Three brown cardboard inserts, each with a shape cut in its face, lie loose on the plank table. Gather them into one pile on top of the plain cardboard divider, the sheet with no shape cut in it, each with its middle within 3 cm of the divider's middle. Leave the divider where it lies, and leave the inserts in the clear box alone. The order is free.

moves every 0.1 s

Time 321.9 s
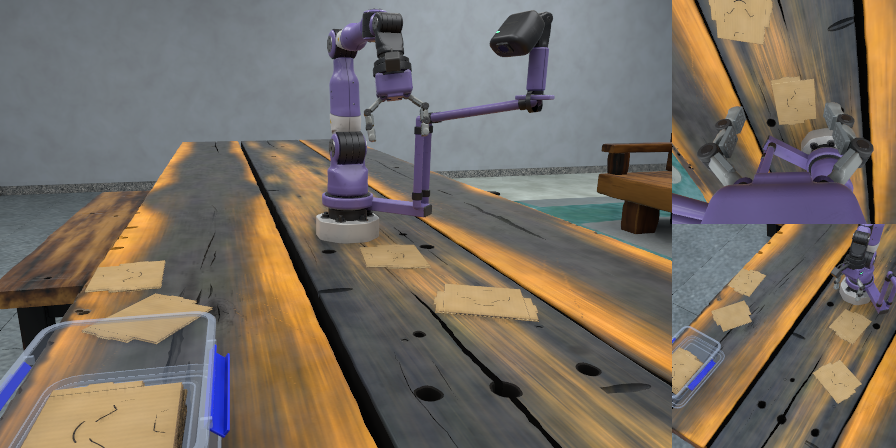C514 R527520485510597476401511504082

R500500500500500500460
R502502496498501499460
R506506490496502497460
R510510484494503494500
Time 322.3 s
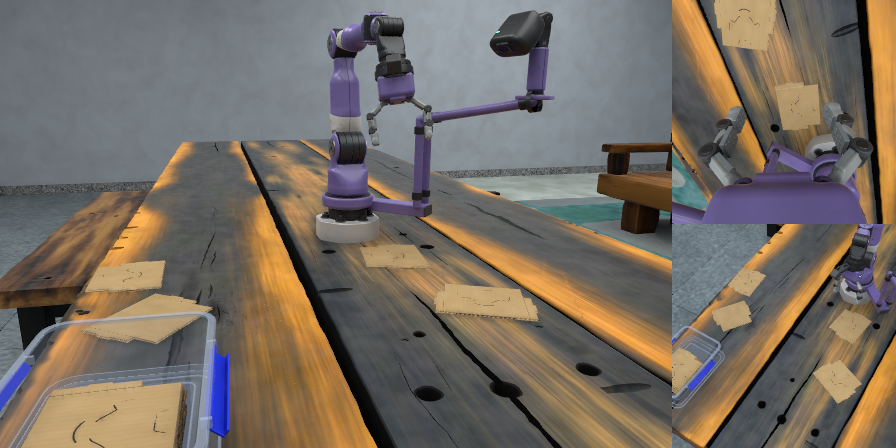C514 R529522482512595472401514505077

R514513478491505492500
R518516474490506489460
R521518471490507487460
R524520469492508486460
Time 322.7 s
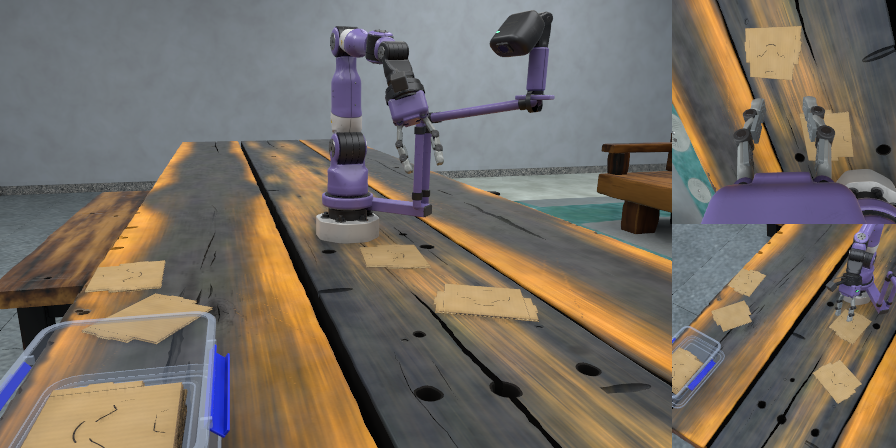C514 R538529470524587457406532512037

R527522468495509484460
R529526470498510484500
R530530472500510485500
R530535475502511485500
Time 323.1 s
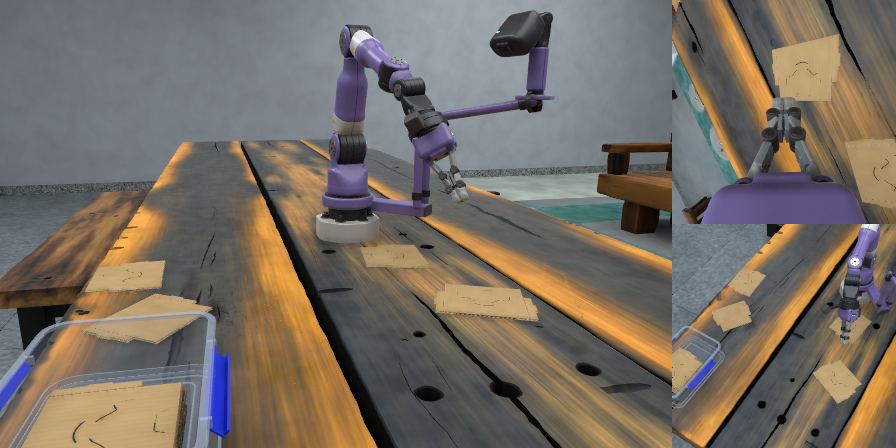C514 R551542456536580452418552525000

R529539479505511486500
R527540484506511486500
R524541488505512486500
R520539491504512486500
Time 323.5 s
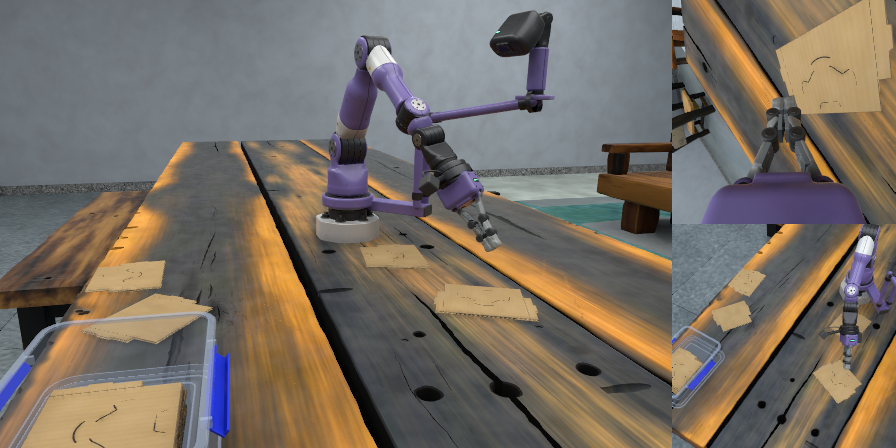C514 R562560450544576452437564543000

R517536494502510486500
R512533497501508489500
R507531499501505493500
R504526500500503496500
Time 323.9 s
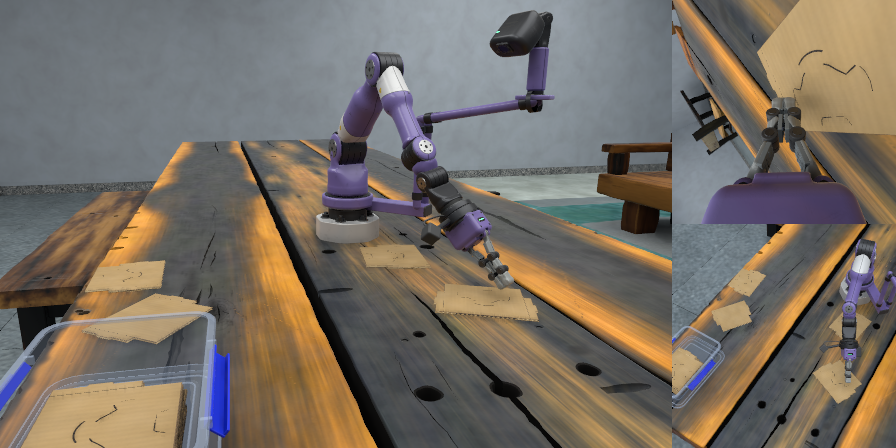C514 R567575448549570448451571550000

R501519500
R500511500500500499500
hold
hold
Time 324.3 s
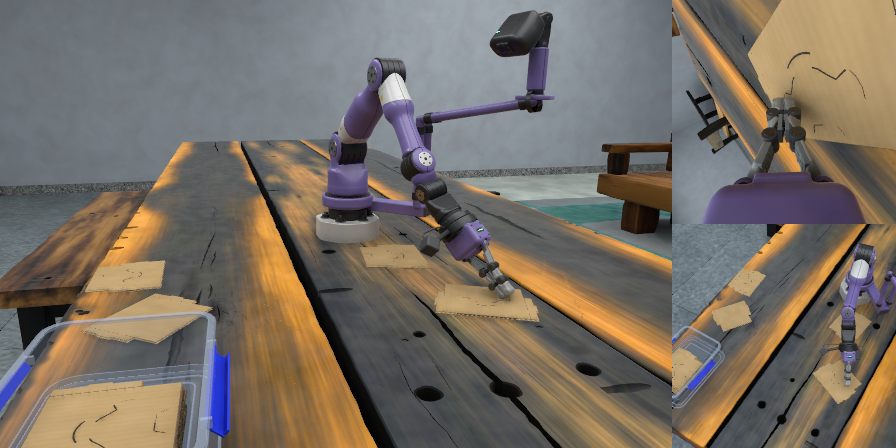C514 R567577448550569447453573550000

R492504499500502501500
R483504497500504501500
R475504495500506500500
R469504494500508500500
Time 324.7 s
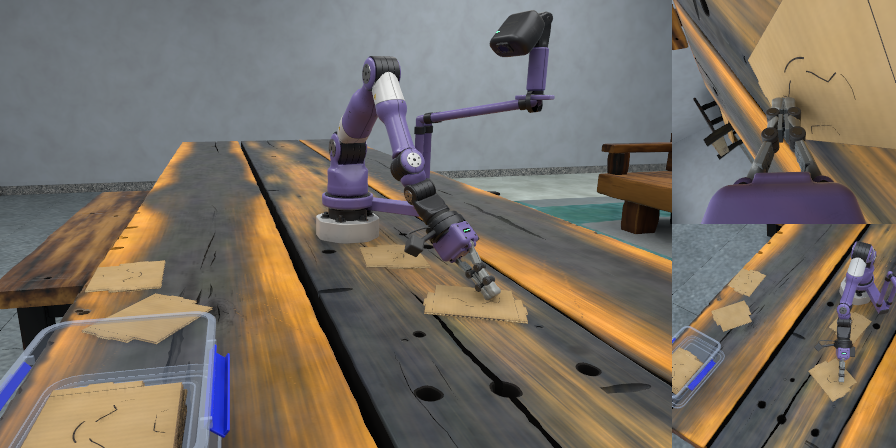C514 R559577446547567443457574552000

R464504493500509500500
R462504492499510500500
R461504492499510501500
R461504492500510501500
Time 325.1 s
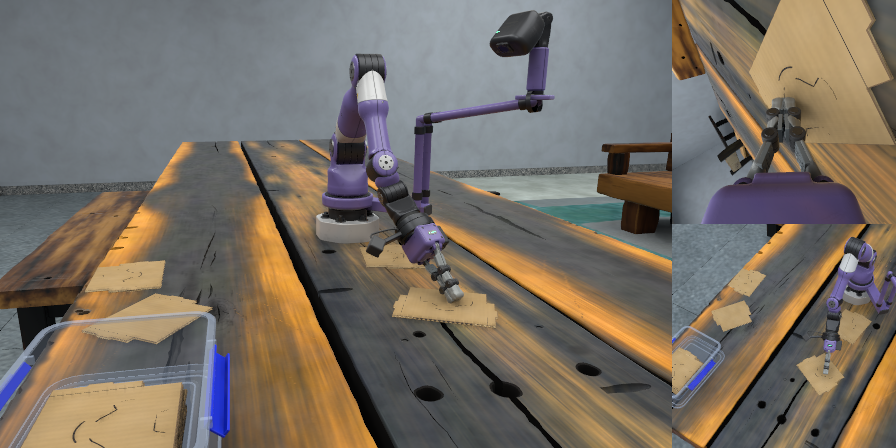C514 R543577443540565436466576556000

R461504492500511500500
R461504492499511501500
R460504493499510501500
R460504493500510500500
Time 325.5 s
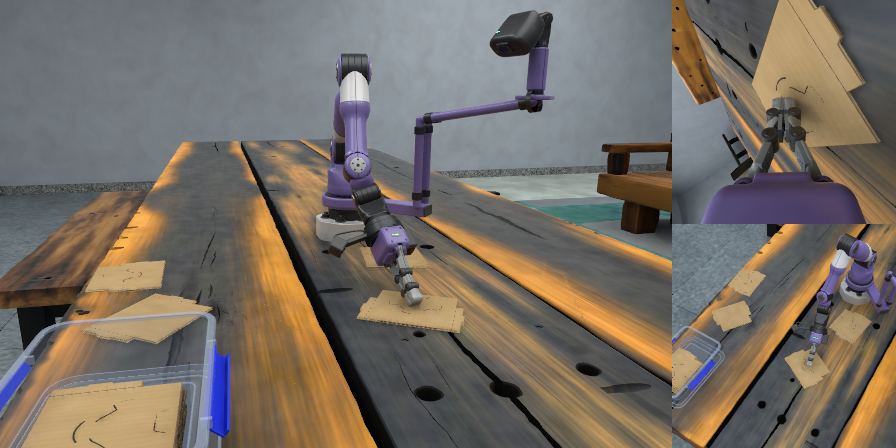C514 R527577440530564429475577559000

R460504493499510500500
R461504493499510500500
R461503493499510500500
R461503492499510501500
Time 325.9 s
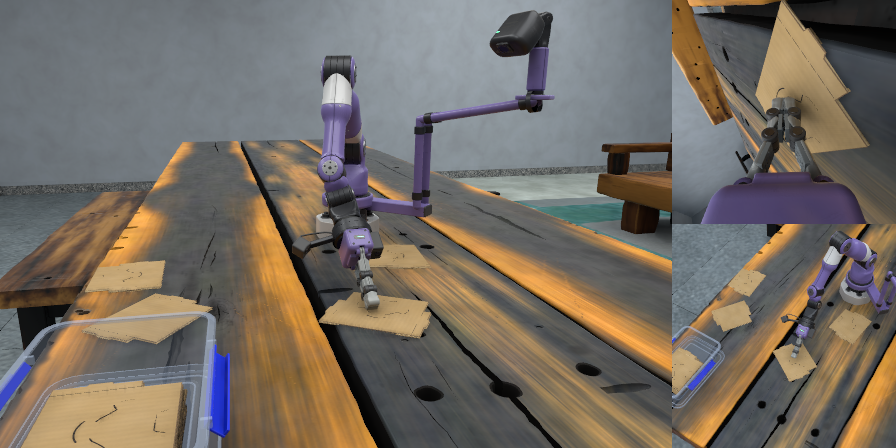C514 R510577436520561424485579560000

R464503493499510501500
R469503494499509500500
R475503495499507500500
R481503496500505501500
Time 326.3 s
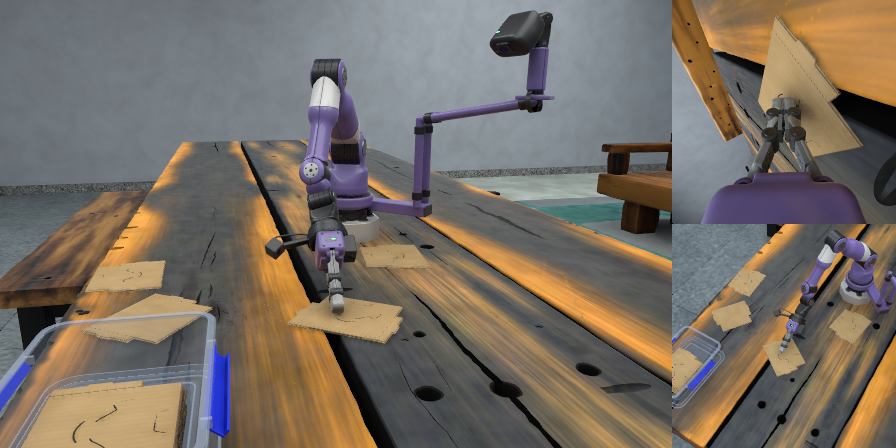C514 R498577433512560421492580559000

R489503499
hold
hold
R499502500
R499501500501501500525
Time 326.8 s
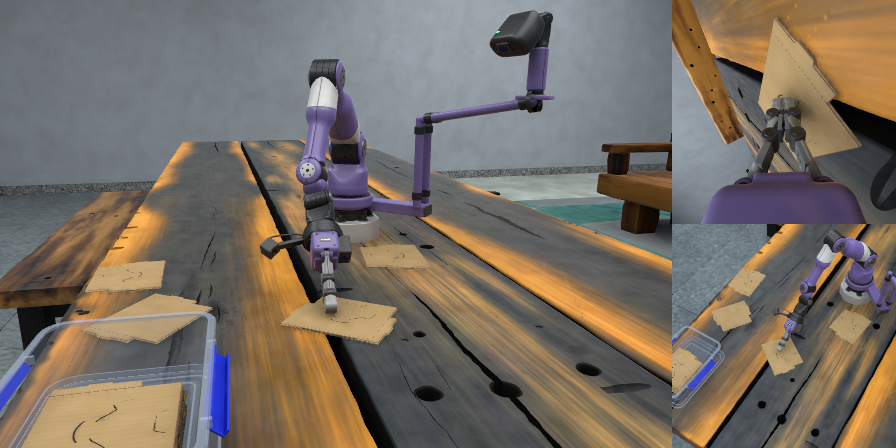C514 R497578433510560421492580559000

R498494502
R497487505501499501500
R493485513503498501500
R488487521503497500500
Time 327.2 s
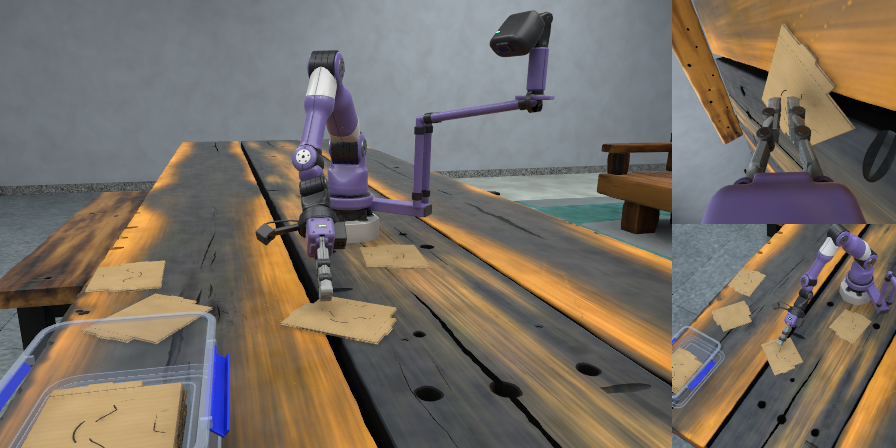C514 R494572438511562423491578562017

R487490528502496500500
R487492531500495500500
R490498528496496499500
R493504522494497499500
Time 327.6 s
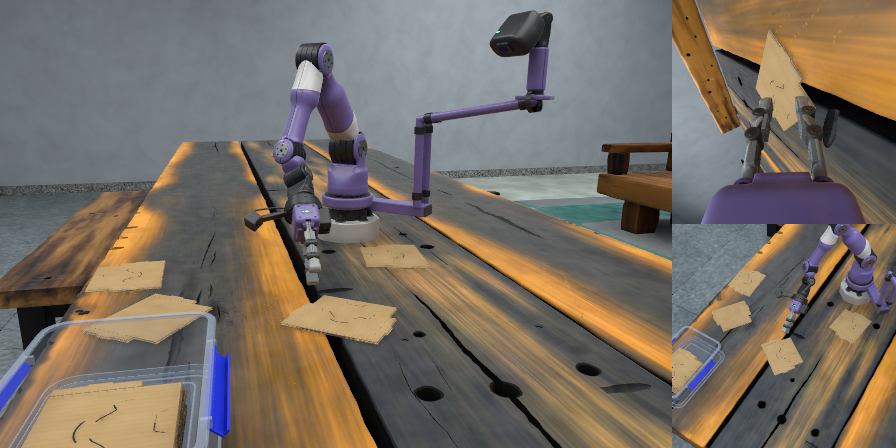C514 R489570450516560421488580559025

R496509513495498499500
R499512505
R500508501
hold
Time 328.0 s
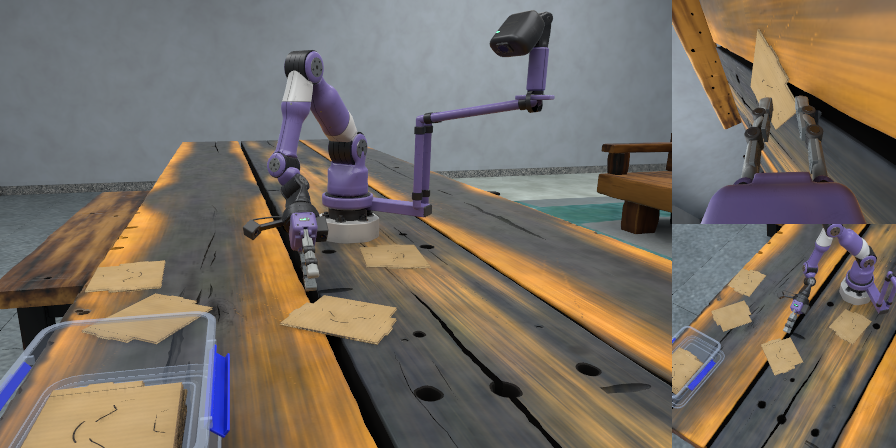C514 R488573453518557420488582556025

hold
R500506500
R500511500
R501510499
R502507499
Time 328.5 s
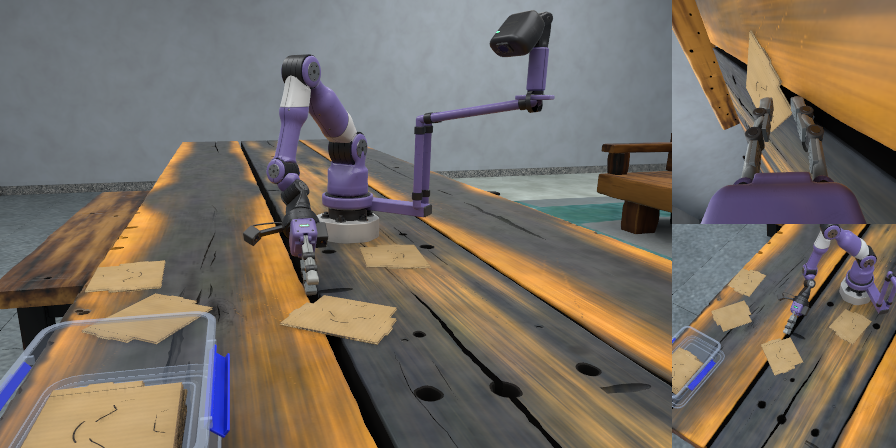C514 R488577453517557420488582556024

R502504498
R502502499
R502501499
R502501499
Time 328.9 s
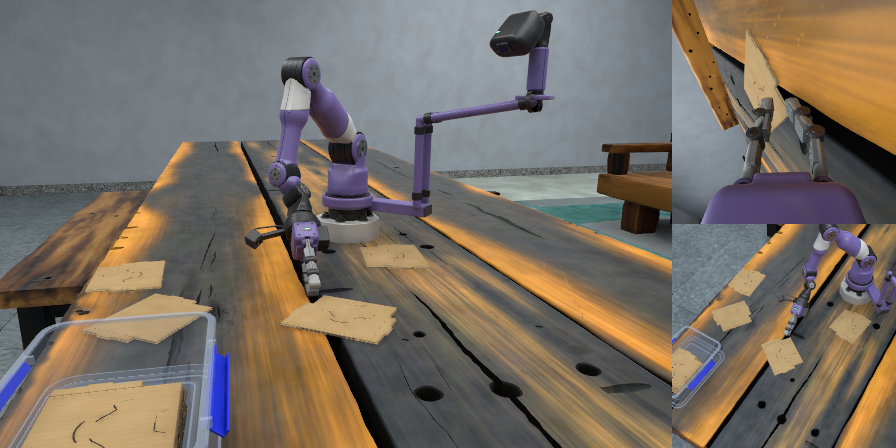C514 R489578452517557420488582556023

R502501499
R502501500
R502501500
R502501499
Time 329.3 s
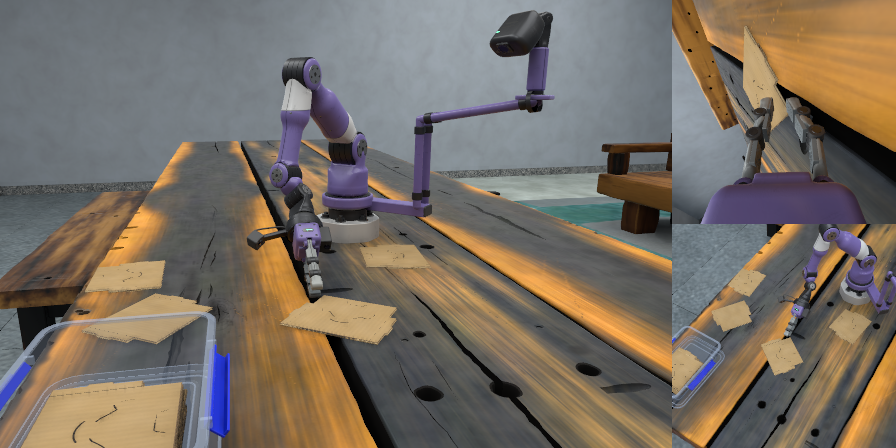C514 R490578452517557420488582556023

hold
R503500500
hold
hold
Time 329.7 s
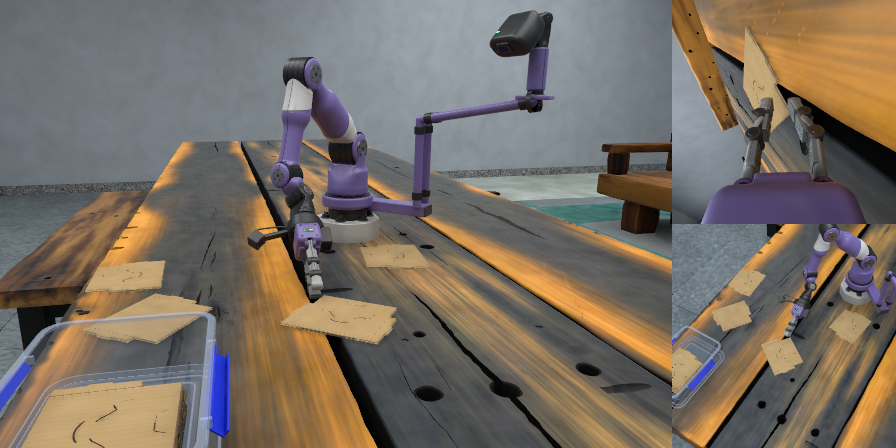C514 R490578452517557420487582556024

R502503496
R501506492
R502505490
R502502490
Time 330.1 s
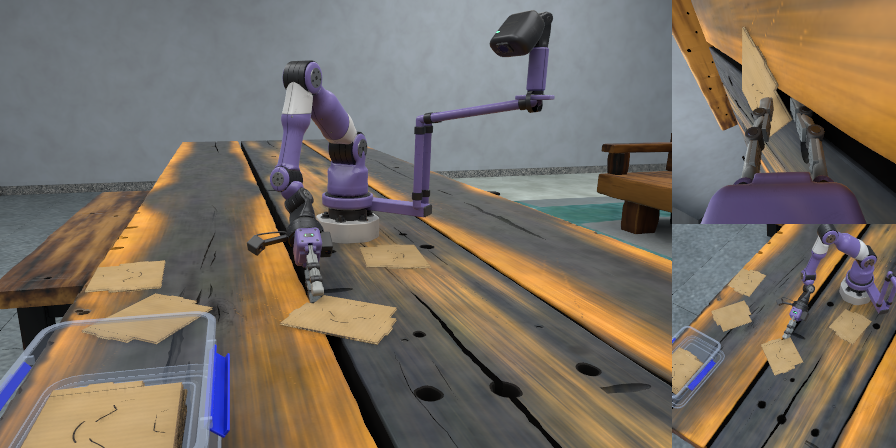C514 R490580450518557420488582556024

R502500490
R502499491
R501496494
R500493498500501500475
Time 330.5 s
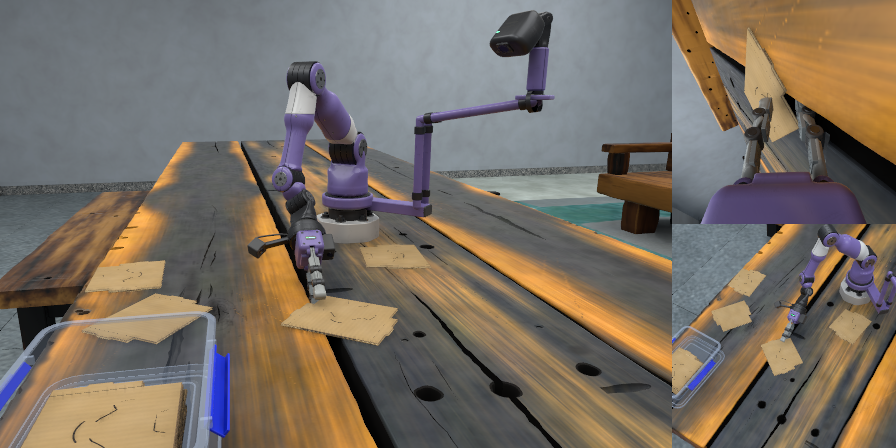C514 R491579445518557420488582556025

R500491499
R500491499
R500492499
R501492499
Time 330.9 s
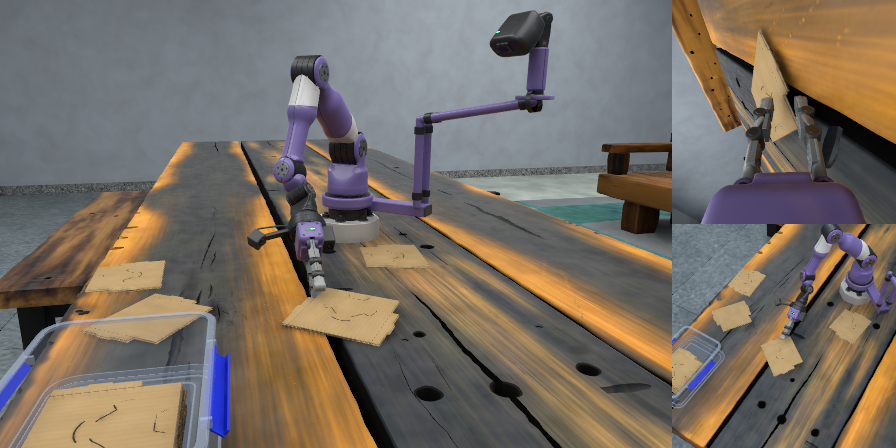C514 R491575445517557420488582556017

R501494499
R500496499
R500498500
R500497500
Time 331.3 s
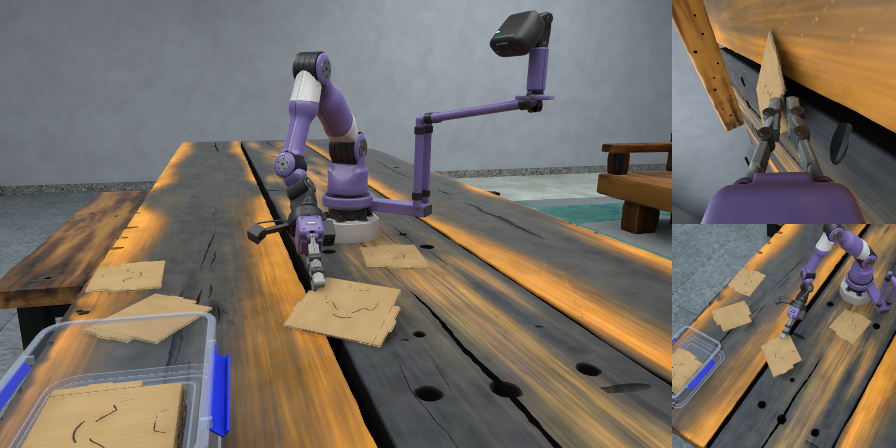C514 R491573444517557419488583555006

R501494499
R502489498
R502484496
R503480494
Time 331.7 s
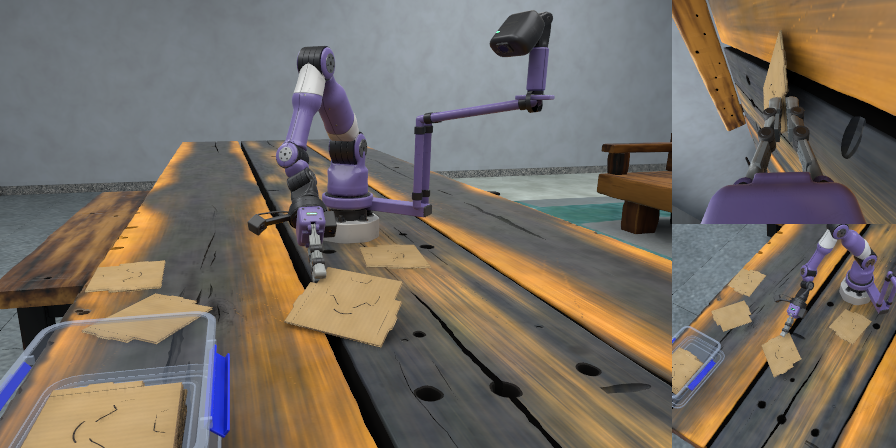C514 R492568443517557419489582556004

R503478493
R503478492
R503478494
R502479496
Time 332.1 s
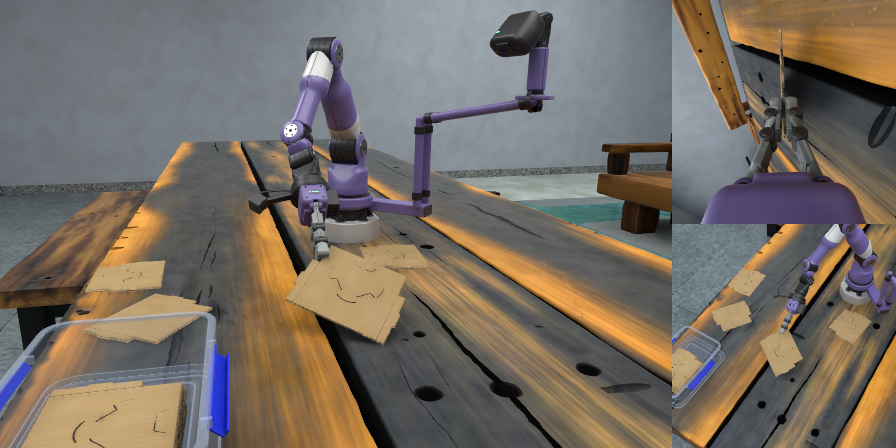C514 R493558440517557420488582556002

R501487498
hold
hold
hold
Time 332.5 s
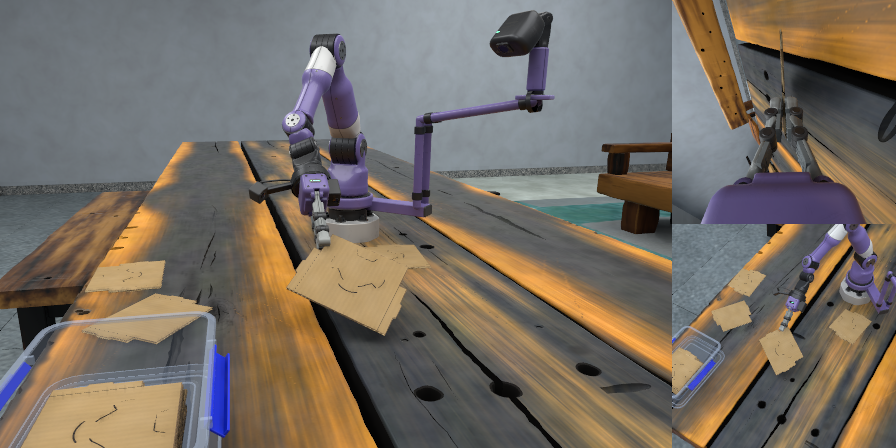C514 R494555440517557420488582556002

R500489500
R500477500
R500467499
R498461497
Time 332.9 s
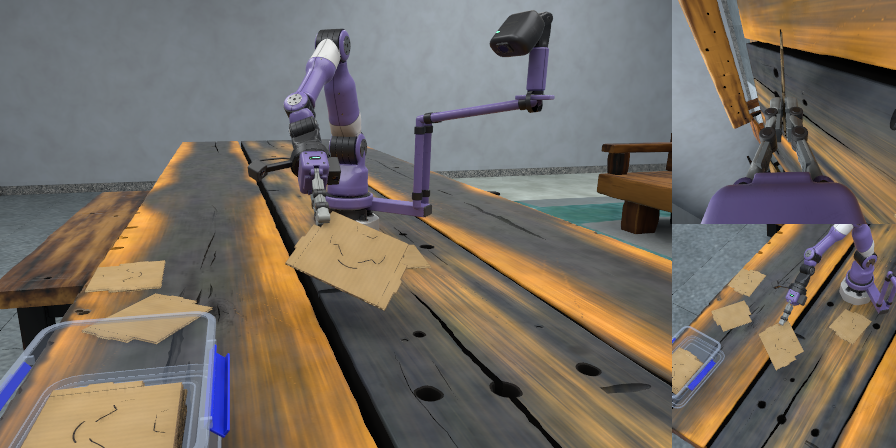C514 R494545440517557420488582556002

R487465490502501498500
R473473482503503495500
R462483477504505494500
R454491477504506494500
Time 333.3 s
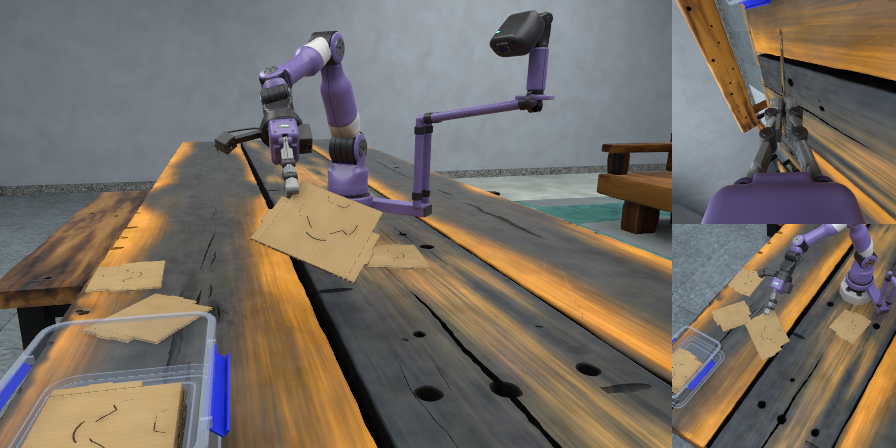C514 R480533432517561423497579562002

R449496481504506494500
R447499486503506495500
R446503493502506495500
R445506498500506495500
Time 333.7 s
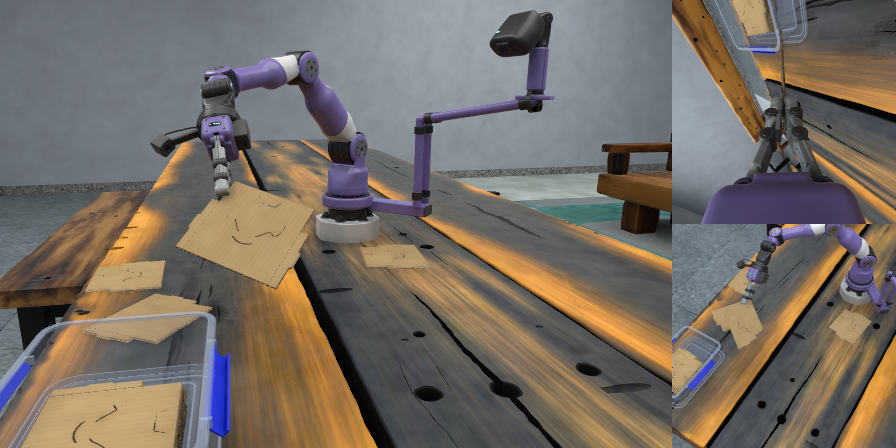C514 R456533427516563424509575565002

R447511504498505495500
R449515510496504496500
R452519515494504496500
R455522519493504495500
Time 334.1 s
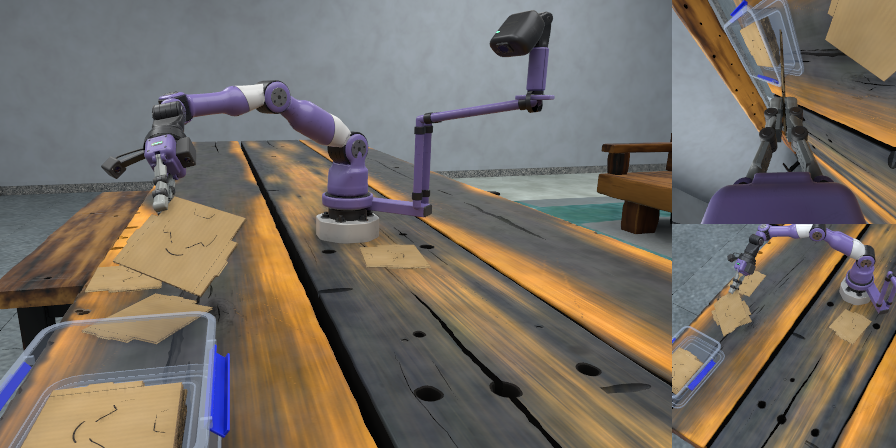C514 R437539431516558420517578560002

R458525523491504495500
R463528525491503496500
R471531523492503497500
R480534519494502498500
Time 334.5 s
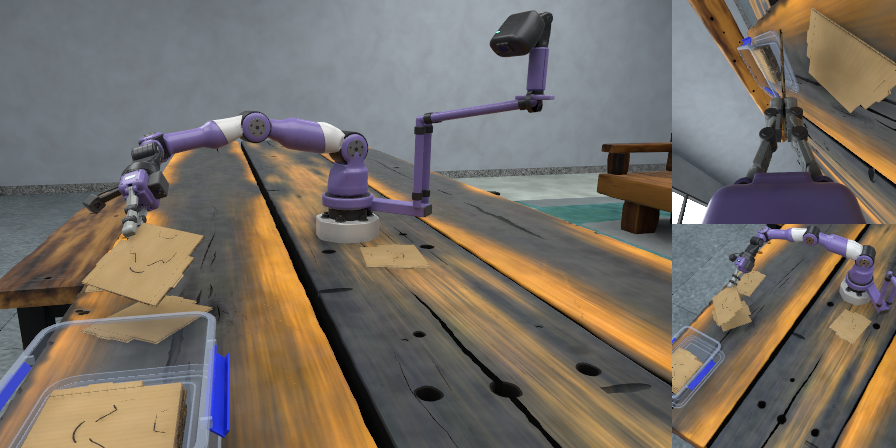C514 R420553443515545412526584548002

R490534510497501499500
R497531503
R500525501500500502500
R500519501501499503500
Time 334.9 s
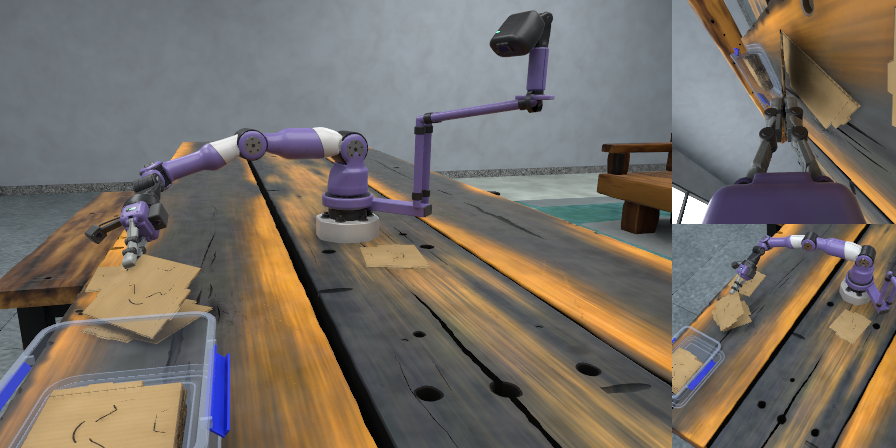C514 R418566445515544411525585546002

R501513501502499505500
R502509502502499506500
R502508503503498507500
R502508503503498508500
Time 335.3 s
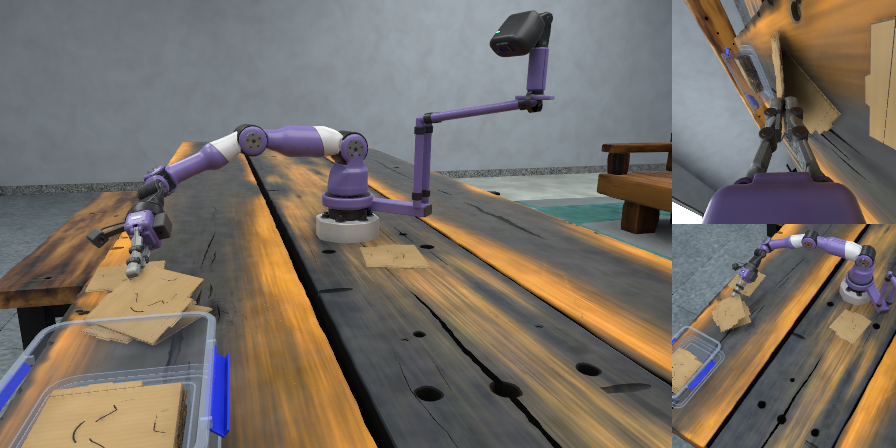C514 R419569446513546412515587548003

R502509502503498509500
R502510502504498509500
R502510502504498508500
R502509502504497508500
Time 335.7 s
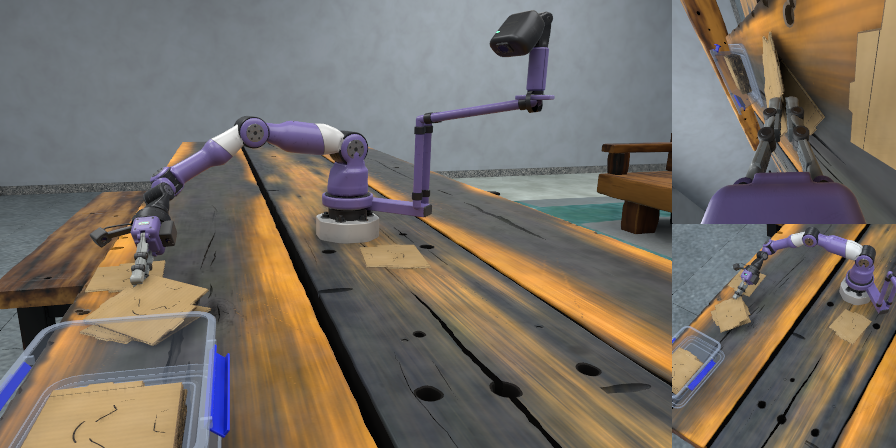C514 R419573447509549413504587549004

R501508501504498507500
R501507501504499505500
R500505501503499503500
hold
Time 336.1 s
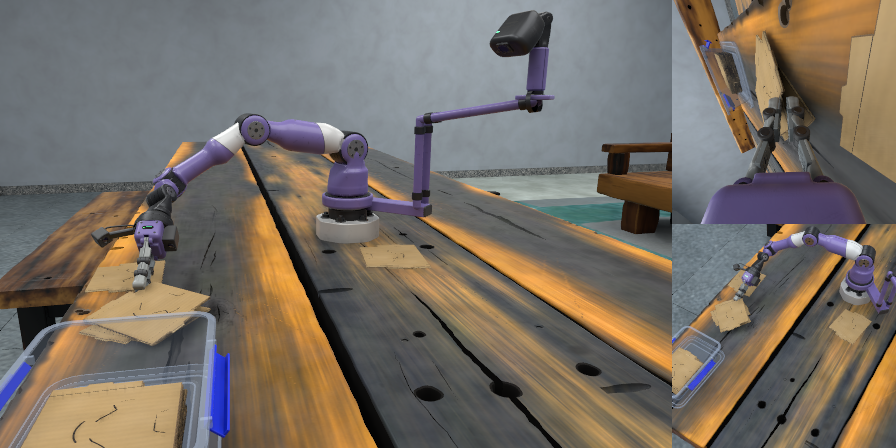C514 R420575447508552415495585552005

R500501500
hold
R500501500501500500510
R500501500501500500507
hold
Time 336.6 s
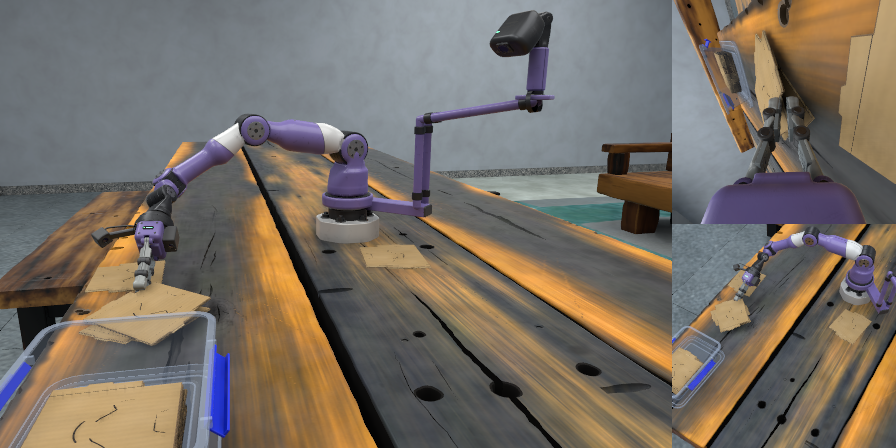C514 R420575447508552415495585552005

hold
hold
hold
hold
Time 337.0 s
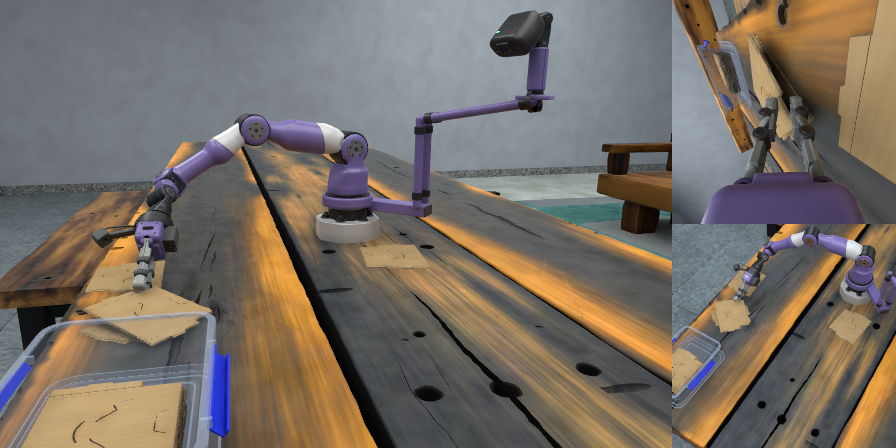C514 R420575447508553415495585553013

R499499505
R499500510
R499500513
R499499514
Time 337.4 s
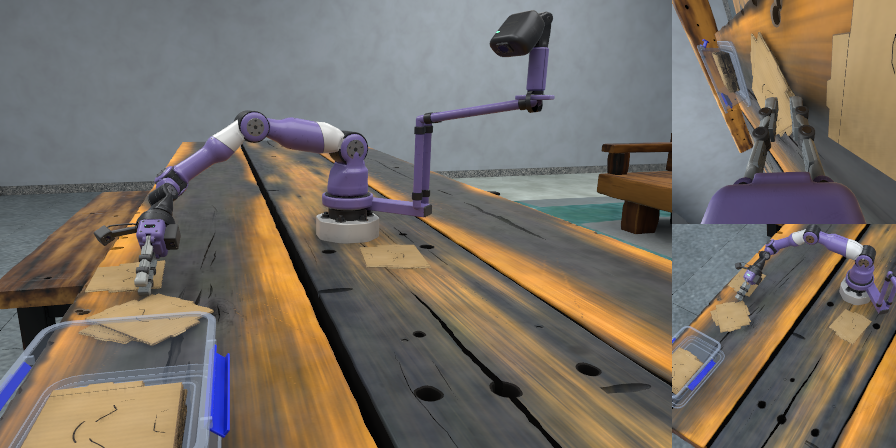C514 R420575451508553415495585553013

R498494512502500500500
R499489510504500500500
R499483509506500500500
R499480509508500501500
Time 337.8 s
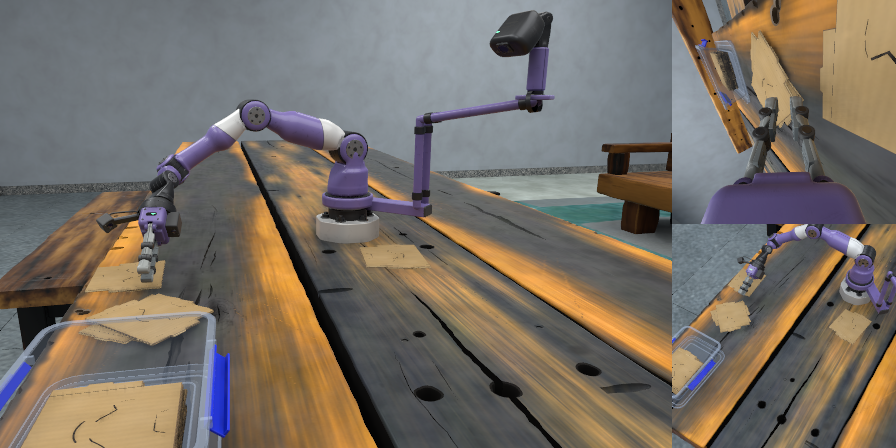C514 R419570456507557418495582557013

R500487505
R500496501502500500500
hold
hold
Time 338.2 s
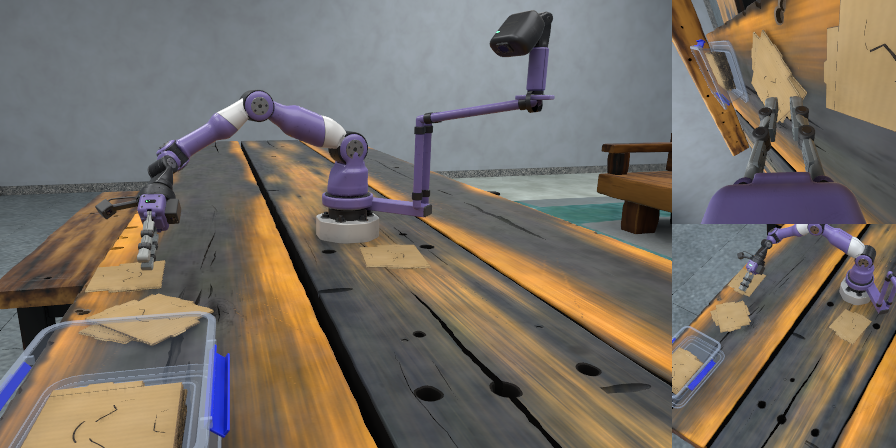C514 R419567458507562421495579561013

R492499505502502500487
R483499511504505500500
R476499517504507500500
R471500521504508500500
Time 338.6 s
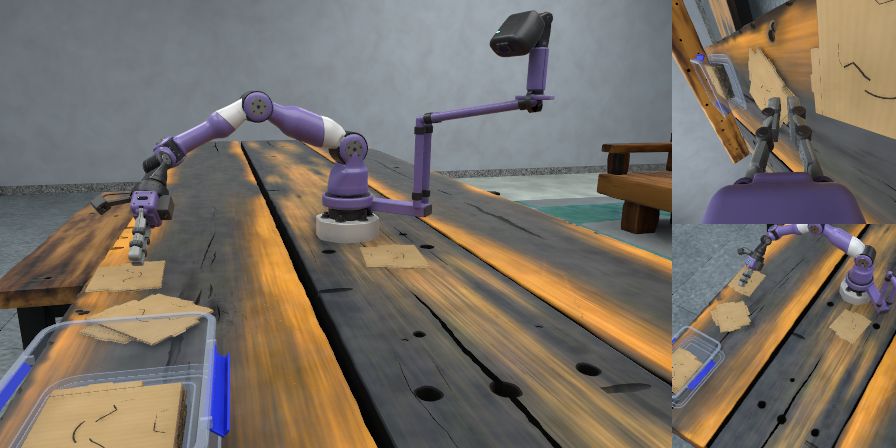C514 R412567462502565424499576565000

R467503526504510500500
R465506529503511500500
R468508530502511500500
R472511527502510500500
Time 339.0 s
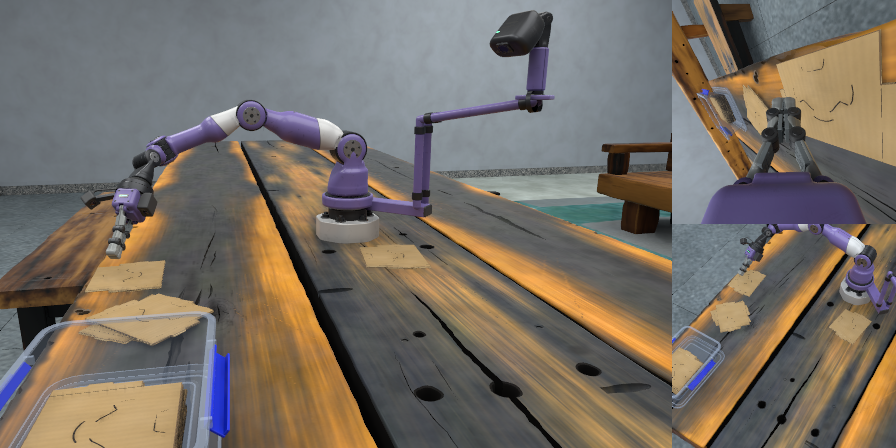C514 R398569475490568428510573568000

R481516518501507500500
R490520509501504500500
R496518504
R499513501
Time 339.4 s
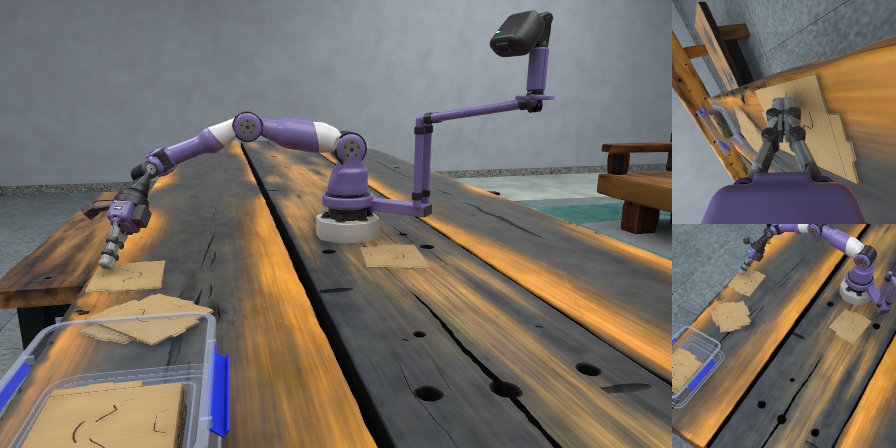C514 R392577480486570430514572568000

R500508500500500501500
hold
hold
R507504503
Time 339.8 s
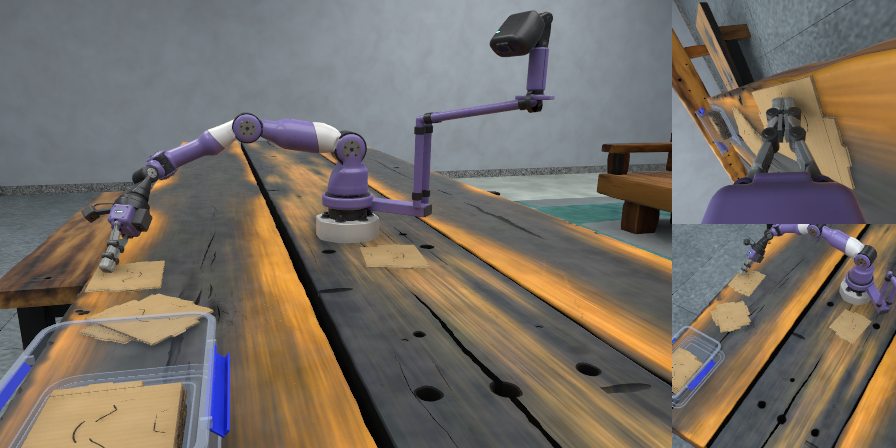C514 R392578480485569429513572568000

R516504505500499500500
R525504507500498499500
R531505509500497498500
R536505510500496499500
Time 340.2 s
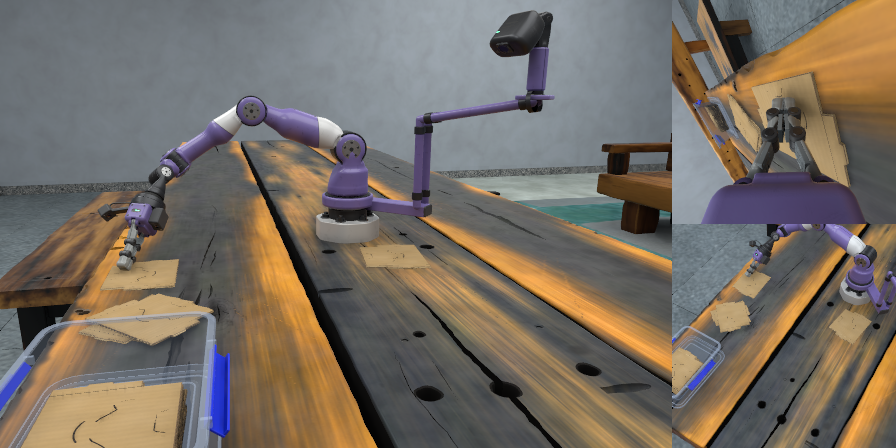C514 R401577483486567428512574566000

R539505509500496499500
R540505508501496498500
R541505507501495498500
R541505505500495498500
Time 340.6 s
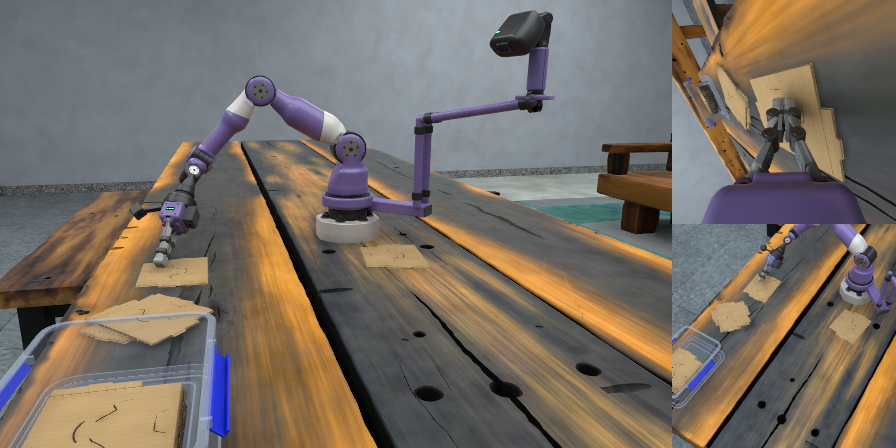C514 R417577487489566426508575566000

R541505504500495498518
R541505502500495499500
R541504500500495499500
R541505498500495498500
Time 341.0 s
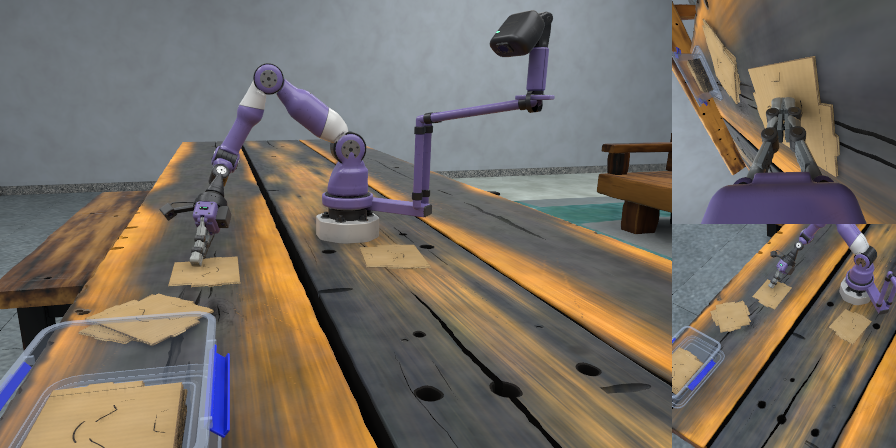C514 R434578489493565425504576565002

R541504496499495498500
R540502494499495499500
R538500493499495499500
R537499490499495499500
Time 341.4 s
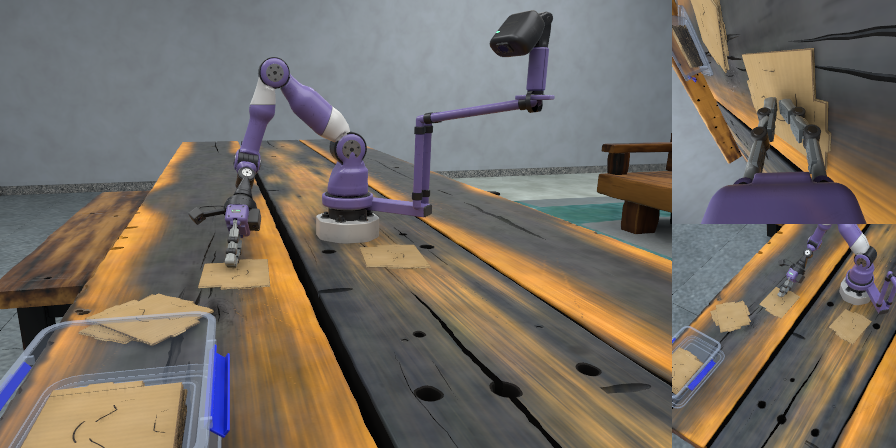C514 R451578486499564423501577564015

R536500488498495500500
R535500486498495500500
R534500484499495499500
R533500482498495499500
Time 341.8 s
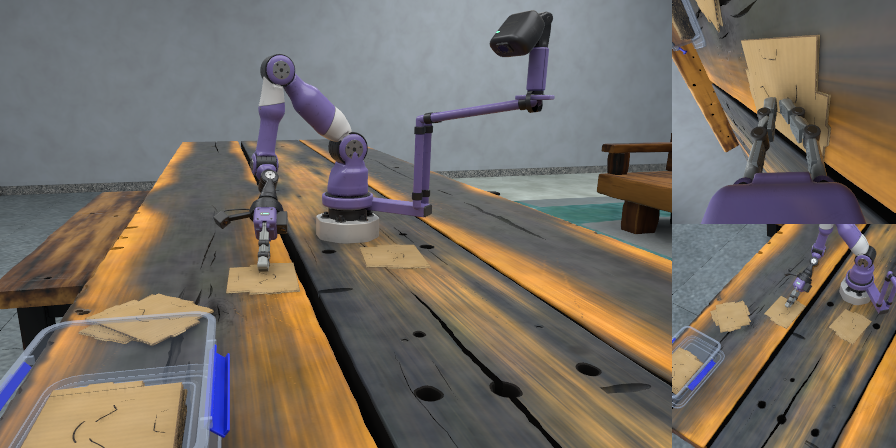C514 R467578480504563422496578563015

R531500480498496499500
R528500480498496500500
R524499481499496500500
R518499485499497499500
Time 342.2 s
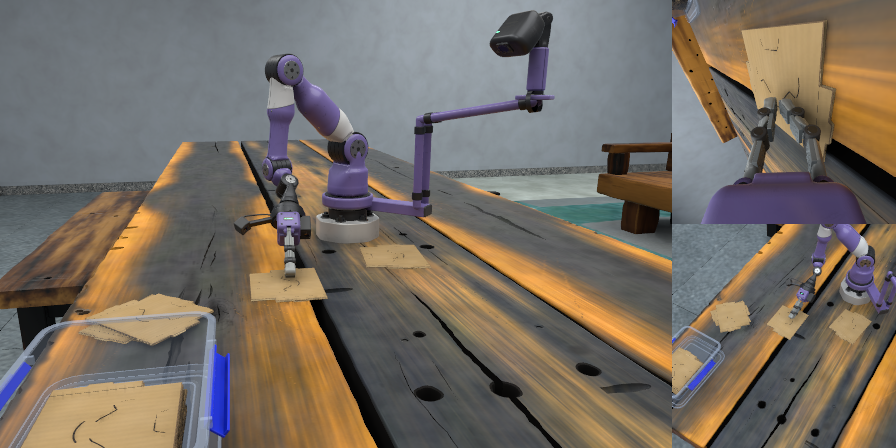C514 R479578471509561421493579561016

R512500488
R507500493499499500500
R502500498
hold
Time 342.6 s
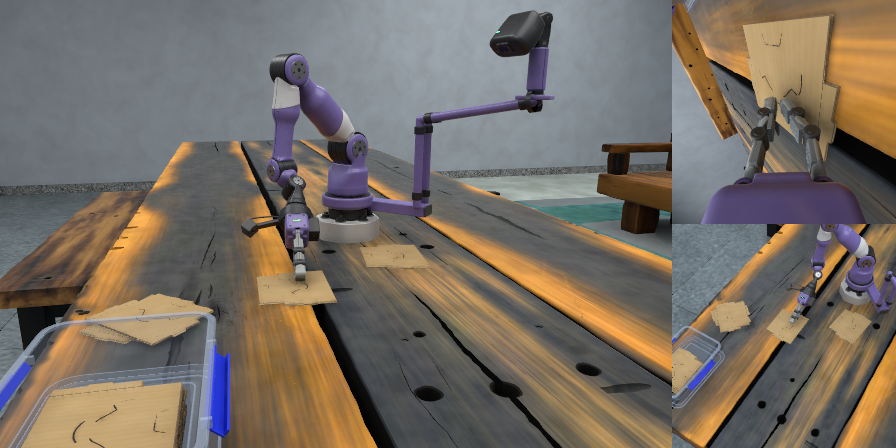C514 R483578468510560421492580559016

hold
R503500493
R507500485
R510501478500501500500
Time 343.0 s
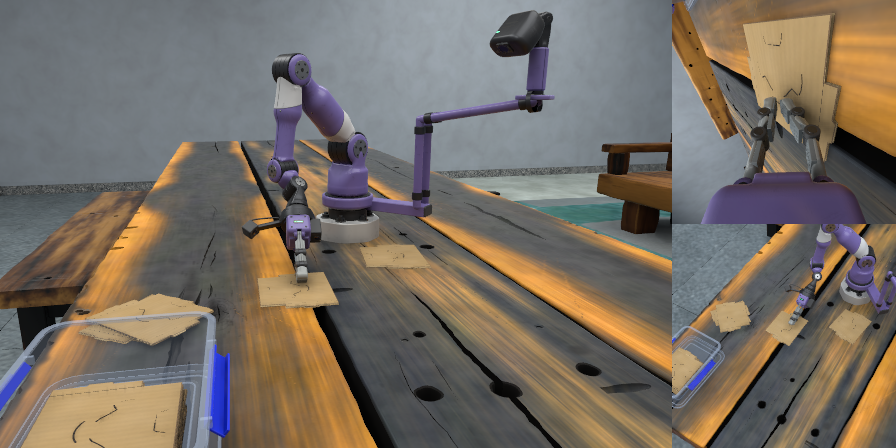C514 R484578465511560421492580559016

R512500473
R514500470500501500500
R515500468
R515499469500501500500
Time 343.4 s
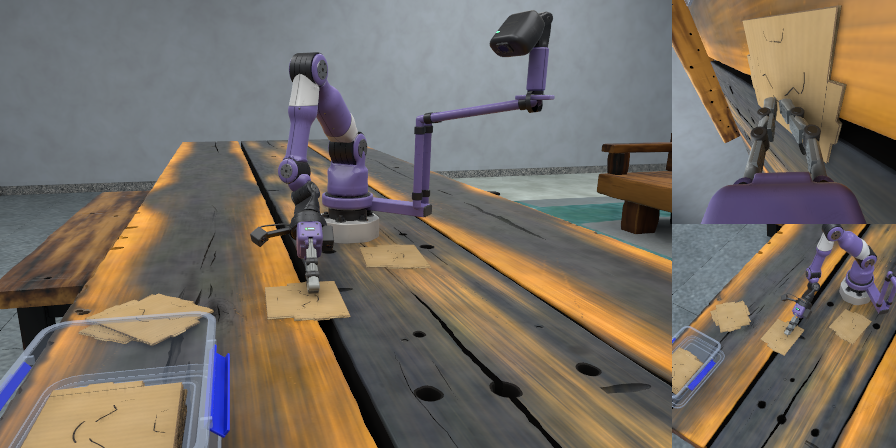C514 R490578452509560421493580559016

R513499473
R510500479500501500500
R507500485
R504500492
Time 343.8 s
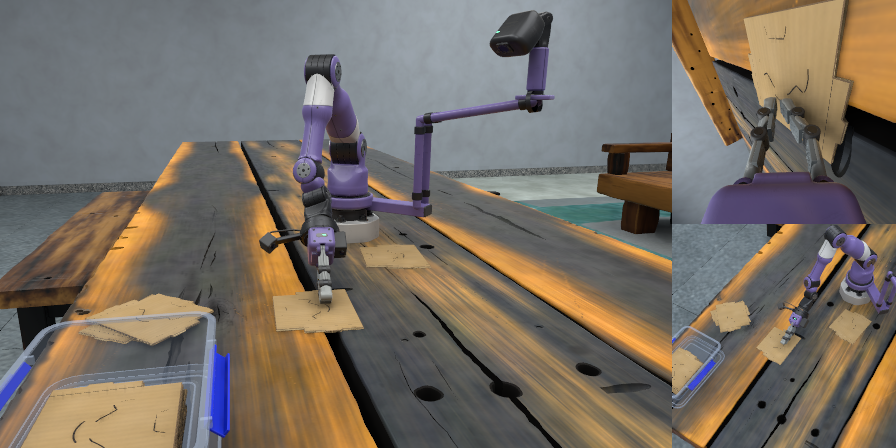C514 R495578442508560420493580560016

hold
hold
R500492501
R499483503501500500507
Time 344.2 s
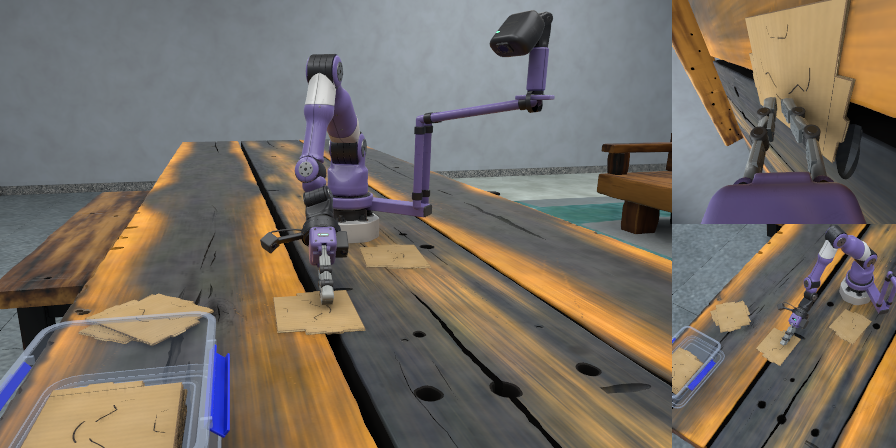C514 R495577441508560420493580560016

R494481510503498500500
R489485519504497500500
R487490527502495500500
R487495532500494500500
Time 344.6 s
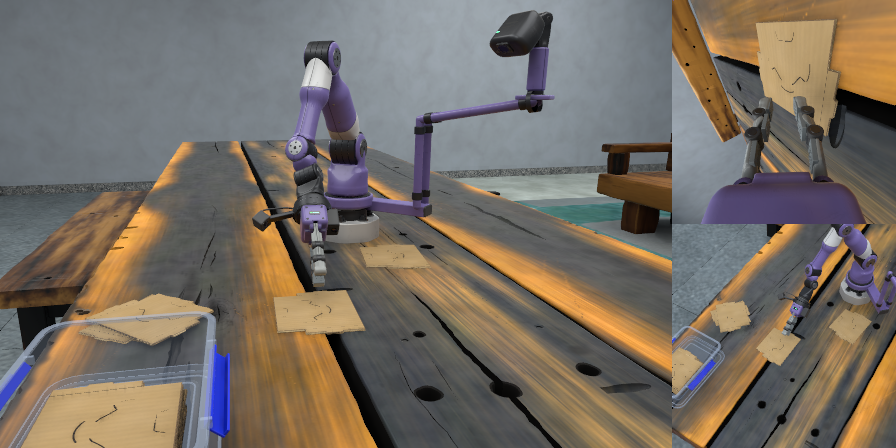C514 R491570450512563423490578562025

R490500529496495499500
R494505522493496499500
R496511512495498499500
R498513504
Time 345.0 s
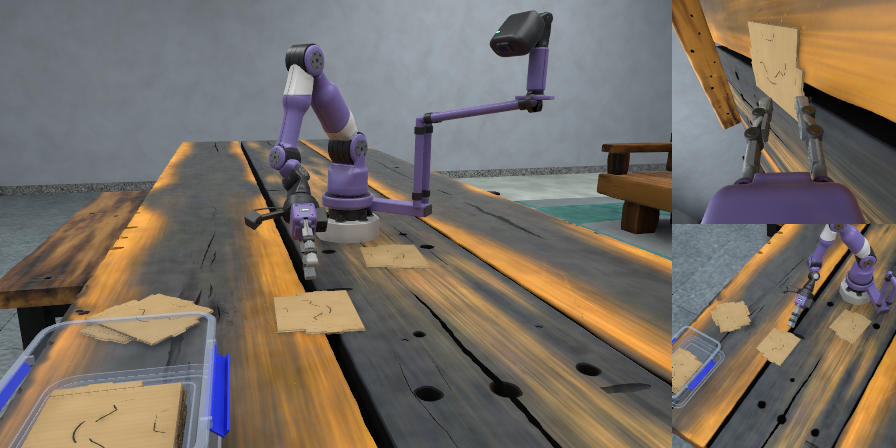C514 R488572459517558420488582556025

R500508501
R500503500
hold
hold
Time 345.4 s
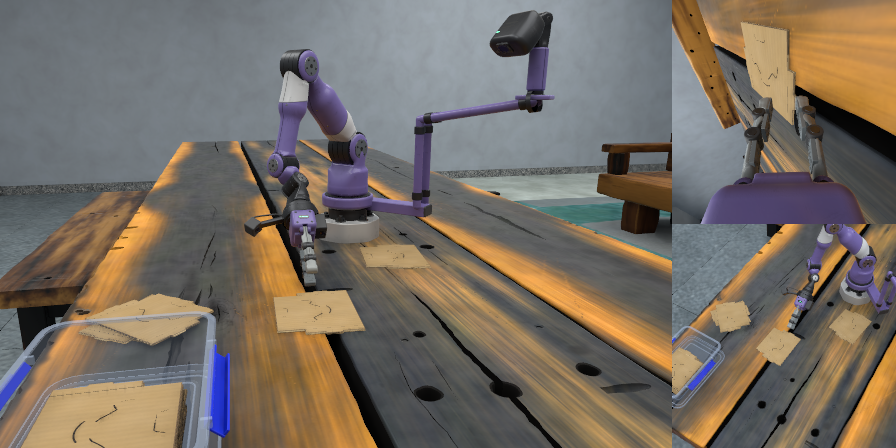C514 R488574459517557420488582556025

R500505500
R500509499
R501509499
R501508498
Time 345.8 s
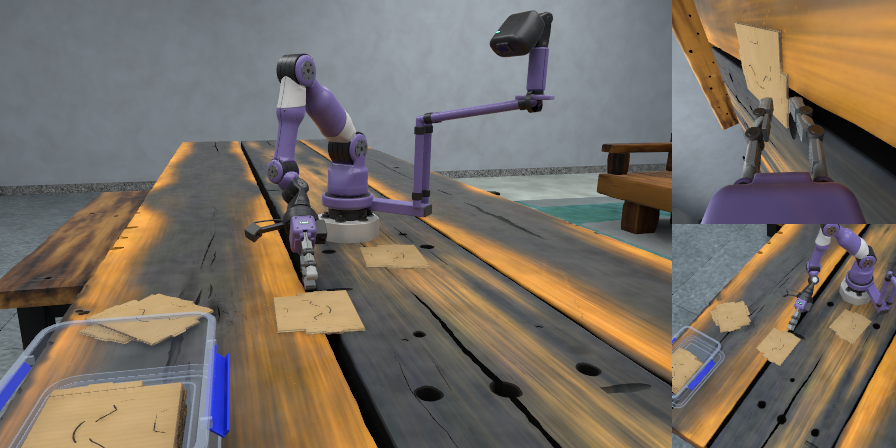C514 R488577459517557420488582556024

R502505498
R502503498
R502502499
R502501500
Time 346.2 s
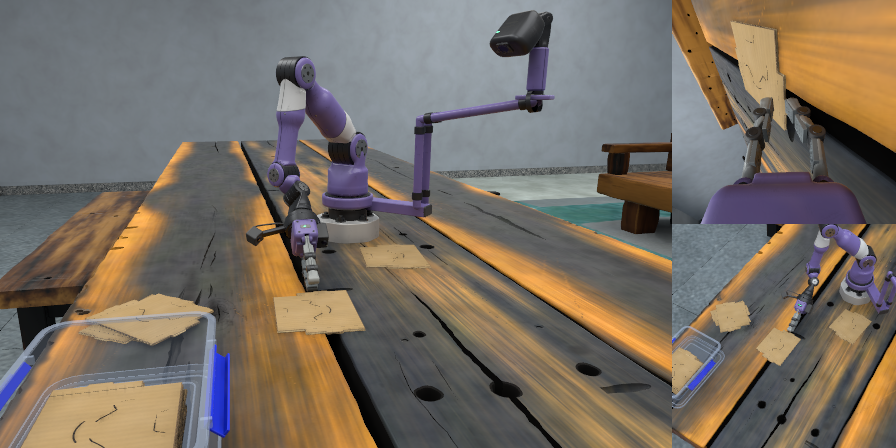C514 R489578459517558420488582556024

R502500499
R502501499
R502503496
R502505492
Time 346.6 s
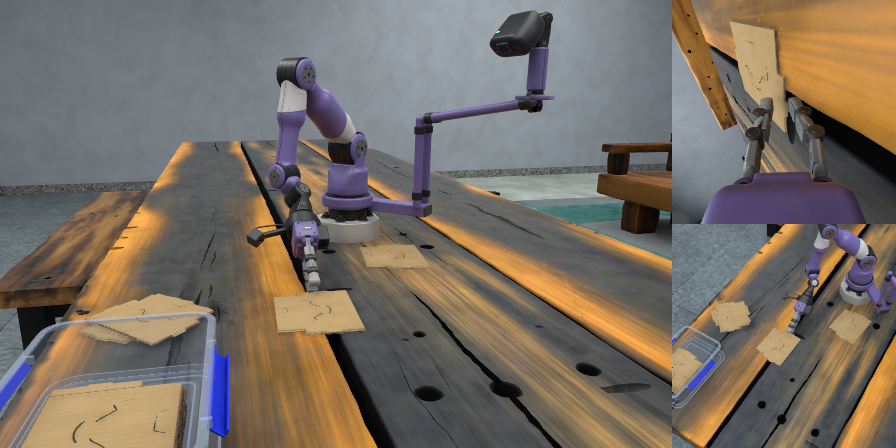C514 R489579458517558420488582556024

R502505490
R502503490
R502500490
R502498491
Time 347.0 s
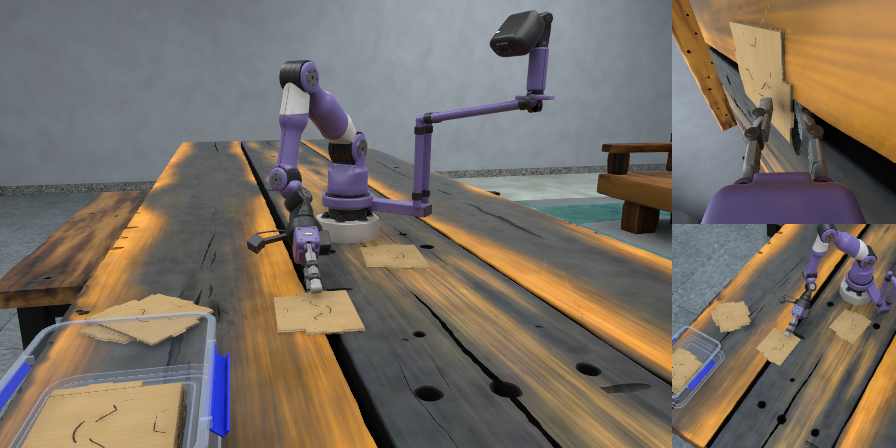C514 R490580453517558420488582556025

R501496494
R500493497500500500475
R500492499
R501491499
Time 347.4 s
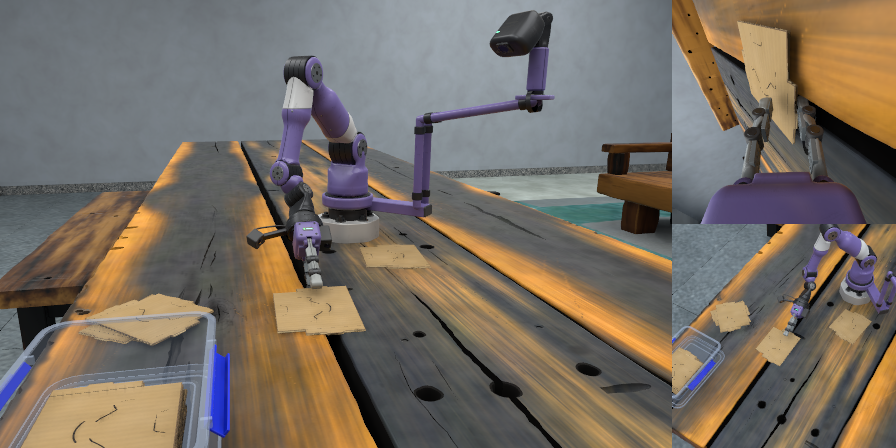C514 R490577451517558420488582556025

R501491499
R500492499
R500494499
R500497500
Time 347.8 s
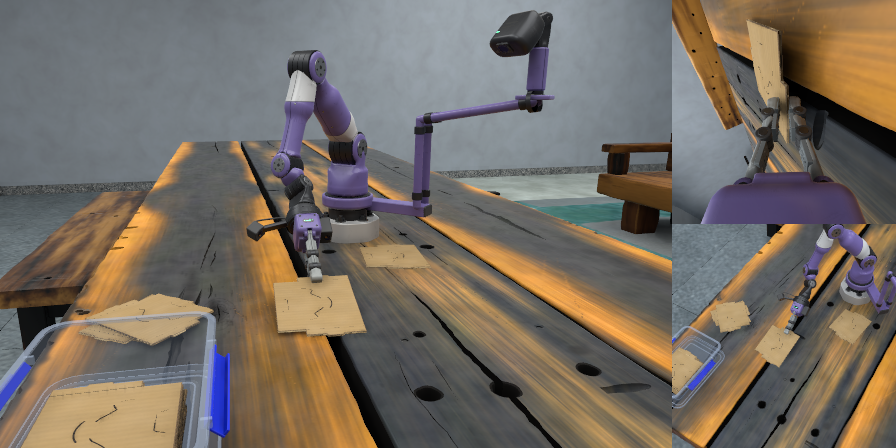C514 R490573451517557419489582556008

R500499500
R500498500
R500494499
R500489498
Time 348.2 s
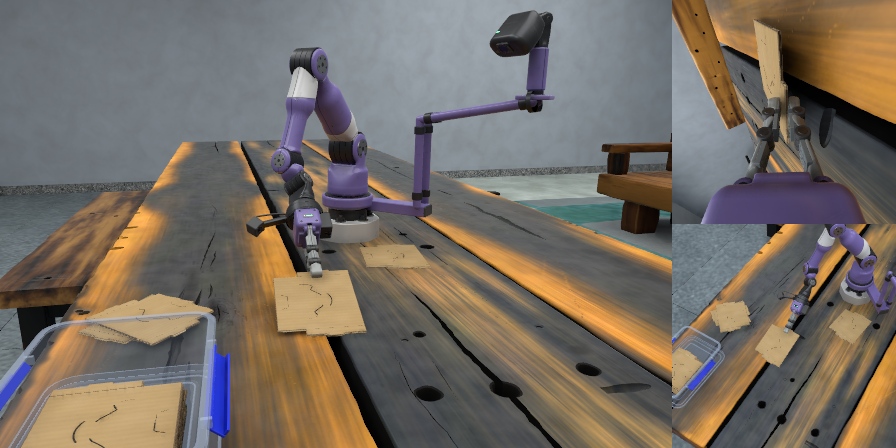C514 R490570450517556419489583555006

R500483496
R501477493
R501474491
R501475491
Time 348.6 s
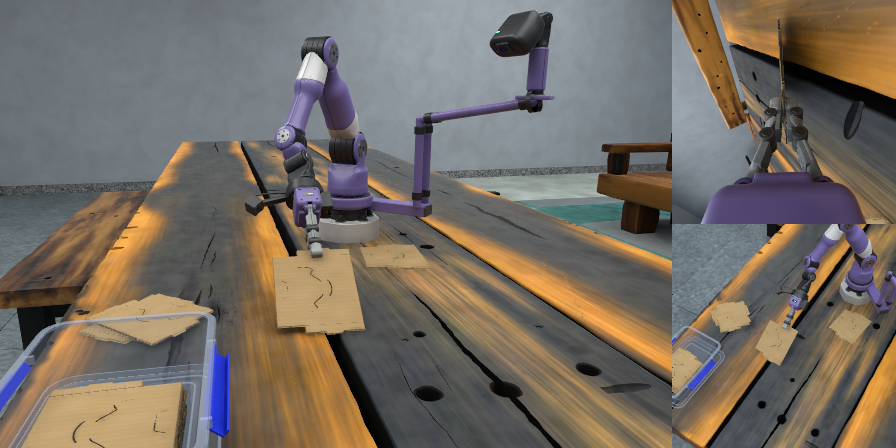C514 R491560447517558420488582556002

R501484494
hold
R500500499499500500500
hold
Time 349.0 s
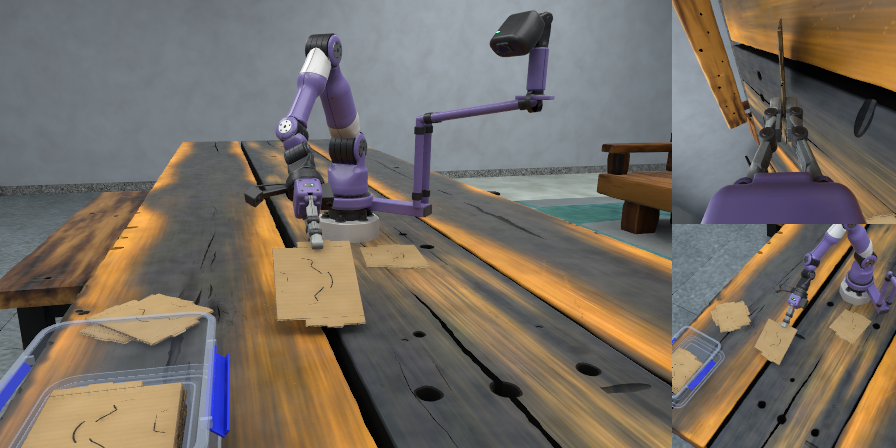C514 R491557446517557420488582556002

hold
R494493499501502500500
R487486497502504500500
R477486494503507501500
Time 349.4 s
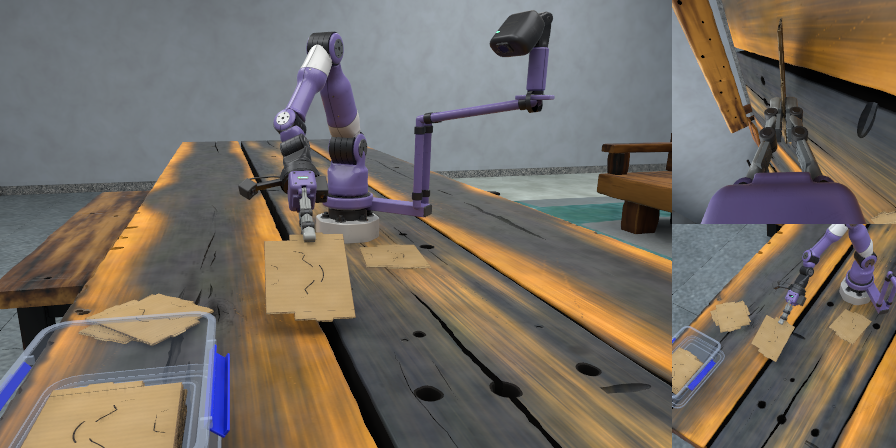C514 R488554445515559420490581558002

R468488491504510501500
R459489490503513501500
R453491491502515501500
R450495493501516500500
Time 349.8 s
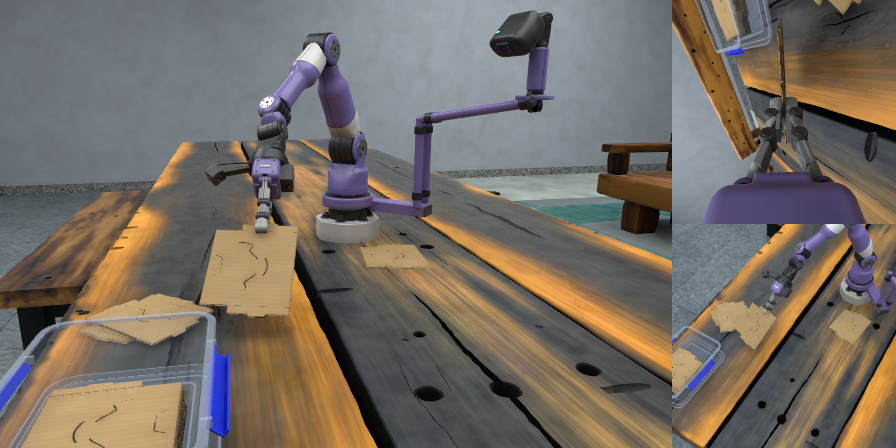C514 R468549441497563422502578563002

R449500495499516500500
R450506498496516501500
R452510500494515501500
R457511501494514502500
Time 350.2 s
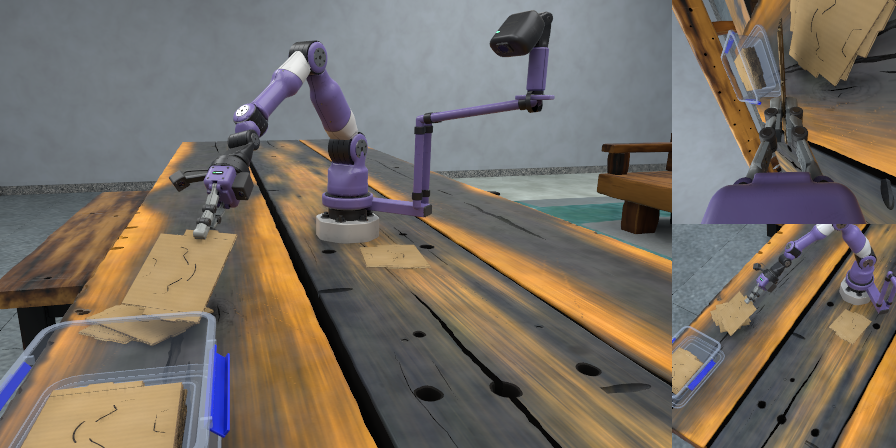C514 R448552440481559421514581557002

R464512502494512502500
R476515503495508501500
R487517503497504501500
R496517503
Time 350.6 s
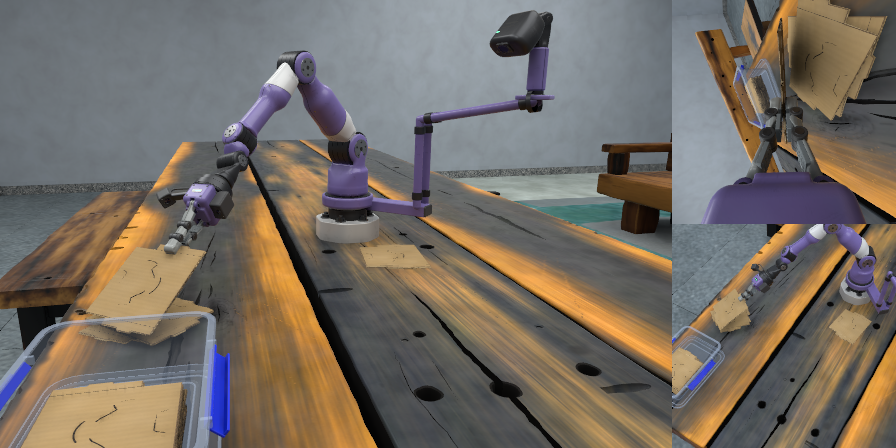C514 R437559441470553420519585549002

R500517504
R502518506
R503520507
R503522508503500500500
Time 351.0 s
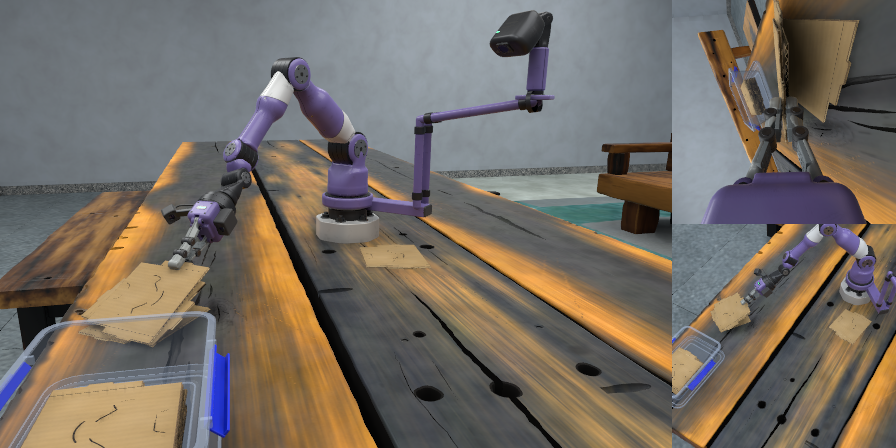C514 R437565443470551419519586547003

R503524507
R503522505
R502518503
R501511502
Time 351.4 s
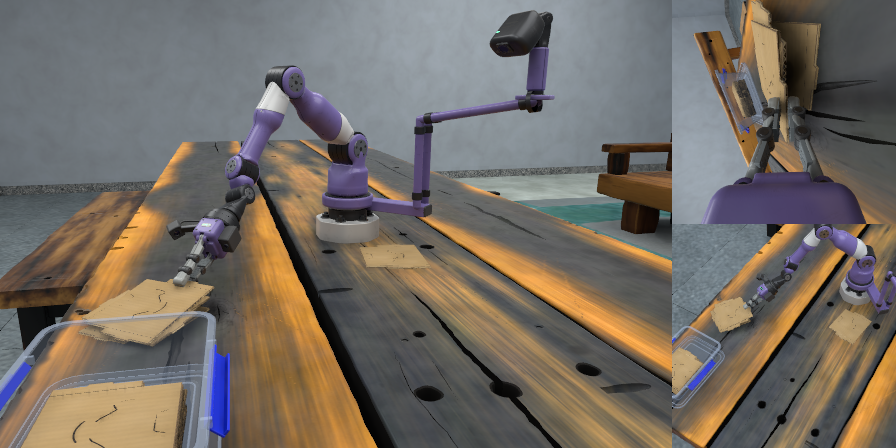C514 R438573445469551420519586547007

R501506501
hold
hold
R501502500503500500510
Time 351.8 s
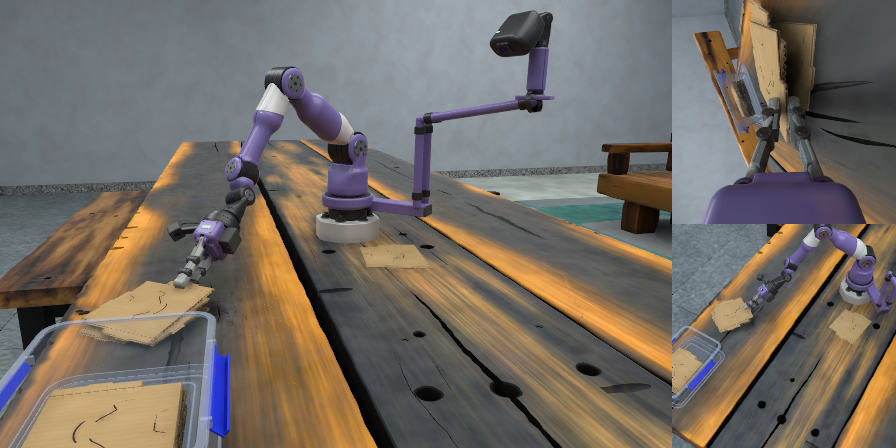C514 R438574445469551420519586548007

R501502500502500500506
hold
R500502500503500499500
hold
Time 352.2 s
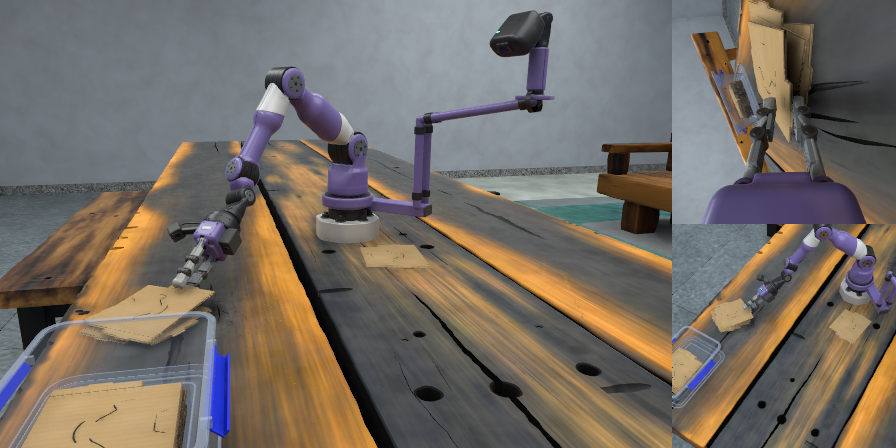C514 R438575445469552421519585549015

R500500500
R501500501
R502500505
R504500510
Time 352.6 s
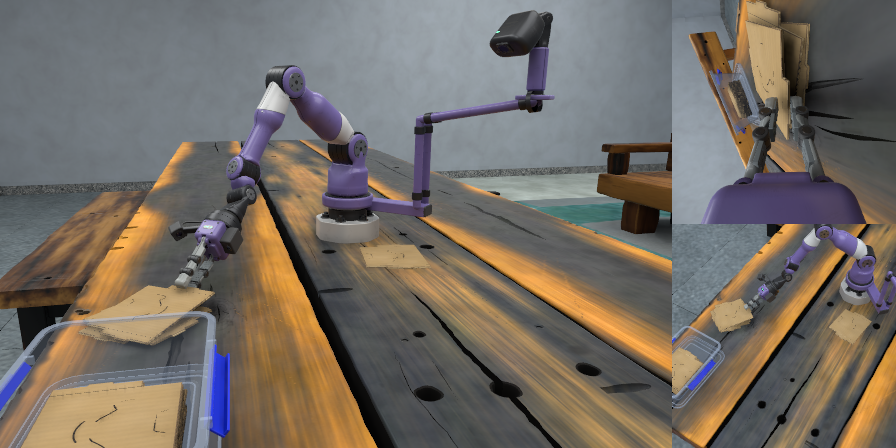C514 R439574447469553421519585549013

R505500512
R505499512
R504494511501500499500
R503489510503500498500
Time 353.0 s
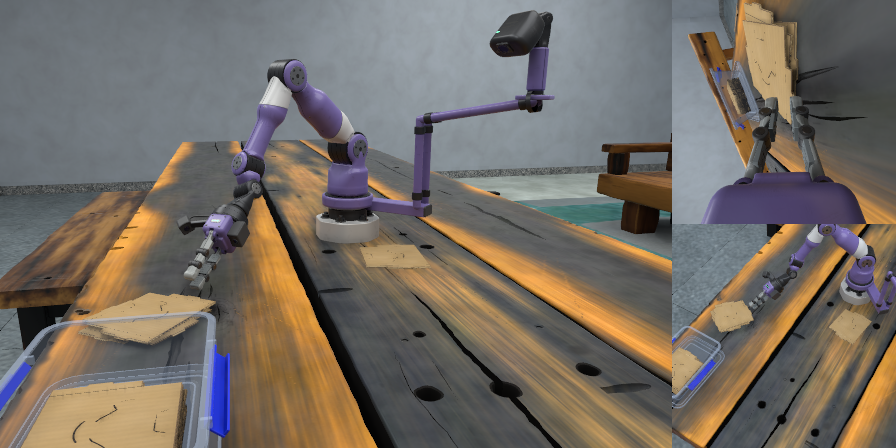C514 R441573452470554422520584550013

R503483509506499498500
R503481507508500498500
R502487504505500498500
hold
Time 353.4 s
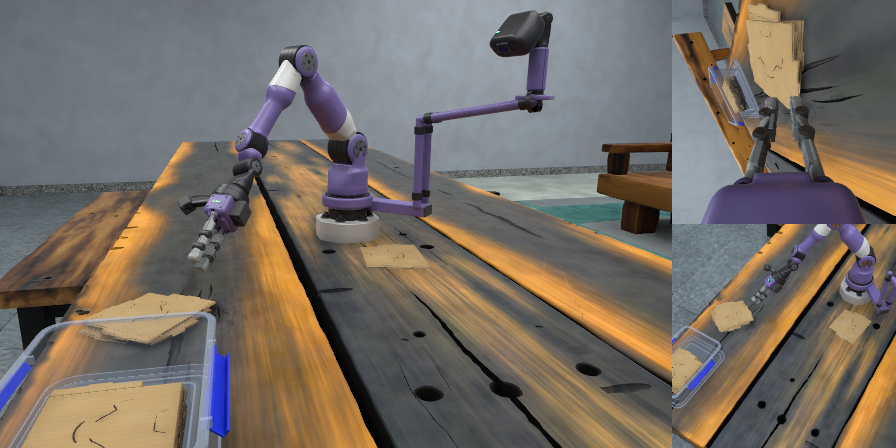C514 R442566455472561426522579557013

hold
hold
R508499499503498499500
R518498497505495497540
R527498497506492496540
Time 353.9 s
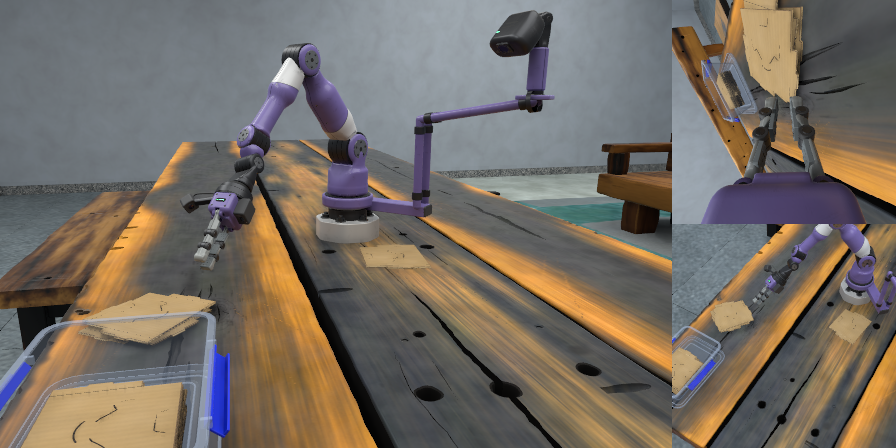C514 R446566454476565428521576561013

R534498497508490495540
R542497498509488495540
R549496500508486495540
R552496504507484494537
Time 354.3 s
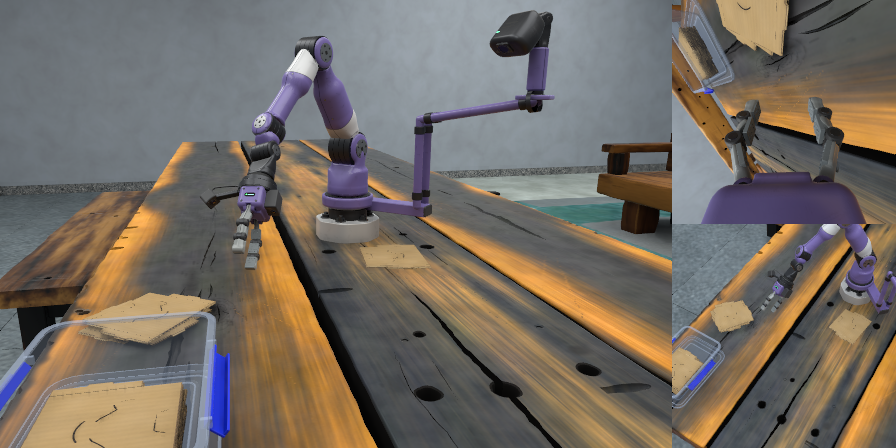C514 R464564454493574433514567573053

R553496507506483494500
R552496510505483494500
R550497514505483493500
R548498517505482492500
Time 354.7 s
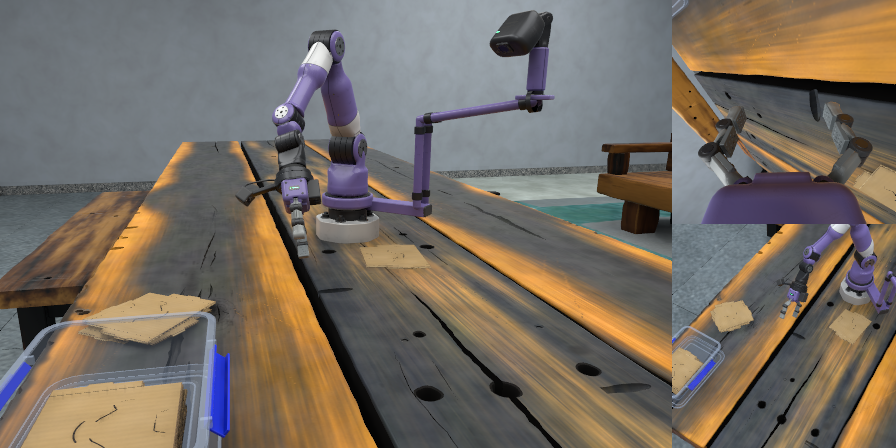C514 R487563458516579441500560580082

R545499519505483492500
R541500521505483492500
R538501522506484492500
R535502523508484493500
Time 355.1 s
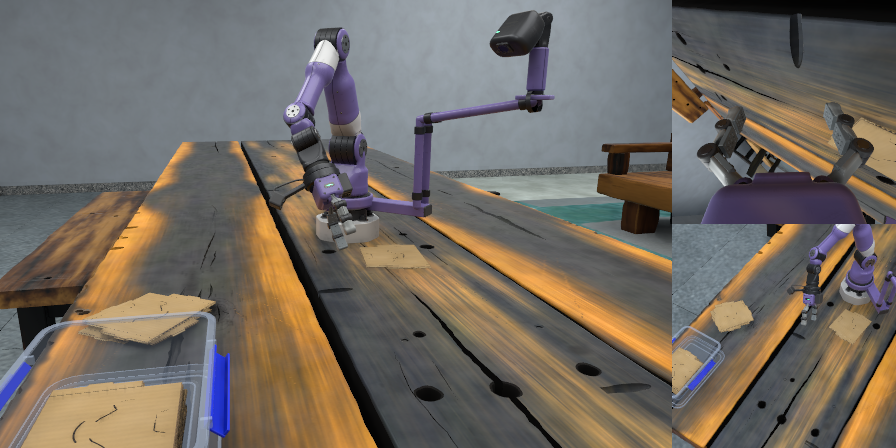C514 R506563467538580455486554583082

R532504525509484494500
R529505526510485495500
R526506526511485496500
R523507527512485498500
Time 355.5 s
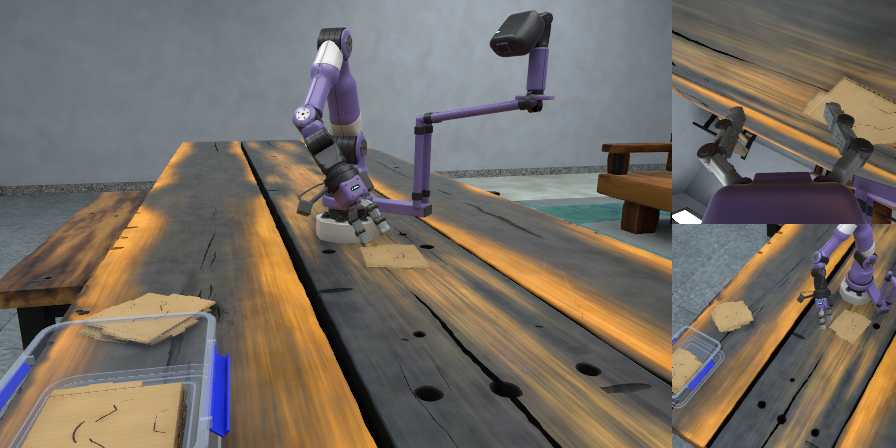C514 R518564477551582474472544585082

R522507528512485500500
R520507528512486502500
R518508529511486503500
R515507531510485504500
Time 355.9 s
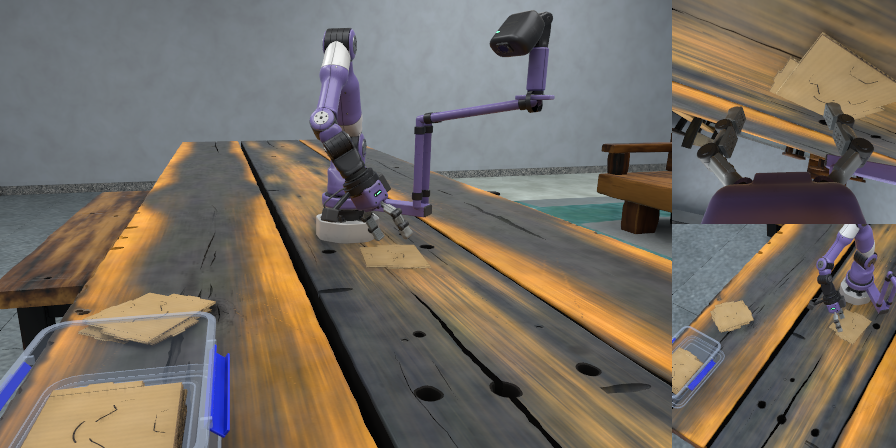C514 R527567490552585501453528584082

R514506532510485505500
R512507533509485506500
R510507534508485506500
R508506533507485505500
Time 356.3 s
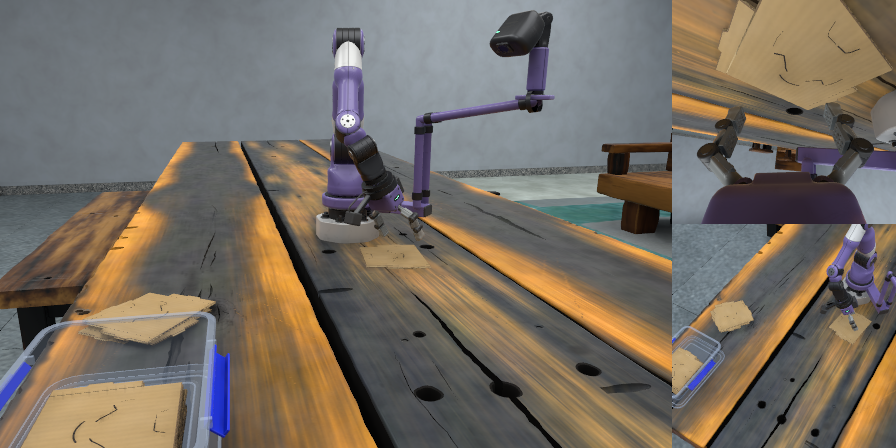C514 R533571506540588527431510571082

R506507530507486503500
R504508526506489502500
R503510522505491502500
R503513516503495501500
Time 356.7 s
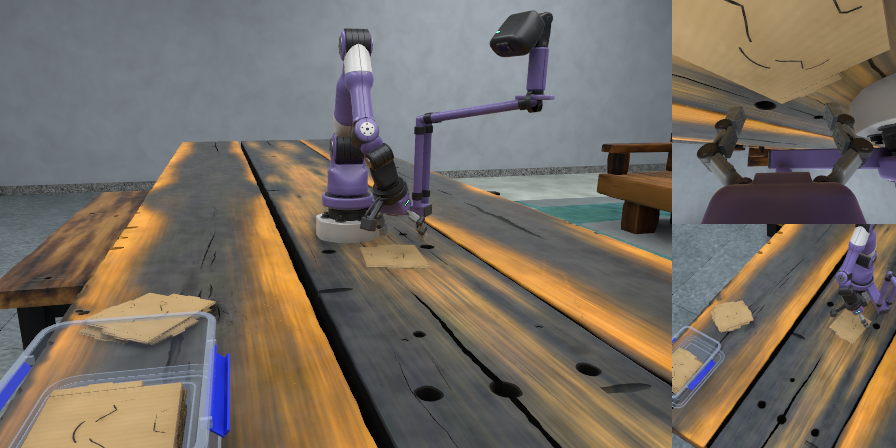C514 R536575518530586541418500558082

R504515510501498500500
R503514507
R502511505
R501506502
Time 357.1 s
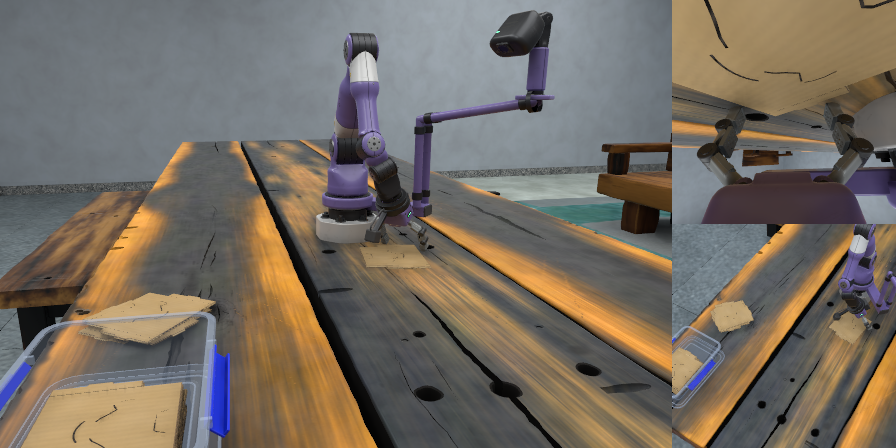C514 R537581522529586543417500556082

hold
hold
R498501496
R495500491
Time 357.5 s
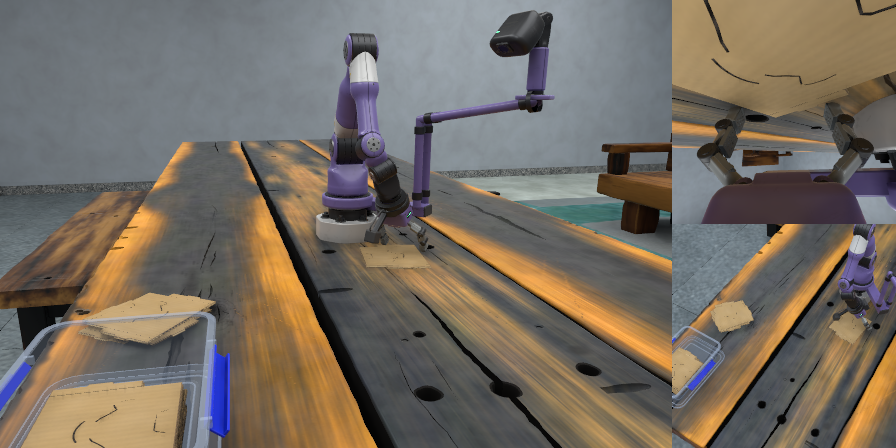C514 R536581521529586542417500556082

R493501486499500501500
R492501485497500502500
R490501482496501503500
R489501479496500503500
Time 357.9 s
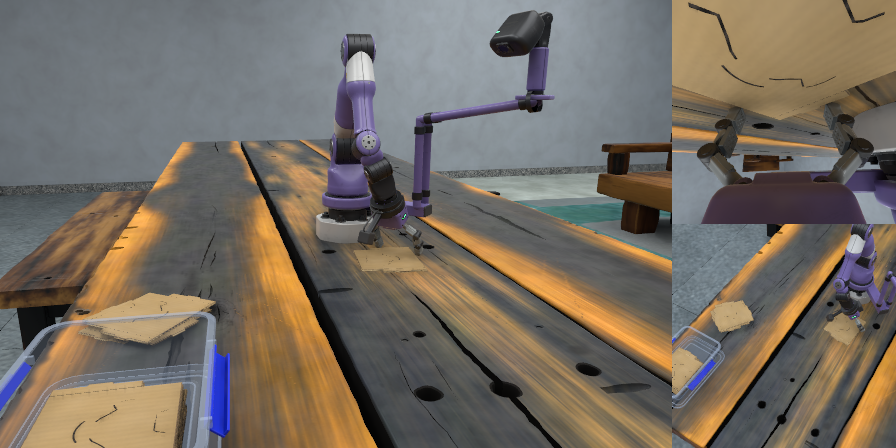C514 R532581514526588539418500557082

R487501474495500503500
R484501471495500504500
R483501469494500504500
R483501468494500504500
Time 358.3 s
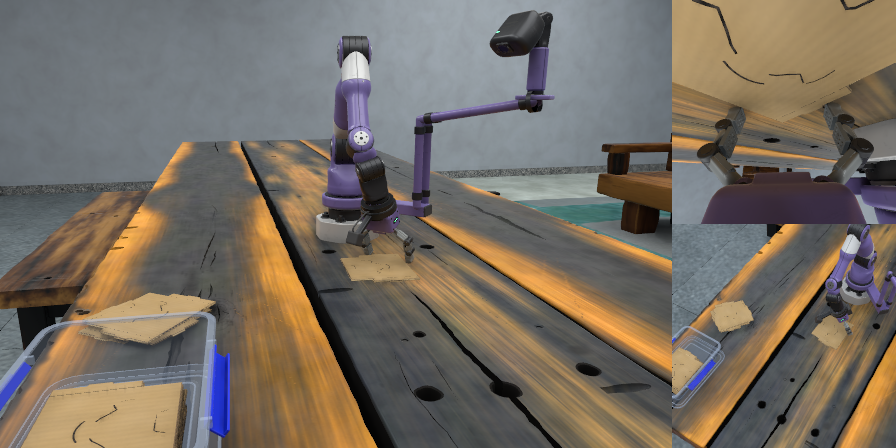C514 R525581501522592532417500556082

R483501468494500504500
R484501469494500504500
R483500468493500505500
R483501469494500504500
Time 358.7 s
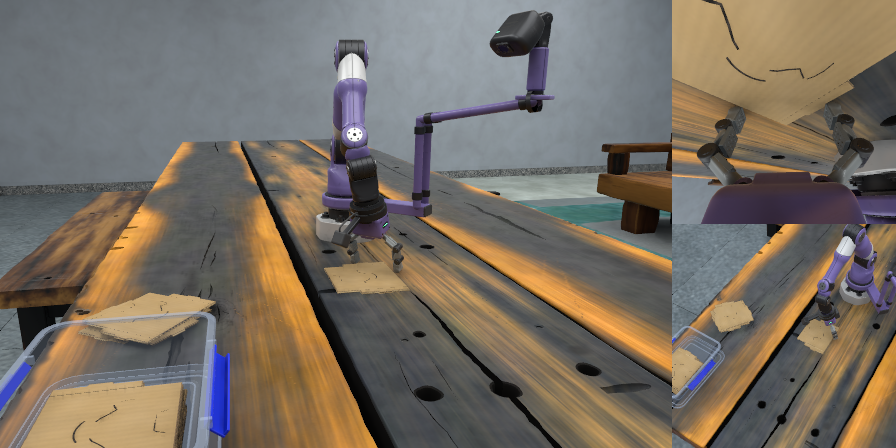C514 R518581486516596523417500556082

R483501469494500504500
R483500469494500504500
R484500468494500504500
R484501468494500504500
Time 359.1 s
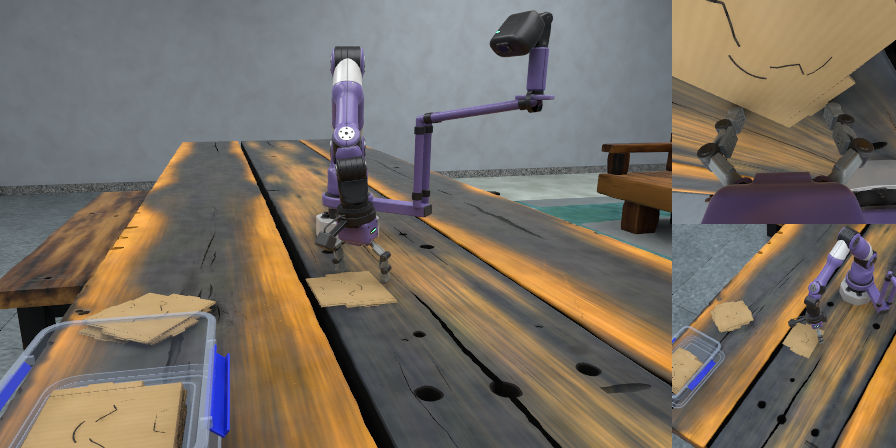C514 R510581472510598515417500556082

R483501469494500504500
R483500469494500504500
R485500471496500503500
R487500475
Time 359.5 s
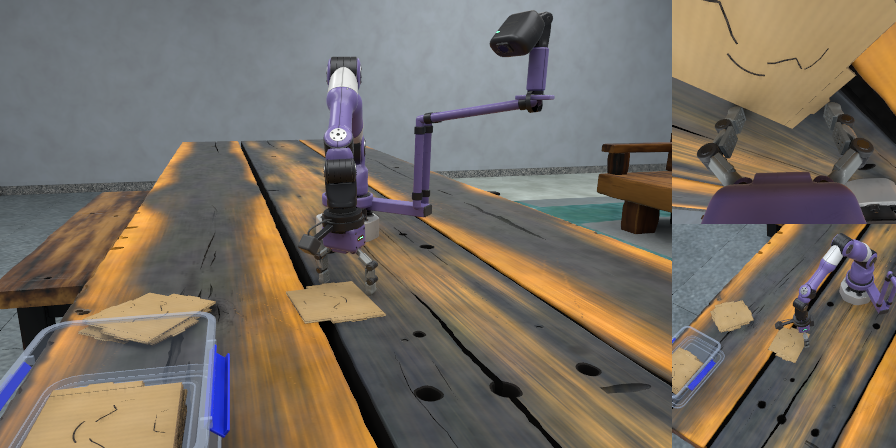C514 R503582459506599509417500556082

R490500480
R493500486
R496500493
R499500498
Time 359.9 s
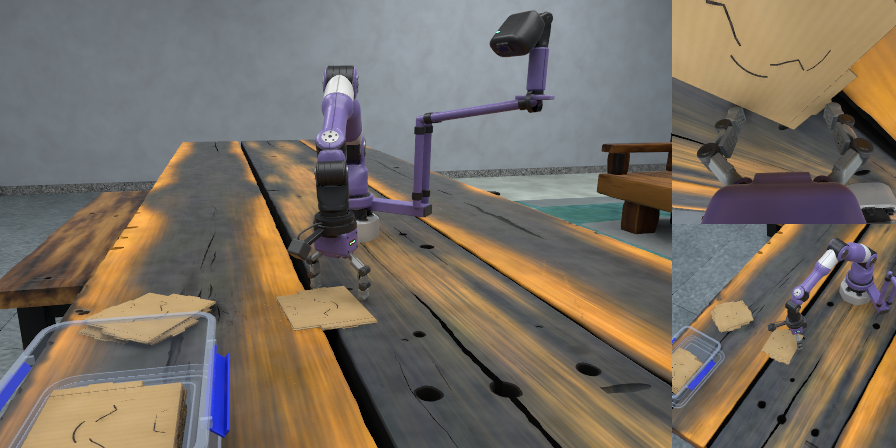C514 R500582454506599509417500556082

hold
hold
R500489500
R499480500500500498460
R498483501500501493460
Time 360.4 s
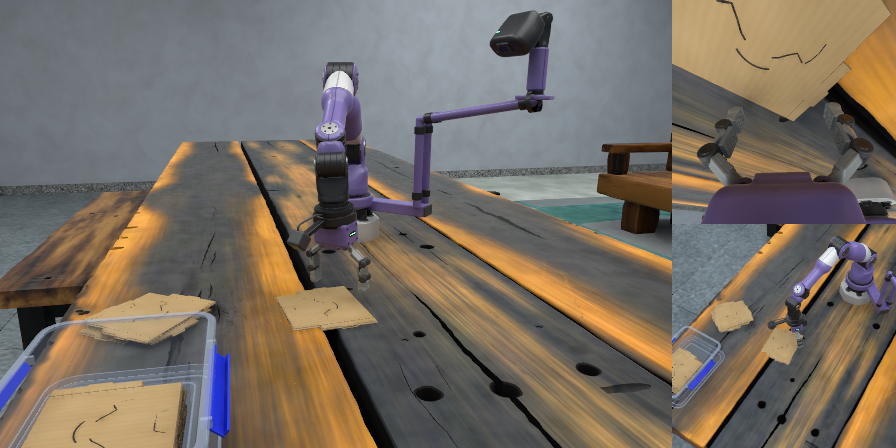C514 R500577454507599509417501556082

R496490501500501488460
R496494501497501486500
R496496502493502485460
R497494501489503486464
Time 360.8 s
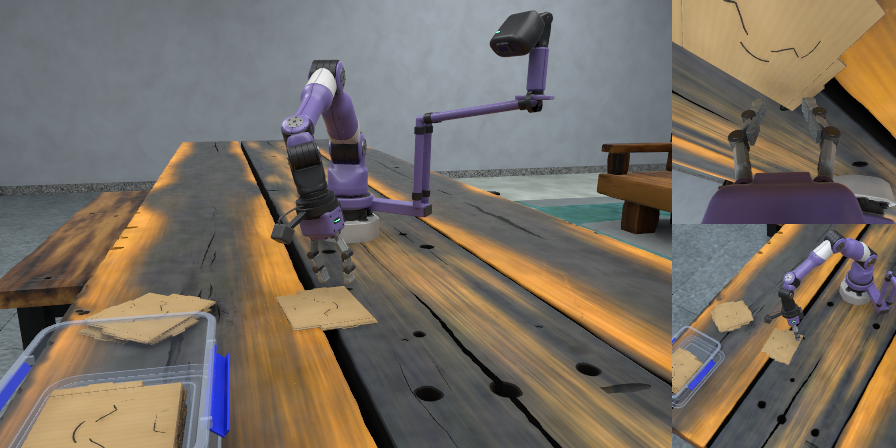C514 R498574455527596503421520557041

R497492501487504487500
R497491501486504489500
R496490502486505491500
R496489503486506492500
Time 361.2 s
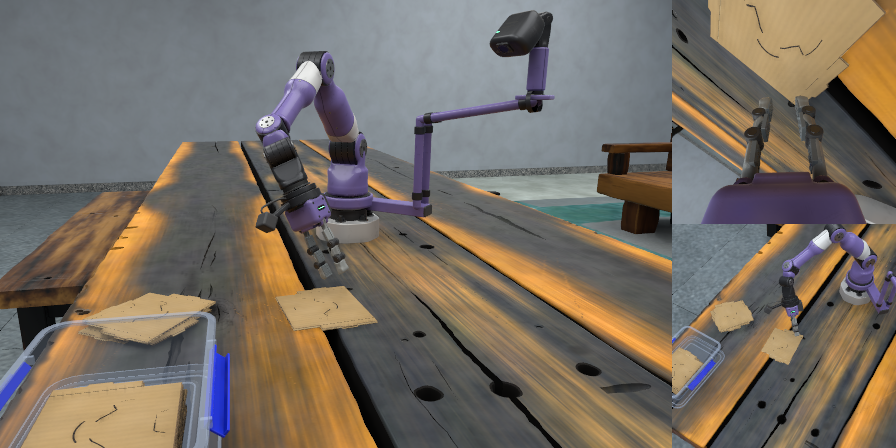C514 R497570455541590483429543555025

R496490503485507494500
R496492505487511497500
R496494507490514499500
R495499507494516500500
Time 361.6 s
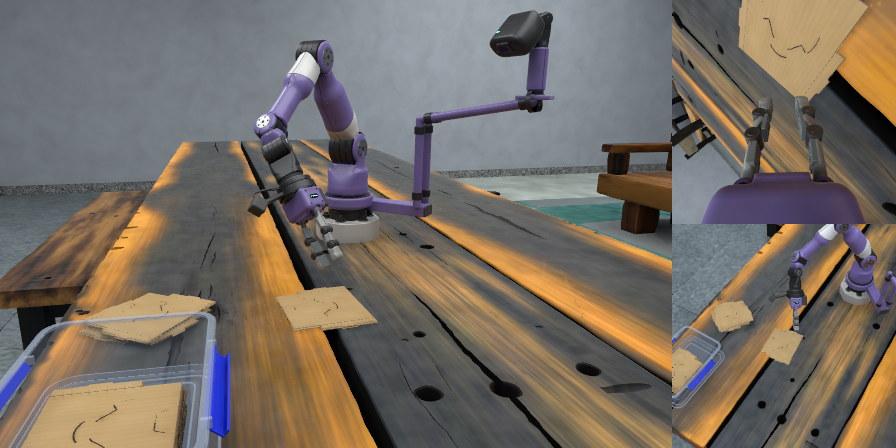C514 R495566457542580456442561555025

R494503507498517500500
R494504506498517499500
R494505505497517497500
R493505505494516496500
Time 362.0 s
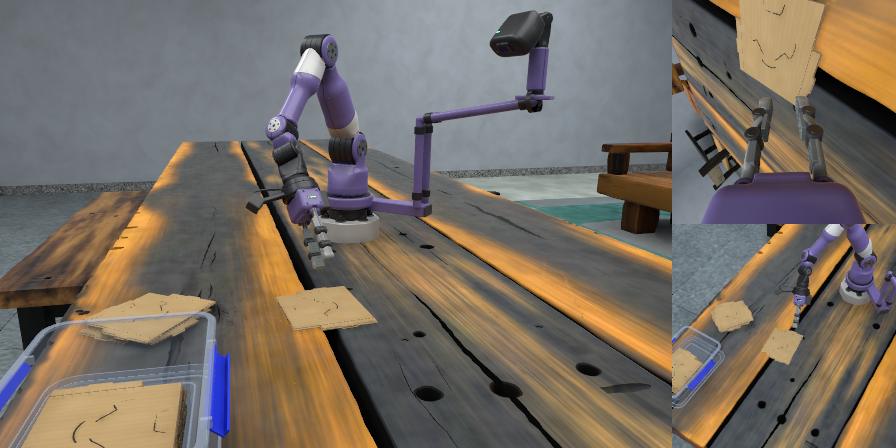C514 R492567460530576443460564565025

R492504505492515495500
R492504504491513494500
R492504504490512495500
R493503504491511496500
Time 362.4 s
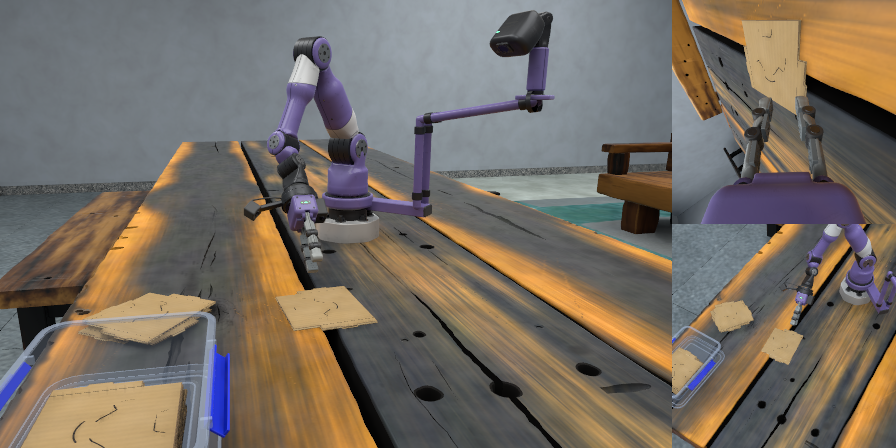C514 R489569462523567429477575563025

R494504503492508496500
R496509501494505497500
R498514501
R499510501
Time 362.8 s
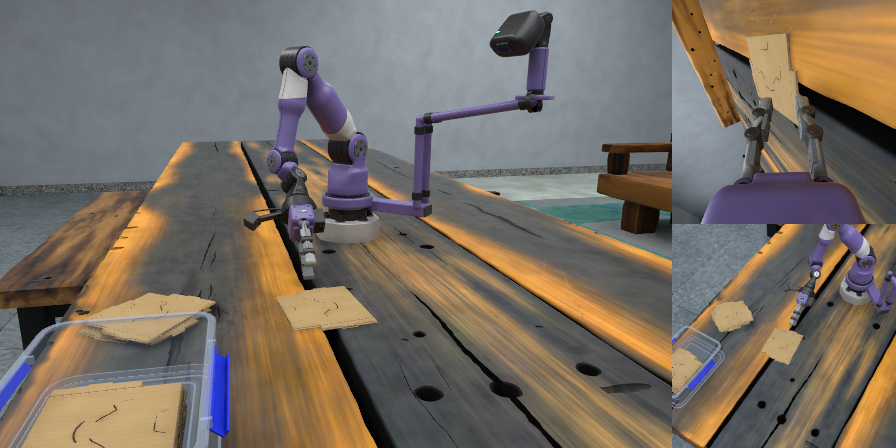C514 R487573463517557420488582556025

R500503500500501500500
hold
hold
R500505499
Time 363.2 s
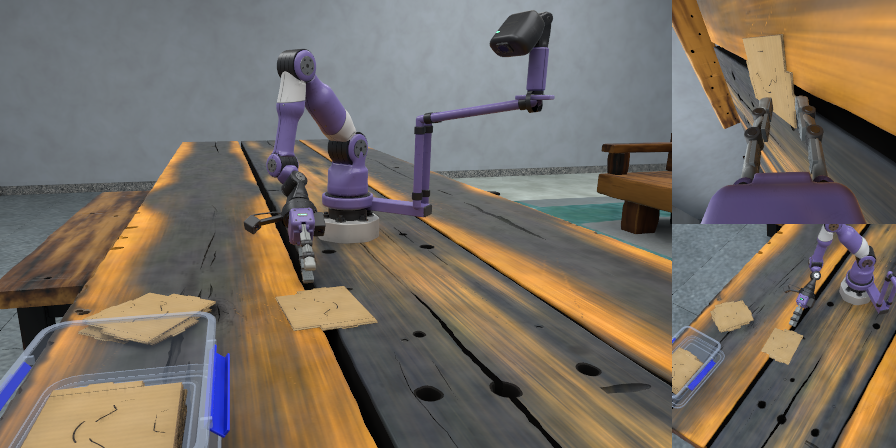C514 R487574463517557420488582556025

R501510498
R501509498
R501507498
R502505498
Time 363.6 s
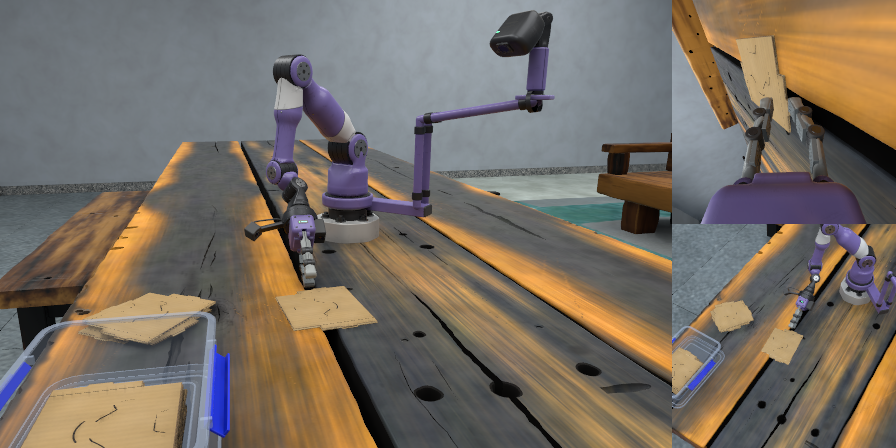C514 R487577462517557420488582556024

R502503498
R502502499500499500500
R502501499
R502501499
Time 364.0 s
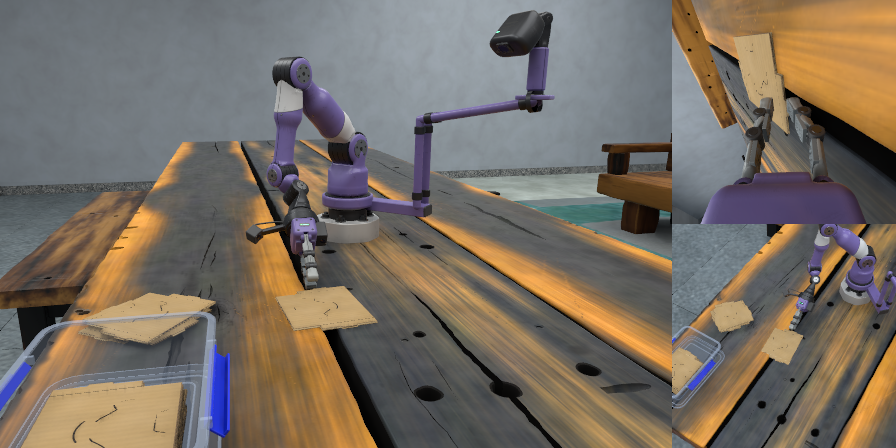C514 R488578462517557420488582556024

R502501499
R501503496
R501505492
R502504490
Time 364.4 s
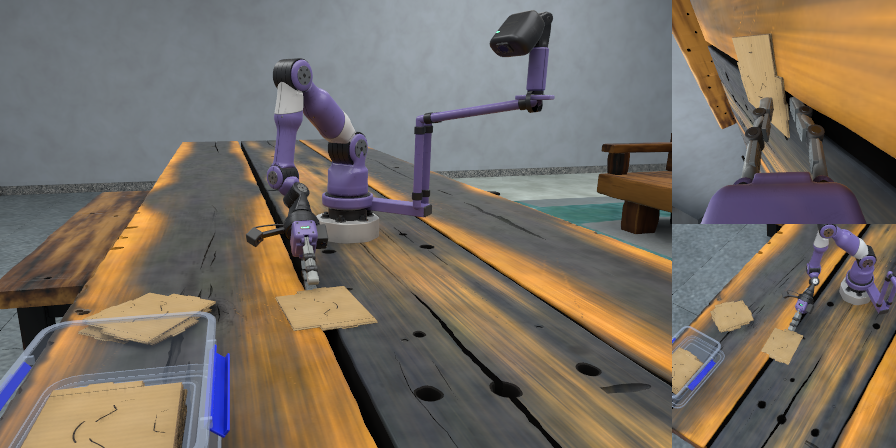C514 R488579460517557420488582556024

R502502490
R502500490
R502499490
R501496494
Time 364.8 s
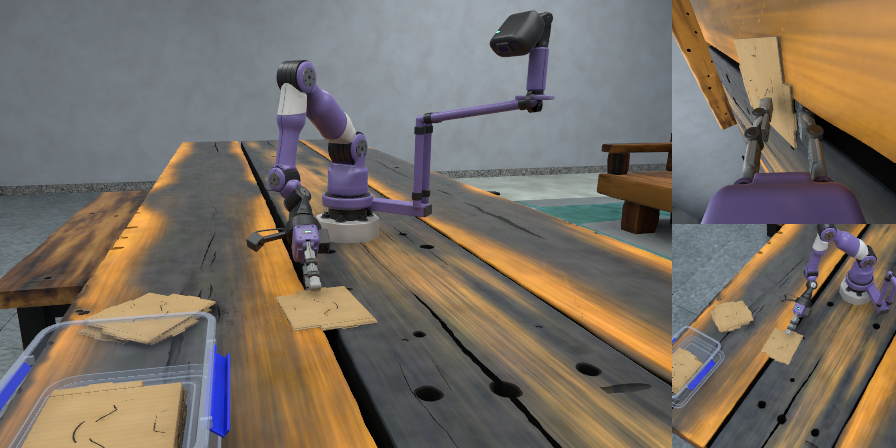C514 R489580455517557420488582556025

R500493498500500500475
R500492499
R500491499
R500491499
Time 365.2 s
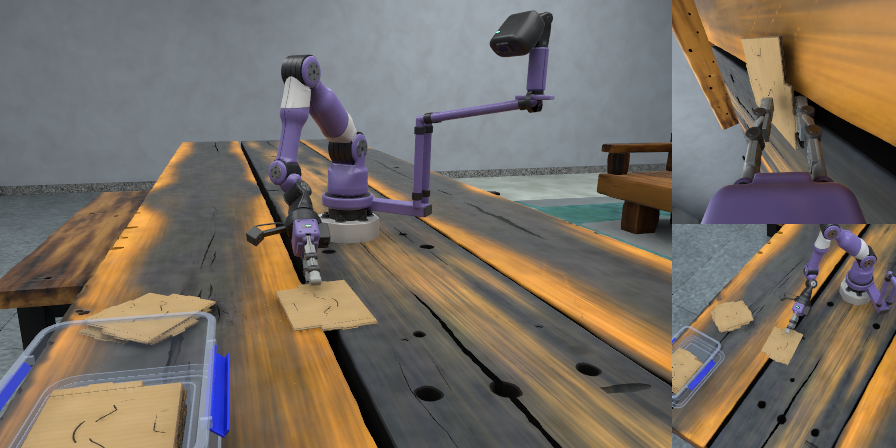C514 R489576454517557420488582556017

R501492499
R501495500
R500498500
R500499500
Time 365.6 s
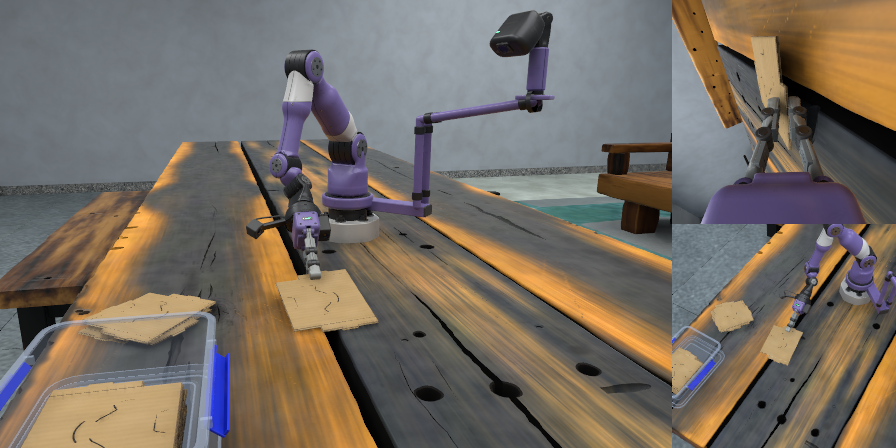C514 R490573454517556419488583555008

R500498500
R500494499
R500489498
R501483496
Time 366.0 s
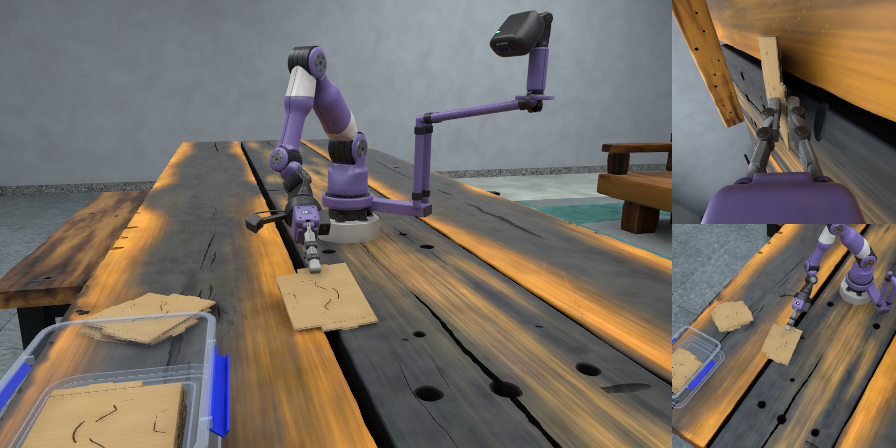C514 R490569453518556419488583554006

R502478494
R502474492
R502475491
R502484493
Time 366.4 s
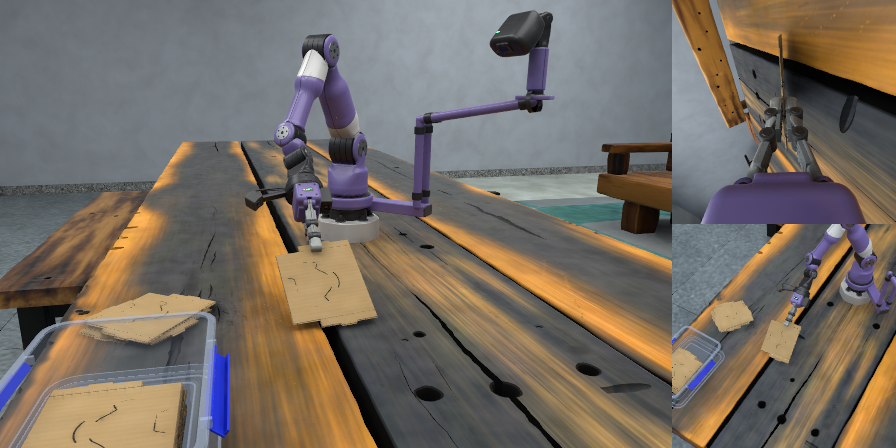C514 R490559450517558420488582556002

hold
hold
hold
R494493498501503500500
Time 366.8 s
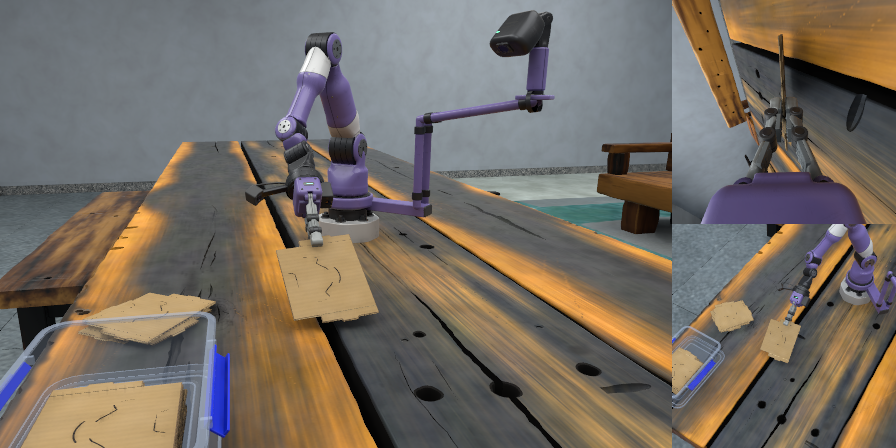C514 R490557449517558420488582556002

R486485496502505501500
R477484493504508502500
R468486490505512502500
R459487489505515502500
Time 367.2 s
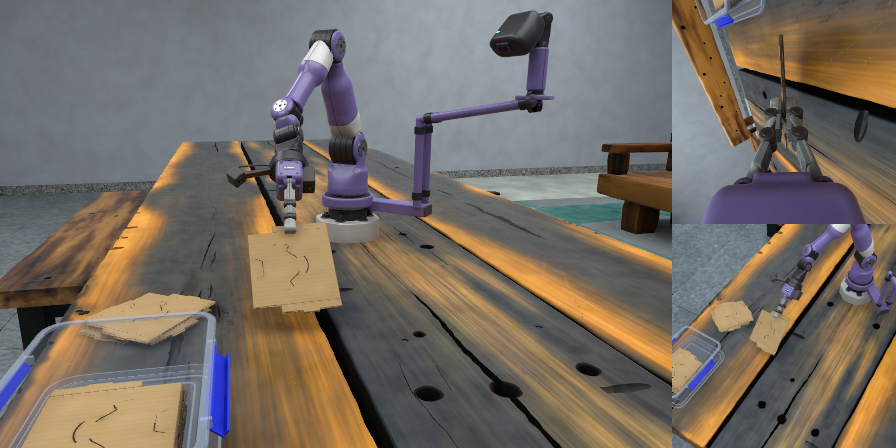C514 R481551446506562422493578562002

R453489489503517502500
R451494490501518502500
R450499492499519502500
R451504495496519503500
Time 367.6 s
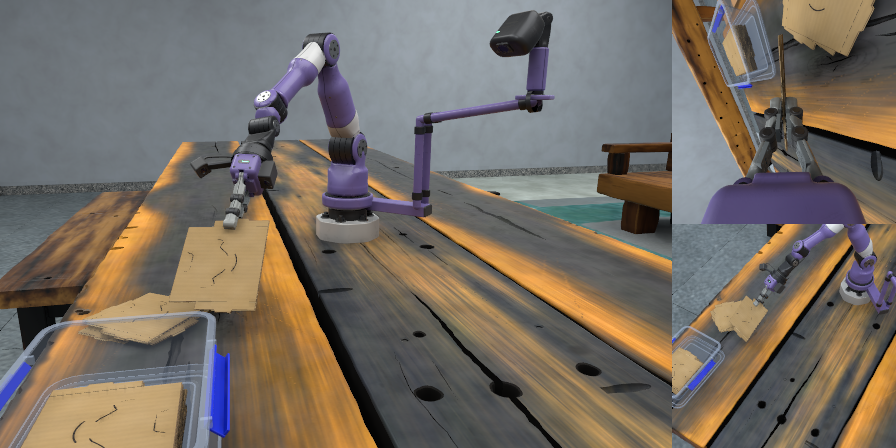C514 R456548441481563425511577563002

R453509496495518503500
R458512498494516503500
R465513500493513504500
R474515501494510504500
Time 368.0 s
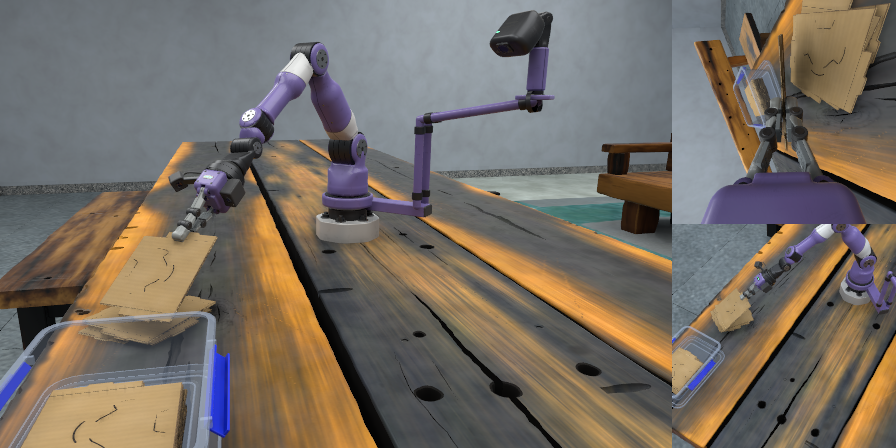C514 R440553440464556426519583553002

R483517501496507503500
R492517502498504501500
R499518504
R502519506499501499500
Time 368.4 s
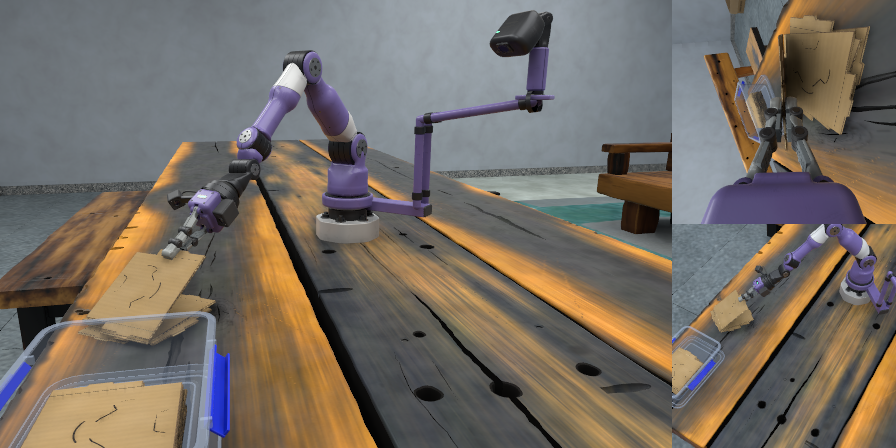C514 R436561442457552426521585548002

R503519507499501498500
R503522508501500497500
R503526507502500497500
R503524506502501497500
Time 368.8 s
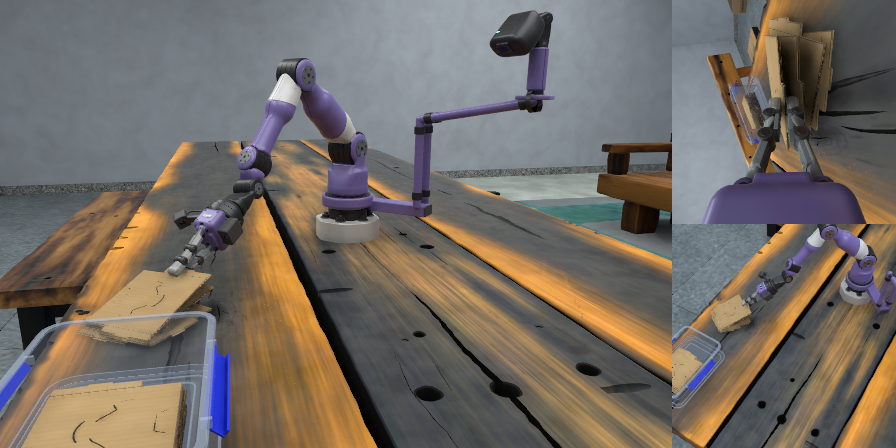C514 R437570445458550424523587544005

R503520504
R501513503503500497500
hold
hold
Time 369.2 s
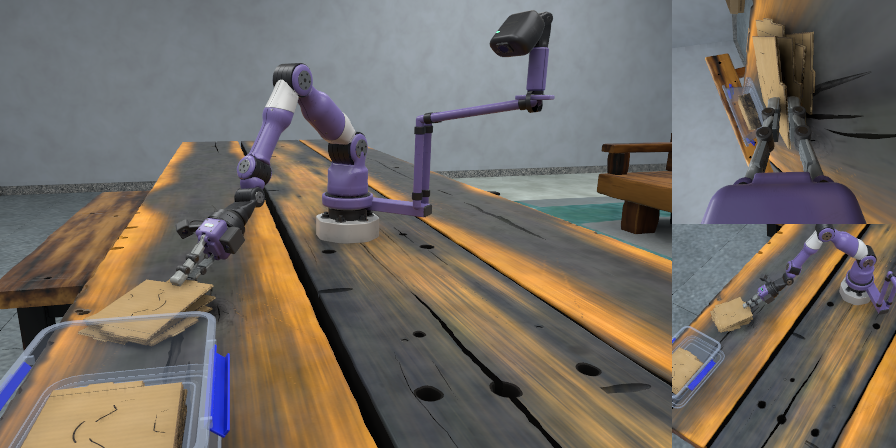C514 R437573445458550424524586544007

R501503500
hold
R501503500503500499510
R501503500503500499506
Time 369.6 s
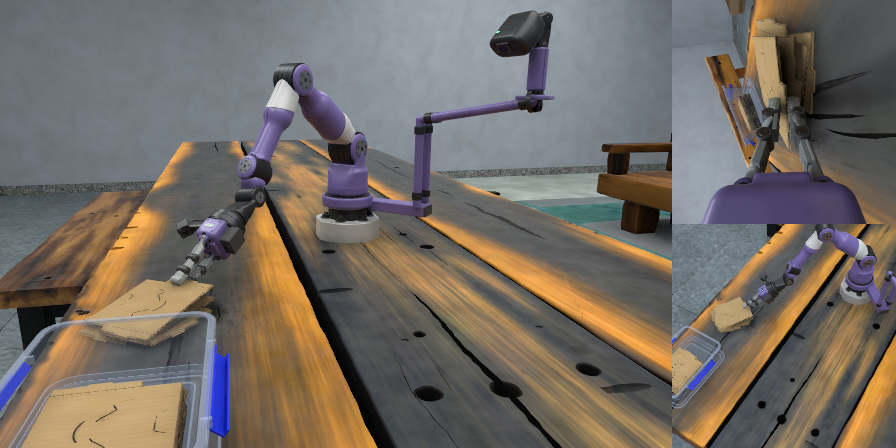C514 R437573445458550425524586544007

hold
hold
hold
R500501500
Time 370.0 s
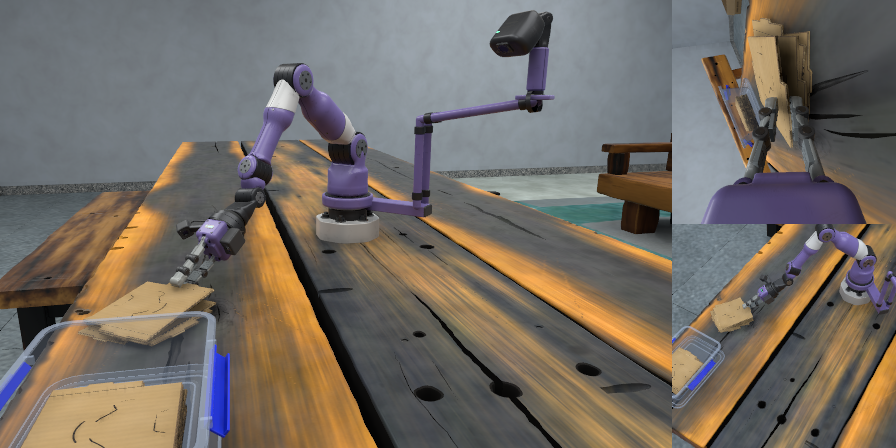C514 R438574445458552426525585546013

R500500501
R503500505
R505500509
R506500511
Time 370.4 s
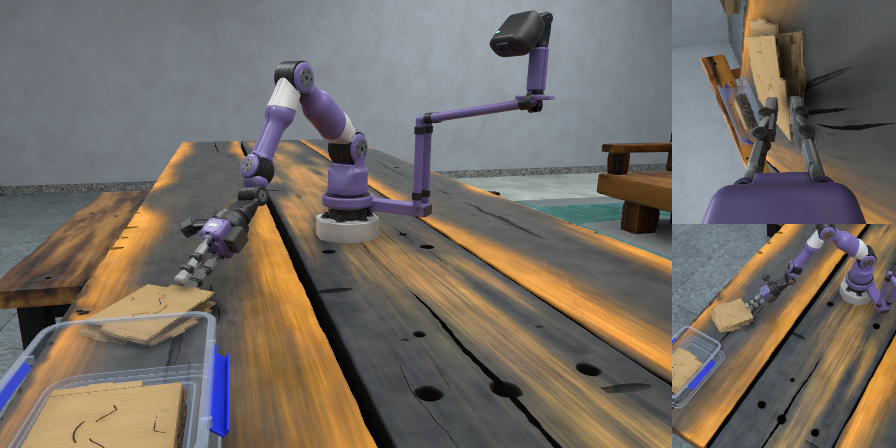C514 R439574448459553426525585546013

R507499512
R506494511501500499500
R505489509503500498500
R504483507506500496500
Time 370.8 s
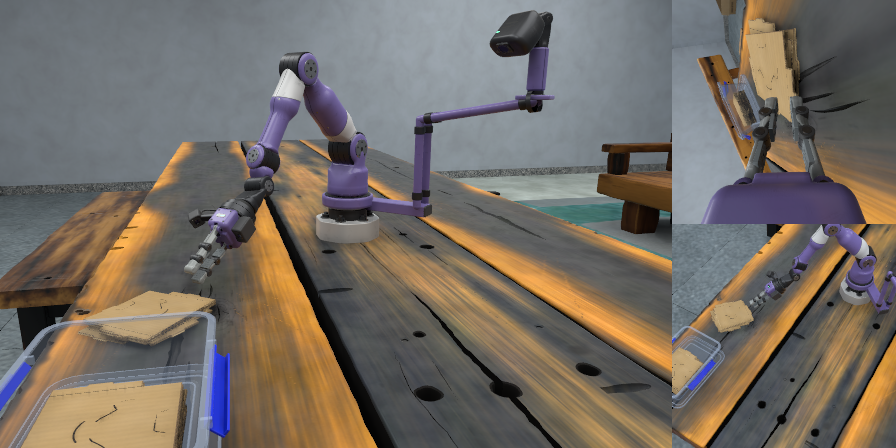C514 R441571452459555427526584548013

R504478507508500495540
R504473508509500495540
R504470508509500495540
R504468507510500495540
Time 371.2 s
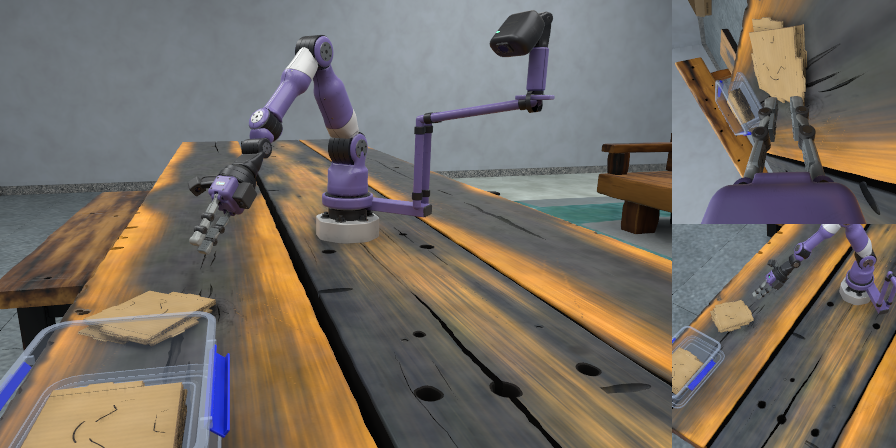C514 R444558457465568436533573560018

R503468506510500495540
R503474505508500496540
R502481503505500497532
R501490501
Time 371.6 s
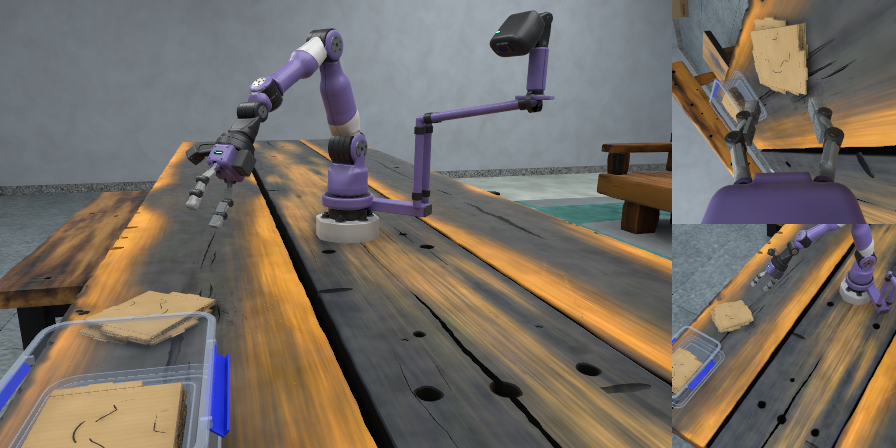C514 R445547459469576444537565567053

R500497500
hold
hold
hold
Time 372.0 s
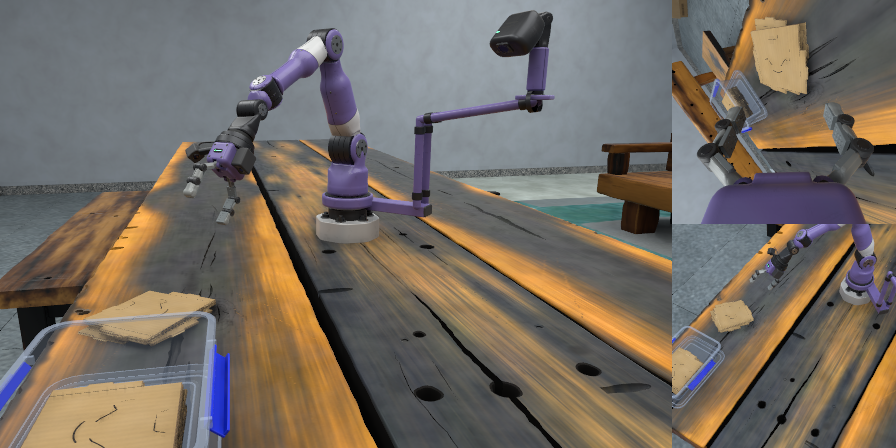C514 R445547459469576444537565567082

hold
hold
hold
hold
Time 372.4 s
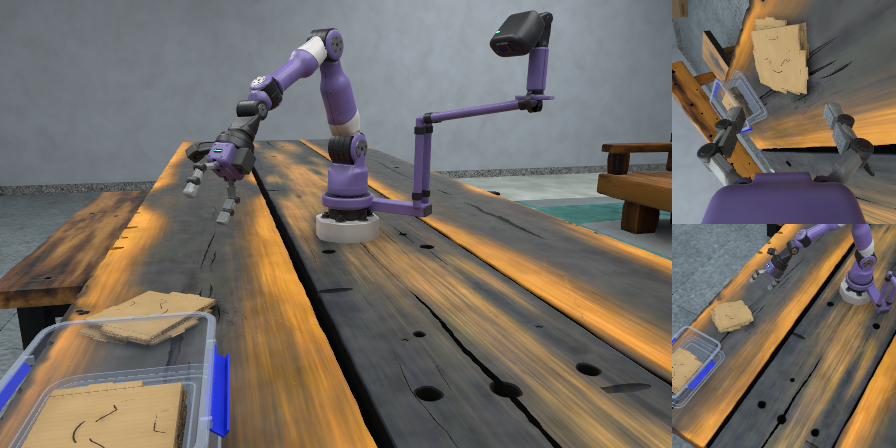C514 R445547459469576444537565567082

hold
hold
hold
hold
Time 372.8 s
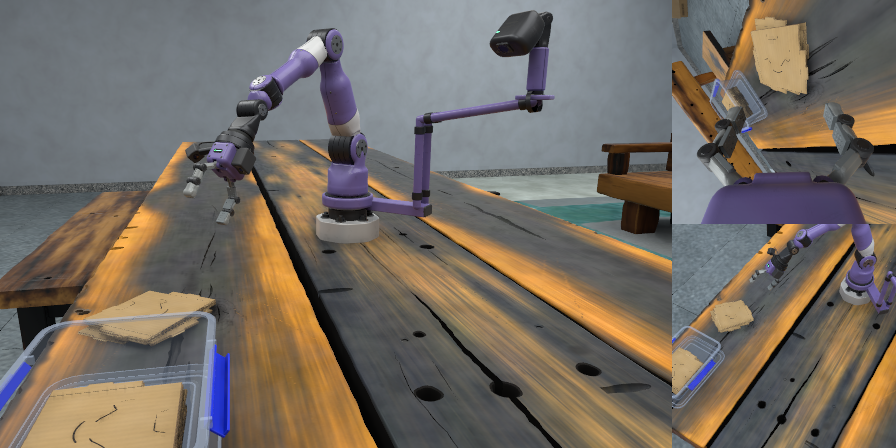C514 R445547459469576444537565567082

done
